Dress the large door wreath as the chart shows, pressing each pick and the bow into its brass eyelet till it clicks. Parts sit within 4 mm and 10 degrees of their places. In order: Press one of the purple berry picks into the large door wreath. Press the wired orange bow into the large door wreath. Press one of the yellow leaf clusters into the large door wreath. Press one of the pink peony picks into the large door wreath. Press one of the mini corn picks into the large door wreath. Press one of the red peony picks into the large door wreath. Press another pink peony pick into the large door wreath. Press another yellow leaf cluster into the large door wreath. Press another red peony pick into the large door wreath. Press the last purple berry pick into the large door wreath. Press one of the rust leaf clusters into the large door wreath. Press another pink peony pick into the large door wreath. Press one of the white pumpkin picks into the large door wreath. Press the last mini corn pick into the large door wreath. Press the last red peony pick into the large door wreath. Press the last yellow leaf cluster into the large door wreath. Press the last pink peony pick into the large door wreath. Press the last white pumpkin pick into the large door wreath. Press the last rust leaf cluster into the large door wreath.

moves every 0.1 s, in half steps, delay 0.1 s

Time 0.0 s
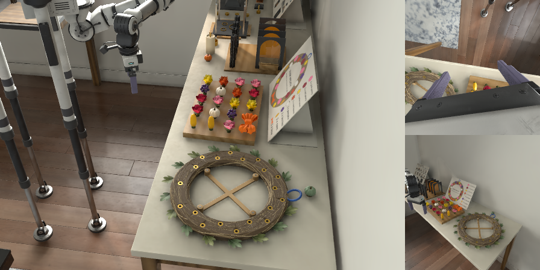C539 R439716593500600500475500597110e462668680

hold
B501499499
B502495497
B504490494
B507485490
B510480487
B511475484
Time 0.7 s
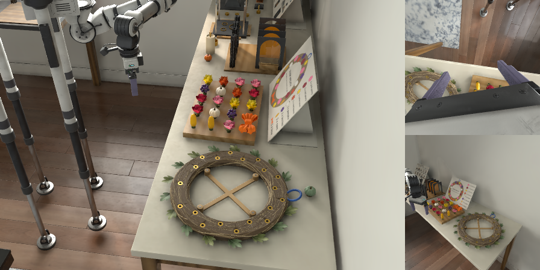C539 R441716588500600499476501597110e465668675

B513471481
B514468479
B516465477
B517462475
B518459473
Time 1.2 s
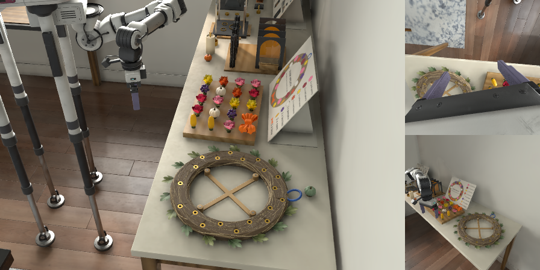C539 R446716566500600499483500599110e476668650

B519457472
B519456472
B519456472
B519456471
B519457471
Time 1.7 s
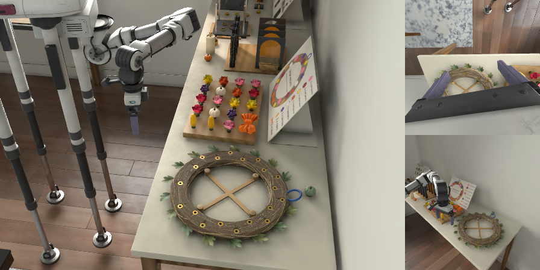C539 R450716533500600500494500600110e489668614

B519458472
B518460474
B517462476
B516465477
B514469479
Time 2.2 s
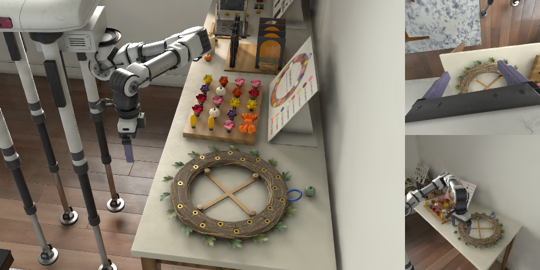C539 R451716501500600500504500600110e498668578

B512473482
B511477485
B509481488
B506486490
B504491494
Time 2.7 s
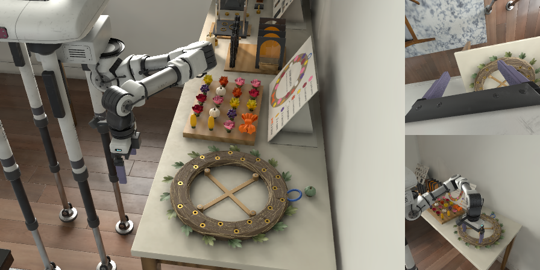C539 R450716481500600500510500599110e502668554

B502496497
hold
hold
hold
hold
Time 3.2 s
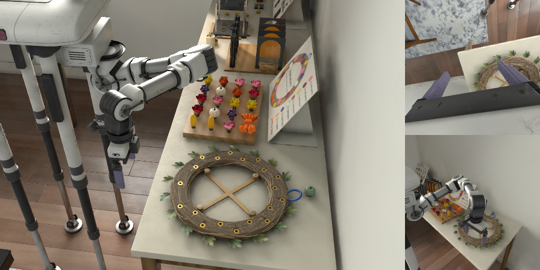C539 R449716477500600500511500599110e502668550

E501500
E514503
E541508
E575514
E603519
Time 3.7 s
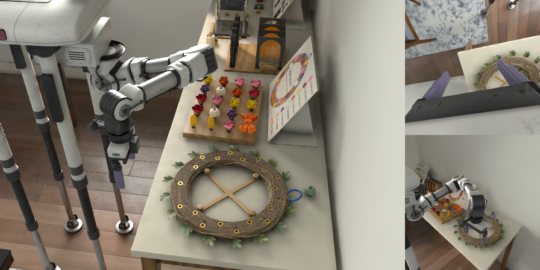C539 R449716477500600500511500599110e502668550

E617522
E612521
E590517
E555511
hold
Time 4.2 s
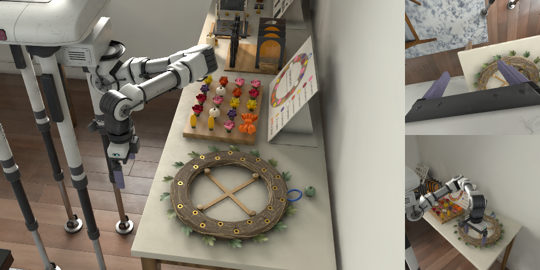C539 R449716477500600500511500599110e502668550

hold
hold
hold
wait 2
R506502512500498500460
R517504527500494500460
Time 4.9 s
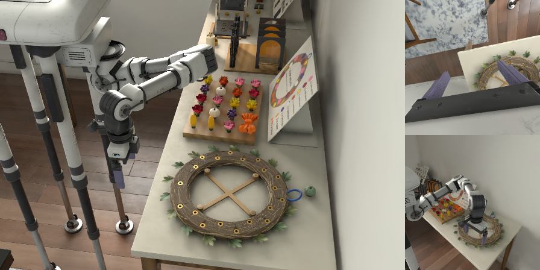C539 R449716477500600500511500599110e502668550

R532508553500490500460
R545510574500486500500
R554512588500482500460
R558514594502480500463
R558514596502480500500
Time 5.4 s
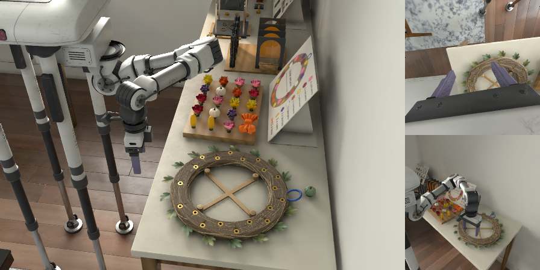C539 R459718492500600499501501600076e507670569

R558514596502480500500
R558514594502480500500
R558514594502480500500
R558514596500482500500
R556516598500482500500
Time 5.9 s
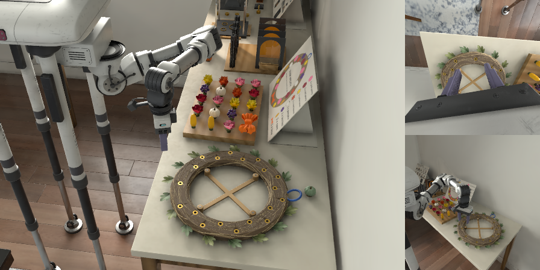C539 R475722518500600499482501598053e507676602

R554516598502480500500
R552518598502480500500e433504617
R548520598502480500500e422500613
R544520600502480500500e422518601
R542524600500480500500e422538589
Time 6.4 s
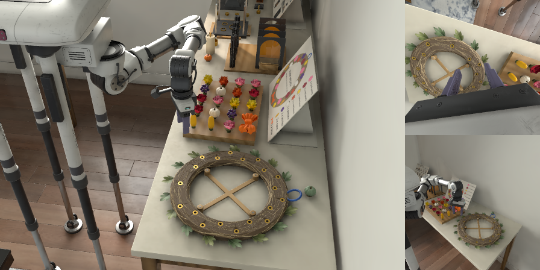C539 R489727545500600499465501594053e491682634

R540526602500480500500e407518586
R532528603500482500500e397496576
R526528605502482500500
R522530605502480500500
R518532605500480500500
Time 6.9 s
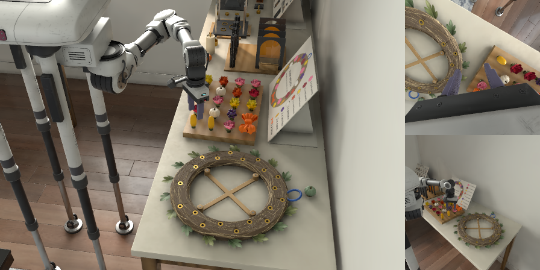C539 R498734573500600499449501586053e466687657

R514528606500480500500
R514524608502480500500
R514520610502480500500
R512516612502480500500
R512510612502480498500
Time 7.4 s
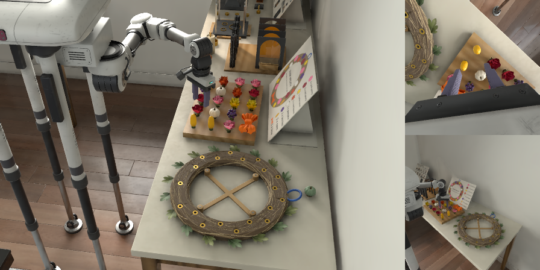C539 R503741602500600499433500575053e441695667

R512506612502480498500
R510504612500480500500
R510502612500482500500
R510502612502482500500
R508502610502480500500
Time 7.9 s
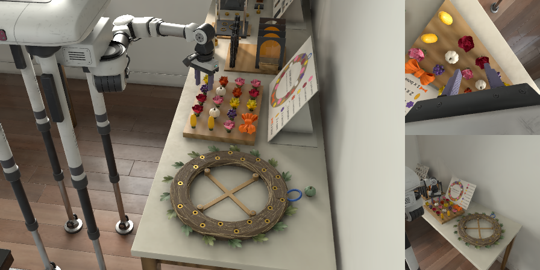C539 R505743632500600499421501561053e424698669

R508508604502484500500
R508516592502488500500
R506524560
R503526528
R502516508
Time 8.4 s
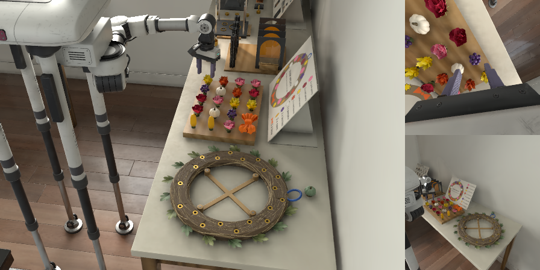C539 R507747657499600500414500551053e418699669

R500506502
hold
hold
hold
R498510498
R496526498
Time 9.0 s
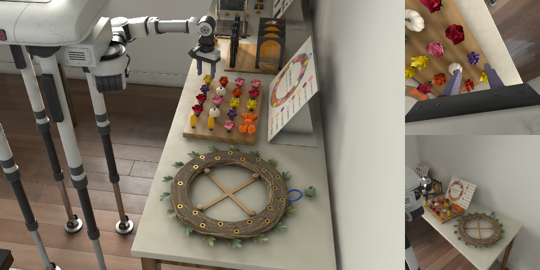C539 R507749658500600500414500551053e418700669

R494550498
R492568498e490544496
R494570498e490544496
R498560498500502498500
R500542500
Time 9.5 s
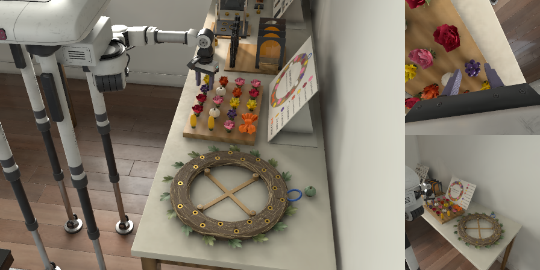C539 R506764658500600500414500551053e416708668

R500524500500500500473
R500514500
R500508500
hold
R500500500
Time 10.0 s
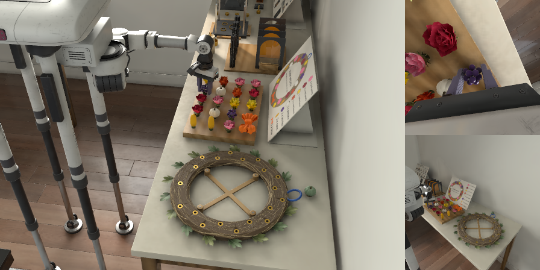C539 R506769658500600500414500551038e416711668

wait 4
R500488500
R500470500
R500442500
R502420498
R505406484
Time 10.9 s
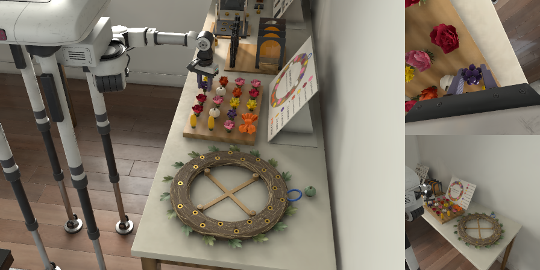C539 R506763658500600500414500551037e416708668

R509410466
R514434437
R521462413e548484500
R526484399
R528498395
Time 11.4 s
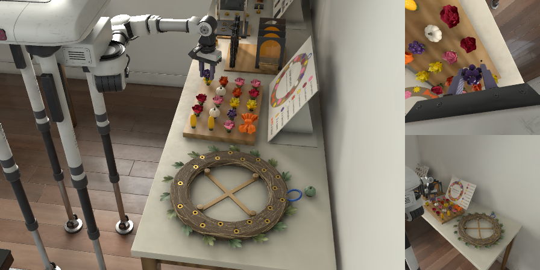C539 R509743645500600500414500551037e423698669

R526500395
R526500395
R526500395
R526500395
R526500393
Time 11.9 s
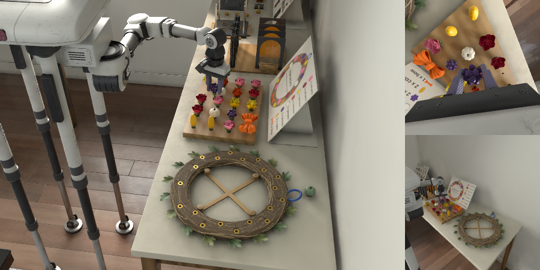C539 R516743617500600500414500551037e442695667

R526500393
R528500395
R528500397e590500456
R526500395
R526500395500502500500
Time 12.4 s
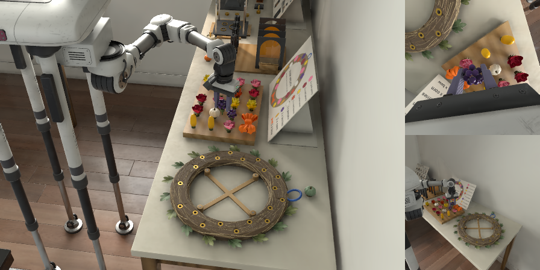C539 R523742588500600500414500551037e466693657

R528500395
R528500395
R526500395498500498500
R526500395
R528500395
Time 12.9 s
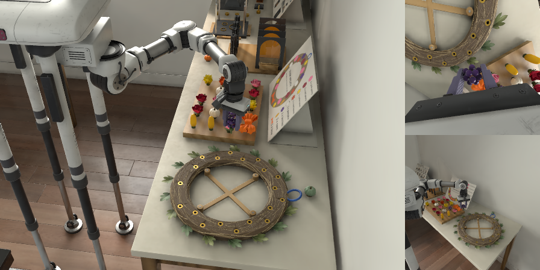C539 R530743559499600500415499552037e489691639

R528498393
R528498393
R528500395500502498500
R528500395
R526498395
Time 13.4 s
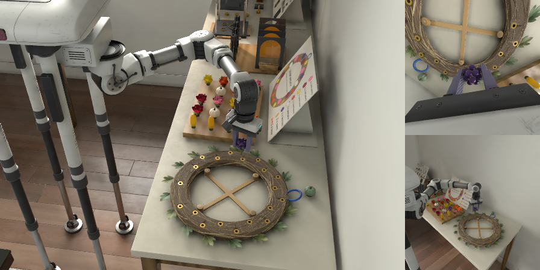C539 R538743531500600500415499552037e505689614

R526498395
R528500395
R528500395
R528498393
R528498393
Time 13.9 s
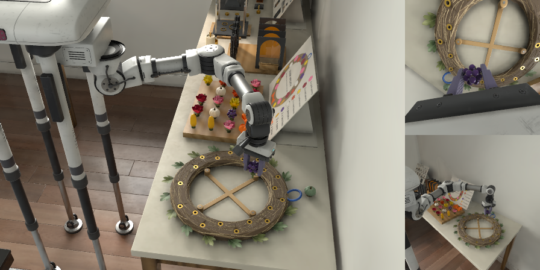C539 R545743502499600501415499553037e512689586

R528500397
R526514407
R523528421
R516534451
R507530480498502498500
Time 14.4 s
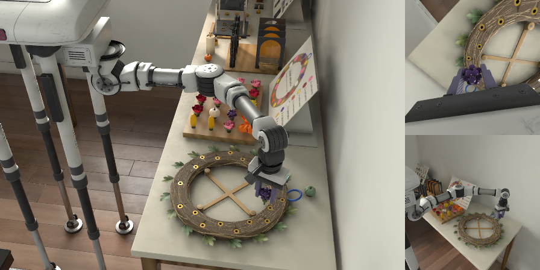C539 R551745476499600501415499553037e510691556

R504518498
hold
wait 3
R500500500
R502500502500498500500
R509506514500492500500
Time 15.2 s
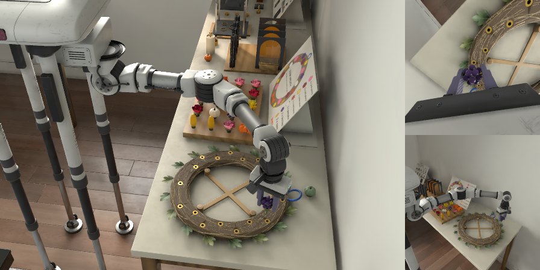C539 R552750474500600500415500553037e509693553

R515514525500486500500
R513528520500488500500
R504538506
R500544500
R500544500
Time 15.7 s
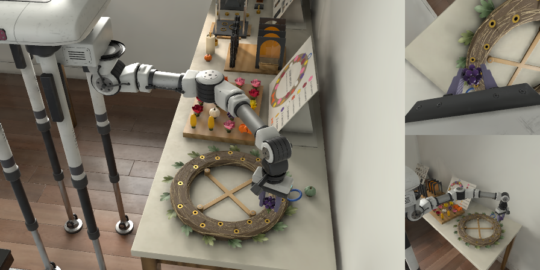C539 R555755477500600500412500547037e510696556

R500542500
R500540500
R500536500
R500532500
R500530500
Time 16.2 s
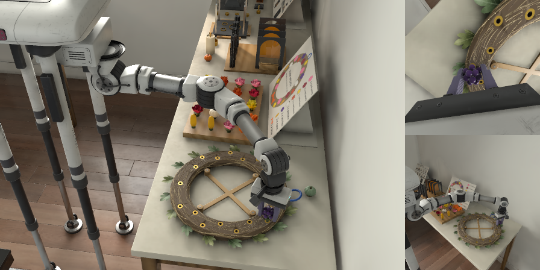C539 R555766477500600500412500547037e510701556

R500526500
R500528500
hold
hold
R500514500500500500511
R500504500
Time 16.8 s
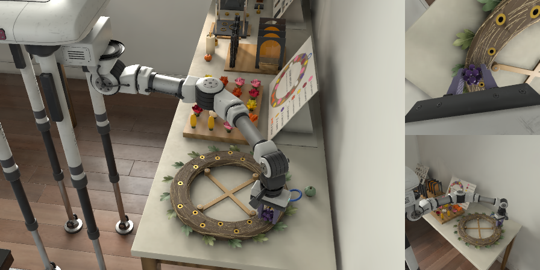C539 R555768477500600500412501547037e510702556

R500500500
hold
hold
hold
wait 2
R500486500
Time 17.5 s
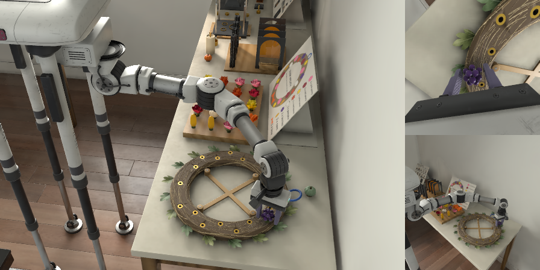C539 R555768477500600500412500547048e510702556

R500470500
R500442500
R498422504
R499418520
R498432542502500502495e506472544
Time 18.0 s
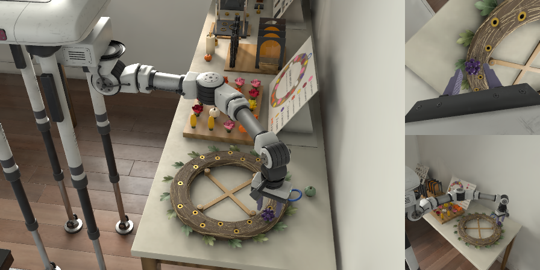C539 R555757478501600499412501547048e510696557

R497460572502496502500
R496486596500494500500
R496498608500492500500
R494500610500492502500
R494502610500492502500
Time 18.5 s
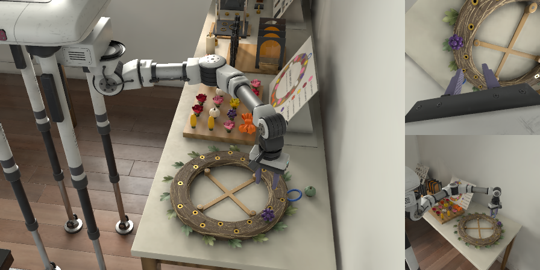C539 R554747498501600500410501544043e513692579

R494502610502492502500
R494502610502490502500
R494502610500490502500
R494502610500492502500
R494502608500492502500e465504587
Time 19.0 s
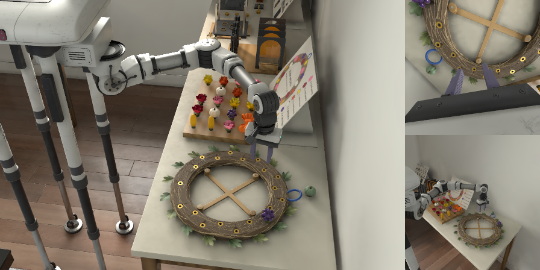C539 R552747527501600500407501536043e508691606

R494502608502492500500e463508582
R494500608502492500500
R494500608500492502500
R496500608500490502500
R496500608500490500500
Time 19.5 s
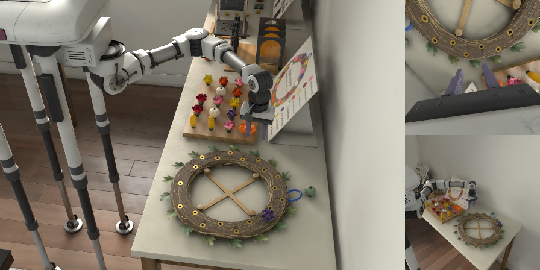C539 R551747556500600500404500529043e497692629

R494500608500492500500
R494500608500492502500
R496502606502492502500
R496510600502494500500
R495518586500496500500
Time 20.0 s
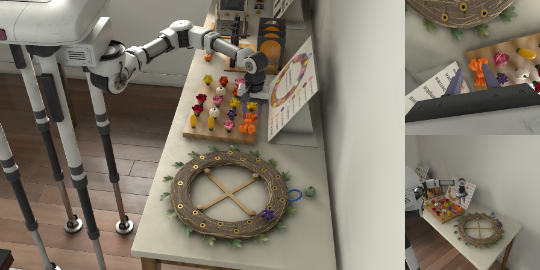C539 R550747585500600500402500521043e482692646

R498524556500496500500
R501526526
R500518506
hold
hold
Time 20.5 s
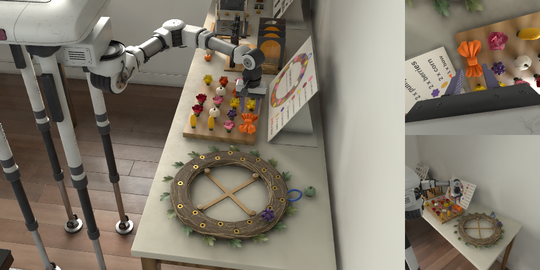C539 R549753598500600500402500519043e476695651

hold
R500500500
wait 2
R500516500
R500536498
R500558498
R500568498
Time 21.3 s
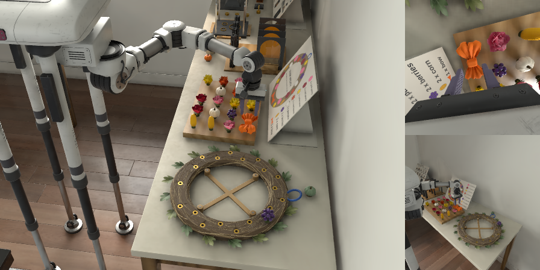C539 R549756598500600500402500518043e476697651

R500556500
R500536500500502500464e502524498
R500518500
R500508500500500500500
R500502500
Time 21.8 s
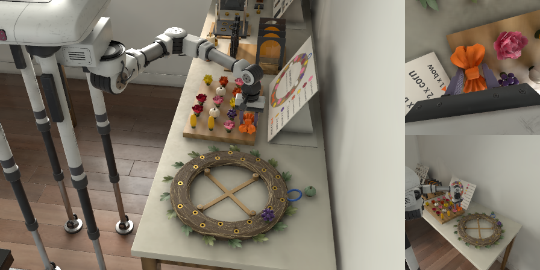C539 R549768598500600500402500519042e476703651

hold
hold
hold
R500500500
hold
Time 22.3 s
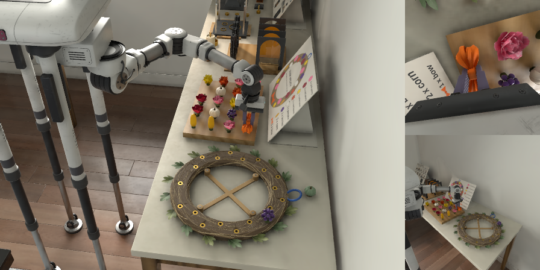C539 R549769598500600500402500519016e476703651

hold
hold
hold
R500488500
R500470500
R500444500
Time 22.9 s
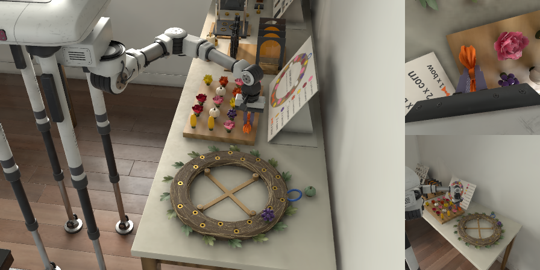C539 R549768598500600500402500519012e476703651

R498422498
R490408488
R479410475
R462434453
R445462432
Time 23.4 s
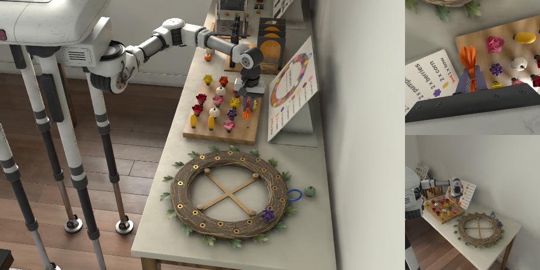C539 R547748596500600500402500519012e476692651

R435484421500498502500
R431496419e514498489
R431500419e518502487
R431500417498498500500
R431500417
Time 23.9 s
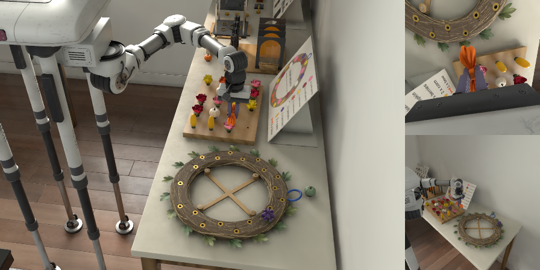C539 R530743575500600501402500518012e478689649

R431500419
R433500419500498502500
R433502419
R431502417
R431500417500498500500
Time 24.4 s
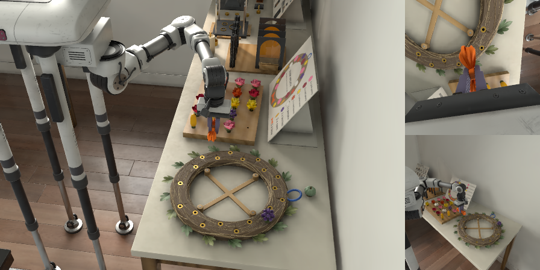C539 R512743553500600500401500516012e488686640

R431500419
R431500419498498500500
R433502419
R435506421
R443524432
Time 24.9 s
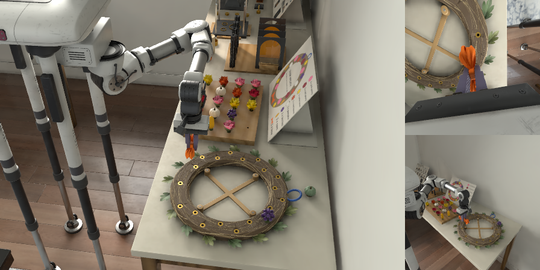C539 R493743531500600500401500515012e501682621

R456540448500498500500e531518433
R475540471
R492532488
R500518498
hold
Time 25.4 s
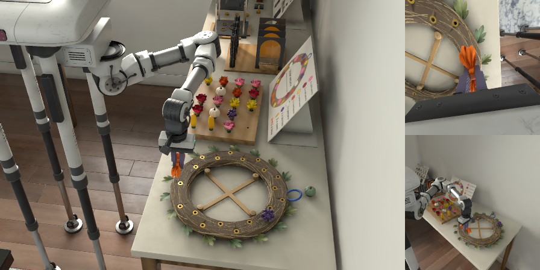C539 R484751519500600500401500514012e508685606

hold
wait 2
R502508498
R506520496
R504536498
R500546500
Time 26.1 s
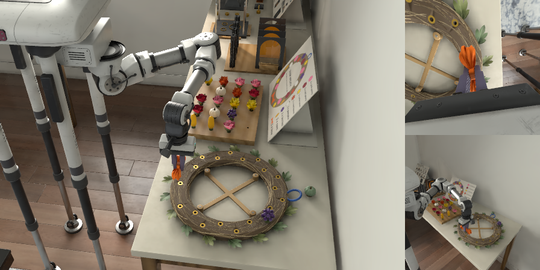C539 R484754518500600500401500514012e508686605

R500546500
R500540500
R500534500
R500532500
R500526500
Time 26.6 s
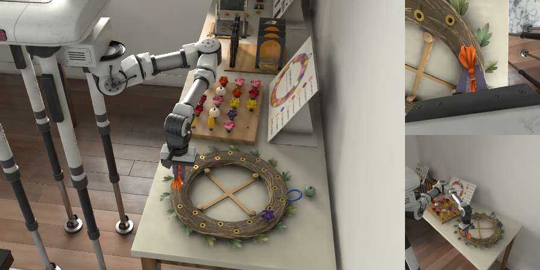C539 R484765518500600500401500514012e509691604

R500520500
hold
R500520500
hold
hold
R500510500500500502525
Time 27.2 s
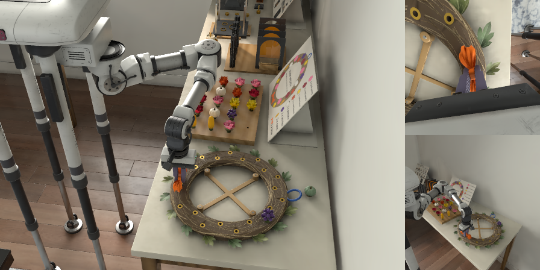C539 R484767518501600500401501514012e509693604

R500502500
hold
R500500500
hold
hold
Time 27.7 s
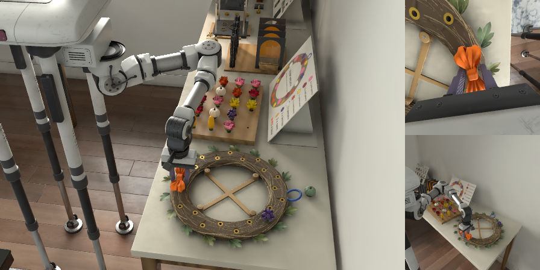C539 R484767518500600500401500514037e509693604

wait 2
R500486500
R500468500
R500442500
R502422504500500500521
R505422524
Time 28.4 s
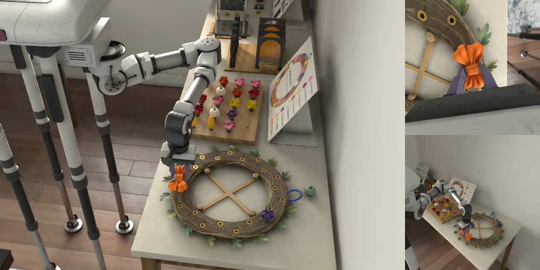C539 R485760518500600500401500514037e508689605

R512438550500496500500
R519466577500488500500e460492590
R524488597502482500500
R524498607500478500500
R526500609500476500500
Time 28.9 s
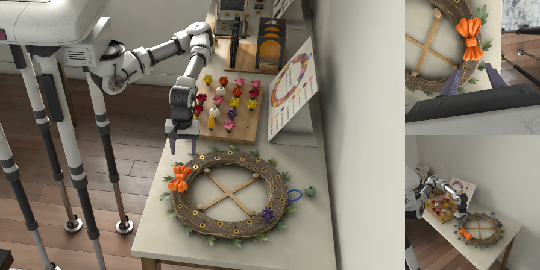C539 R488747534500600500400500506058e499683624

R526502607502474500500
R526502607502474502500
R524500607500476502500
R524500607500476500500e395516576
R522500607502474500500e396514564
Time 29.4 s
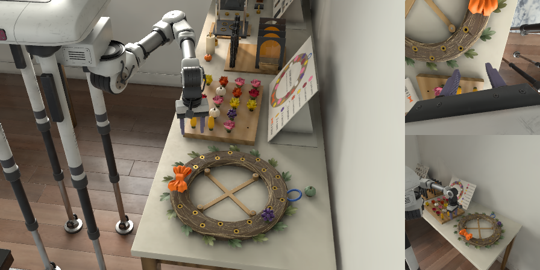C539 R495747563499600499401499483058e474685651

R522500607502474500500
R520500607502476500500
R518500607500476500500
R516500607500474500500
R514500610502474500500
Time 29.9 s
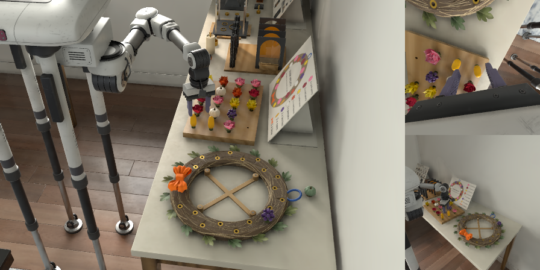C539 R501747592500600499408499461058e446688665

R514500610502476500500
R512500610502476500500
R510502610502476500500
R508500610502476500500
R508500610500474498500e452512502
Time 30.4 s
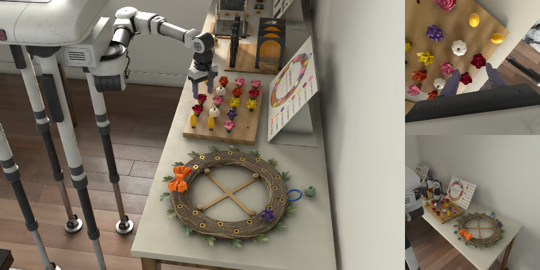C539 R504747622500600500420499441058e426689668

R510500612500474498500
R510500612502474500500
R510500610502476500500
R510500610502476500500
R512502608502476500500
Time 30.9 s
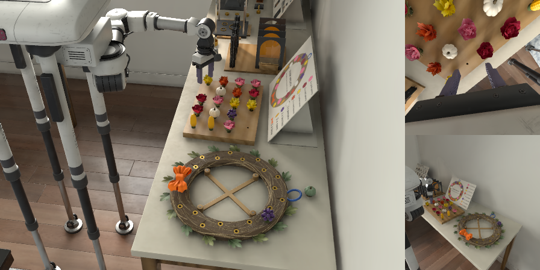C539 R506747652500600499436500423058e417691668

R514508602502480500500
R516516587502486500500
R510524556
R505526526
R502518508
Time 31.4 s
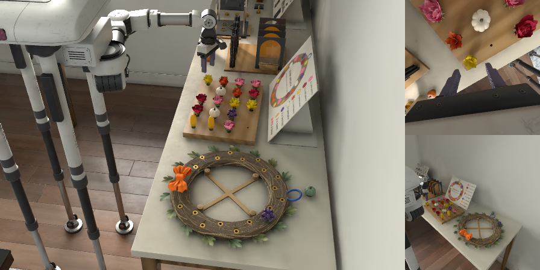C539 R509750676499600500448499414058e419693668

hold
hold
hold
hold
R500516500500498500500
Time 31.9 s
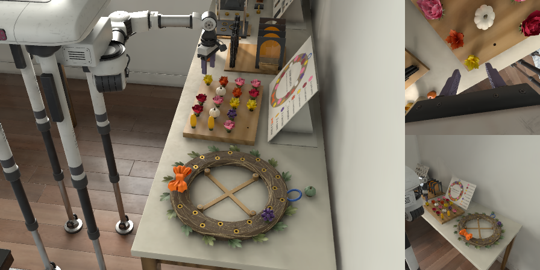C539 R510753677500600500448500415058e420694669

R500536500
R500558500
R500568500
R500558500
R502536500500500498460
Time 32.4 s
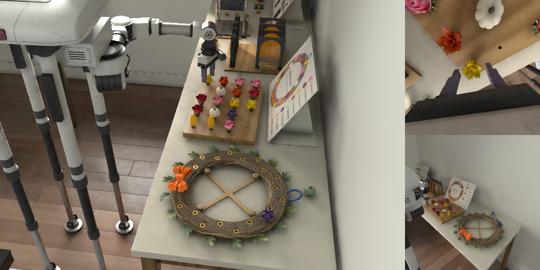C539 R509765677499600500449500414058e420699669

R500518500500500498460e500516500
R500508500500500500460e500510500
Re502504500
R500498500500500500463
hold
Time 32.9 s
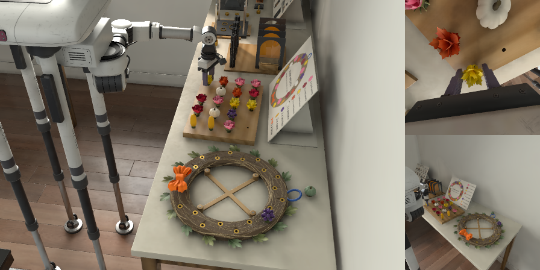C539 R510769677500600500449500414041e420703669

hold
hold
R500500500
hold
hold
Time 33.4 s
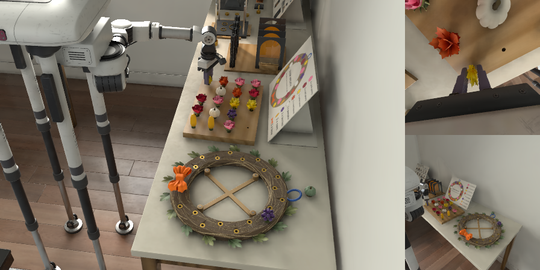C539 R510769677500600500449500414021e420702669

hold
R500488500
R500470500
R500442500
R500420498
R497408486
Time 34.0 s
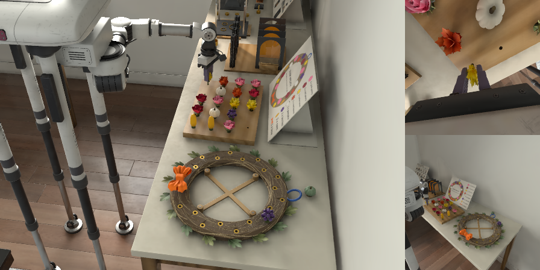C539 R510762677500600500449500414020e419699669

R495408468
R492432438500502500500
R488460412498504500500
R486484396498506502500
R486496392500506502500e502498500
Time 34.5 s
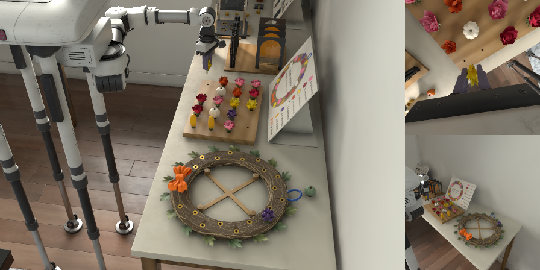C539 R508743665501600500448500415020e417688668

R486502390498506500500
R486502390498508500500
R486500390498508500500
R486500390498506500500
R486502392498506502500
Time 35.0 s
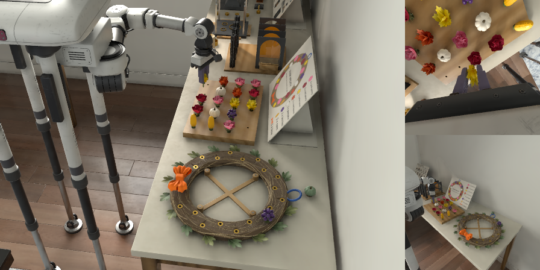C539 R504742636500600500442501418020e420687668

R486502392500508502500
R486500392500508500500
R486500392498506500500
R486500392498506500500
R486500392498508500500
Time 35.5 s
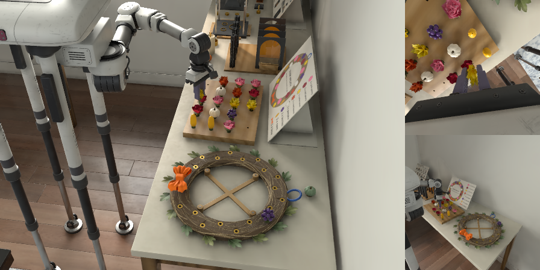C539 R500742607500600500437500422020e433684667

R486500392500508500500e589488478
R486500392500508500500e599488468
R486500392498506500500
R486500394498506500500
R486500394500508500500
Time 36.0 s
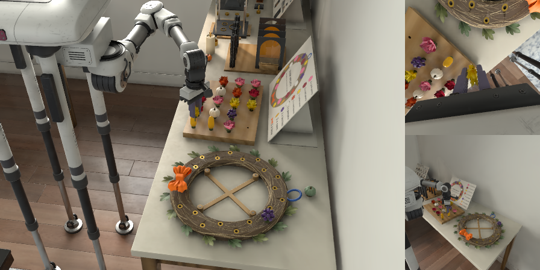C539 R497742577500600500432500426020e458679659

R486500392500508500500
R486500392500506500500
R488500392498506500500
R488498392498508500500
R486498392498508500500
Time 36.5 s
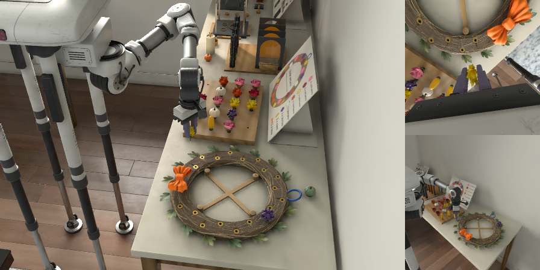C539 R493742548500600500428500431020e486673638

R486500392498506500500
R488500392500506498500
R488500394500508498500e551502386
R488500392498508500500e542506388
R488500392498506500500e532506389
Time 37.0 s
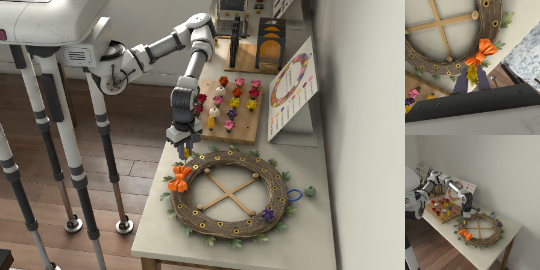C539 R489742519500600501423501436020e503671607

R486504394498506500500e522504389
R488522410e514512401
R491540430e511520425
R496542462498502498500e508524456
R499532486
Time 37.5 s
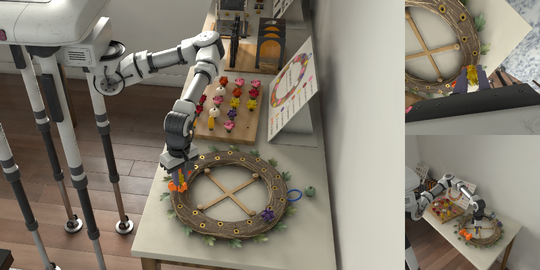C539 R486747494499600500421500439020e509674580

R500518498500500500500
hold
R500500500500500500500
hold
hold
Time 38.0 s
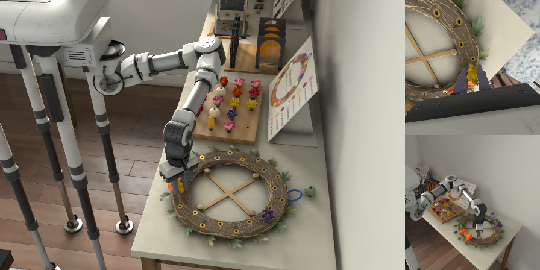C539 R486751492500600500420500440020e510676578

hold
R500514500
R498528500
R498542500
R498548500
R498546500
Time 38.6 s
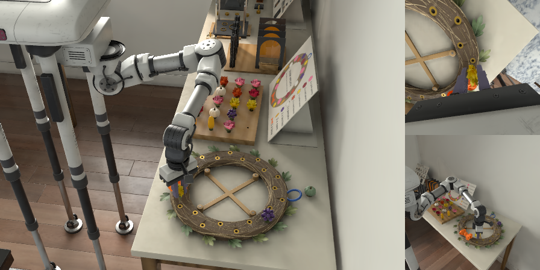C539 R486756492500600500420500440020e511679577

R500540500
R500534500
R500530500
R500528500
R500522500
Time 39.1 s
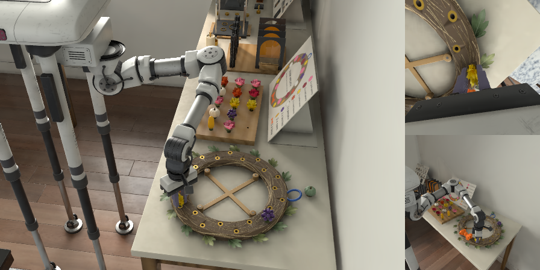C539 R485767492500600500420500440020e512684575

R500520500
hold
hold
R500510500500500502532
R500502500
R500500500
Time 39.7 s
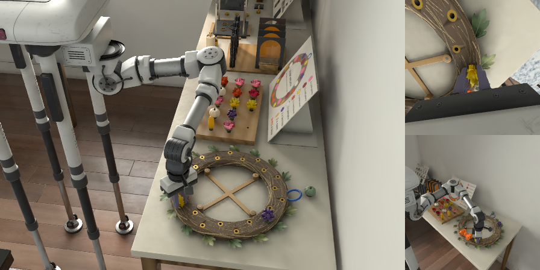C539 R485767492500600500420500440020e512684575

hold
hold
hold
hold
hold
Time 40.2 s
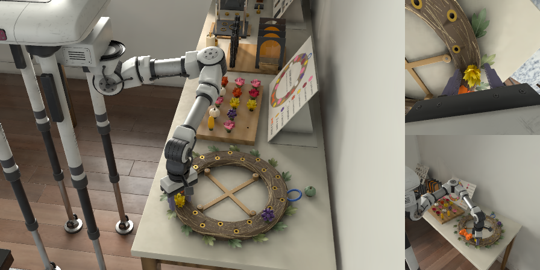C539 R485767492500600500420500440052e512685575

R500488500
R500470500
R500442500
R502424504
R509422520
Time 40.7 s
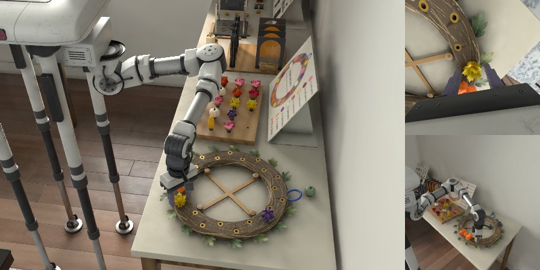C539 R486761492500600500420500440052e511681577

R518434541500496500507
R531462567500484500500
R537486587502476500500
R544498596502470500500
R544500598500466500500
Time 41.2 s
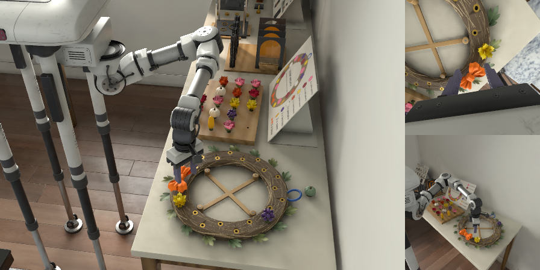C539 R492747506500600500426500432053e508673593

R544502598500464502500
R544502598500466502500e458502600
R544500598502466500500e454502594
R544500598502466500500
R544500598502466500500
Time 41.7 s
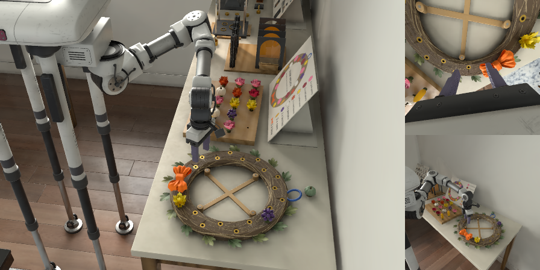C539 R504747532500600499451499413059e497672621

R544500598500466500500
R544500598500466500500
R544500598502464500500
R546502598502464500500
R546500596500466500500
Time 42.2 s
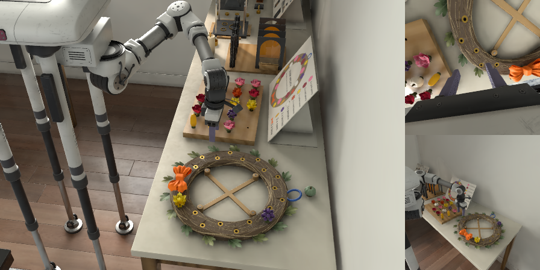C539 R515747559500600500482500402059e481672641

R544500598500466500500
R544502596502468500500
R542510590502474500500
R535518577500482498500
R522526549500490498500
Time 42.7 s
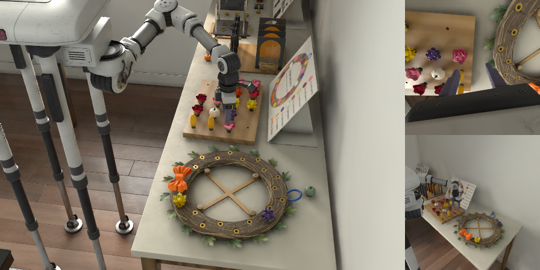C539 R527748585499600500512500401059e468673652

R511526522
R504516508
hold
hold
hold
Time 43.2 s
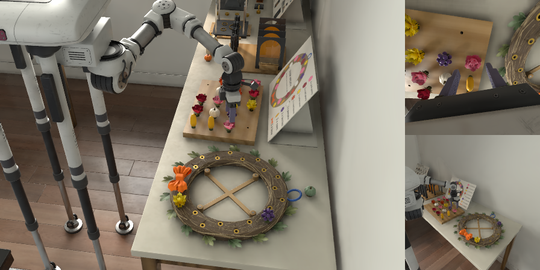C539 R530753592500600500516500401059e466675654

hold
R500516498e504514502
R500536498e508522502
R500558498e512532502
R500568498
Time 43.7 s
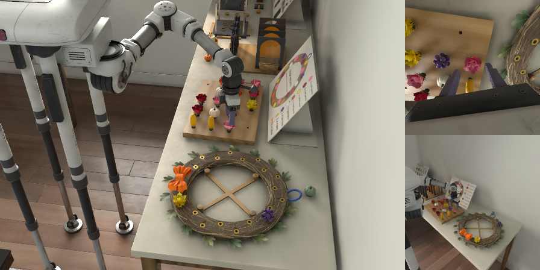C539 R530758592500600500516500401059e467678654

R500556498
R500536500500500500460
R500518500500500500460
R498508500500500500460
R500504500500500500460
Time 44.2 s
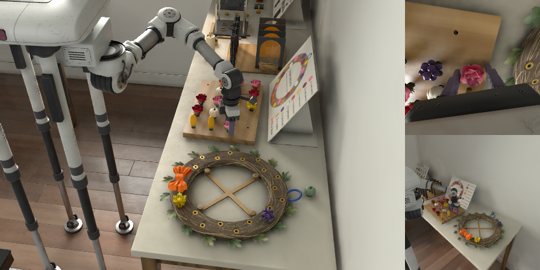C539 R530769591500600500516500401049e470684654

R500502500500500500490
R500502500500500500490
R500502500500500500490
R500502500500500500490
R500500500500500500475
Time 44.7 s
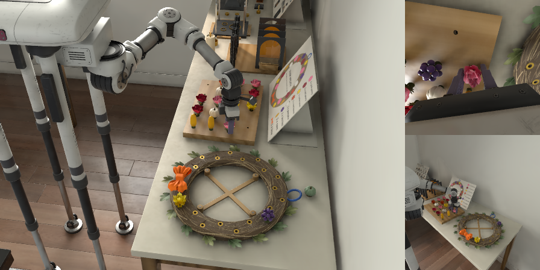C539 R530769591500600500516500401036e470684654

hold
hold
hold
hold
hold
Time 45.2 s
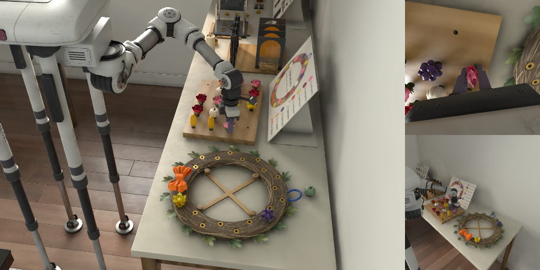C539 R530769591500600500516500401022e470684654

R500486500
R500468500
R500438500
R500414496
R495404480
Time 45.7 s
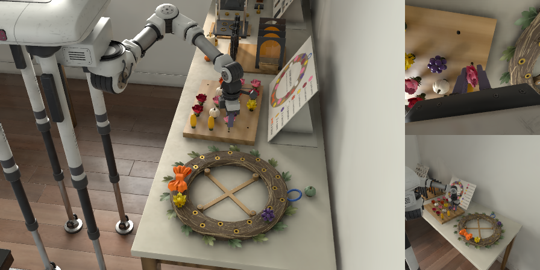C539 R530759591500600500516500401021e469680654

R488410460
R479438431
R470468407500502500500
R468490393500504500500e557506462
R468498391500506500500e568530457
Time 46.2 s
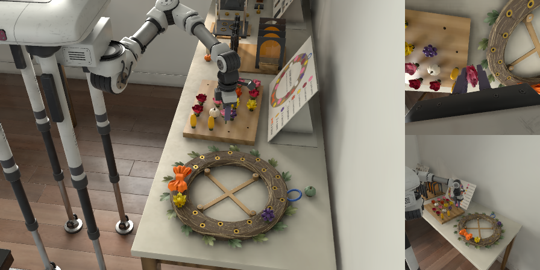C539 R525742575500600500515500401021e471669648

R468502391e568520449
R468500391500504500500e565500435
R468500391500504500500
R468500391498504500500
R468500393498504500500
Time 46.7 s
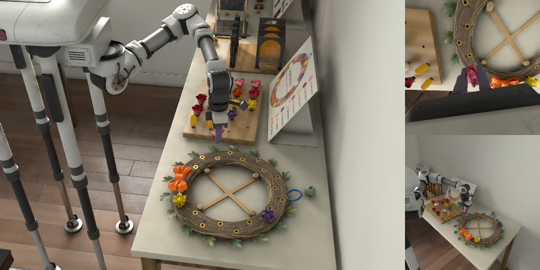C539 R516742545500600501511501401021e489672633

R468500393500504500500
R468500391500504500500
R468500391500504500500
R468500391498506500500
R468498391
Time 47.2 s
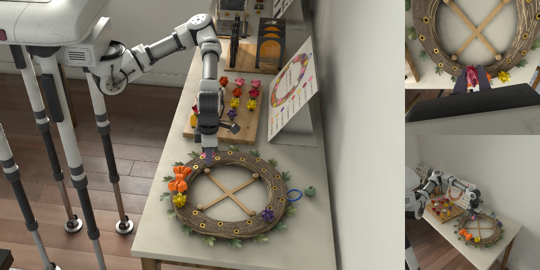C539 R508742516500600501507501400021e503670607

R468500391498504500500
R468504395500504500500
R472522407
R477538427498502498500e511532425
R486542457e508530456
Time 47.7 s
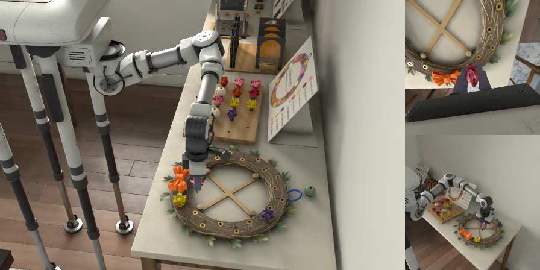C539 R499746489500600501504501400021e509671579

R495536484
R500520496
R500506500
hold
hold
hold
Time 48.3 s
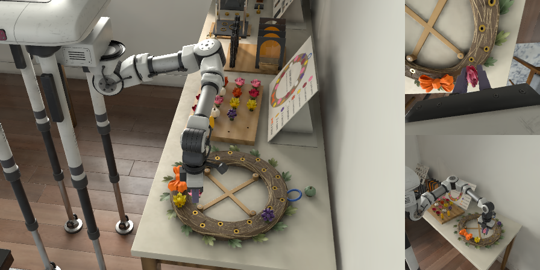C539 R498752485500600500503500400021e510676573

R500512502
R500526502
R500540502
R500548502
R500546500
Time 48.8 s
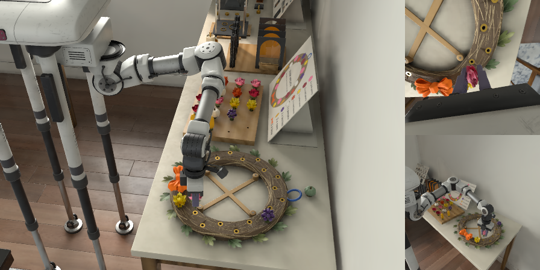C539 R498758485500600500503500400021e510678573

R500540500
R500534500
R500532498
R500530498
R500522500
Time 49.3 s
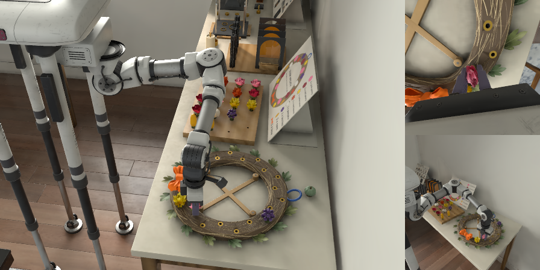C539 R498767485500600500503500400021e511684571

R500522500
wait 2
R500512500502500502532
R500504500
R500502500
hold
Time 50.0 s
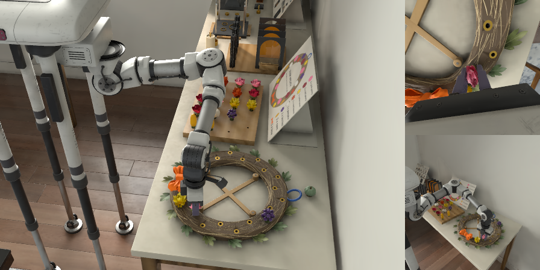C539 R498767485500600500503500400021e511684571

hold
hold
hold
hold
R500484500
R500466500
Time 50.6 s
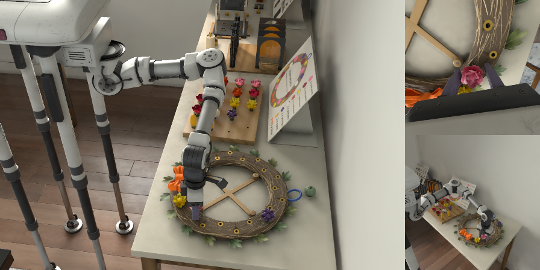C539 R498768485500600500503500400053e511684571

R500438500
R500420504500500500485
R499420524
R498438548
R501466576
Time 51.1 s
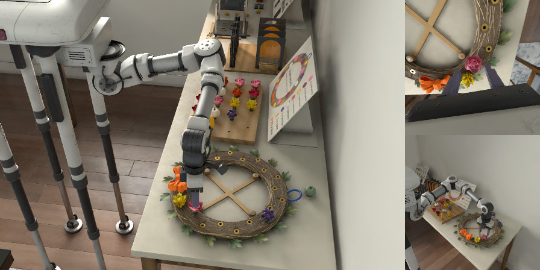C539 R498751487500600500503500400053e510675575

R502488598
R502500610
R504500612500502502500e474498613
R506500612e467502615
R506502612e459502614
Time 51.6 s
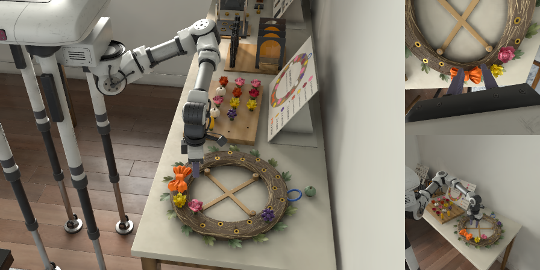C539 R499747513500600500503500400038e505670601

R507502614502502500500e448498612
R505500614e440502608
R504500612
R502502612500502502500
R500500610
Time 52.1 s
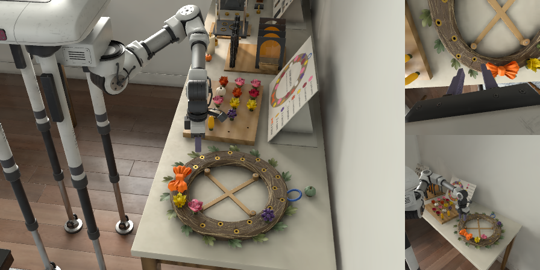C539 R500747543500600500501500400038e490671632

R498500610
R494500610502502500500
R490500612
R484500611500502500500
R480502609e378520555
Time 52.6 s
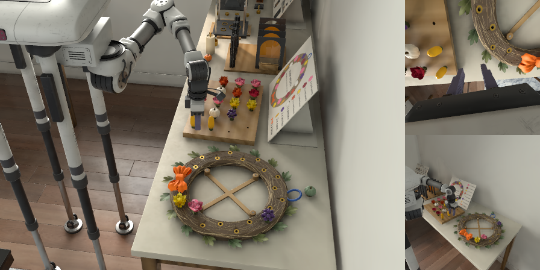C539 R499747573500600500499500400038e463673655

R480510601e388524543
R482518589
R486524557
R493526526
R498518508
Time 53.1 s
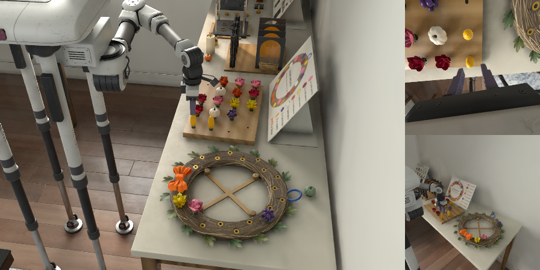C539 R494750598500600499499499400038e435679665

hold
hold
R502500500500502500500
hold
R500500500
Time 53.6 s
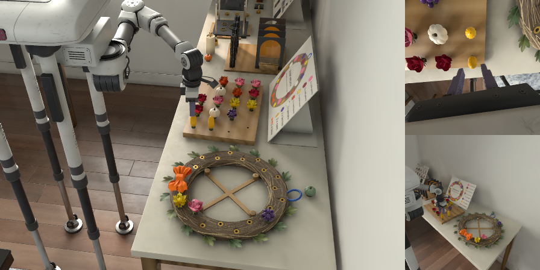C539 R494752599500600500498500400038e435680666

hold
hold
R500516498
R502532498
R502550500
R500560502
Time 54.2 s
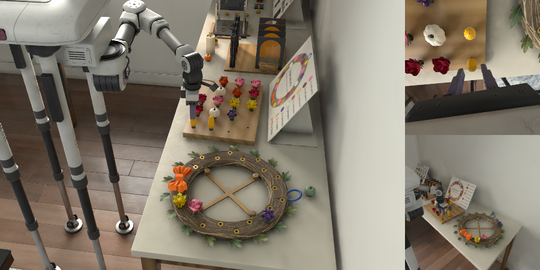C539 R495757599500600500498500400038e436681666

R498550500
R500532500500500500475
R500516500
R500508500
hold
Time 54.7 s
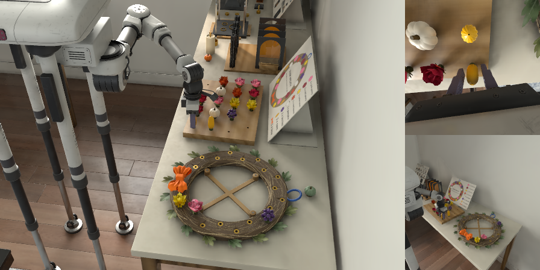C539 R495767599500600500498500400038e439686666

hold
hold
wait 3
R500486500
R500470500
R500444500
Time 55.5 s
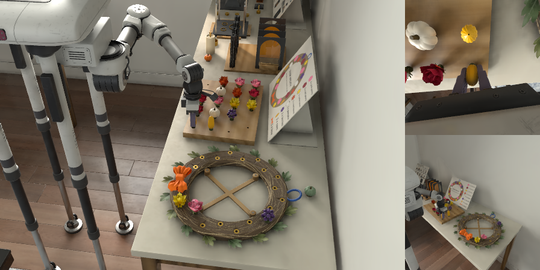C539 R495766599500600500498500400022e438686666

R502422498
R501410484
R503412468e516462487
R506434438500504500500
R506462412500508500500
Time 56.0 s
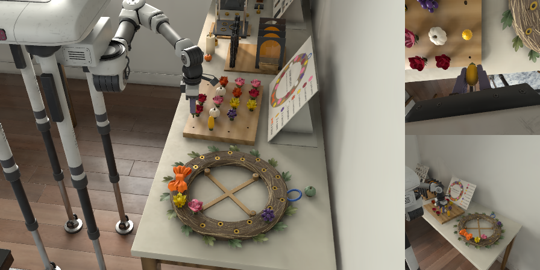C539 R495746595500600500498500400022e437676664

R508484398500514502500
R508496394500516500500
R508500394500518500500
R508500394500518500500
R510498394498518500500e605500426
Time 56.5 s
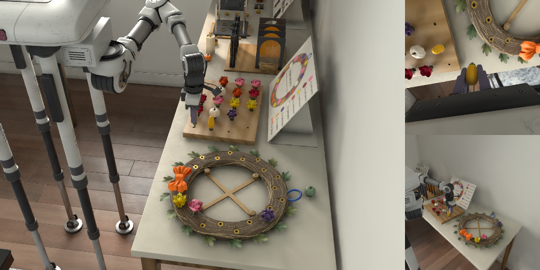C539 R497741569500600501486501401022e465669652

R508500394498518500500e607532422
R508500394498518500500e599534416
R508500394498518498500e584514405
R510500394500518498500
R510500394500518498500
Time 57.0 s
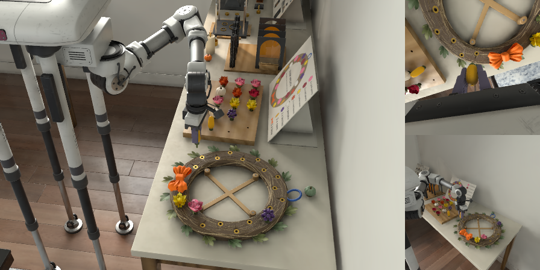C539 R499741540499600500469500405022e492673630

R510500394498518500500
R508498392498518500500
R508498392498516500500
R508500394500516498500
R508500394500518498500
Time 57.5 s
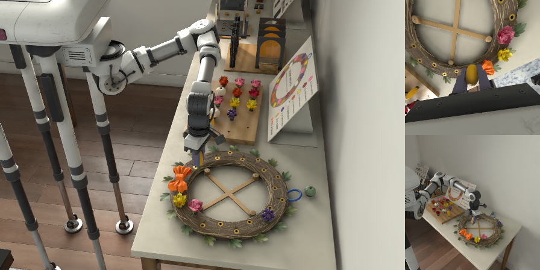C539 R501741511499600500454500411022e506673601

R508498392498518498500
R510500392498518500500
R510506396498516500500
R506524412498512500500
R505540434
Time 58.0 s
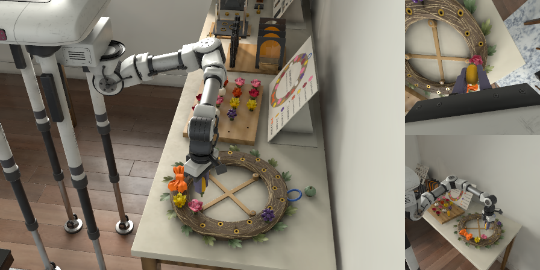C539 R503741482499600501440500420022e510676572

R504542462
R503534486
R502518498
hold
hold
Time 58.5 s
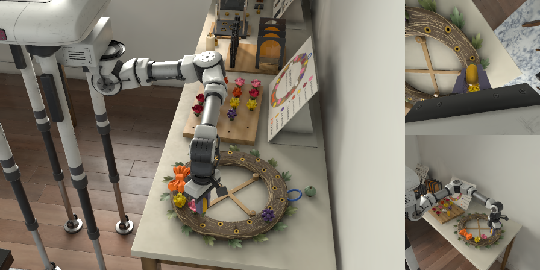C539 R504750472500600500439500421022e510681562

hold
hold
R500512502
R498526502
R498542500
R500548500
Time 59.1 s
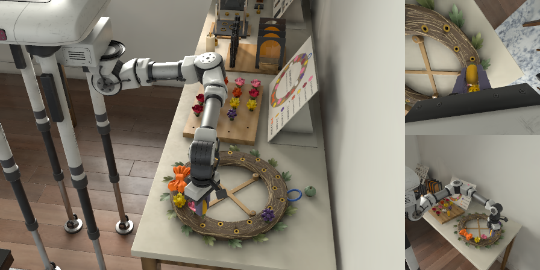C539 R504754473499600500439500421022e510683563

R500546500
R500540500
R500536500
R500532500
R502528500
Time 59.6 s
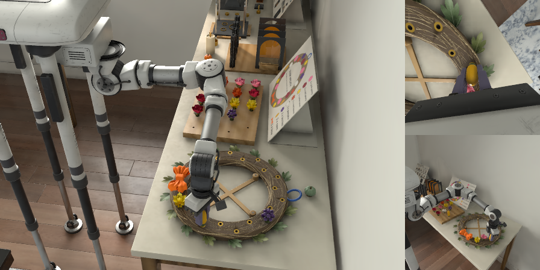C539 R503765473499600500439500421022e511688561

R502526500
R502526500
hold
hold
R502514500502500500510
R502504500e500504500
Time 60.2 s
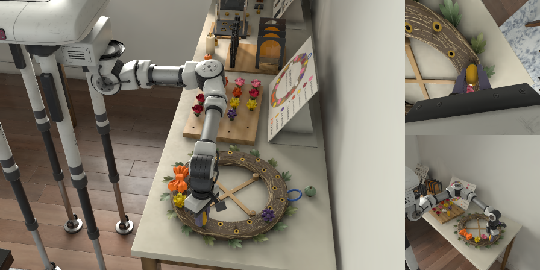C539 R503766473500600499439499421022e511689561

R500500500e500504500
hold
hold
hold
hold
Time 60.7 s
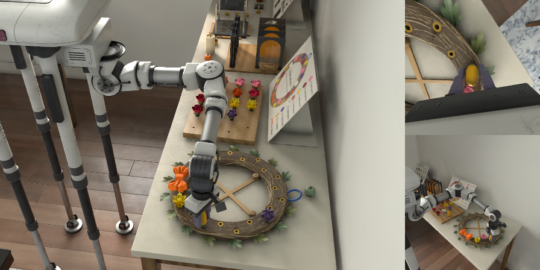C539 R503766473500600500439500421032e511690561

hold
R500488500
R500470500
R500444502
R500424506500500500527
R499426526
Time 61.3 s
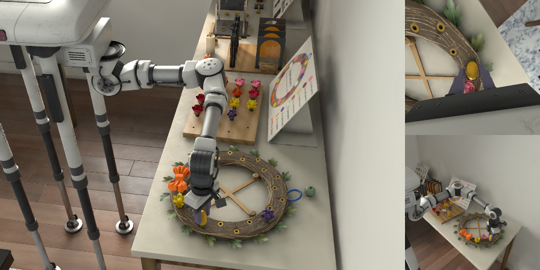C539 R503759473500600500439500421032e510686562

R498440552500496500500
R499466580500490500500
R498490600500486500500
R496500608500484502500
R496502608502482502500
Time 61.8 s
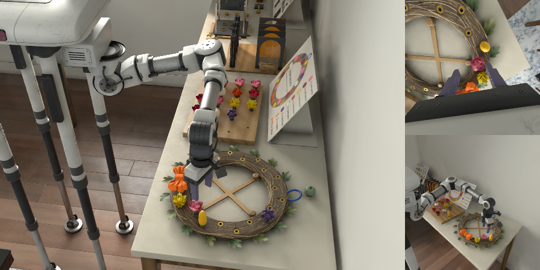C539 R503746489501600500444500417059e510677579

R496502608502480500500
R496502608500480500500e476496607
R496500608500482502500
R496500608502482502500
R496502608502480502500
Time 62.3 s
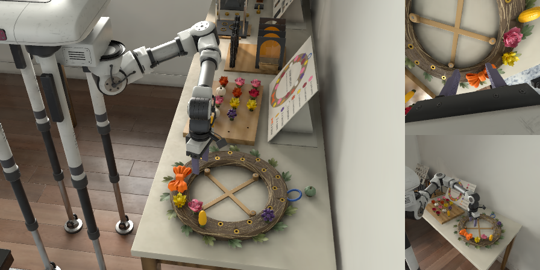C539 R502747518500600499459499409059e505675608

R496502608500480500500
R496500608500482500500
R496500608502482500500
R496500608502480502500e420506589
R496500606500480502500
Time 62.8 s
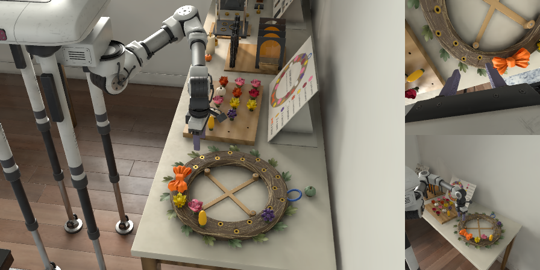C539 R501747547501600500476500403059e487673636

R496500606500482500500
R496500606502482500500
R496500606502482502500
R496502608500482502500
R498502608500480500500
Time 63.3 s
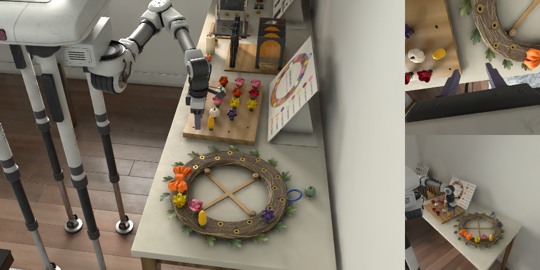C539 R500747576500600500493500400059e461675657

R498500608502480500500
R498500606502482500500
R496502604500482500500e407516520
R498510598500486500500e422520513
R497518586502490500500e438518508
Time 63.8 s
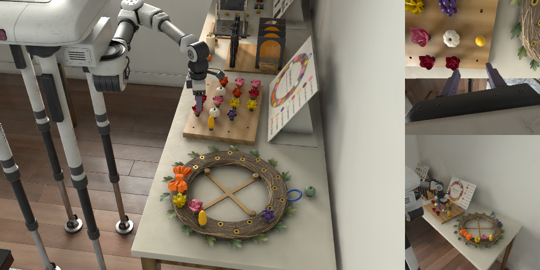C539 R500747605500600499511499401059e433678666

R498524554502494500500
R499524524
R500516506
hold
hold
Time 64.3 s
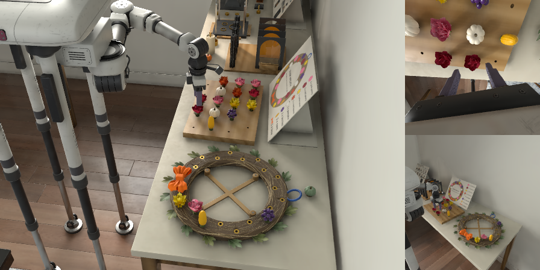C539 R499752618500600500516500401059e424682667

R500500500
hold
hold
R500518500
R500538500
R500558500
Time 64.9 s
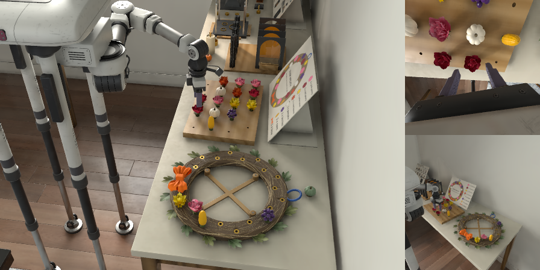C539 R499755618500600500516500401059e424683667

R500568500
R500556500
R500536500500500500460
R500518500500500500460
R500508500500500500460
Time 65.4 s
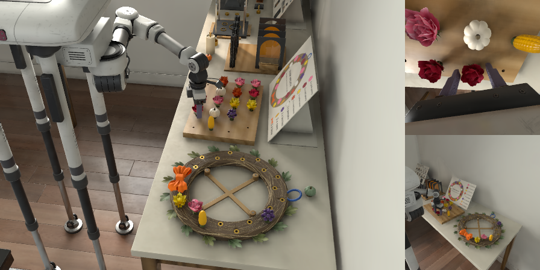C539 R499768618499600500516500401059e426689668

R500502500500500498460
hold
R500502500500500500500
hold
hold
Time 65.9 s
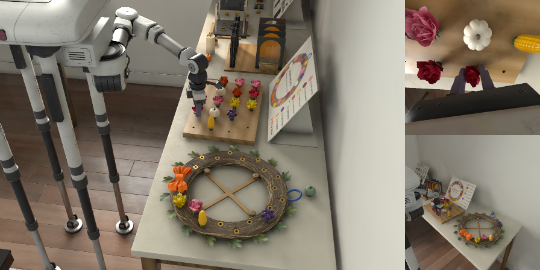C539 R499769618500600500516500401028e426690668

hold
hold
hold
R500488500
R500470500
R500440500
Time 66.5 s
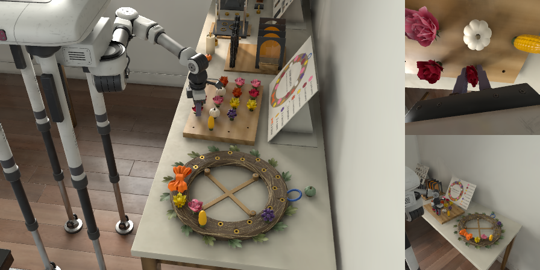C539 R499768618500600500516500401021e426689668

R500416496
R503406482
R506412460
R509438430
R512468403
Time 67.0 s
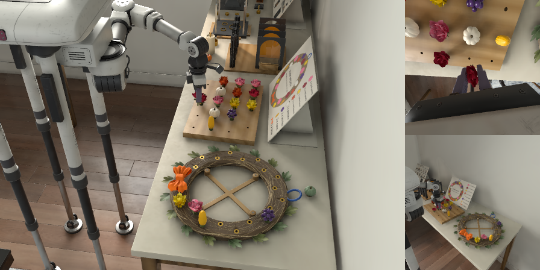C539 R500747614500600500516500401021e426678666

R514488391e601484478
R516496389e607486472
R514500389e609488464
R514500389500502500500
R514500389
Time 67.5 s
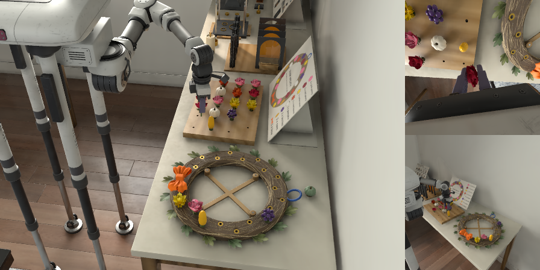C539 R503743586500600500516500401021e452672659

R516500389
R516500391
R516500391
R516500389498502498500e593520420
R516500389e591538416
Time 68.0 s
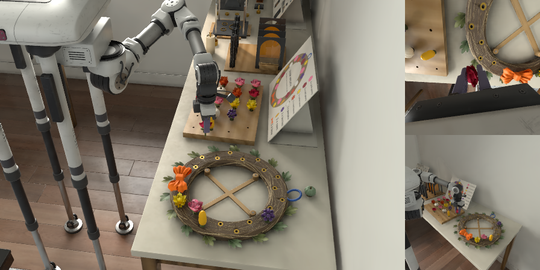C539 R507743556499600501515501401021e480668641

R516500389e580526409
R516500389e568508399
R516500389
R516500389
R516498389500502498500
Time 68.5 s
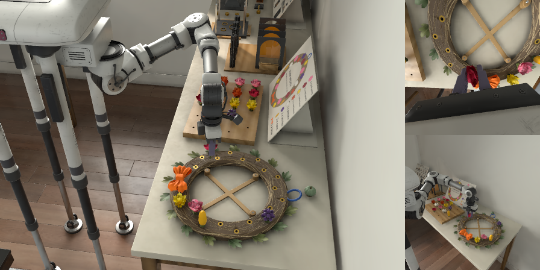C539 R511743526500600500514500401021e501674615

R514498389
R516498389
R516500389
R516500389498502500500
R516504391
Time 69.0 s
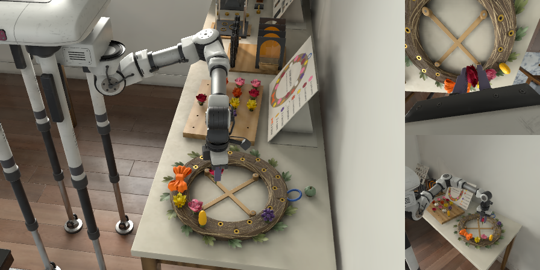C539 R515743496500600501513501401021e509675586

R514522407
R511540427498500498500
R508542458
R505534484
R502520498
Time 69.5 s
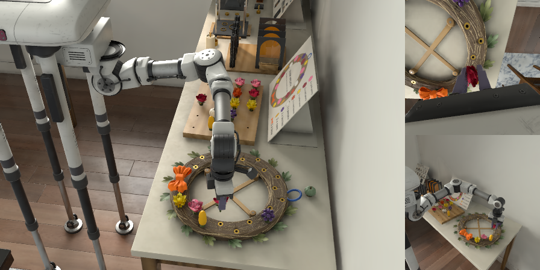C539 R518749474500600500512500401021e510681564

hold
hold
hold
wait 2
R500510500
R500524500
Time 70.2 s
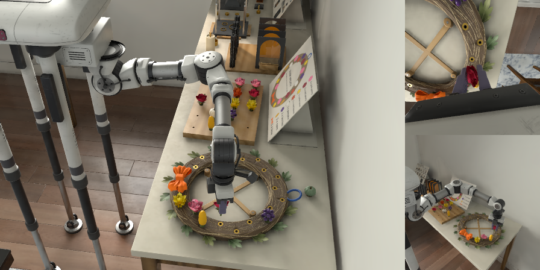C539 R518752474500600500512500401021e510682563

R500540500
R500548502
R500546502
R500540500
R500536500
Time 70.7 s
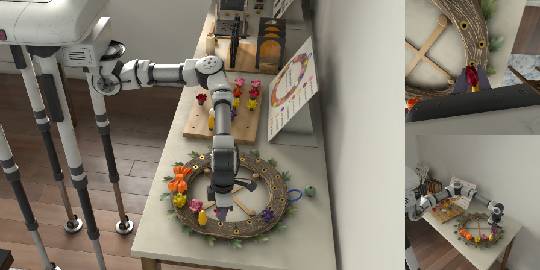C539 R518762474500600500512500401021e511687563

R500532500
R500528500
R500526500
R500526500
hold
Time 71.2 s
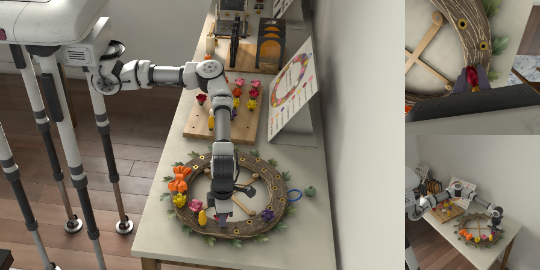C539 R518767474500600500512500401021e511690562

hold
R500514500502500500532
R500504500
R500500500
hold
R500500500
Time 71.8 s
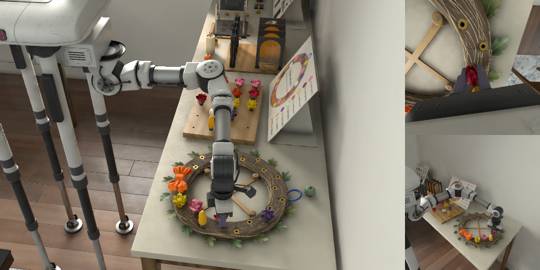C539 R518767474500600500512500401022e511690562

hold
hold
hold
hold
hold
R500486500
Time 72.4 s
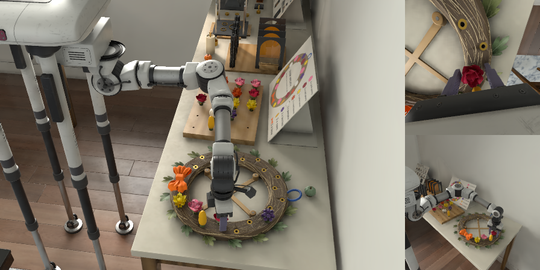C539 R518767474500600500512500401053e511690562

R500468500
R500440500
R500420504500500500506
R503418524e499466528
R506434548e500468554
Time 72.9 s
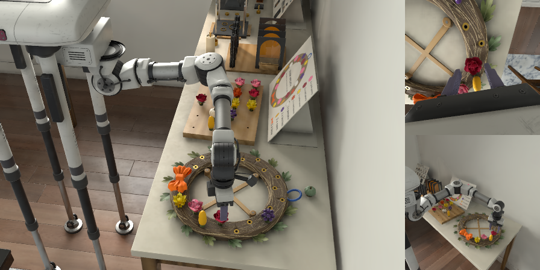C539 R518753475500600500512500401053e510683564

R513462578e501474578
R514488600e500486598
R514498610
R514502612500498502500
R516502611
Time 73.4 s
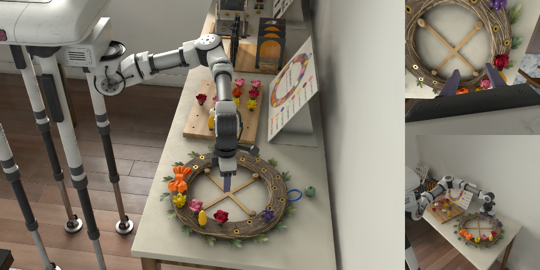C539 R522746499501600500512500401059e510678585

R516502611
R514500610
R514500610
R516500611
R516500611
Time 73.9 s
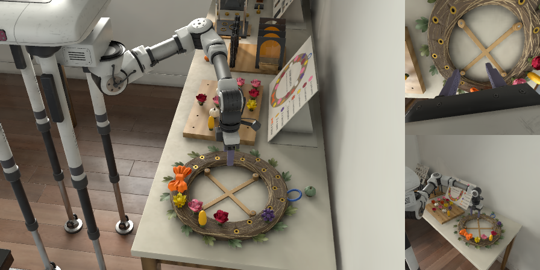C539 R526746528500600499513499401059e503676613

R514500610
R514502610
R516502609e445510576
R516500609502498502500
R516500609
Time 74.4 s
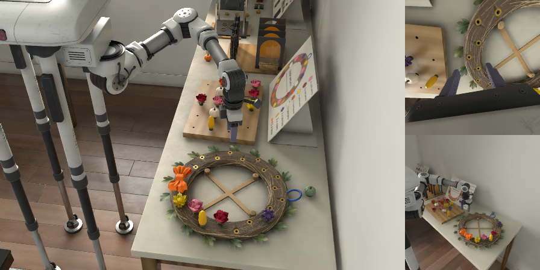C539 R530746558500600500513500401059e489677636

R516500611
R516500611
R516500609
R516500609500498500500
R516500609
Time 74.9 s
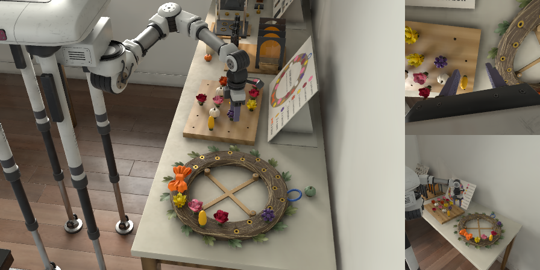C539 R535746588500600500514500401059e473678651

R514500610
R516500611
R516500611
R516500609
R516500609e469518517
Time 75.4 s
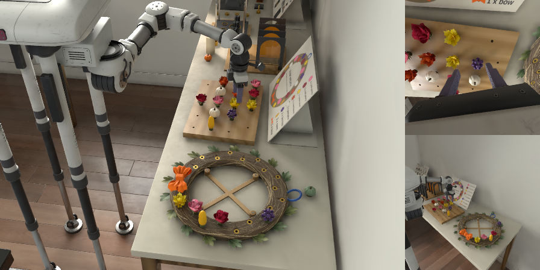C539 R539746618500600500515500401059e459680659

R516500611e476516513
R516500611
R516500611
R516500609502498498500
R516500607
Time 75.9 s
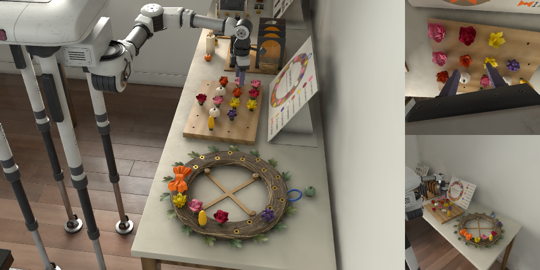C539 R543746648499600500515500401059e454684662

R516508601
R516516589
R510524558
R505526526
R502518508
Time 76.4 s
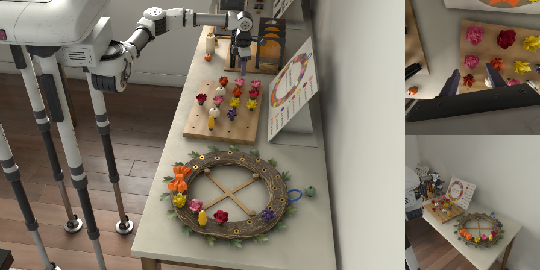C539 R546750670500600500515500401059e456687662

hold
hold
hold
hold
R498510498
R498522498
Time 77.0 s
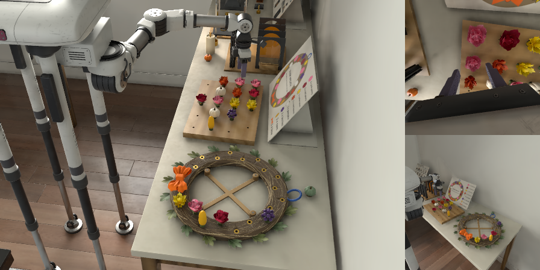C539 R546752670500600500515500401059e456689662

R496542500
R496556500
R498558498
R500550498
R500534500
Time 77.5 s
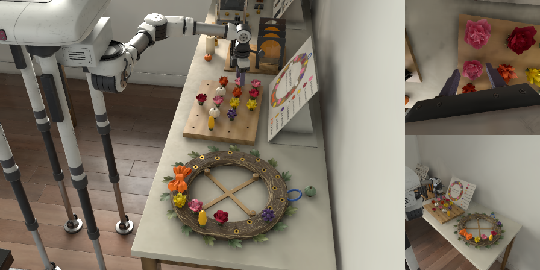C539 R545764670500600500516500401059e456694662

R500520500500500500460
R500512500500500500460
R500506500500500500460
R500502500
R500500500500500500463
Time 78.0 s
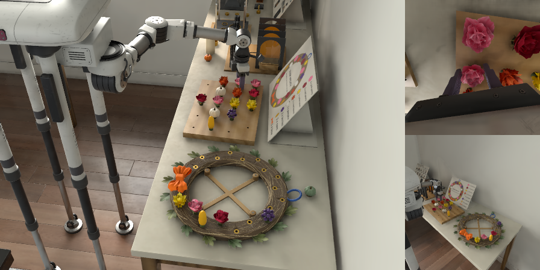C539 R545769670500600500515500401047e456697662

hold
hold
hold
hold
hold
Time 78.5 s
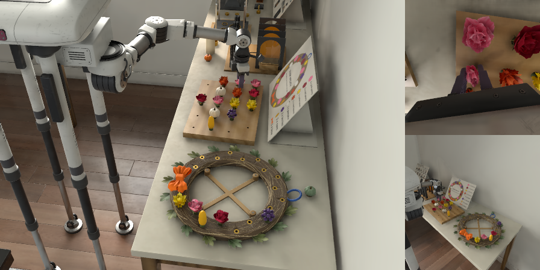C539 R545769670500600500515500401025e456697662

hold
hold
hold
hold
R500488500
R500470500
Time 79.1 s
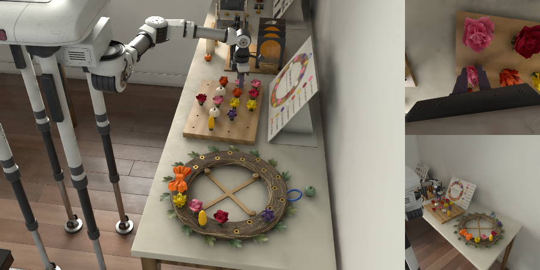C539 R545769670500600500515500401021e456697662

R500440500
R500418496
R501406482
R502412462
R505436430498496500500
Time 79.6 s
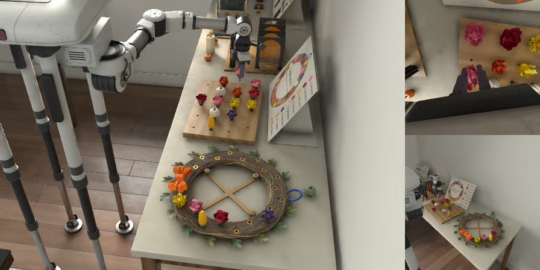C539 R545752668500600500515500401021e455688662

R508466404498494500500
R508488394500492502500
R508498390500492502500
R507500388500492500500e529498487
R508500390498490500500
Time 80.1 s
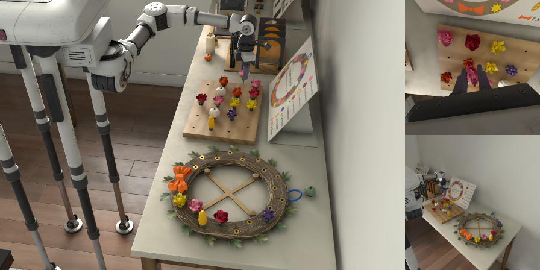C539 R547743644500600500521501402021e458681659

R508502390498490500500
R510500390500490500500
R508500390500492500500
R508500390498492500500
R508500392498490500500
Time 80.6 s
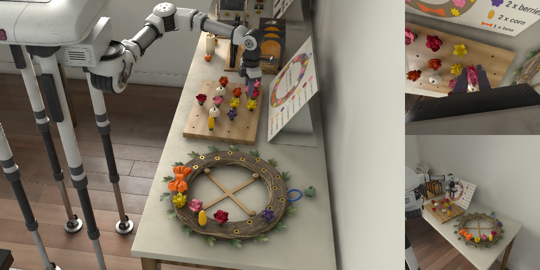C539 R550743614500600500529500404021e469680654

R510500390500490500500
R510500390500490500500
R508500390500492500500
R508500390500492500500
R510500390500490498500
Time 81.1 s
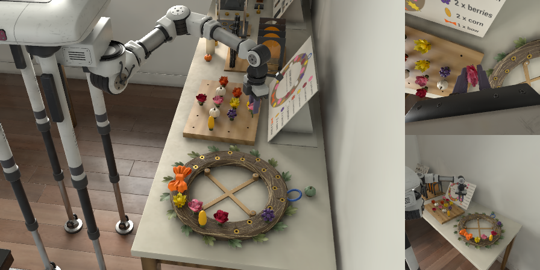C539 R552743585499600500538500407021e483678642

R510500390500490498500
R508500390498490500500
R508500390498490500500
R510500392500492500500
R510498390500492498500
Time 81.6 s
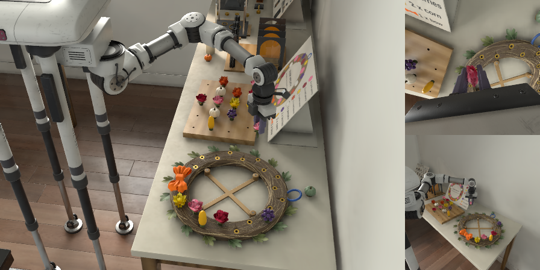C539 R554743555499600500546500411021e497677624

R508498390500490498500
R508500390500490500500
R510500390500492500500
R510500390498492498500
R510498390498490498500
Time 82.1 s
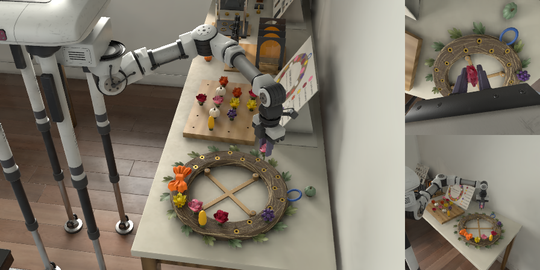C539 R557743525499600501553501415021e508678600

R510500390500490498500
R508504392500492498500
R506522406
R507540426498498500500
R504544458
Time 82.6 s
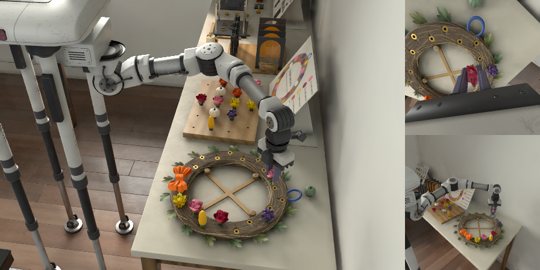C539 R559744496500600500559500420021e511681573

R503534484500498498500
R502518498
hold
hold
hold
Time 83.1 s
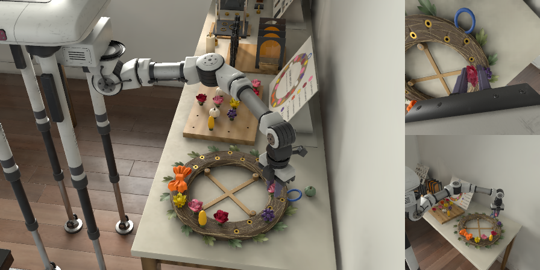C539 R559752491500600500560500420021e511686567

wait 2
R498512502
R498526502
R498542502
R500548500
R500546500
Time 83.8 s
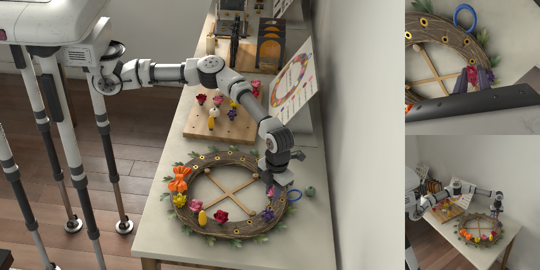C539 R559758491500600500560500420021e512688568

R500540500
R500536500
R500532500
R500530500
R500530500
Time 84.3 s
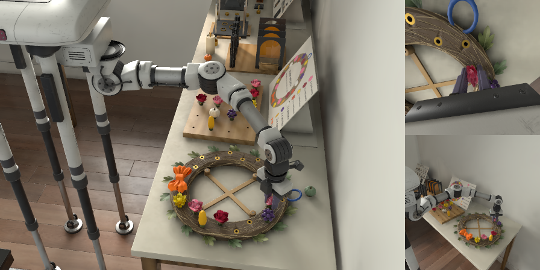C539 R559767491500600500560500420021e512693567

R500532498
hold
hold
R500516500500500502532
R500504502
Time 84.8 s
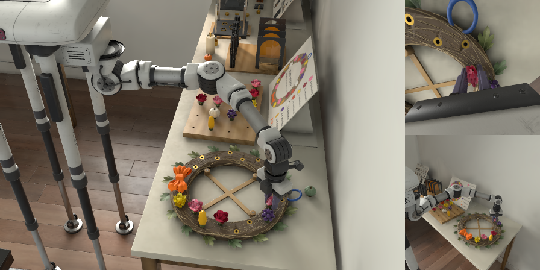C539 R559767491500600499560499420021e512694567

R500502502
hold
hold
R500498500
hold
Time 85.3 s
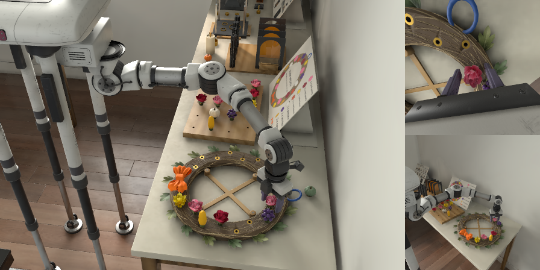C539 R559768491499600500560500420053e512694567

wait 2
R500486500
R500468500
R500440500
R498422504502500500505
R499420524
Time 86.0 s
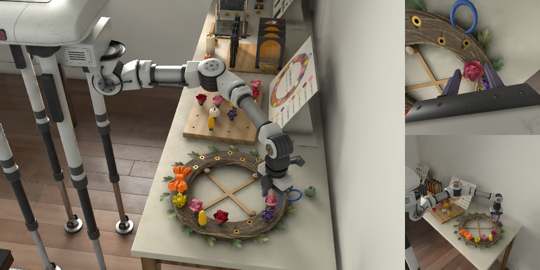C539 R559761491500600499560500420053e512690568

R498436548
R497464578500498500500e499478580
R496488600500496500500
R498498610500494502500
R496500610500494502500
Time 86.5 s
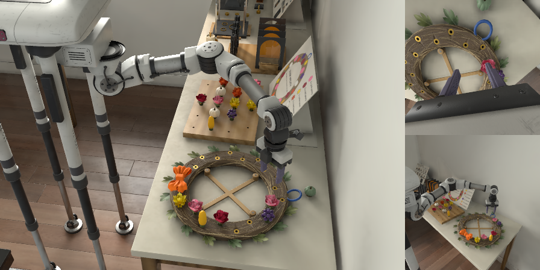C539 R559747507501600500561500421058e511682584

R494502610500494502500
R496502612
R496500612500496500500
R496500610500494500500
R496500610502494502500
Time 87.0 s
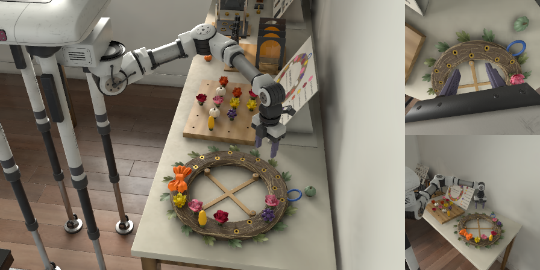C539 R558747537500600500565499424058e505679610

R496502610502494502500
R496502610500494500500
R496500610500494500500
R498498610
R498500610500496502500
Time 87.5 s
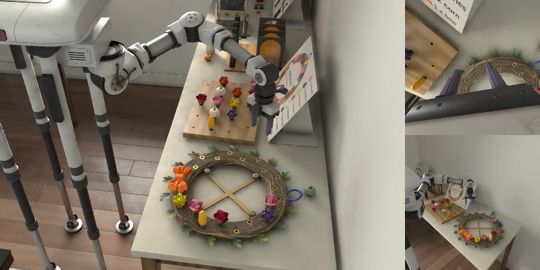C539 R557747567500600500569500428058e493677630

R496500610500494500500e452506556
R496500610500494500500e452508552
R496500610502494500500
R496502610502494500500
R496500610500494500500
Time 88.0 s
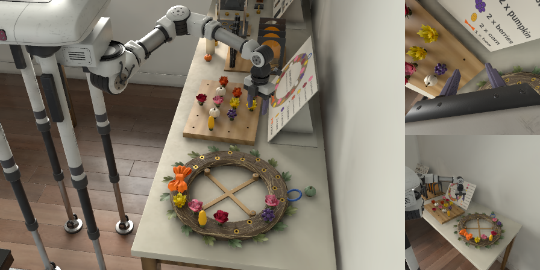C539 R556747596500600500573500431058e480678645

R496502610
R498508602500496502500
R500518588
R498524556502498500500
R499526528
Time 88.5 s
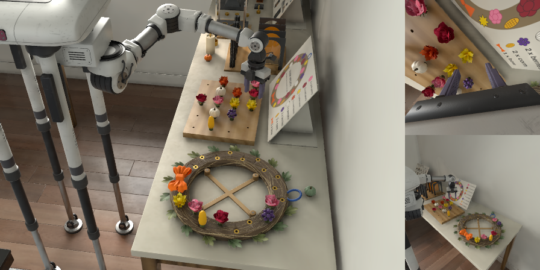C539 R555749624499600499575500434058e470680653

R500518508
hold
hold
hold
hold
R500516500
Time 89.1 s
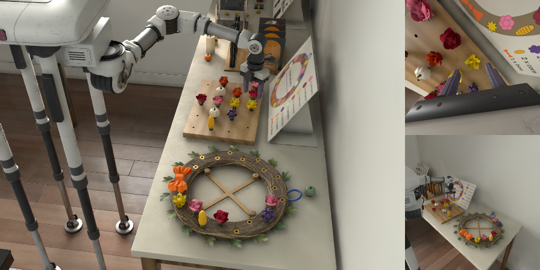C539 R555752628500600500575500434058e469682654

R498536498
R498558498
R500568498
R500558500
R500536500500500500460
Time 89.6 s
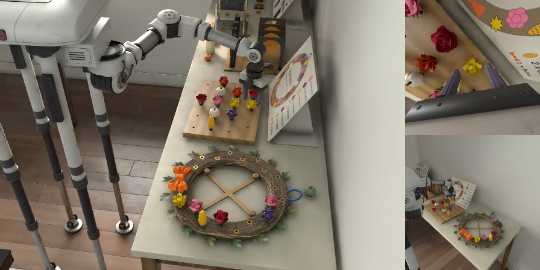C539 R555763627500600500575500434058e470687654

R500518500500500498460
R500508500500500500460
hold
R500502500500500500465
hold
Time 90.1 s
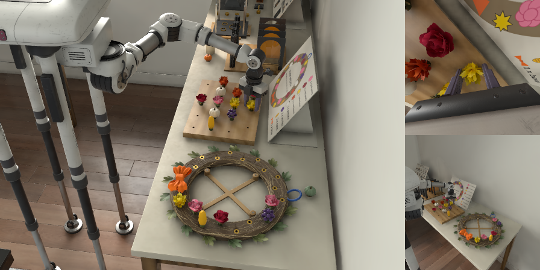C539 R555769627500600500575500434042e471690654

hold
hold
hold
hold
hold
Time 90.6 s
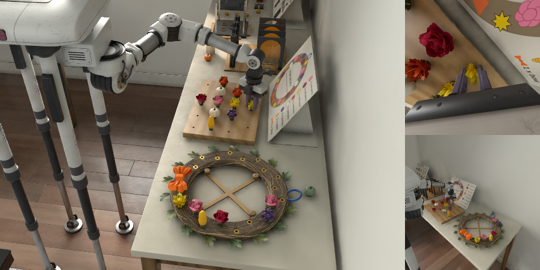C539 R555769627500600500575500434022e471690654

hold
R498488500
R498470500
R500440500500500500490
R502416498
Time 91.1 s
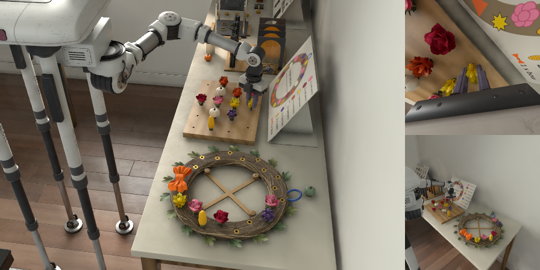C539 R555764627500600500575500434020e470688654

R504404488
R503408472
R504436446
R507468422
R508490402e539498472
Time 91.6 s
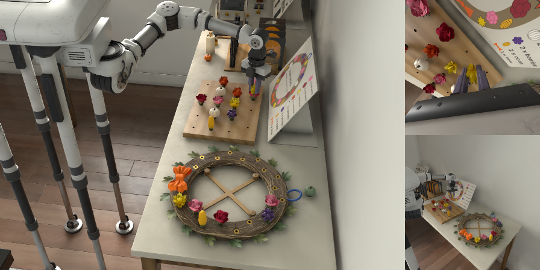C539 R555743619500600500575500434019e470677652

R506498392
R502502390498502500500
R502502390
R502500388
R502500388
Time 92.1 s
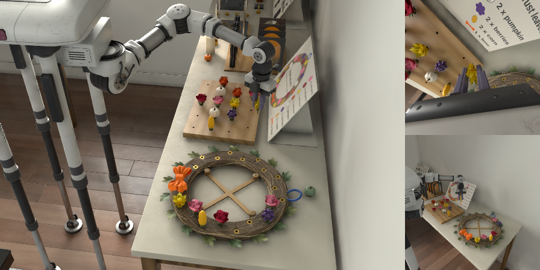C539 R557743590500600500575500434019e481676643

R502500390500502500500
R504500390
R508500390
R512500389
R514500389
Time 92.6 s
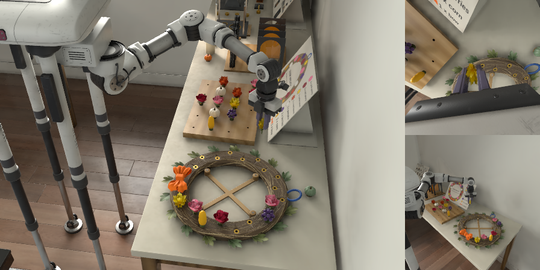C539 R558743560500600500574500433019e495675627

R516500389
R518500391500502498500
R522500391
R524498391
R524498391
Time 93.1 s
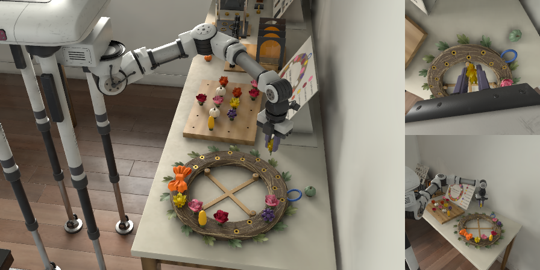C539 R563743530499600500574501432019e506677604

R524500391
R524504395498502498500
R522522409
R519540429
R510544458
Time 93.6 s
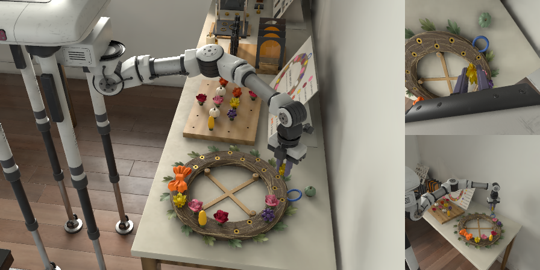C539 R569746503499600500573500432019e511682576

R505534484
R502518498
hold
hold
hold
hold
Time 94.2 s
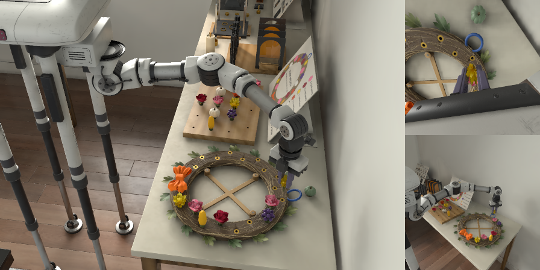C539 R569752500500600500573500432019e512687569

R500512500
R500526500
R500542500
R500548500
R500546500
R500540500
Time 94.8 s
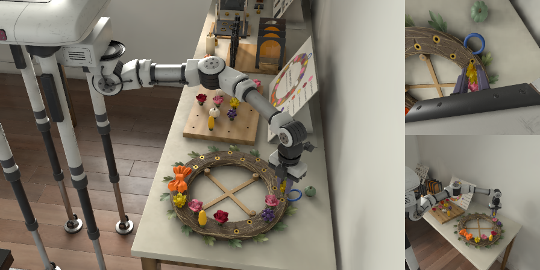C539 R569760500500600500573500432019e512691569

R502534500
R500532500
R500532500
R500530500
R498532500
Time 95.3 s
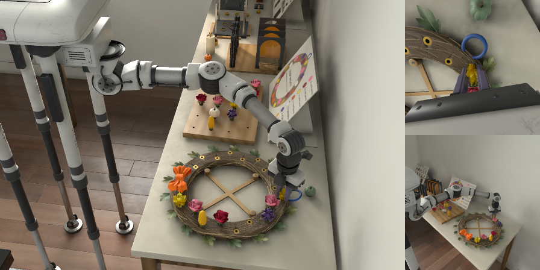C539 R570767500501600499573499432019e512695569

R498532500502500502500
hold
hold
R498516500502500502533
R500504500
R500500500
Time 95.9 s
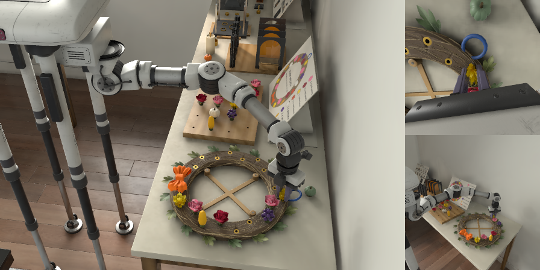C539 R570767500501600500573499432019e512695569

hold
hold
hold
hold
hold
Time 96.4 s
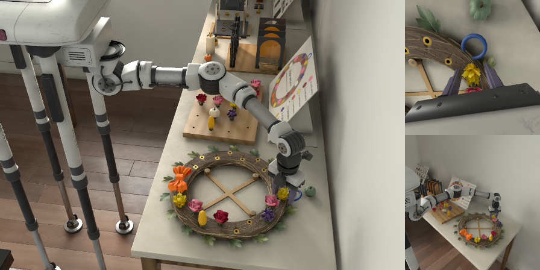C539 R570768500501600500573500432052e512695568

hold
R500486500
R500470502
R500440502
R498420504500500502507
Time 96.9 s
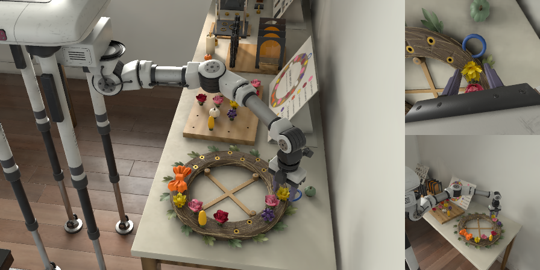C539 R570763500500600500573500432052e512693569

R495420522500502500500
R492438548500506500500
R487464579500516502500
R484486599500526502500
R482500609500532502500
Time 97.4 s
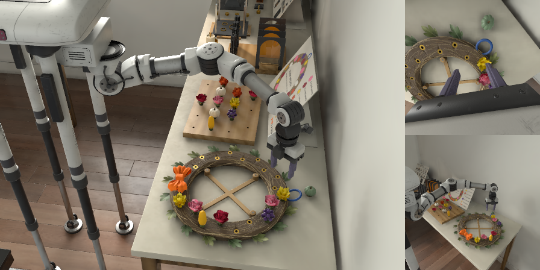C539 R568747512500600500567500426059e511683580

R480502611500534502500
R480502611500536500500
R482502609500536500500
R482500609502536502500
R482500609502536502500e463504586
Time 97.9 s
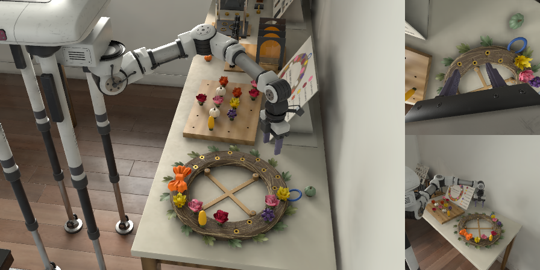C539 R563747542501600500540499408059e506680609

R484502611500536502500
R484502611500536502500
R486500609500536502500
R486500609500534500500
R488502611500534500500
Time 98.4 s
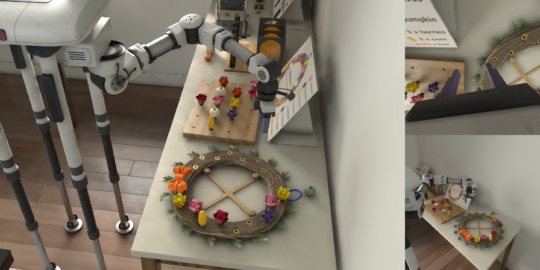C539 R559747571500600500507500400059e494680631

R492500610500536502500
R494500608500536502500
R496500610502536500500
R498500610502536500500
R502500610500536500500
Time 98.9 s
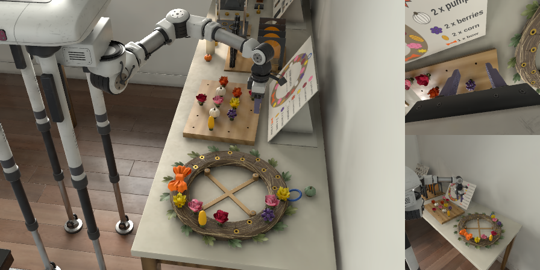C539 R557747601500600500474500403059e480682646

R504500610500536500500
R504500612500536500500
R506500610500536500500
R508502608502534500500
R508508602502528500500
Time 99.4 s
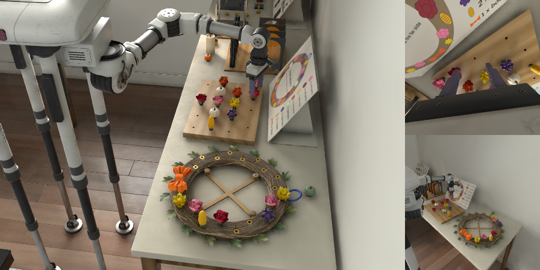C539 R558747631500600499444500417059e471685653

R508518590500520500500
R504526558500510500500
R503526526
R502516506
R500506500
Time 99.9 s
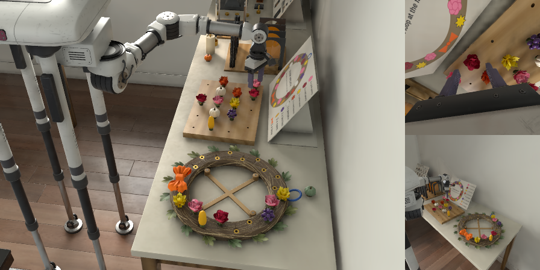C539 R559752647500600500434500424059e469689655

hold
hold
hold
R500516498
R500538500
R498560500
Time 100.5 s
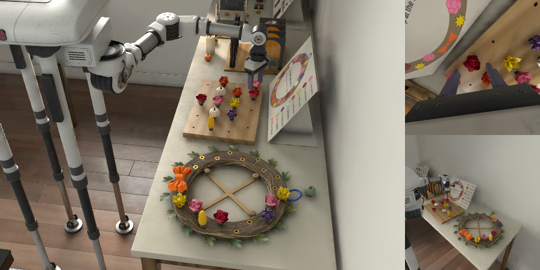C539 R559755647500600500435500424059e469690655

R500570500
R500558498
R500538500500500500460
R500518500500500500460
R500508500500500500460
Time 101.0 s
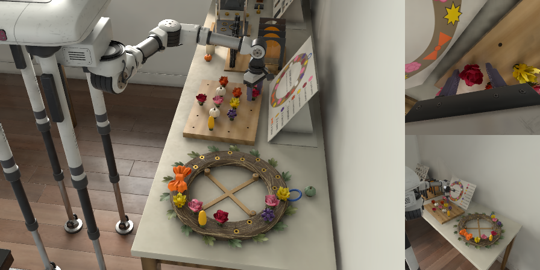C539 R559769647500600500435500424059e470697655

R500504500500500500460
R500502500500500500490
R500502500500500500490
R500502500500500500490
R500502500500500500490
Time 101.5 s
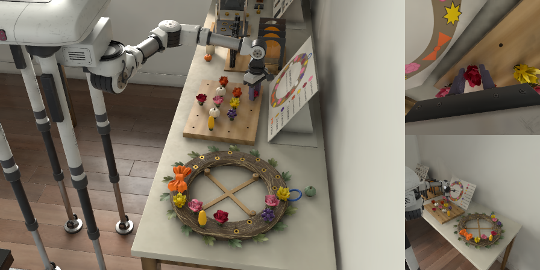C539 R559769647500600500435500424033e470697655

R500502500502500500475
hold
hold
hold
hold
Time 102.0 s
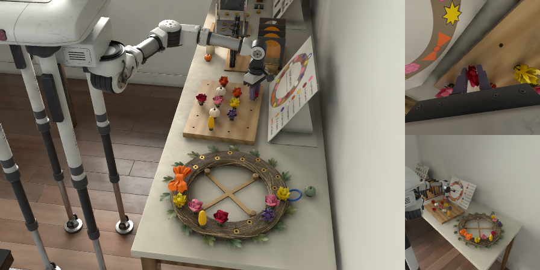C539 R559769647500600500435500424021e470697655

hold
R500486500
R500468500
R500436500
R500412498
R501402486
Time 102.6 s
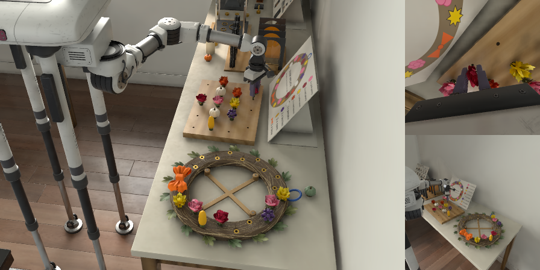C539 R559762647500600501435500424020e469694655

R501408468
R502440438
R502472412
R500494394498502500500
R498500388
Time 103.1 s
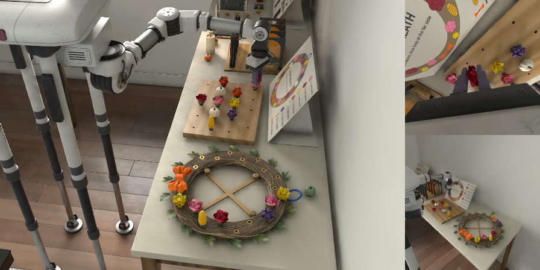C539 R559743634500600501434500424020e471683653

R495500386
R493500386e535500475
R493500386
R493502386500502500500
R495500386
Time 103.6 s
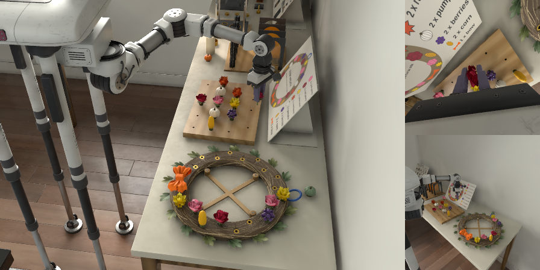C539 R558743604500600500434500425020e479682647

R497500384
R501500386
R503500386
R505500386500502500500
R509500386
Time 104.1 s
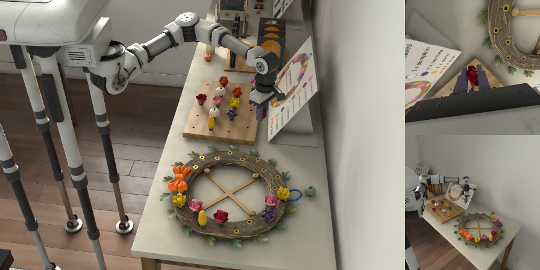C539 R558743573500600500433500425020e492681634

R511500385
R513500385
R516500387498502500500
R518500387
R518500387
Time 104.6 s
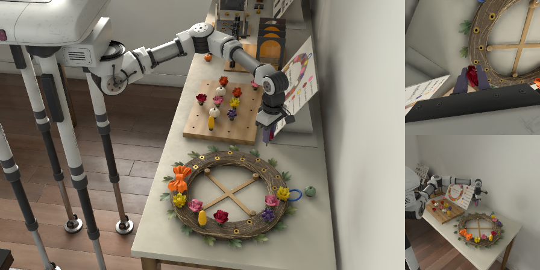C539 R561743542499600500432500426020e505682612

R518504389
R516520403
R513538423
R508544456
R503536482
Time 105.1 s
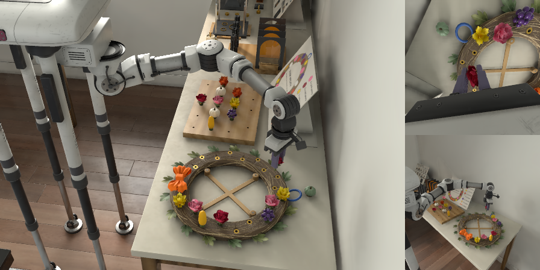C539 R565747515499600500432499427020e511686587

R502520496
R500506500500502498500
hold
hold
hold
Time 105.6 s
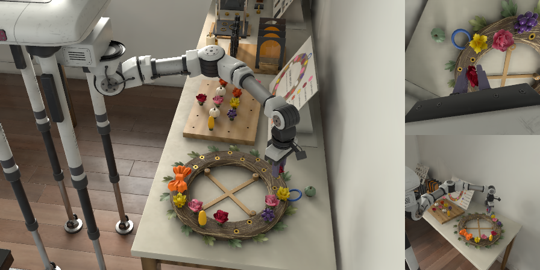C539 R566752513500600500432500427020e512688585

R500510502
R502522502
R502538502
R500548500
R500546500
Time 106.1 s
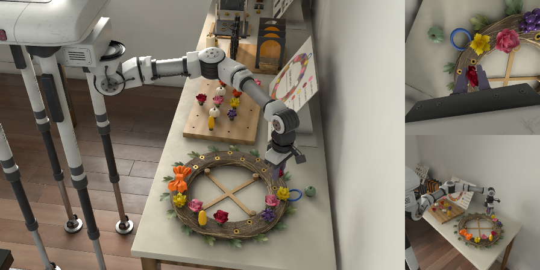C539 R566758513500600500432500427020e512690585

R500540500
R500536500
R500532500
R500528500
R500526500
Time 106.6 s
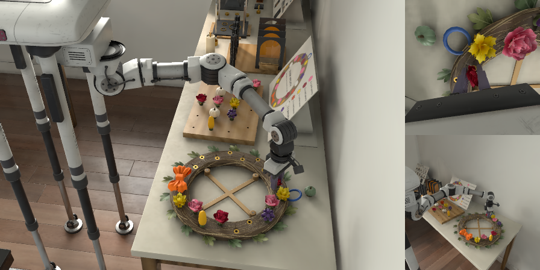C539 R566768513500600500431500427020e513696585

R500528500
hold
hold
R500514502500500502533
R500504502
R500502500
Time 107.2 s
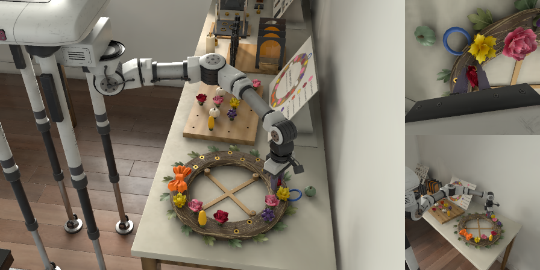C539 R566768513499600499432499427020e513696585

R500500500
hold
hold
hold
hold
R500486500
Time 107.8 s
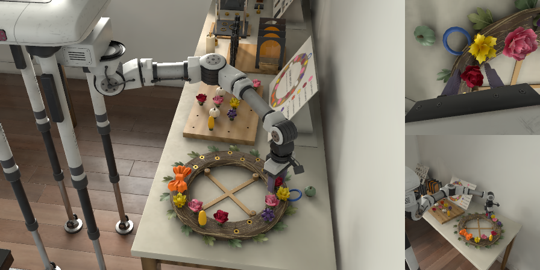C539 R566768513499600500432499427053e513696585

R500468500
R498438500
R496418504
R491420526
R484438551
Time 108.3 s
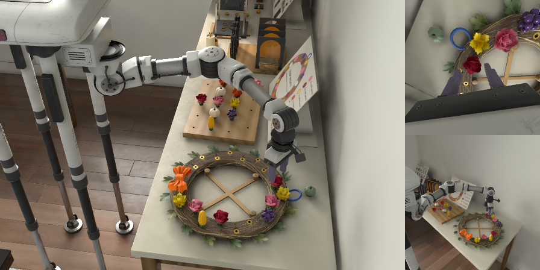C539 R566754514500600500432500427053e512690586

R475466579
R466488597
R464500608502498500500
R462502610
R462502608e456500600
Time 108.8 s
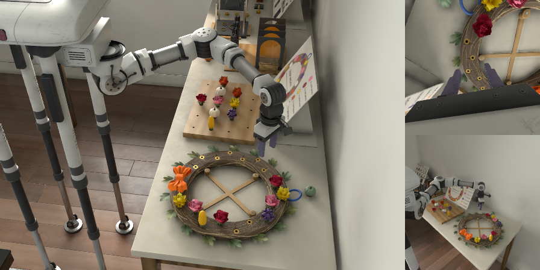C539 R558747537501600500432501427053e506683608

R464502608500498502500
R464502608
R464502608
R464500608
R464500608500498502500
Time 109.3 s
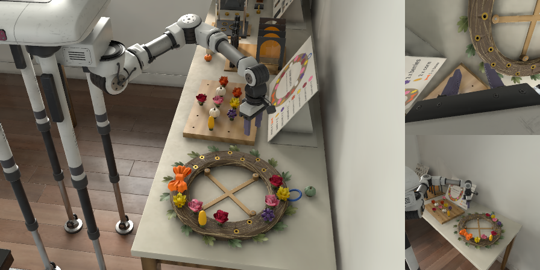C539 R548747566501600500433500426053e492682634

R464500608
R464500608
R464500608
R464502606500498500500
R466510599
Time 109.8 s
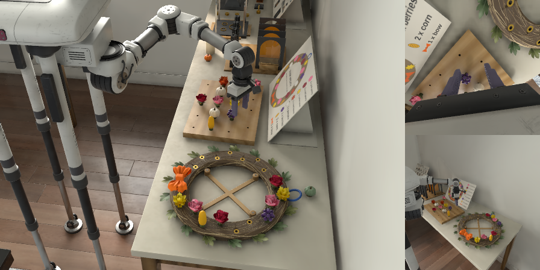C539 R538747595500600500434500425053e471681652

R471518587
R482524557
R491526526
R496518508
hold
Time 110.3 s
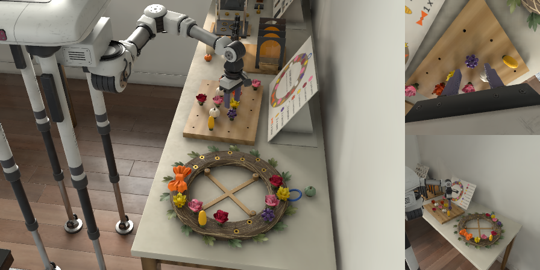C539 R533752611500600500434500425053e457684660

hold
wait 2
R502518500
R502536500
R502556500
R502566500
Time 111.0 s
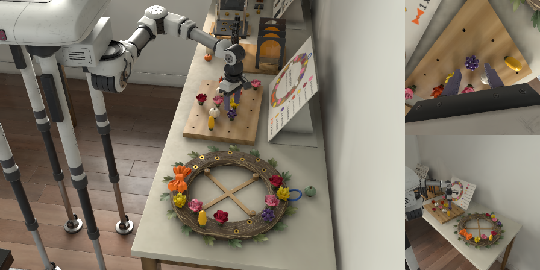C539 R533756611500600500434500425053e458686660

R500556500
R500536500500500500473
R500518500
R500508500
hold
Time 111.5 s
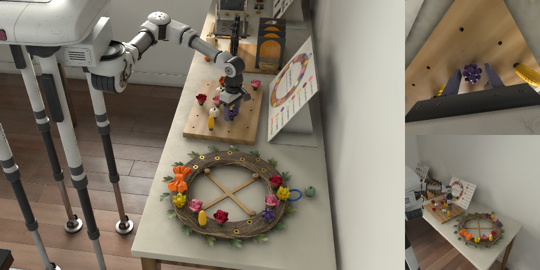C539 R533768611500600500434500425053e459692661

hold
hold
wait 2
R500488500
R500470500
R500444500
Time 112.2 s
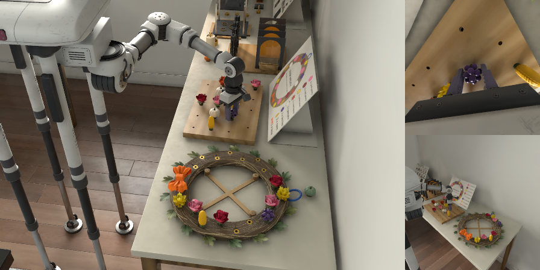C539 R533768611500600500434500425038e459691661

R502422498
R507410484e508462490
R515412467
R526436441502506502500
R535464419502514502500
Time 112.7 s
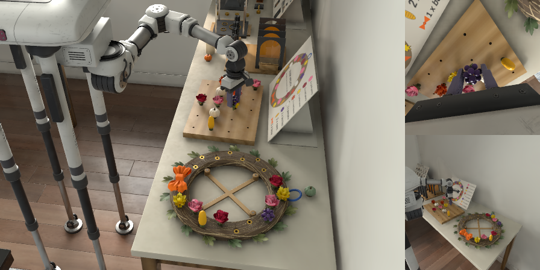C539 R535748608501600500434500425038e460682659

R540486404500520500500
R542496402498524500500
R542500402500526500500
R544502402500526498500
R544502400500526498500
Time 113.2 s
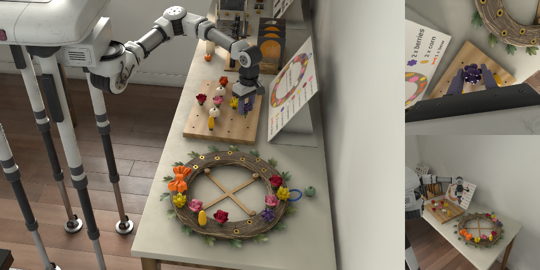C539 R545743584499600501421500438038e480680645

R542500400498526500500
R542500400500526500500
R542500402500524498500
R542498402500526498500
R542500402500526498500
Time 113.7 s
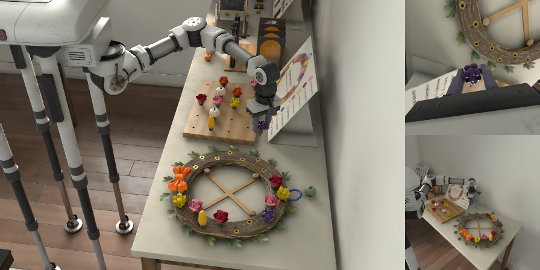C539 R557743557499600501409500459038e498682625

R544502400500524498500
R542506404498522498500
R535522419498516498500
R528540439500508498500
R517542465
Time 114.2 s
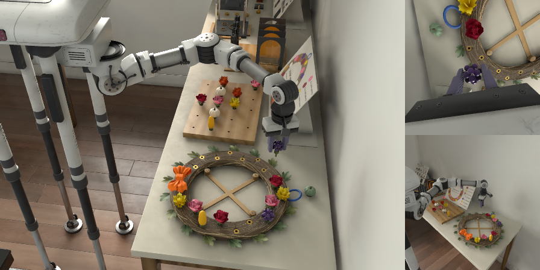C539 R568745532499600500402499478038e509686600

R507534486
R502518498
hold
hold
hold
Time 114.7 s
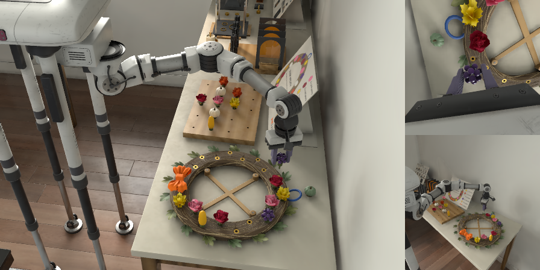C539 R570753527500600501402500479038e511689595

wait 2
R500510500
R498522500
R498538500
R500546500
R500544500
R500540500
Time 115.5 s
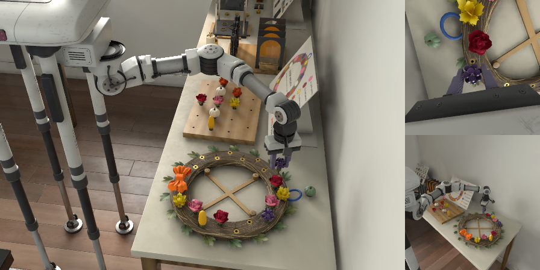C539 R570760527500600501402500479038e511693595

R500534500
R500532500
R500530500
R500528500
R500528500
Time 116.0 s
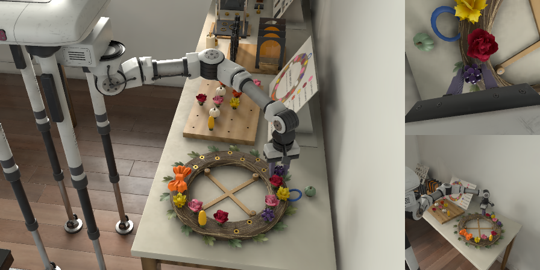C539 R570767527500600500402500479038e511697595

hold
hold
R500516500500500502510
R500504500
R500502500
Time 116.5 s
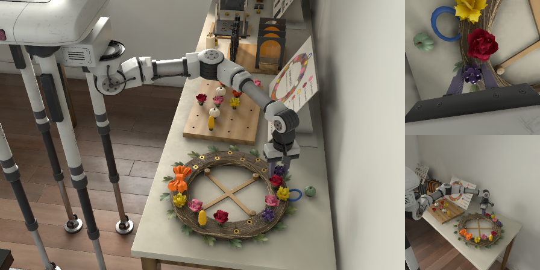C539 R570767527499600500402499479038e511697595

hold
hold
hold
hold
R500486500
R500466500
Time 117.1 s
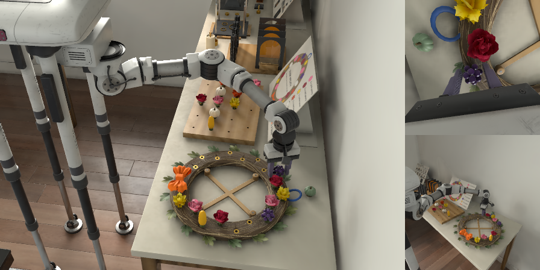C539 R570768527499600500402499479048e511697595

R500438502
R498418504500500500510
R493420524
R488436551500502500500
R483464579500504500500
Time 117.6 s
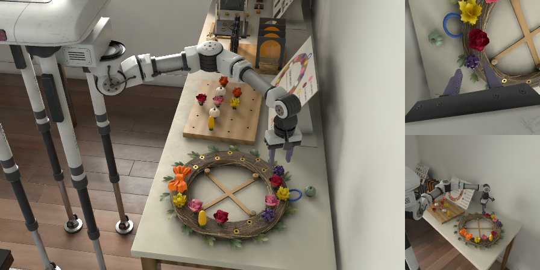C539 R569752529500600500402500479048e510689598

R478488599500508500500
R474500609500510502500
R474502611500510502500
R474500609500512502500
R474500609500512500500
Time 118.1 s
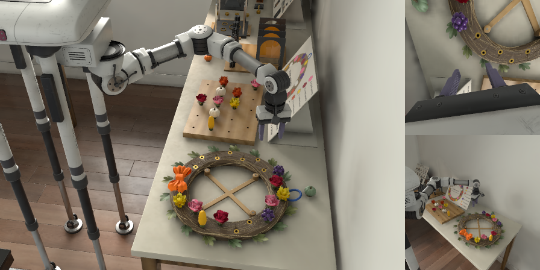C539 R563747555500600500401500486058e501685621

R474500609500512500500
R474500611502510502500
R474500609502510502500
R476500609500510502500e442508560
R476500609500512500500
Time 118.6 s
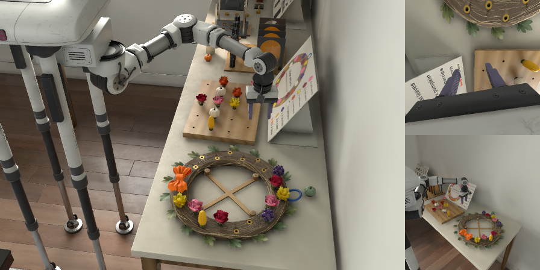C539 R556747584500600500400500497058e486684641

R474502609500512500500
R474502609500512502500
R474500609500510502500
R474500609500510500500
R474500609502510500500
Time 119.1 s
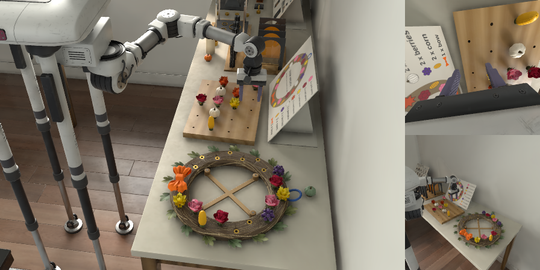C539 R550747614500600500400500508058e469686655

R476500609502512500500
R476500609500512500500
R478508603500508500500
R480516589500506500500
R486524557
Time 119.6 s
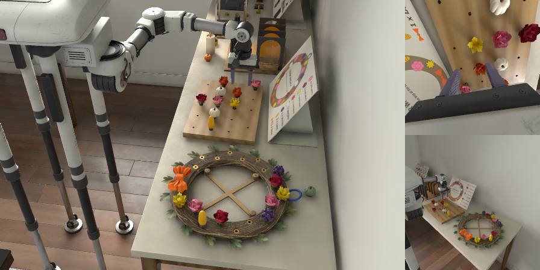C539 R543747643500600500402500517058e454688662

R493526528
R498518508
hold
hold
R502500500
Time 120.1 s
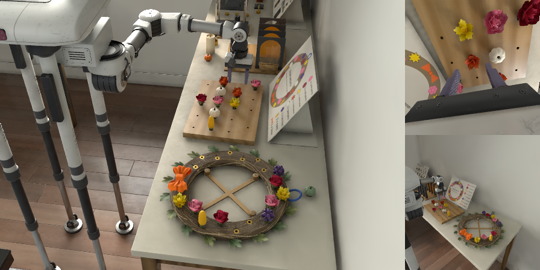C539 R541752651500600500402500519058e451690664

hold
hold
hold
R500518500
R500538500
R500560498
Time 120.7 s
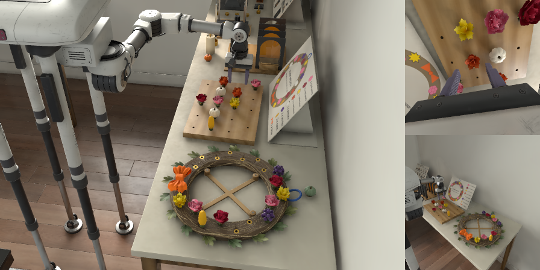C539 R541753651500600500402500519058e451691664

R500570498
R500558500
R498536500500500500460
R500518500502500500460
R500510500500500500460
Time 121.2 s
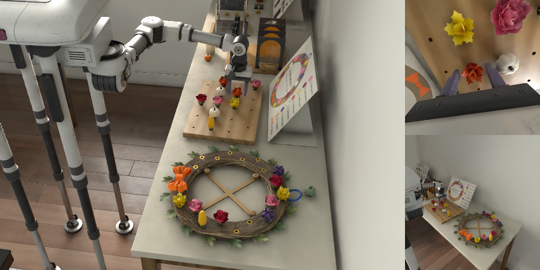C539 R541768651500600500402500519058e452698664

R500504500500500500460
R498500502500500500490
R500500500500500500490
R500500500500500500490
R500500500500500500490
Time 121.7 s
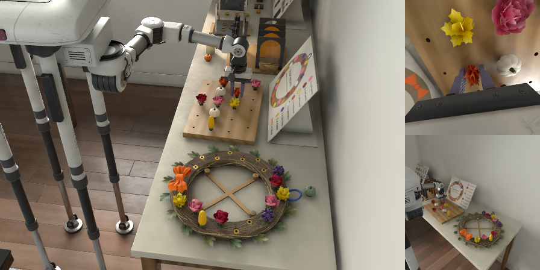C539 R541769651500600500402500519027e452698664

R500500500500500500490
R500500500500500500490
hold
hold
R500488500
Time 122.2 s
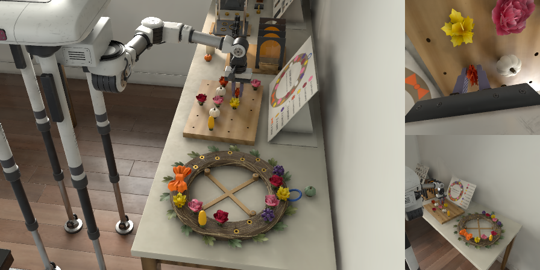C539 R541769651500600500402500519021e452698664

R500470500500500500490
R500442500
R500420496
R501408482
R507410464500498502500
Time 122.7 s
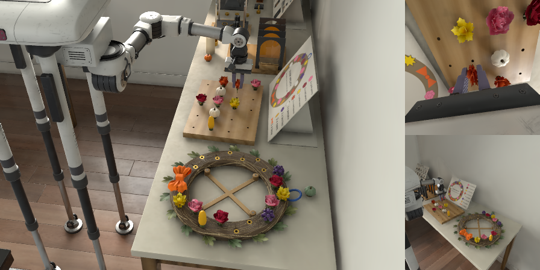C539 R541755650501600500402500519020e451692664

R511434435500496502500e524470487
R512464411500492500500
R514486397500488500500
R516496393500486500500
R516502391500486500500
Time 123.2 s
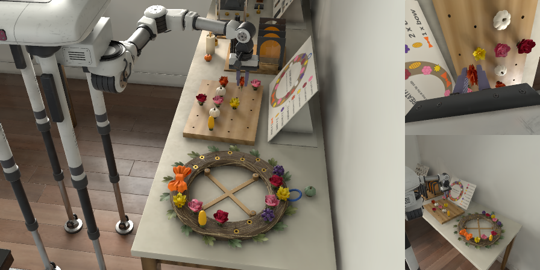C539 R544743629500600501401500512020e458685660

R516502391498486500500
R516500393498486500500
R516500393500486500500
R516500393500484500500
R516500391500484500500
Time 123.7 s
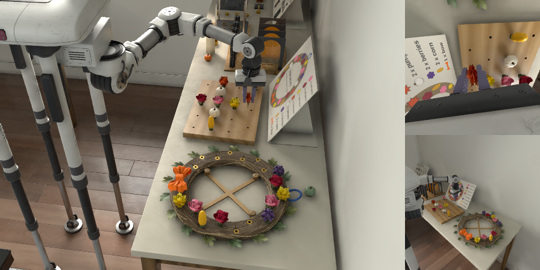C539 R549743600500600501400500498020e473683652

R516500393500486498500
R516500393500486498500
R516500393498486500500
R516500393498486500500
R516500393500484498500
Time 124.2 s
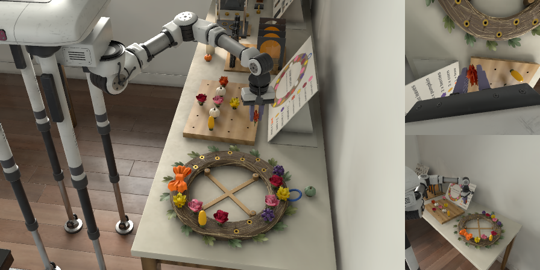C539 R553743571499600500401499485020e489681637

R516500391500484498500
R516502391500486500500
R516506395500488500500
R514524411498492498500
R511540431498496498500
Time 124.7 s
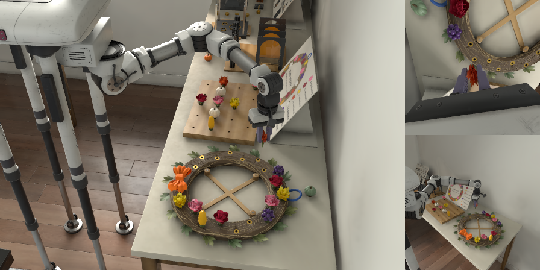C539 R557744542499600501404500472020e502681617

R506542462
R501534484
R500518498
hold
hold
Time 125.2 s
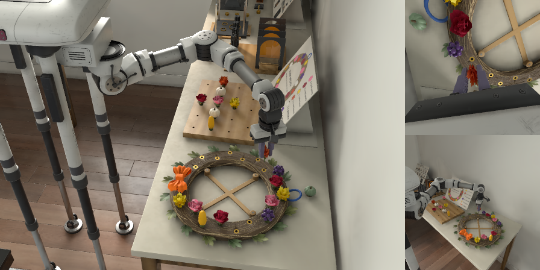C539 R558752535500600500404500471020e507686609

R500500500
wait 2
R500510500
R500524500
R502538500
R502546500
R500546500
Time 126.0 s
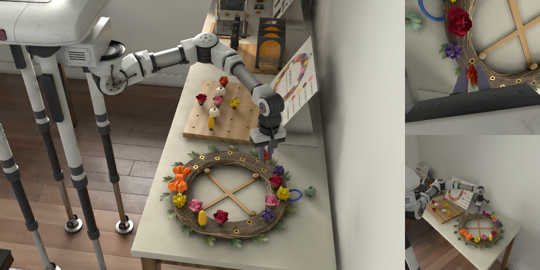C539 R558758535500600500404500471020e507688609

R500540500
R500534500
R500532500
R500530500
R498528500
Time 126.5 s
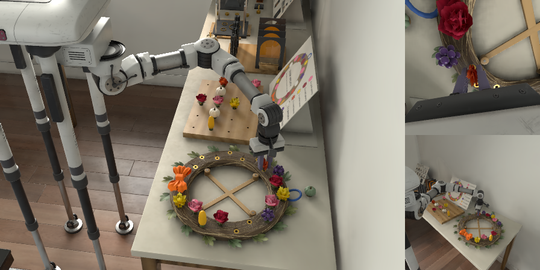C539 R558767535500600500404500471020e508693609

R498528500
hold
hold
R498516502500500502532
R500504500
R500502500
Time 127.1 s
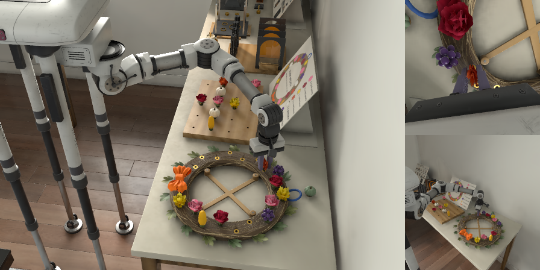C539 R558767535500600500404500471020e508694608

hold
hold
hold
hold
hold
R500486500
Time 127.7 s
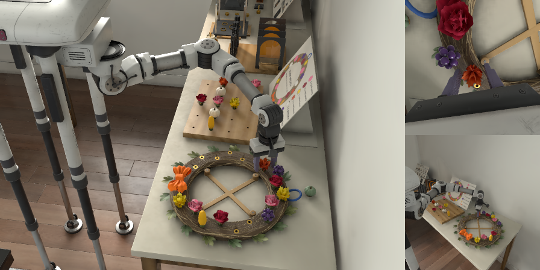C539 R558768535500600500404500471052e508694608

R500470500
R500444500
R498424504
R499420522
R498434546502504500507
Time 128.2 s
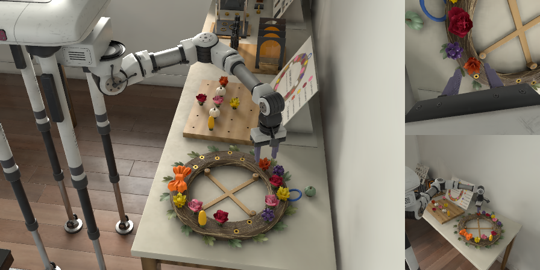C539 R558754536500600500404500471052e507688609

R495462574502514500500
R492486594500526500500
R492498606500532502500e459506578
R492500608500534502500e457510574
R494500608500534502500
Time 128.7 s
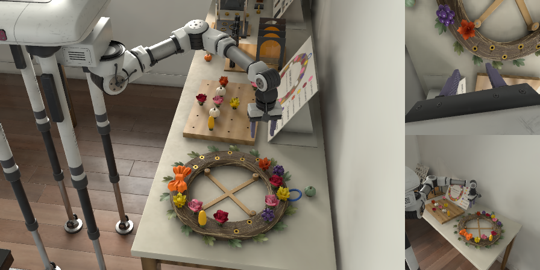C539 R557747559500600500400500490059e499683625

R494500606500534500500
R496500608500534500500
R498500608500534502500
R500500608502534502500
R502500608502536500500
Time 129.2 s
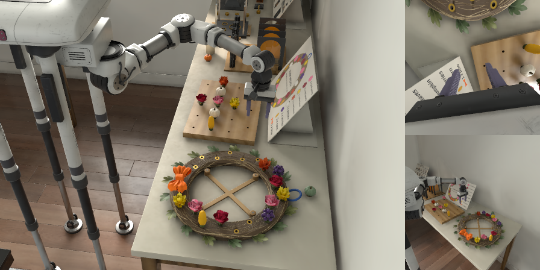C539 R556747588500600500402500522059e485685642

R506500608500536500500
R508500608500534500500
R510500608500534500500
R512500608500536500500
R514500606502536500500
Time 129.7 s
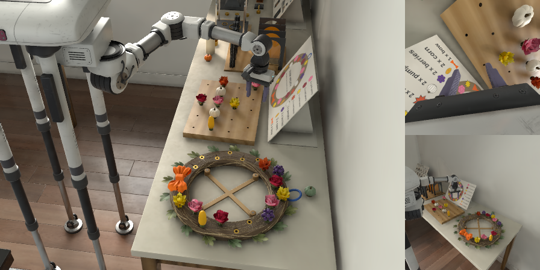C539 R558747617500600500415500552059e475687651

R516500605502534500500
R516498607502534500500
R514498608500536500500
R514500608500536500500
R512502606502534500500
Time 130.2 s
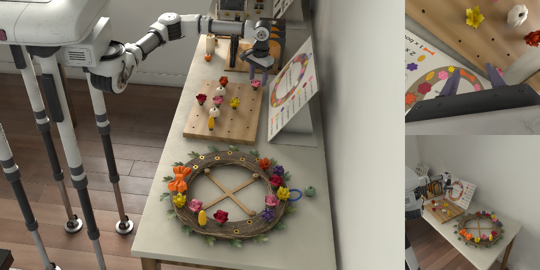C539 R561747646500600499436500577059e471689654

R510508598502526500500
R507516584502518500500
R504524552502510498500
R501526522
R500516506
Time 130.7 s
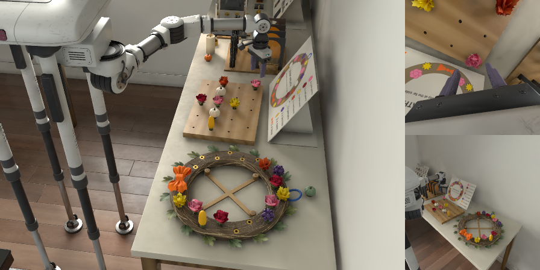C539 R563751666500600500451500587059e473692653

R500506502500500500500
hold
hold
hold
R500508500
R500522500
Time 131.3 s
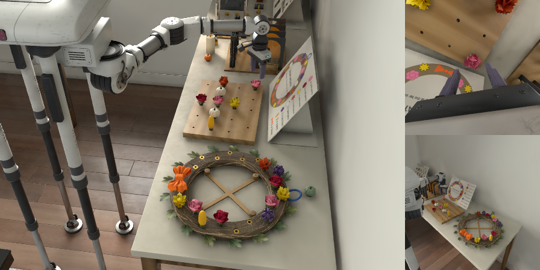C539 R563752667500600500451500587059e473693653

R498542498
R498558498
R498558500
R498550500
R500534500
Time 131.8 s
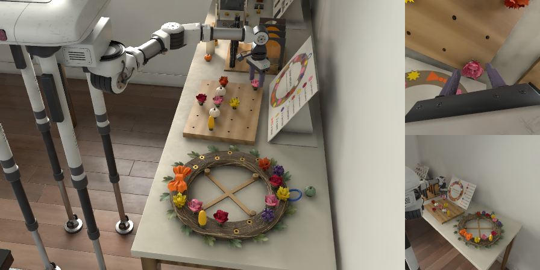C539 R562765666500600500451500587059e473699653

R500522500500500500460
R500512500500500500460
R500506500500500500460
R500502500500500500461
hold
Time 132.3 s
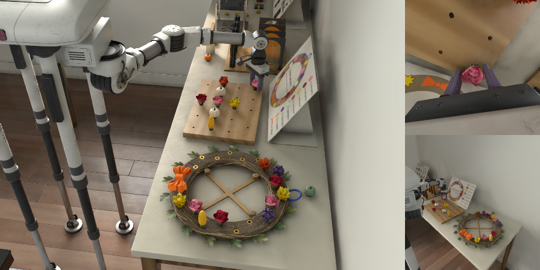C539 R562769666500600500451500587044e473702653

hold
hold
hold
hold
hold
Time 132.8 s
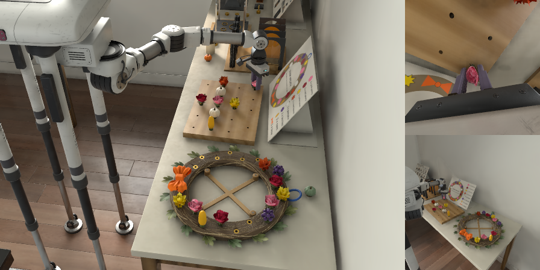C539 R562769666500600500451500587023e473702653

hold
hold
R500490500
R500472500
R500440500
R500416498
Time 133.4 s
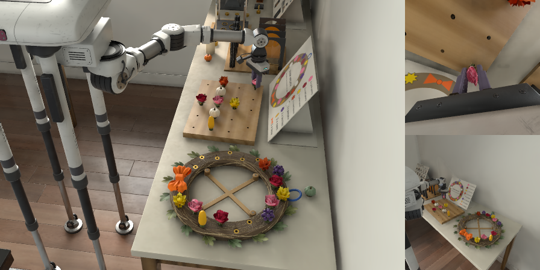C539 R562765666500600500451500587021e473700653

R499404484
R497410466
R495434436500494500500
R492462410500486502500
R494484394500480502500
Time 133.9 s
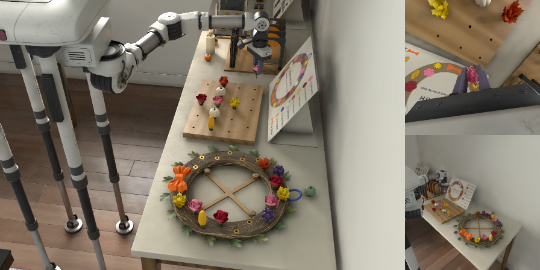C539 R562744656500600501448500586021e471689654

R494496390498478500500
R492500390498476500500
R492500390498474500500
R494502388500474500500
R492502388500474500500
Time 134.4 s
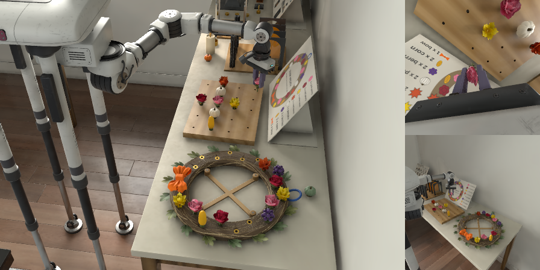C539 R560742627500600500431500572021e472686652

R492502390498474500500
R492500390498474500500
R494500390500476500500
R494500390500476500500
R492502390498474500500e543504462
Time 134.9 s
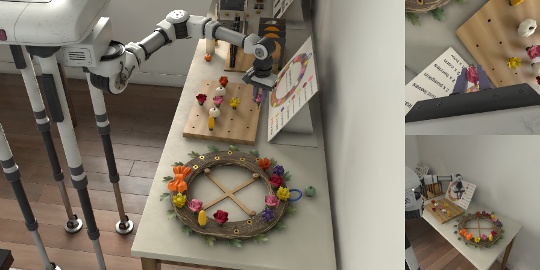C539 R558742597500600501416500554021e480683646

R492500390498474500500e542502458
R494500390500474500500
R494500390500474500500
R494502390500476500500
R494506394500478500500
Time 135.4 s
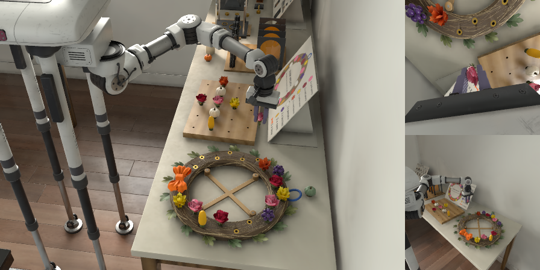C539 R556743568500600501405499532021e492682634

R494522408498484498500
R495540428498490498500
R496542460
R497534484
R500518498
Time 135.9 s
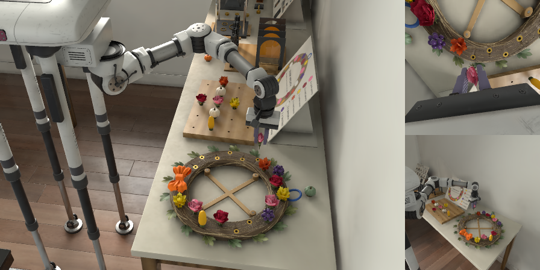C539 R555750549500600500402500522021e501685621

R500506500
hold
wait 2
R500510500
R500524500
R500538500
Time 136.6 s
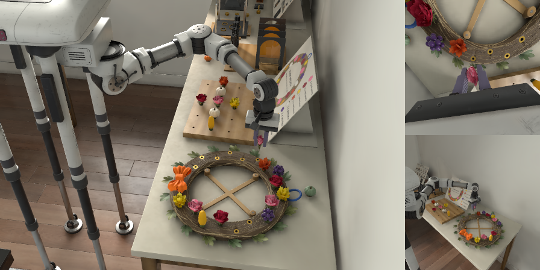C539 R555753549500600500402500522021e501686621

R500546500
R500546500
R500540500
R500536502
R500532500
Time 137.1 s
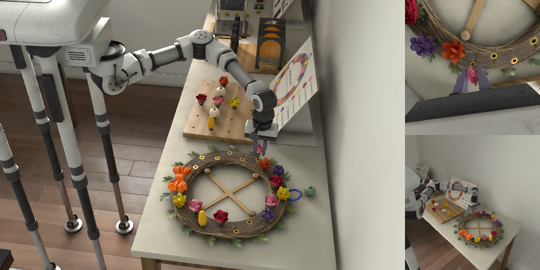C539 R555764549500600500402500522021e502692621

R500528500
R500526500
R498526500
hold
hold
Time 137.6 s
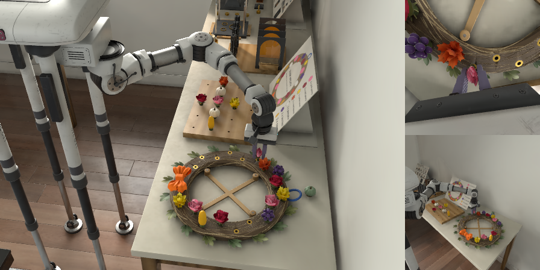C539 R555767549501600500402501522021e502694621

R500514500500500502532
R500504500
R500502500
hold
hold
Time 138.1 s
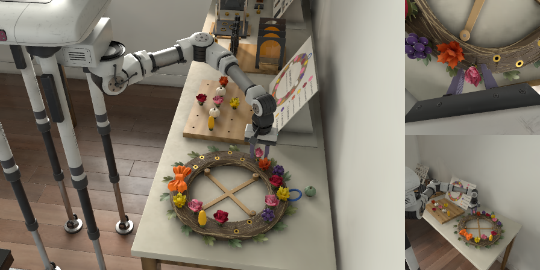C539 R555768549500600500402500522046e502694621

hold
hold
hold
R500486500
R500470500
R500444500
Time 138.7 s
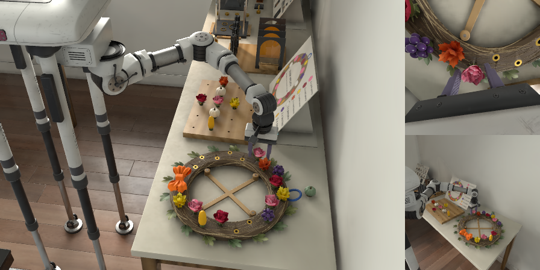C539 R555765549500600500402500522053e502693621

R498424504
R493422522
R486438547
R477466575
R472488595
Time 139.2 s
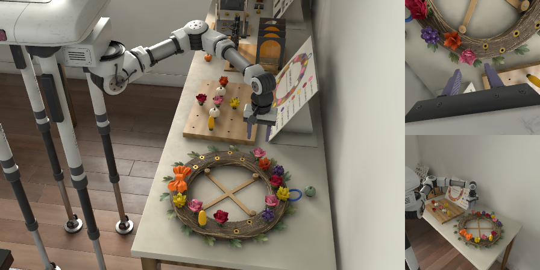C539 R553748556500600500403500522053e498684625

R468498603
R468500603500498502500
R468500603
R468500603
R468500603
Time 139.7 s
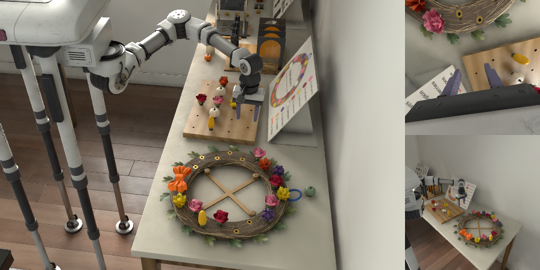C539 R544747583500600500402500521053e482682645

R470500603502498500500
R470500603
R468500601
R468500603
R468500603500498502500e429512533
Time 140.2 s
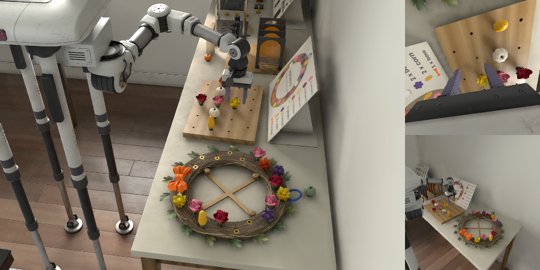C539 R536747611500600500402500521053e461682658

R470500603
R470502603
R468500603
R468500601
R472508595500498500500
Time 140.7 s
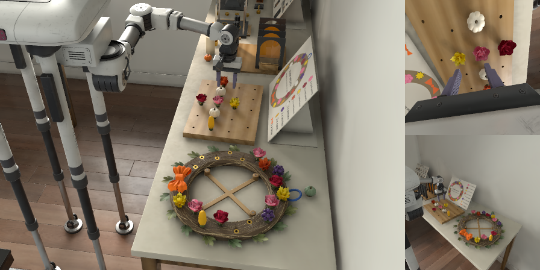C539 R527747639500600500402500520053e443684665

R477520581
R486526553
R493526522
R496516506
hold
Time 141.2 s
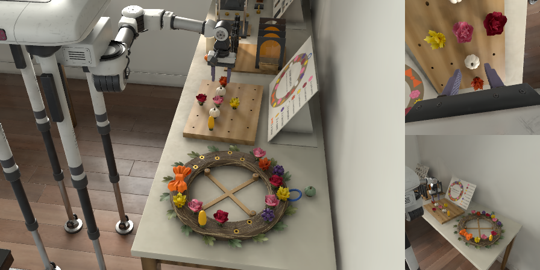C539 R523753654500600500402500519053e434688667

R500500500
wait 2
R502516502
R502536502
R502556502
R502566502
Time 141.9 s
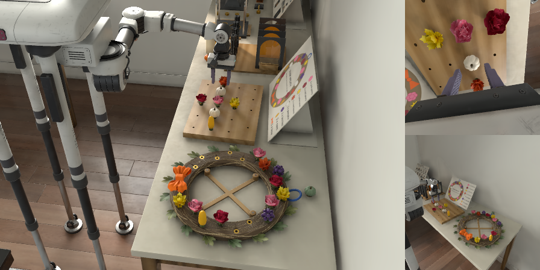C539 R523756654500600500402500519053e434690668

R502556500
R500536500500500498479
R500518500
R500508500
hold
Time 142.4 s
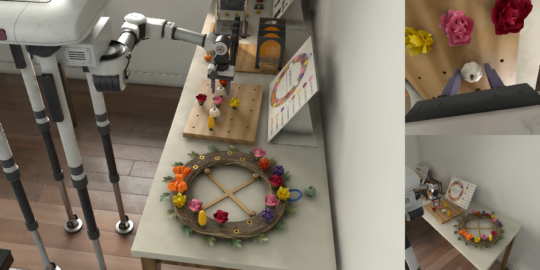C539 R523768654500600500402500519052e435696668

hold
hold
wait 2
R500488500
R500470500
R500442500
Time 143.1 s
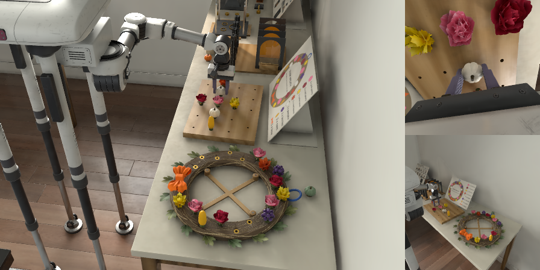C539 R523767654500600500402500519042e435695668

R500420496
R503406482500500502500
R507410464500502502500
R511436433500508500500
R514464409500516500500
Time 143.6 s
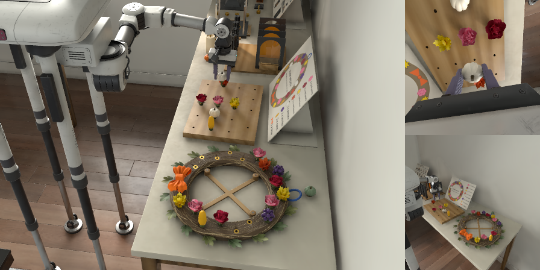C539 R524745649500600500402500520042e435685667

R516486395500524500500
R518498391500530500500
R518502391498532500500
R516500393498532502500
R516500393500530500500
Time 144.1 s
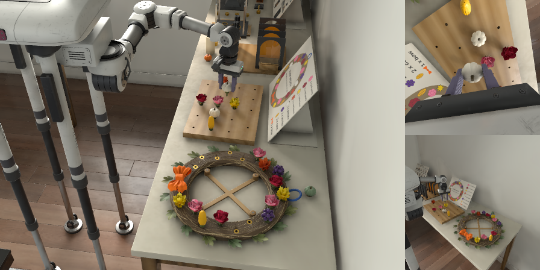C539 R529743621500600500410500543042e447681663

R518500391500530500500
R518500391500532500500
R518500391498532500500
R518500391498530500500
R518500393500530500500
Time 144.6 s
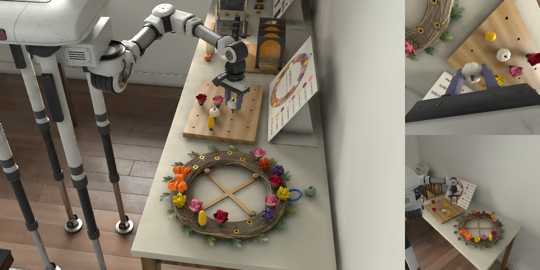C539 R533743591500600500426500567042e467681655

R516502393500532500500
R516502391498532500500
R518502391498530500500
R518504395500526498500
R514522409500520498500
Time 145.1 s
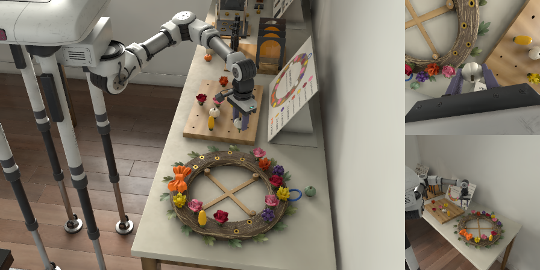C539 R538743562499600500448499586042e487681639

R511540429
R506542460498504500500
R503534484
R502518498
R500506500
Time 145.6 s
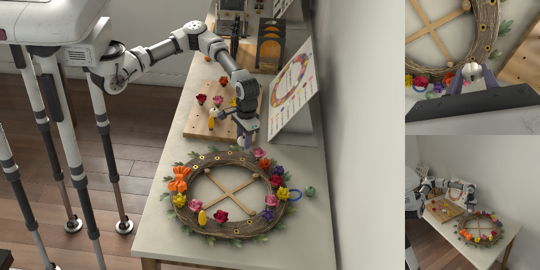C539 R540752549500600500455500589042e497686628

hold
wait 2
R500510502
R500524502
R500538500
R500546500
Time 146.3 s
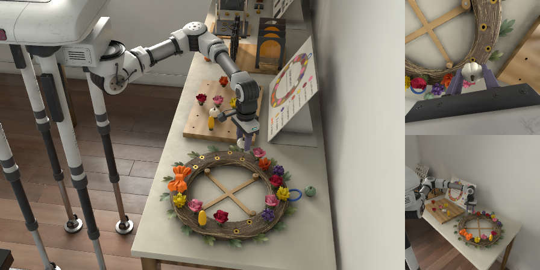C539 R540754549500600500455500589042e497687628

R500546500
R500540500
R500536500
R500532500
R500528500
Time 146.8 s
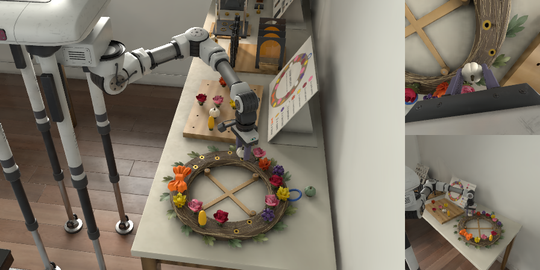C539 R540766549500600500454500589042e498693628

R500526500
R498526500
hold
hold
R500514500500500502510
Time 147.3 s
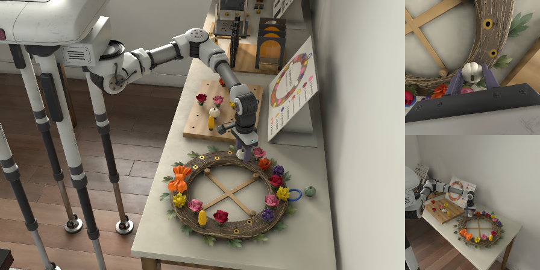C539 R540767549500600500454500589042e498694628

R500504500500500502508
R500502500
hold
hold
hold
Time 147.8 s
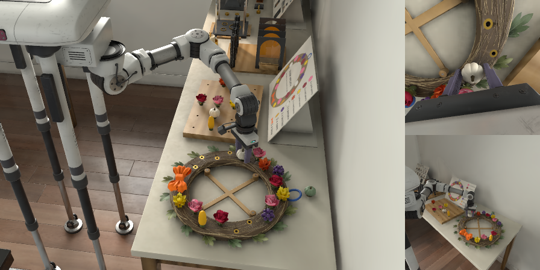C539 R540767549500600500454500589050e498694628

hold
hold
R500486500
R500468500
R500440502
R496420504500500500488
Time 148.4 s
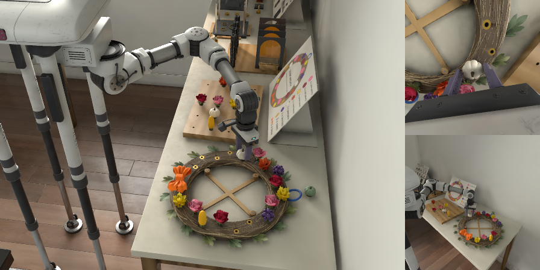C539 R540763550500600500454500589050e498692628

R485420521e481464519
R472438543e466474539
R457466570
R445488588500498500500
R442498594
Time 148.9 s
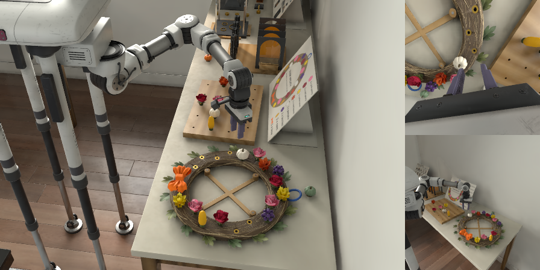C539 R533747561500600500454500589038e490684637

R442500594500496502500
R442502594
R442504594
R445510588502498502500
R451518576
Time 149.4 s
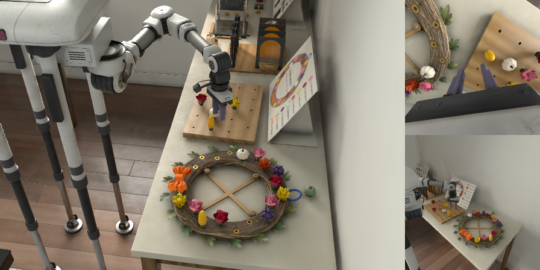C539 R518747586500600500452500588038e465683657

R468524549500498500500
R485526523
R496518506
R500508502
hold
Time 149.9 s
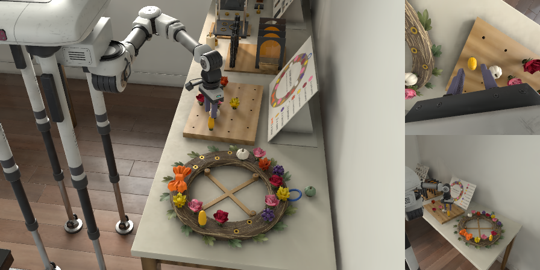C539 R512752595500600500451500587038e452686663

hold
hold
R500514500
R502532500
R502552498
R502560498
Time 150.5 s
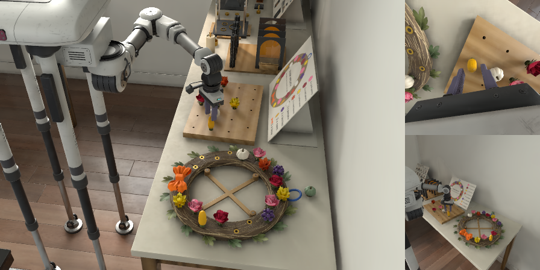C539 R512757595500600500451500587038e452688663

R500550500
R500532502500500500475
R500518500
hold
R500502500
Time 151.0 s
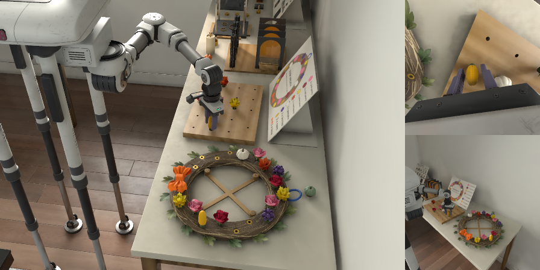C539 R512767595500600500451500587038e454693663

hold
hold
hold
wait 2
R500486500
R500468500
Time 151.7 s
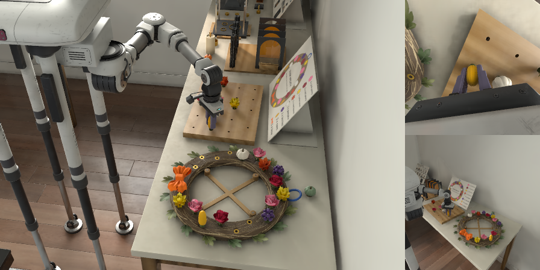C539 R512767595500600500451500587022e454693663

R500440500e496476498
R502416496
R509408482
R517414463500502502500
R524440447500512502500
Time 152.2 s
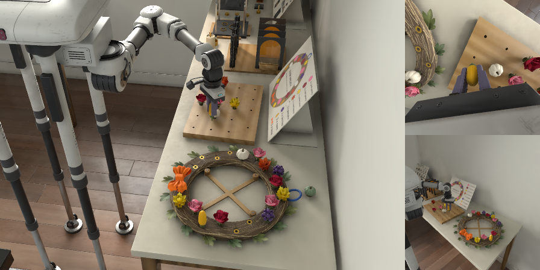C539 R513748593500600500451500587022e454685662

R528468441500524500500
R530488439500532500500
R528496441500536500500
R526500443500538500500
R526502443500538498500
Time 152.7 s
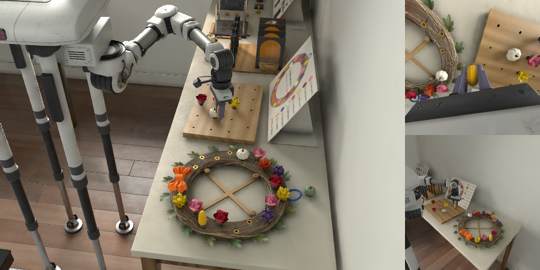C539 R521741577499600501475499597022e470681653

R526502441498538500500
R528506441498536500500
R528524443500524500500
R524540447500512498500
R517540465
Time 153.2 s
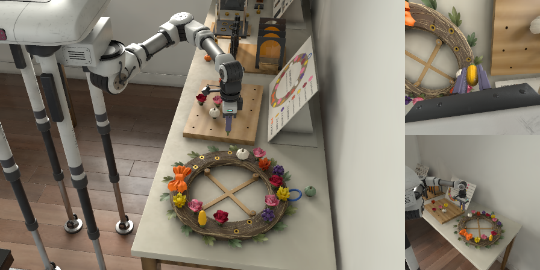C539 R528745562499600500504500600022e485684642

R507532486
R500518498500500500500
R500506500
hold
R500500500
hold
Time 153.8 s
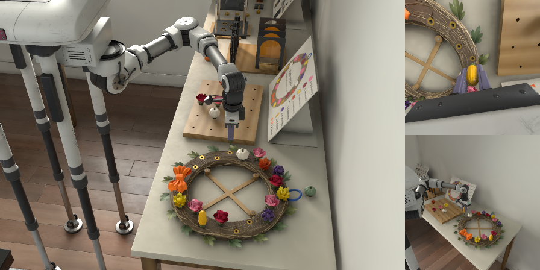C539 R529750558500600500505500600021e489687639

hold
R500512500
R500524500
R500538500
R500546500
R500546500
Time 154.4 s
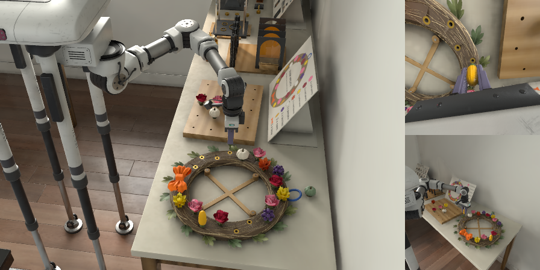C539 R529757558500600500505500600021e489689639

R500540500
R500536500
R500532500
R500528500
R500524500
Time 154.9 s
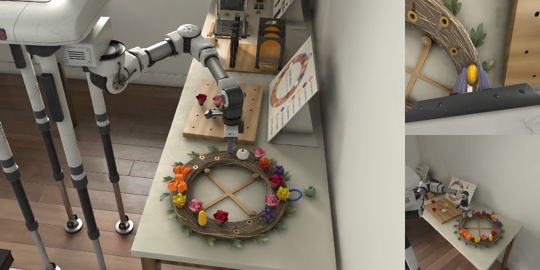C539 R529766558500600501505500600021e490694639

R500526500
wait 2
R500514500498500502511
R498504500
R498502498
hold
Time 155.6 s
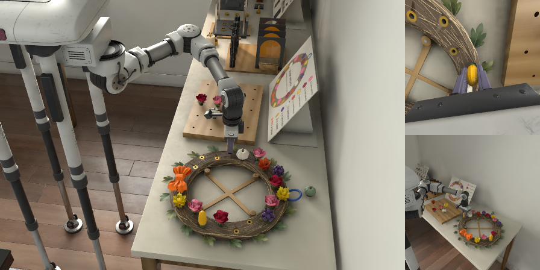C539 R529766558500600501505499600021e490694638

R500500500
hold
hold
hold
R500488500
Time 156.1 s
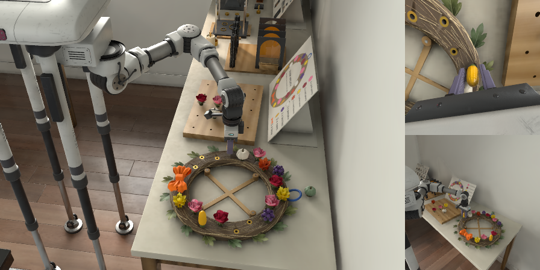C539 R529766558500600500505500600032e490694639

R500472500
R500446500
R498428504500500500527
R493426520
R486440545
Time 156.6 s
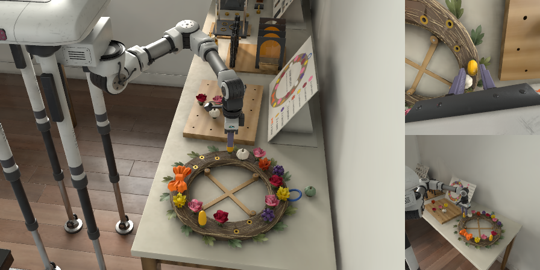C539 R529755559500600500505500600032e489689639

R477466571500496500500
R470488589500494500500
R466498597500492500500
R466500599500492500500e410512560
R468500599500492500500e406510554
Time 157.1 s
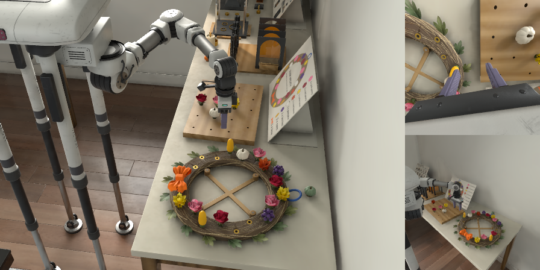C539 R522747578500600500501500600059e472685653

R468502599500490502500e406506546
R466500599500490502500e405506538
R466500599500492500500
R468500599502492500500
R468500597502492502500
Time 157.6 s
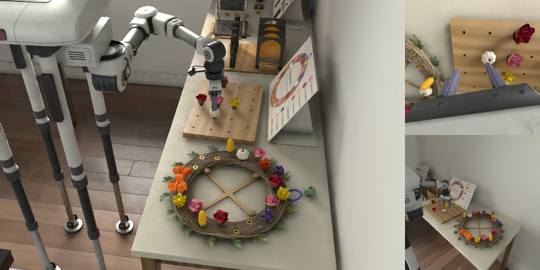C539 R513747605500600499493501600059e445687665

R468500597500490502500
R468502597500490500500
R470510591
R475520577502496500500
R486526549
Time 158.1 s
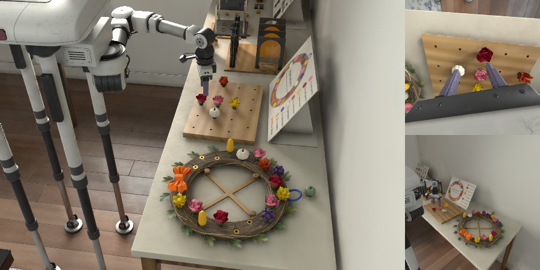C539 R505748631500600500486500599059e422689668

R493524520
R498516506500500500500
hold
hold
hold
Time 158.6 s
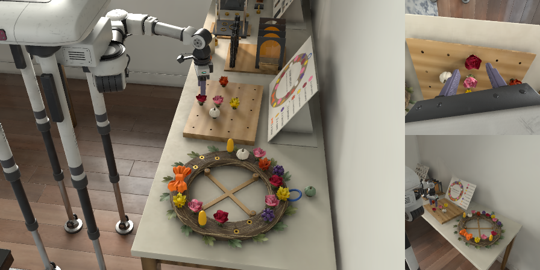C539 R503752638500600500484500599059e417692668

hold
R500516500
R500536500
R498558502
R498568502
R500556500
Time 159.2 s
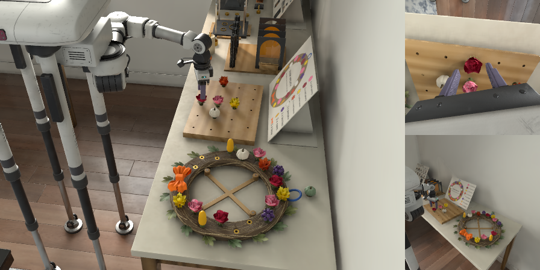C539 R502760638500600500484500599059e418695669

R500536500500500500460
R500520500500500500460
R500510500500500500460
hold
hold
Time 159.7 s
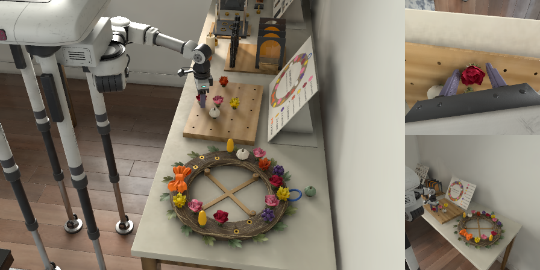C539 R502769638500600500484500599059e418700669

R500500500500500500462
hold
hold
hold
hold
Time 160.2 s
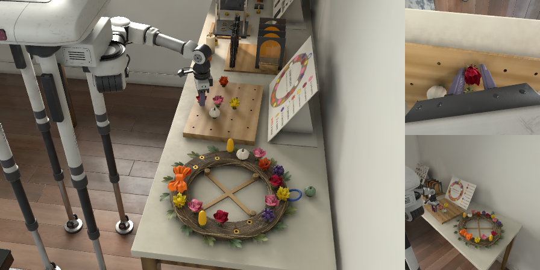C539 R502769638500600500484500599032e418700669

hold
hold
R500486500
R500470500
R500446500
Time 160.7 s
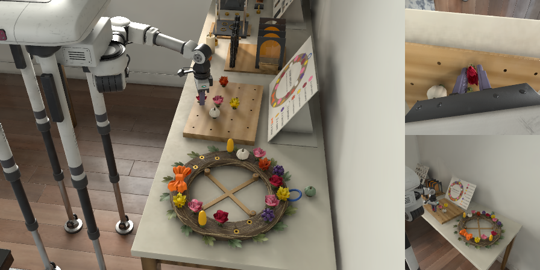C539 R503768638500600500484500599022e418699669

R500424498e500468498
R503410486
R505412470
R510432444
R515458417
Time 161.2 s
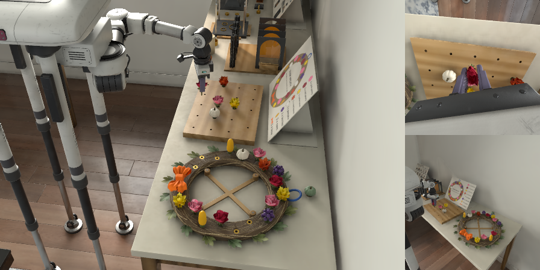C539 R503748635500600500484500599021e419690668

R516482403
R518496397500502500500
R518500397
R518500397
R518502397
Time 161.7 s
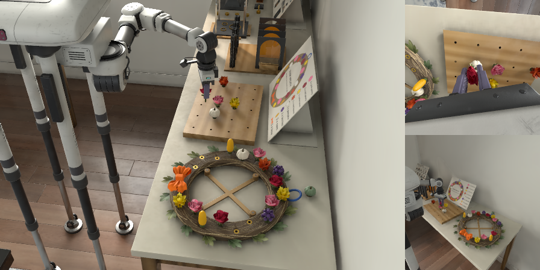C539 R507742610500600501485499599021e437684666

R518502397498502500500
R518500395
R518500395500502500500
R518500397
R518500397
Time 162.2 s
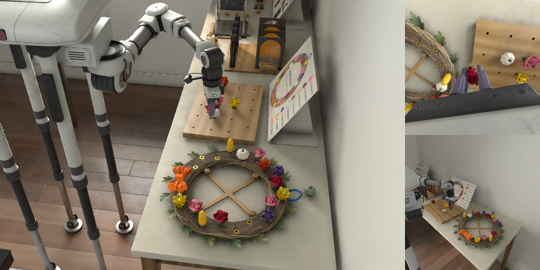C539 R512743582500600500486499599021e463681657

R518500397498502498500
R518506401
R515524415
R511540435
R507542464
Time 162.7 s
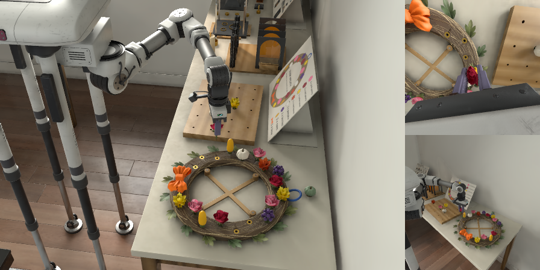C539 R517745555500600500487500599021e486680640

R504532488
R500516498
R498506500500502500500
hold
hold
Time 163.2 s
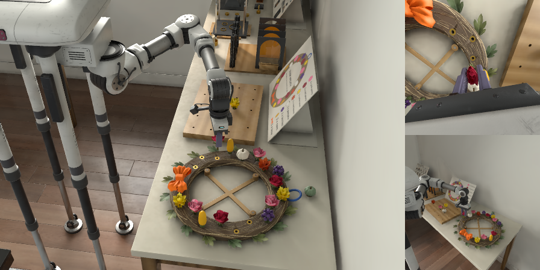C539 R518752550500600500488500599021e490683636

hold
R500510500
R500524498
R500540498
R500548500
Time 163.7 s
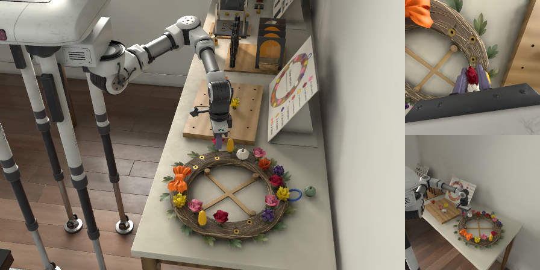C539 R518755550500600500488500599021e491684636

R500546502
R500538502
R500534500
R500532500
R500526500
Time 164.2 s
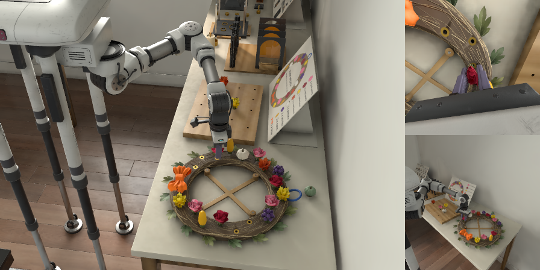C539 R518767550500600500488500599021e492690635

R500522500
R500522500
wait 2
R500512500500500502532
R500502500
R500500500
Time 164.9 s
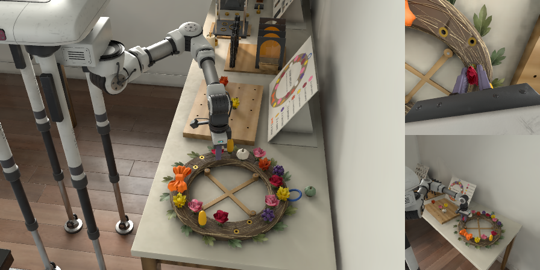C539 R518767550500600500488500599021e492691635

hold
hold
hold
hold
hold
R500488500
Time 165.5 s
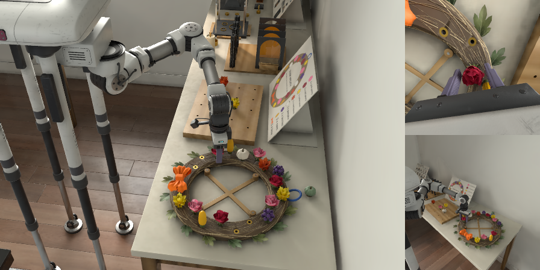C539 R518767550500600500488500599053e492691635

R500472500
R500446500
R500424502
R505422518
R510434540500496500505
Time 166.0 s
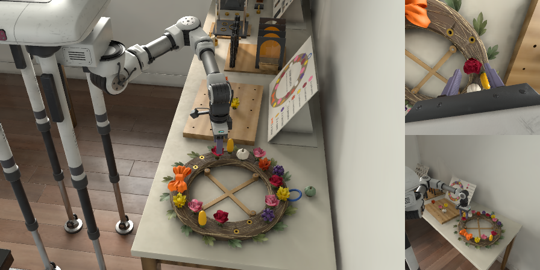C539 R518754551500600500488500599053e491685636

R517458567500488500500
R522482589500480500500
R524496601500472500500
R526500603502468500500
R526502603502468500500
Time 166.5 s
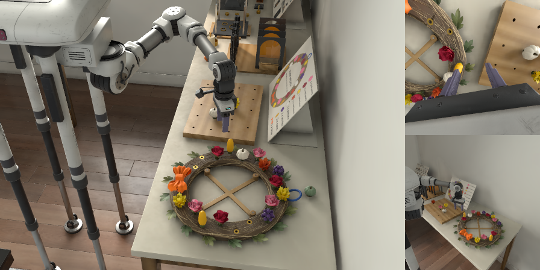C539 R523747572500600499472500596058e477681648

R526502603500470500500
R524500603500470500500
R524500603502468500500
R526500603502468500500
R526500603500468500500
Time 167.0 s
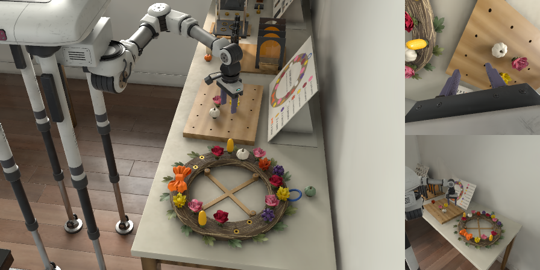C539 R530747600500600500445500584058e462681658

R526500603500470500500
R526502601502470500500
R524510593502476498500
R519518579500484498500
R512524550500492500500
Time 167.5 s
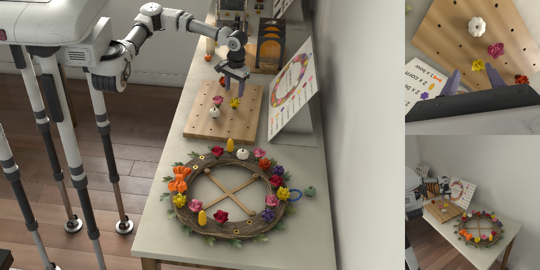C539 R536748627500600500426500567058e453683662

R505524524
R502516506
hold
hold
hold
hold
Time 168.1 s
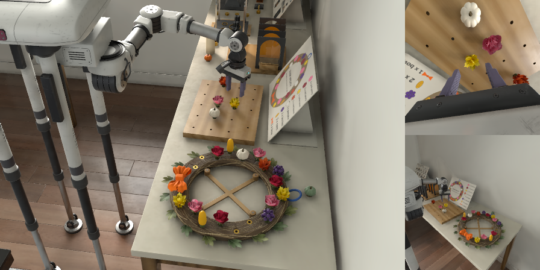C539 R537752632500600500424500565058e453685662

R500516498
R500536498
R500560496
R500570498
R500558498
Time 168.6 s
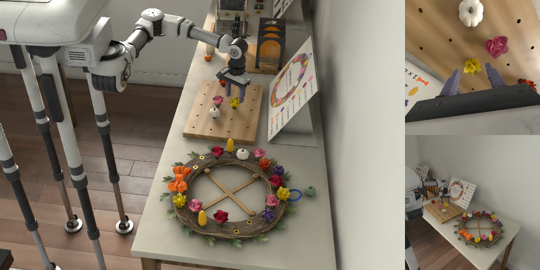C539 R537762631500600500424500565058e453689663

R500536500500500498460
R500518500500500498460
R500508500500500500460
R500502500
R500502500500500500468
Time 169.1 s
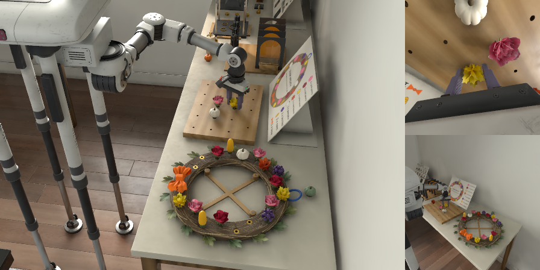C539 R537769631500600500424500565043e454693663

hold
hold
hold
hold
hold
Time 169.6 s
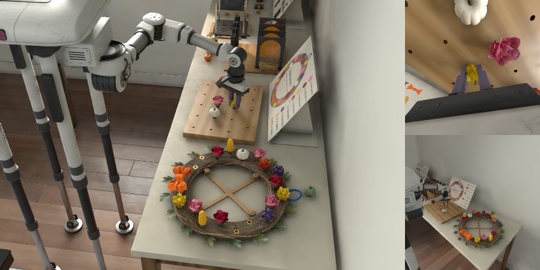C539 R537769631501600500424500565022e454694663

hold
hold
R500488500
R500468500
R500438500
R498416496
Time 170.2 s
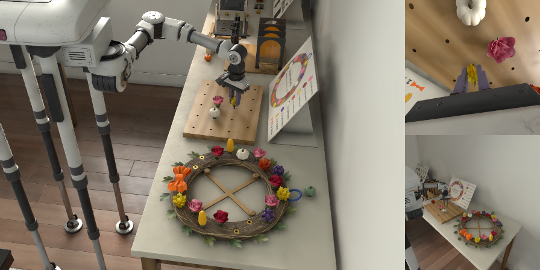C539 R537764631500600500424500565020e454692663

R491404482
R484410463500502502500
R471438433500508502500
R460468410500512500500
R456488400500516500500
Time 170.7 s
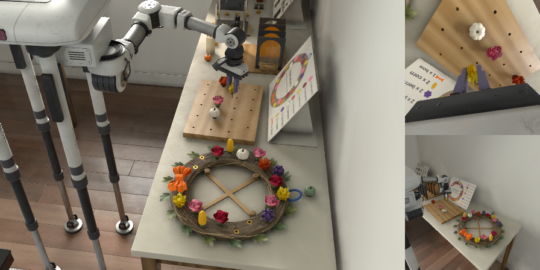C539 R533743620500600500427500568020e452680662

R456498398498520502500
R456500396498522502500
R454502396500522500500
R454500398500522500500
R454500398498522500500
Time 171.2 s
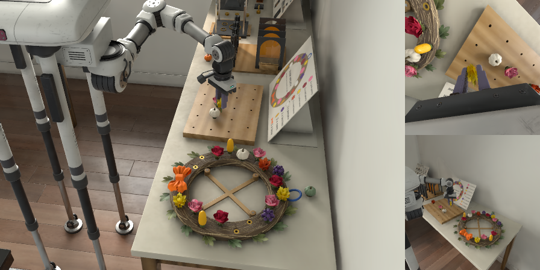C539 R520743593501600501441500581020e458677659

R454500398498522502500
R454502398500522502500
R456502396500520500500
R458504400498518500500
R463522413498514500500
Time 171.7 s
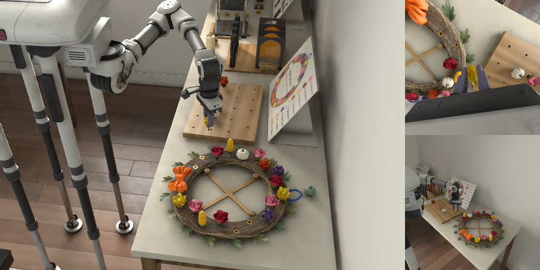C539 R508743565500600501458500591020e473674649

R469540431500508500500
R482542459
R493534484498502500500
R498520496
hold
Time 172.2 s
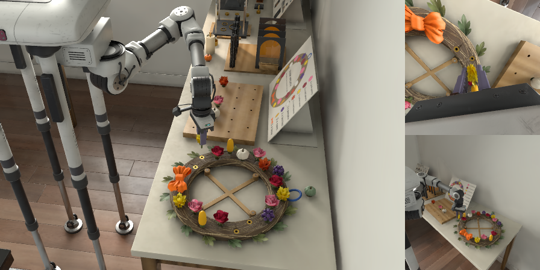C539 R503752552500600500463500593020e485677639

hold
hold
hold
R502510500
R502522498500498500500
R500538498
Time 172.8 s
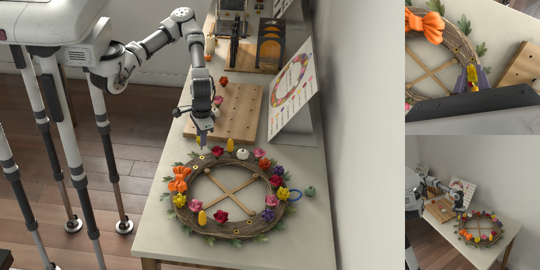C539 R503753552500600500463500593020e486678639

R500546500
R500546500
R500540500
R500534500
R500530500
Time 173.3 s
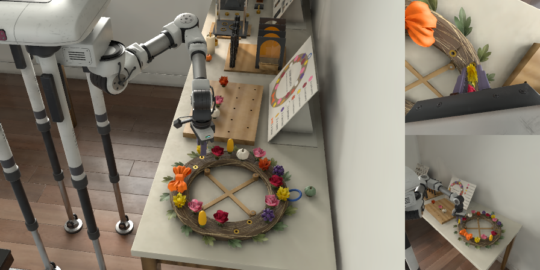C539 R503765552500600500462500593020e488683638

R500526500
R498522500
R498522500
hold
hold
R498512500502500504532
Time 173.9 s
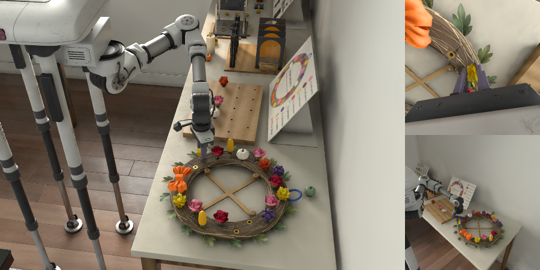C539 R503767552502600500462501593020e489685638

R498502502
R498500502
hold
R500500500
hold
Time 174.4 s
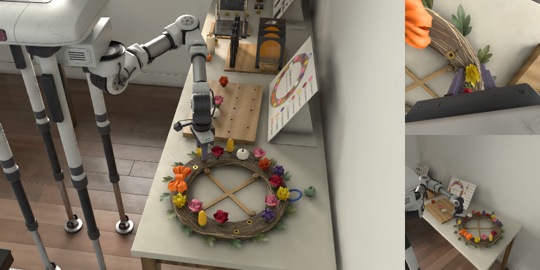C539 R503767552500600500462500593043e489685638

hold
hold
R500486500
R500470500
R500446500
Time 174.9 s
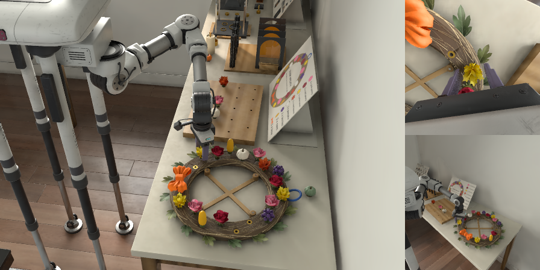C539 R503765552500600500462500593052e489684638

R502426504e482470511
R505424520
R508436542500498500507
R513460570500496500500
R520484591500494500500
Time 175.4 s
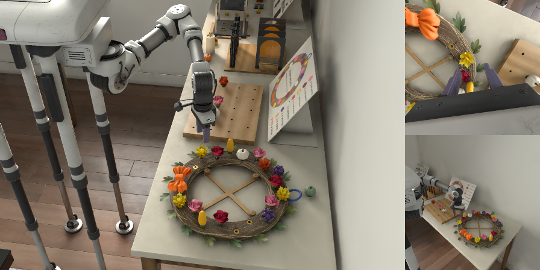C539 R505748558500600500462500592052e482676643

R522498601500492500500
R522500603500492500500
R520500603500492500500
R522500603500490500500
R522500603502490500500
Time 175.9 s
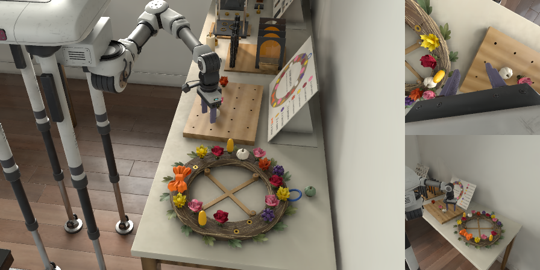C539 R510747586500600500455501589059e460678658

R522500605502492500500
R522500603500492500500
R522500603500490500500
R522500603502490500500
R522502603502492500500
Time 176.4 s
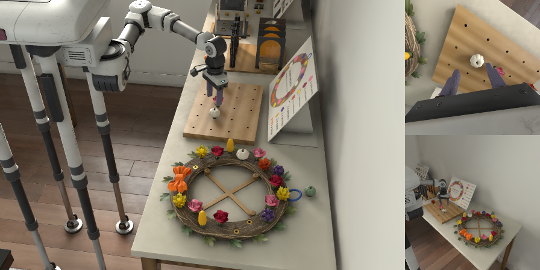C539 R516747614500600500448500585059e443681665

R520510595500494500500
R515518581500496500500
R510524552
R505526524
R502516506
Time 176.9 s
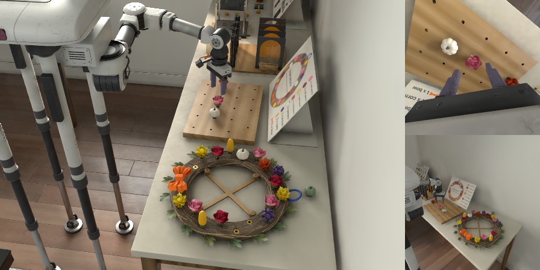C539 R520751634500600499444500583059e436684667

hold
hold
hold
hold
R500518500
R502538500
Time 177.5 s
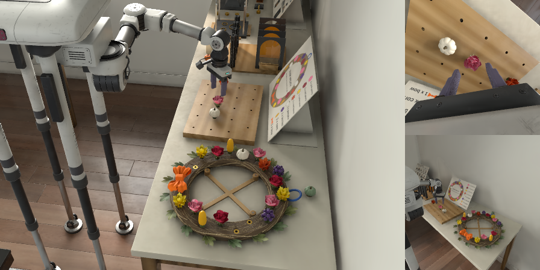C539 R520753634500600500444500583059e436685667

R502558500
R500566500
R500556500
R500536500500498498460
R500518500500498498460
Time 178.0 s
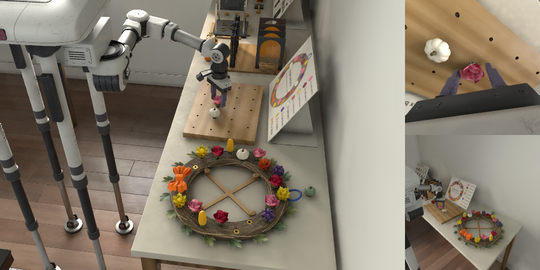C539 R520767634500600500444500583059e437692667

R500508500500500500460
R500504500
hold
R500500500500500500490
R500500500500500500490
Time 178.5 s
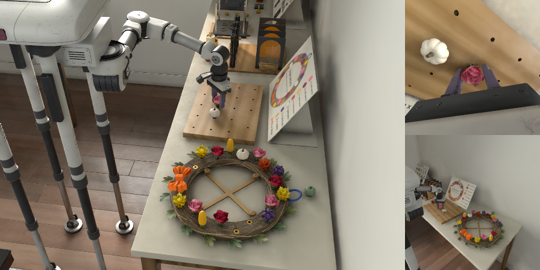C539 R520769634500600500444500583042e438693667

R500500500500500500490
R500500500500500500490
R500500500500500500490
R500500500500500500490
R500500500500500500490
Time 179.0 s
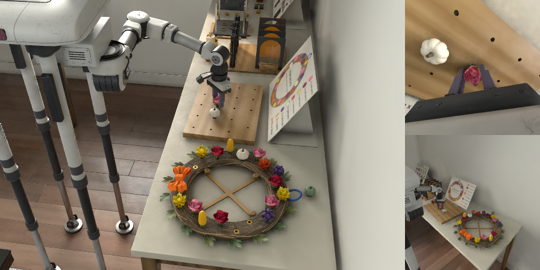C539 R520769634500600500444500583032e438693667

R500498500500500500490
R500486500500500500490
R500468500500500500490
R500440498500500500490
R500416496500500500490
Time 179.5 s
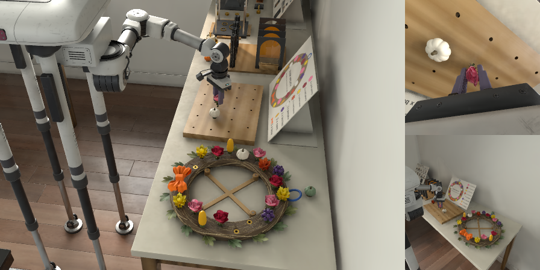C539 R520764634500600500444500583023e437691667

R495406480500500500490
R490412458
R483438429
R476468407
R476490395500498502500
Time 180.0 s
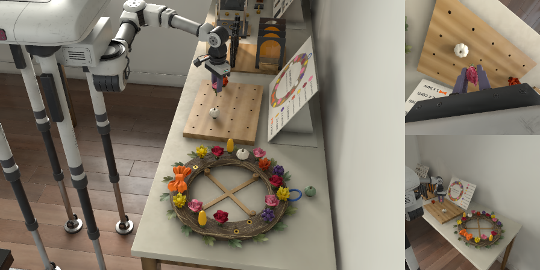C539 R518743623501600500444500583021e437680665

R476498389
R474500389500498500500
R474500391
R474500391498498500500
R474502391
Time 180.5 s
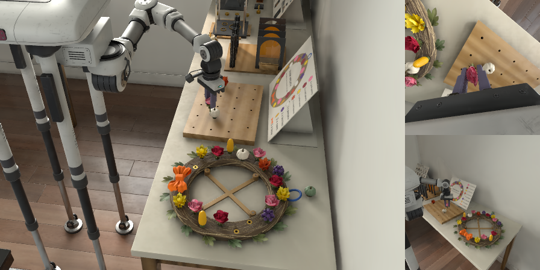C539 R511742593500600501442499582021e450675661

R474502391498498500500
R474500391500498500500
R476500391500498500500
R476500391
R474500391498498500500e589508428
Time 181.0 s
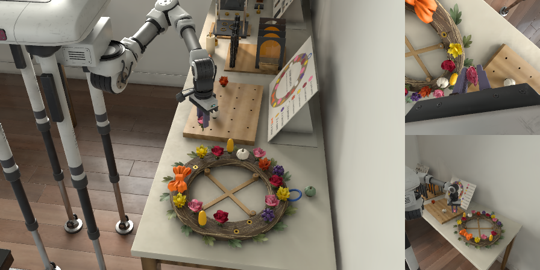C539 R504743564500600501441499581021e471671649

R476504393e591528424
R480522407e579528425
R483540427
R488542456
R495534482
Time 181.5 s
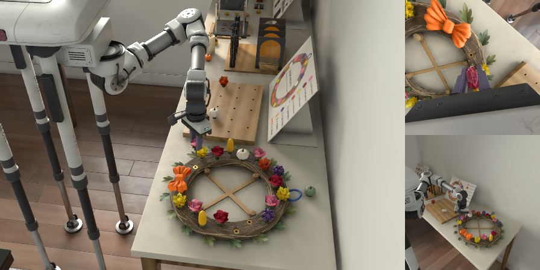C539 R498748539500600501440500580021e493674629

R500520498
hold
R500500500
hold
hold
hold
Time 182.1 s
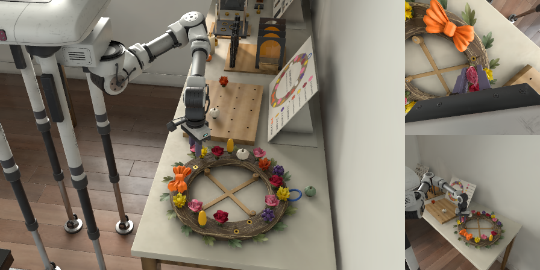C539 R498752538500600500440500580021e495677627

R500508500500498500500
R498520500
R498536500
R500546500
R500546502
R500540502
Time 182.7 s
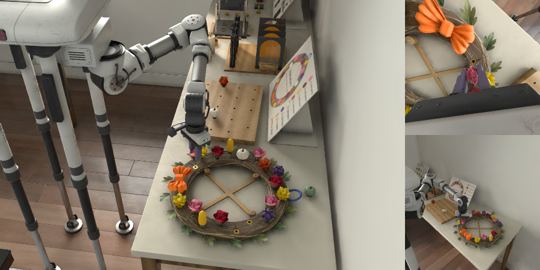C539 R498759538500600500440500580021e497680626

R500534500
R500532500
R500526500
R500520500
R500520500
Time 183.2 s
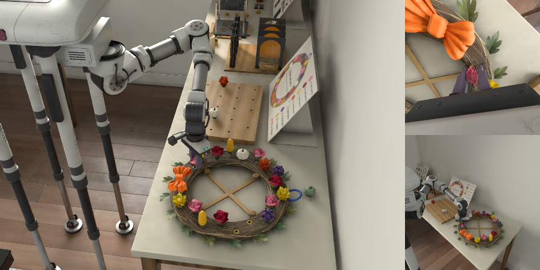C539 R498767538500600500439500580021e498684626

hold
hold
R500512500500500502532
R500504500
R500502500
hold
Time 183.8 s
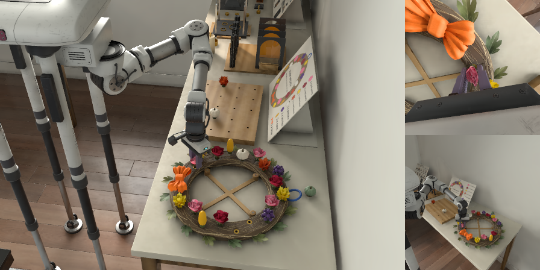C539 R498767538500600500439500580030e498684626

hold
R500498500
hold
hold
R500486500
R500468500
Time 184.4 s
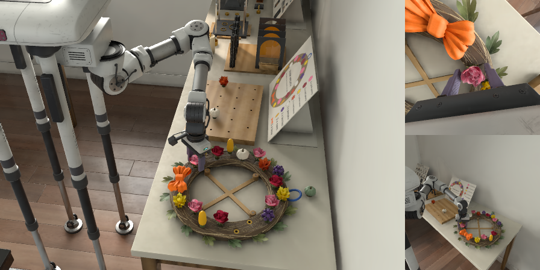C539 R498767538500600500439500580053e498684626

R500440502
R500420506
R505422526
R512438550
R519464579
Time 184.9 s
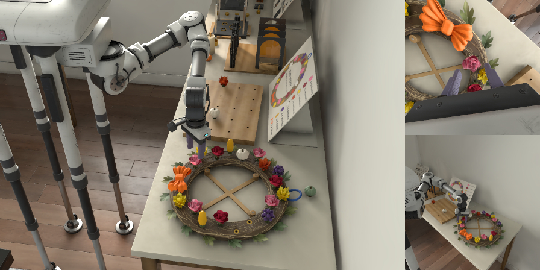C539 R498751541500600500439500580053e493676630

R522488599
R524500607500498500500
R526500609
R526500609502498500500
R524500609
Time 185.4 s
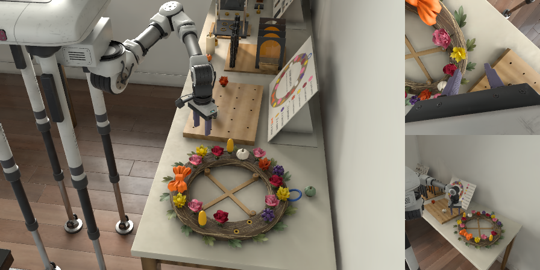C539 R504747566500600499439501579053e472676650

R524500609500498500500
R526500609500498500500
R526500609
R526502607502498500500
R524510599
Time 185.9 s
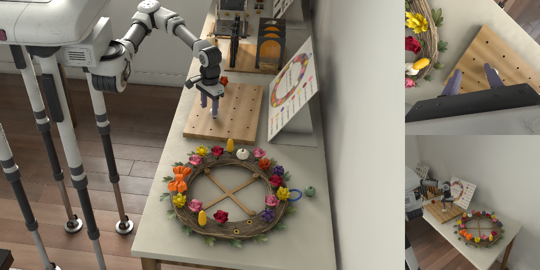C539 R511747596500600500438500578053e450680662

R522518587
R514524557
R505526526
R500518508
hold
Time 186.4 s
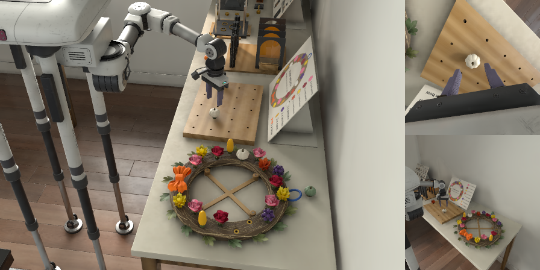C539 R515751615500600500437500578053e441684665

hold
hold
hold
R502516500
R502536500
R502558500
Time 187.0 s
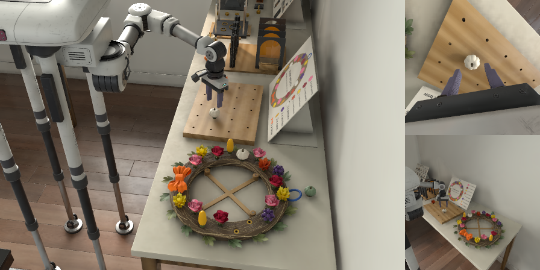C539 R516755615500600500437500578053e441685666

R502568500
R500556498
R500536500500500500479
R500518500
R500508500
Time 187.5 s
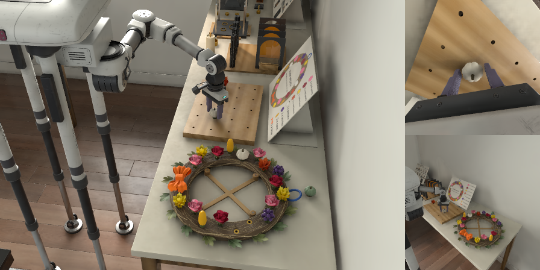C539 R516768615500600500437500578053e443691666

hold
R500502500
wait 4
R500488500
R500470500
R500442500
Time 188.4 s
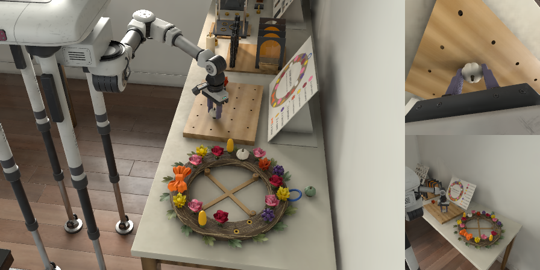C539 R516768615500600500437500578041e443691666

R500418498e490466498
R503406484
R507410466
R512434437
R516462411
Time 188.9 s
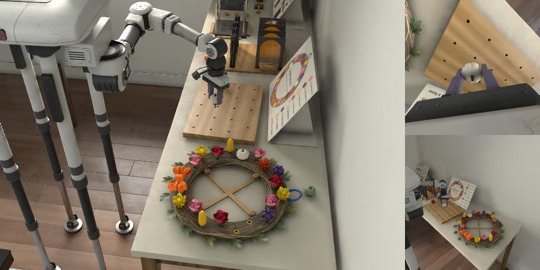C539 R517747611500600500437500578041e444682664

R518484397
R520496393
R520500393
R520500393
R520500391
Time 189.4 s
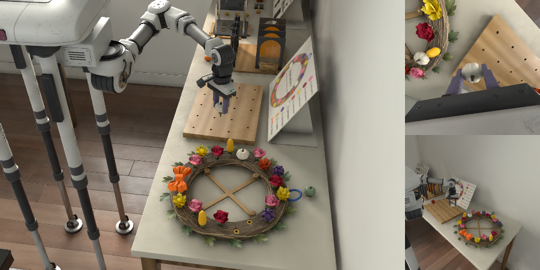C539 R521742585500600501437499578041e465677655

R520500391498502498500
R520500393
R520498393
R520500391
R520500391500502500500
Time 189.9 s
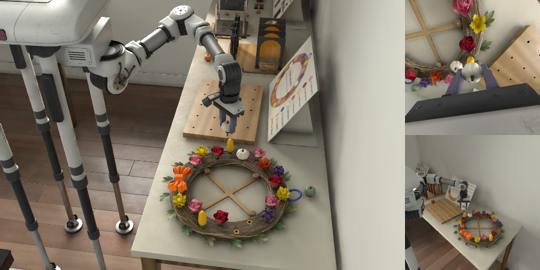C539 R527742556500600500438500578041e487676637

R520500393
R520498393
R522500393
R522500391
R520500391500502498500
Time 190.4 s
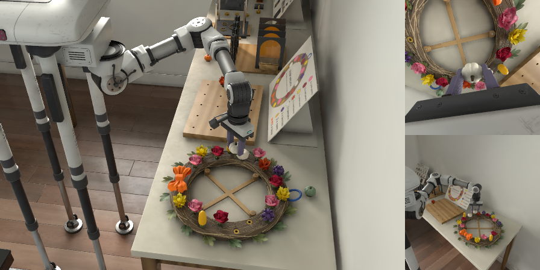C539 R532742526499600500438499579041e503676612

R520498391
R520498391
R522500393498500498500
R522502393
R520504395498502498500
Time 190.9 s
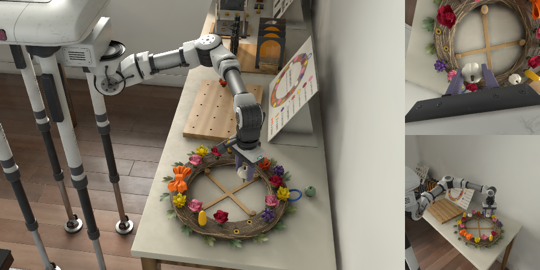C539 R537742497499600501439499579041e510679583

R516522407
R515540429
R510544460
R505534486
R502518500
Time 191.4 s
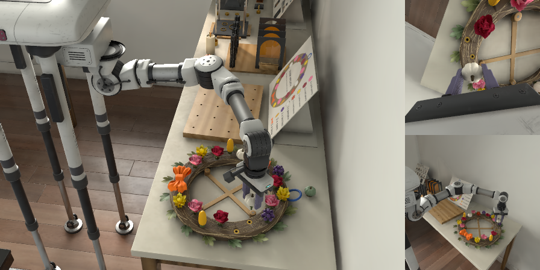C539 R541749476500600500440500580041e510685561

R500506500
hold
hold
hold
R498514502
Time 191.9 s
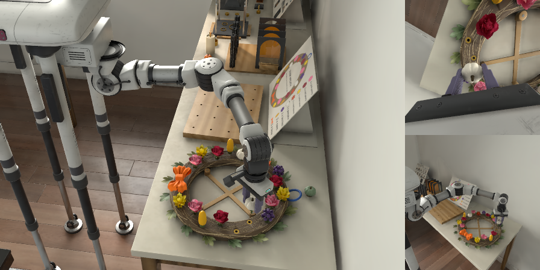C539 R541751476500600500440500580041e510686561

R494530504
R496544502
R498548502
R500546500
R500540500
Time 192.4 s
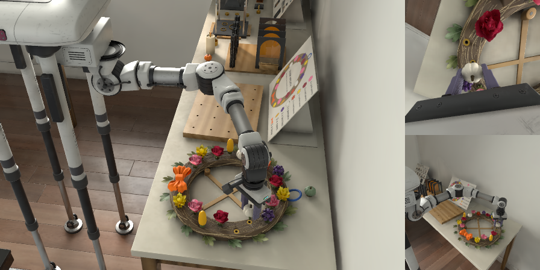C539 R540760476500600500440500580041e511690561

R500534500
R500534500
R500532500
R500526500
R500526500
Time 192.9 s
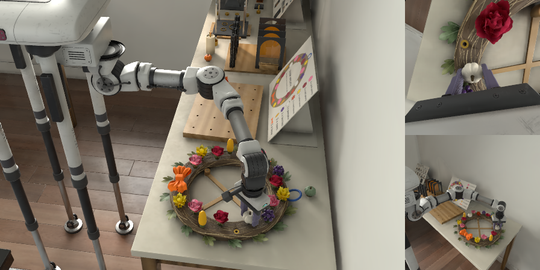C539 R540767476500600500440500580041e511695561

hold
R500528500
hold
R500526500500500500510
R500514500500500500509
R502504500
R502500502
hold
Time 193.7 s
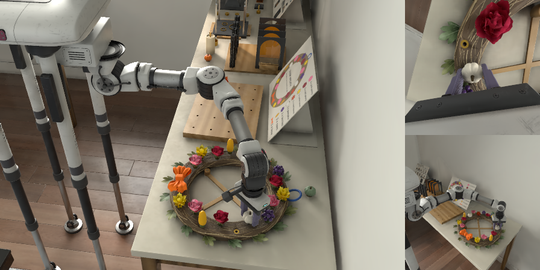C539 R540767476500600500440500580041e511695561

hold
hold
hold
hold
R500486500
R500468500
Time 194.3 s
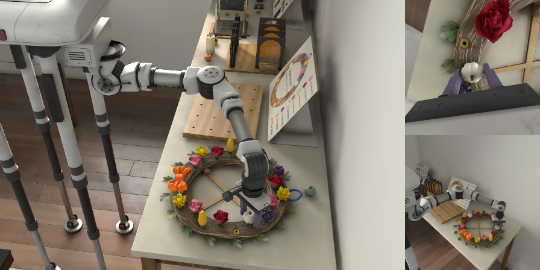C539 R541767476500600500440500580050e511694561

R500440500
R498420504500500500508
R497420524
R496438550502498500500
R495464580502496502500
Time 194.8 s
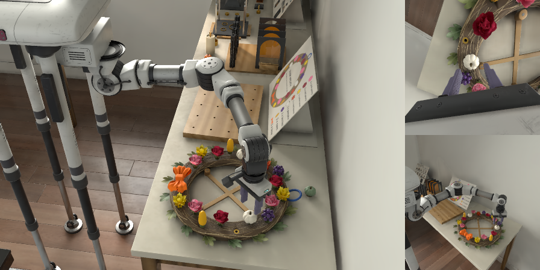C539 R540751478501600500440501580050e511686564

R494488600500492502500
R492500610500490502500
R490500612500490500500
R490502612500490500500
R492502612500490502500
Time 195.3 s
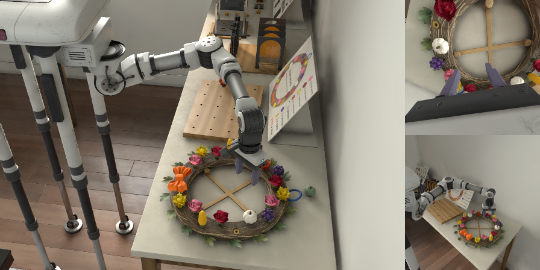C539 R539746504501600500434501575058e510680590

R492502612500492502500
R492500612502492502500
R492500612502490502500
R492502610500490502500
R492502610500490500500
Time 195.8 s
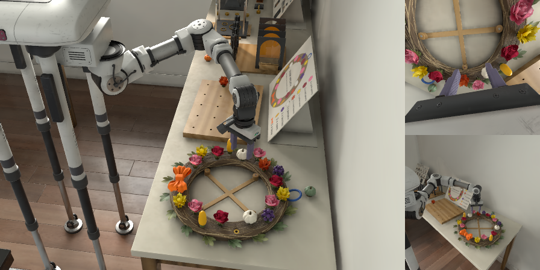C539 R537746534500600500428500570058e501678617

R492500612502490500500
R492500612502490502500e437488577
R492500610500490502500
R492500610500490500500
R492500610500490500500
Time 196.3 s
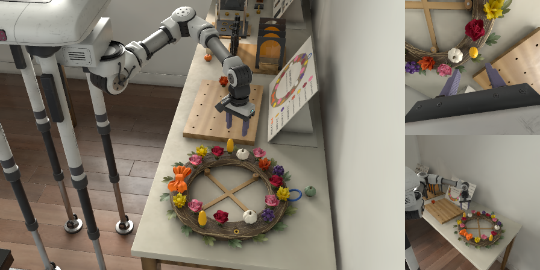C539 R535747564500600500422500563058e485676639

R492500610500490500500
R492502610502490502500
R492502610502492502500
R492500610500492500500
R492500610500490500500
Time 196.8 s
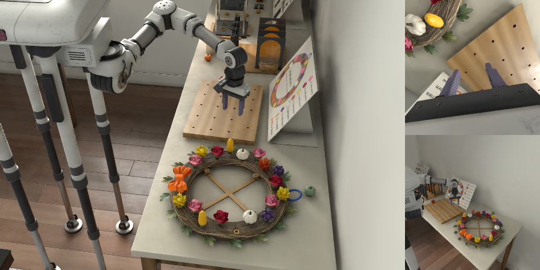C539 R532747594500600500417500556058e466677654

R492500612500490500500
R494500612502490500500
R494500610502490500500
R492500610500490500500
R492500610500490500500
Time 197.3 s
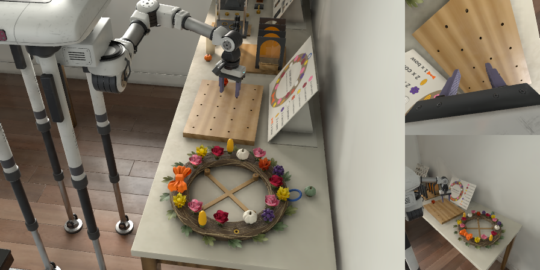C539 R531747624500600500412500548058e449678662

R492500610502490500500
R494500610502490500500
R494498612500490500500
R492500610500492500500
R492510602502492500500
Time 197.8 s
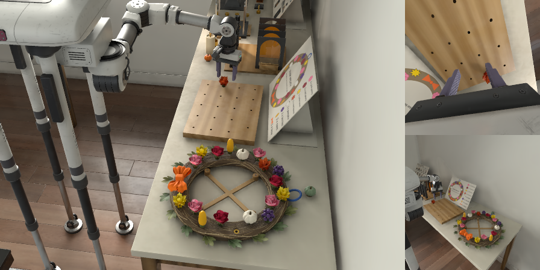C539 R529746654500600500408500539058e439681665

R496518588502494500500
R498524558
R499526528
R500518508
hold
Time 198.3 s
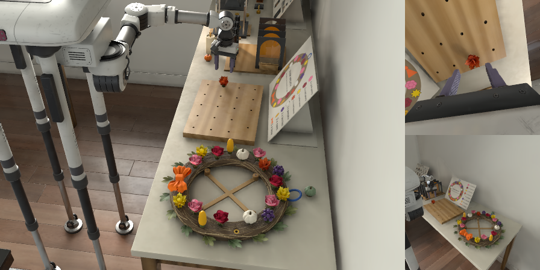C539 R527751674500600500407500536058e437685666

hold
hold
hold
R500516500
R498536498
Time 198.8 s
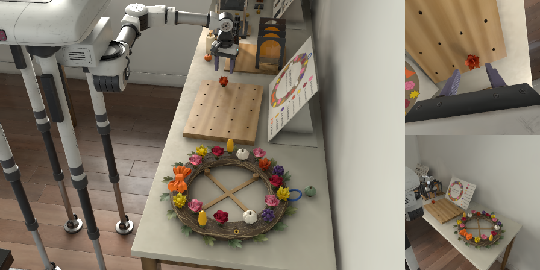C539 R527752674500600500407500536058e437685666

R498560498
R500570500
R500558500
R500538500500500500460
R500518500500500500460
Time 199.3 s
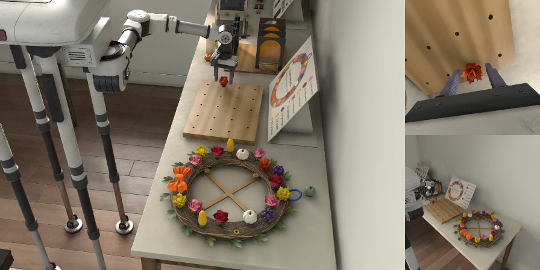C539 R527767674500600500407500536058e438692667

R500508500500500500460
R500504500
R500502500500500500460
hold
hold
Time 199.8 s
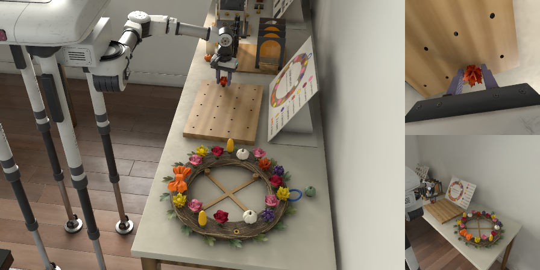C539 R527769674500600500407500536036e438694667

hold
hold
hold
hold
hold
R500486500
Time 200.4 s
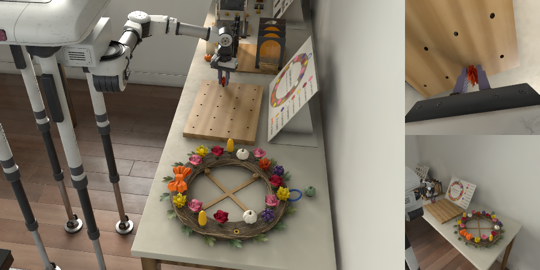C539 R527769674500600500407500536020e438694667

R500468500500500500490
R500438500
R500416496
R499406480
R500410458
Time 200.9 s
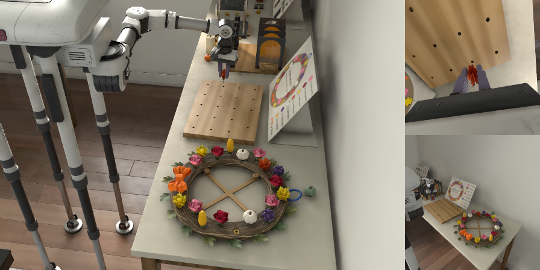C539 R527757673500600500407500536020e437687667

R501436428500506500500
R500468404500512500500
R500490392498516500500
R502496388498518502500
R502500388498520502500
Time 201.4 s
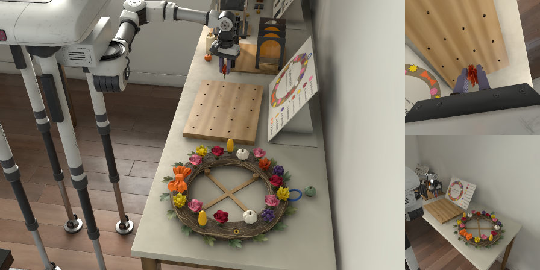C539 R527743653501600501410500543020e437678665

R501502386500520500500
R502502388498520500500
R500500388498520500500
R500500388498520500500
R502500388500520500500
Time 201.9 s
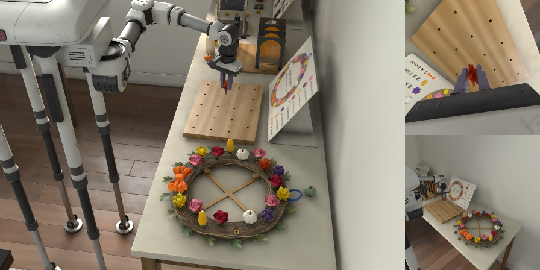C539 R528743623500600500419500559020e446677662

R502500388500520500500
R502500388500520500500
R502500388498518500500
R502500388498518500500
R502500388500520500500
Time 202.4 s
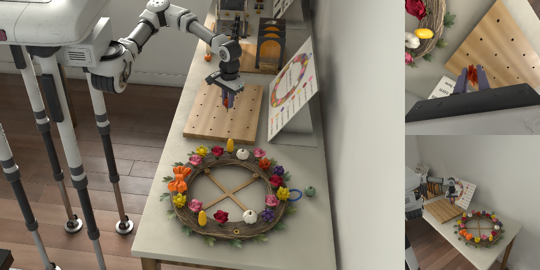C539 R528743593500600500431500572020e463675655

R502500388500520500500
R502500388500520500500
R502500388498520500500
R502500388498520500500
R502500390500520500500
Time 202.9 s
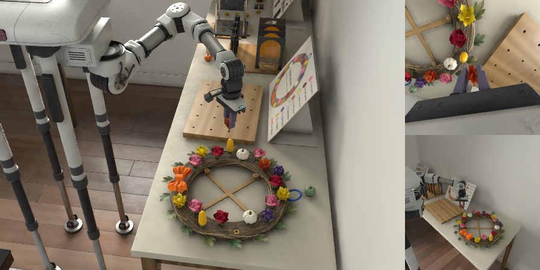C539 R528742562500600500445500584020e484675640

R502500388500520498500
R502500388498518498500
R502500388498518500500
R502500388500520500500
R502500388500520498500
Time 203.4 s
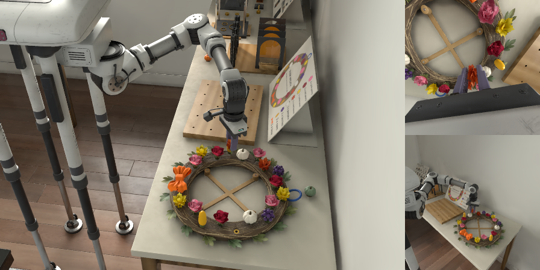C539 R529743532500600500461500592020e501676617

R502498388498520498500
R502498388498520500500
R502500388500520500500
R502500388500520498500
R502500388498520498500
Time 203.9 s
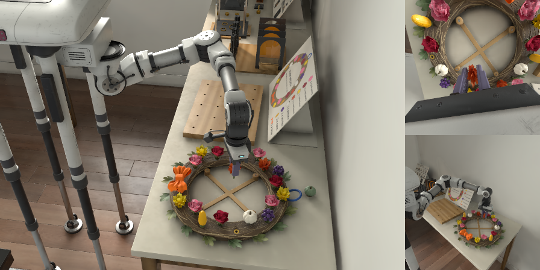C539 R529743502499600501479499598020e510678589

R502500388498518500500
R502504390500518500500
R502522404500514498500
R503538424
R502542456498502498500
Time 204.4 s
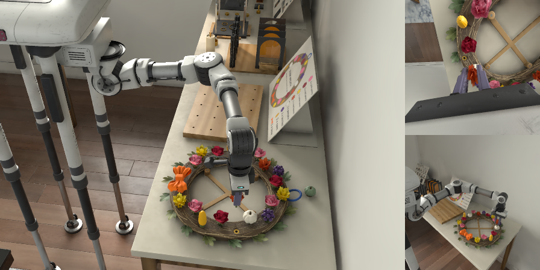C539 R529745472499600501496499600020e510683560

R501536484
R502518498
hold
hold
hold
hold
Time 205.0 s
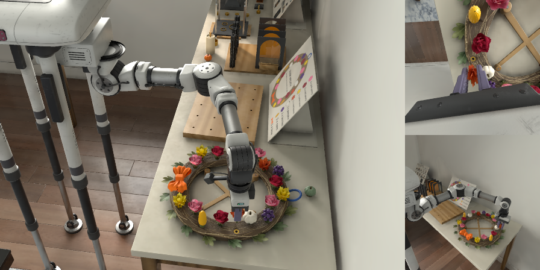C539 R529752467500600500496500600020e509687555

R500512500
R500526502
R500540502
R502546500
R500546500
R500540500
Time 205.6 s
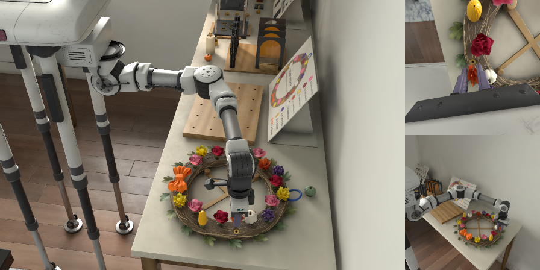C539 R529759467500600500496500600020e509691555

R500536500
R500534500
R500530500
R500526500
R500526500
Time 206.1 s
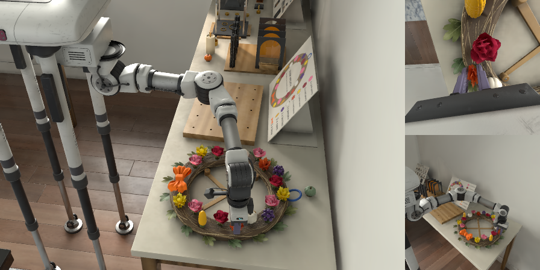C539 R529767467500600500496500600020e510695554

hold
hold
R500514500500500500532
R500504500
R500502500
R500500500498500500500
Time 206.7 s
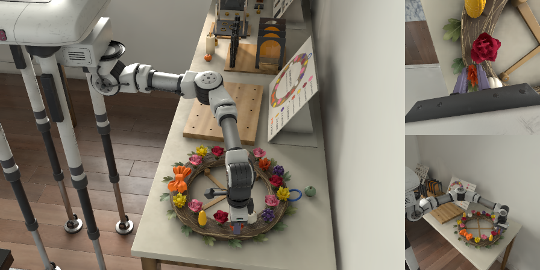C539 R529768467500600501496499600025e509695554

hold
hold
hold
hold
R500490500
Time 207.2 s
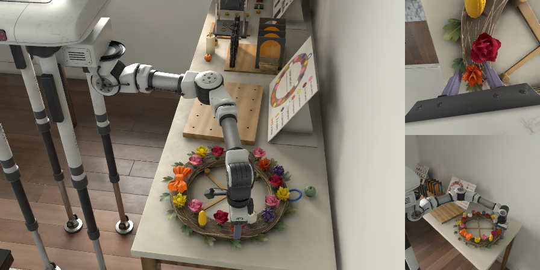C539 R529768467500600500496500600052e510695554

R500476500
R500452500
R500430500500500500528
R500414500
R500406500
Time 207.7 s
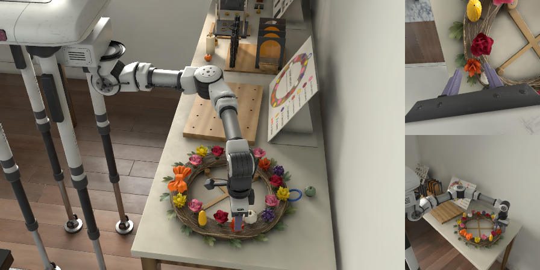C539 R529756467500600500496500600052e509690555

R500402500
R500404500
R498412500
R500422500
R500444498
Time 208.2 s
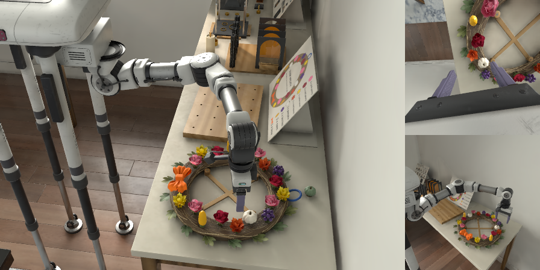C539 R529731467500600500496500600080e507678555

R500466498
R500486500
hold
hold
hold
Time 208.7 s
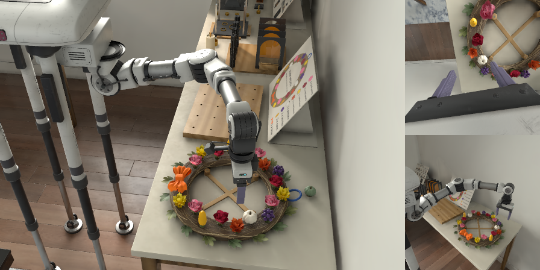C539 R529724467500600500497500600080e506674554

R500500500
hold
hold
hold
hold
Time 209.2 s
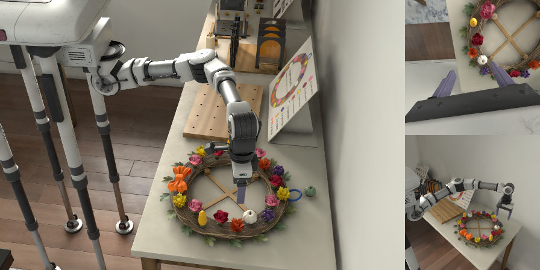C539 R529724467500600500497500600080e506674554

done
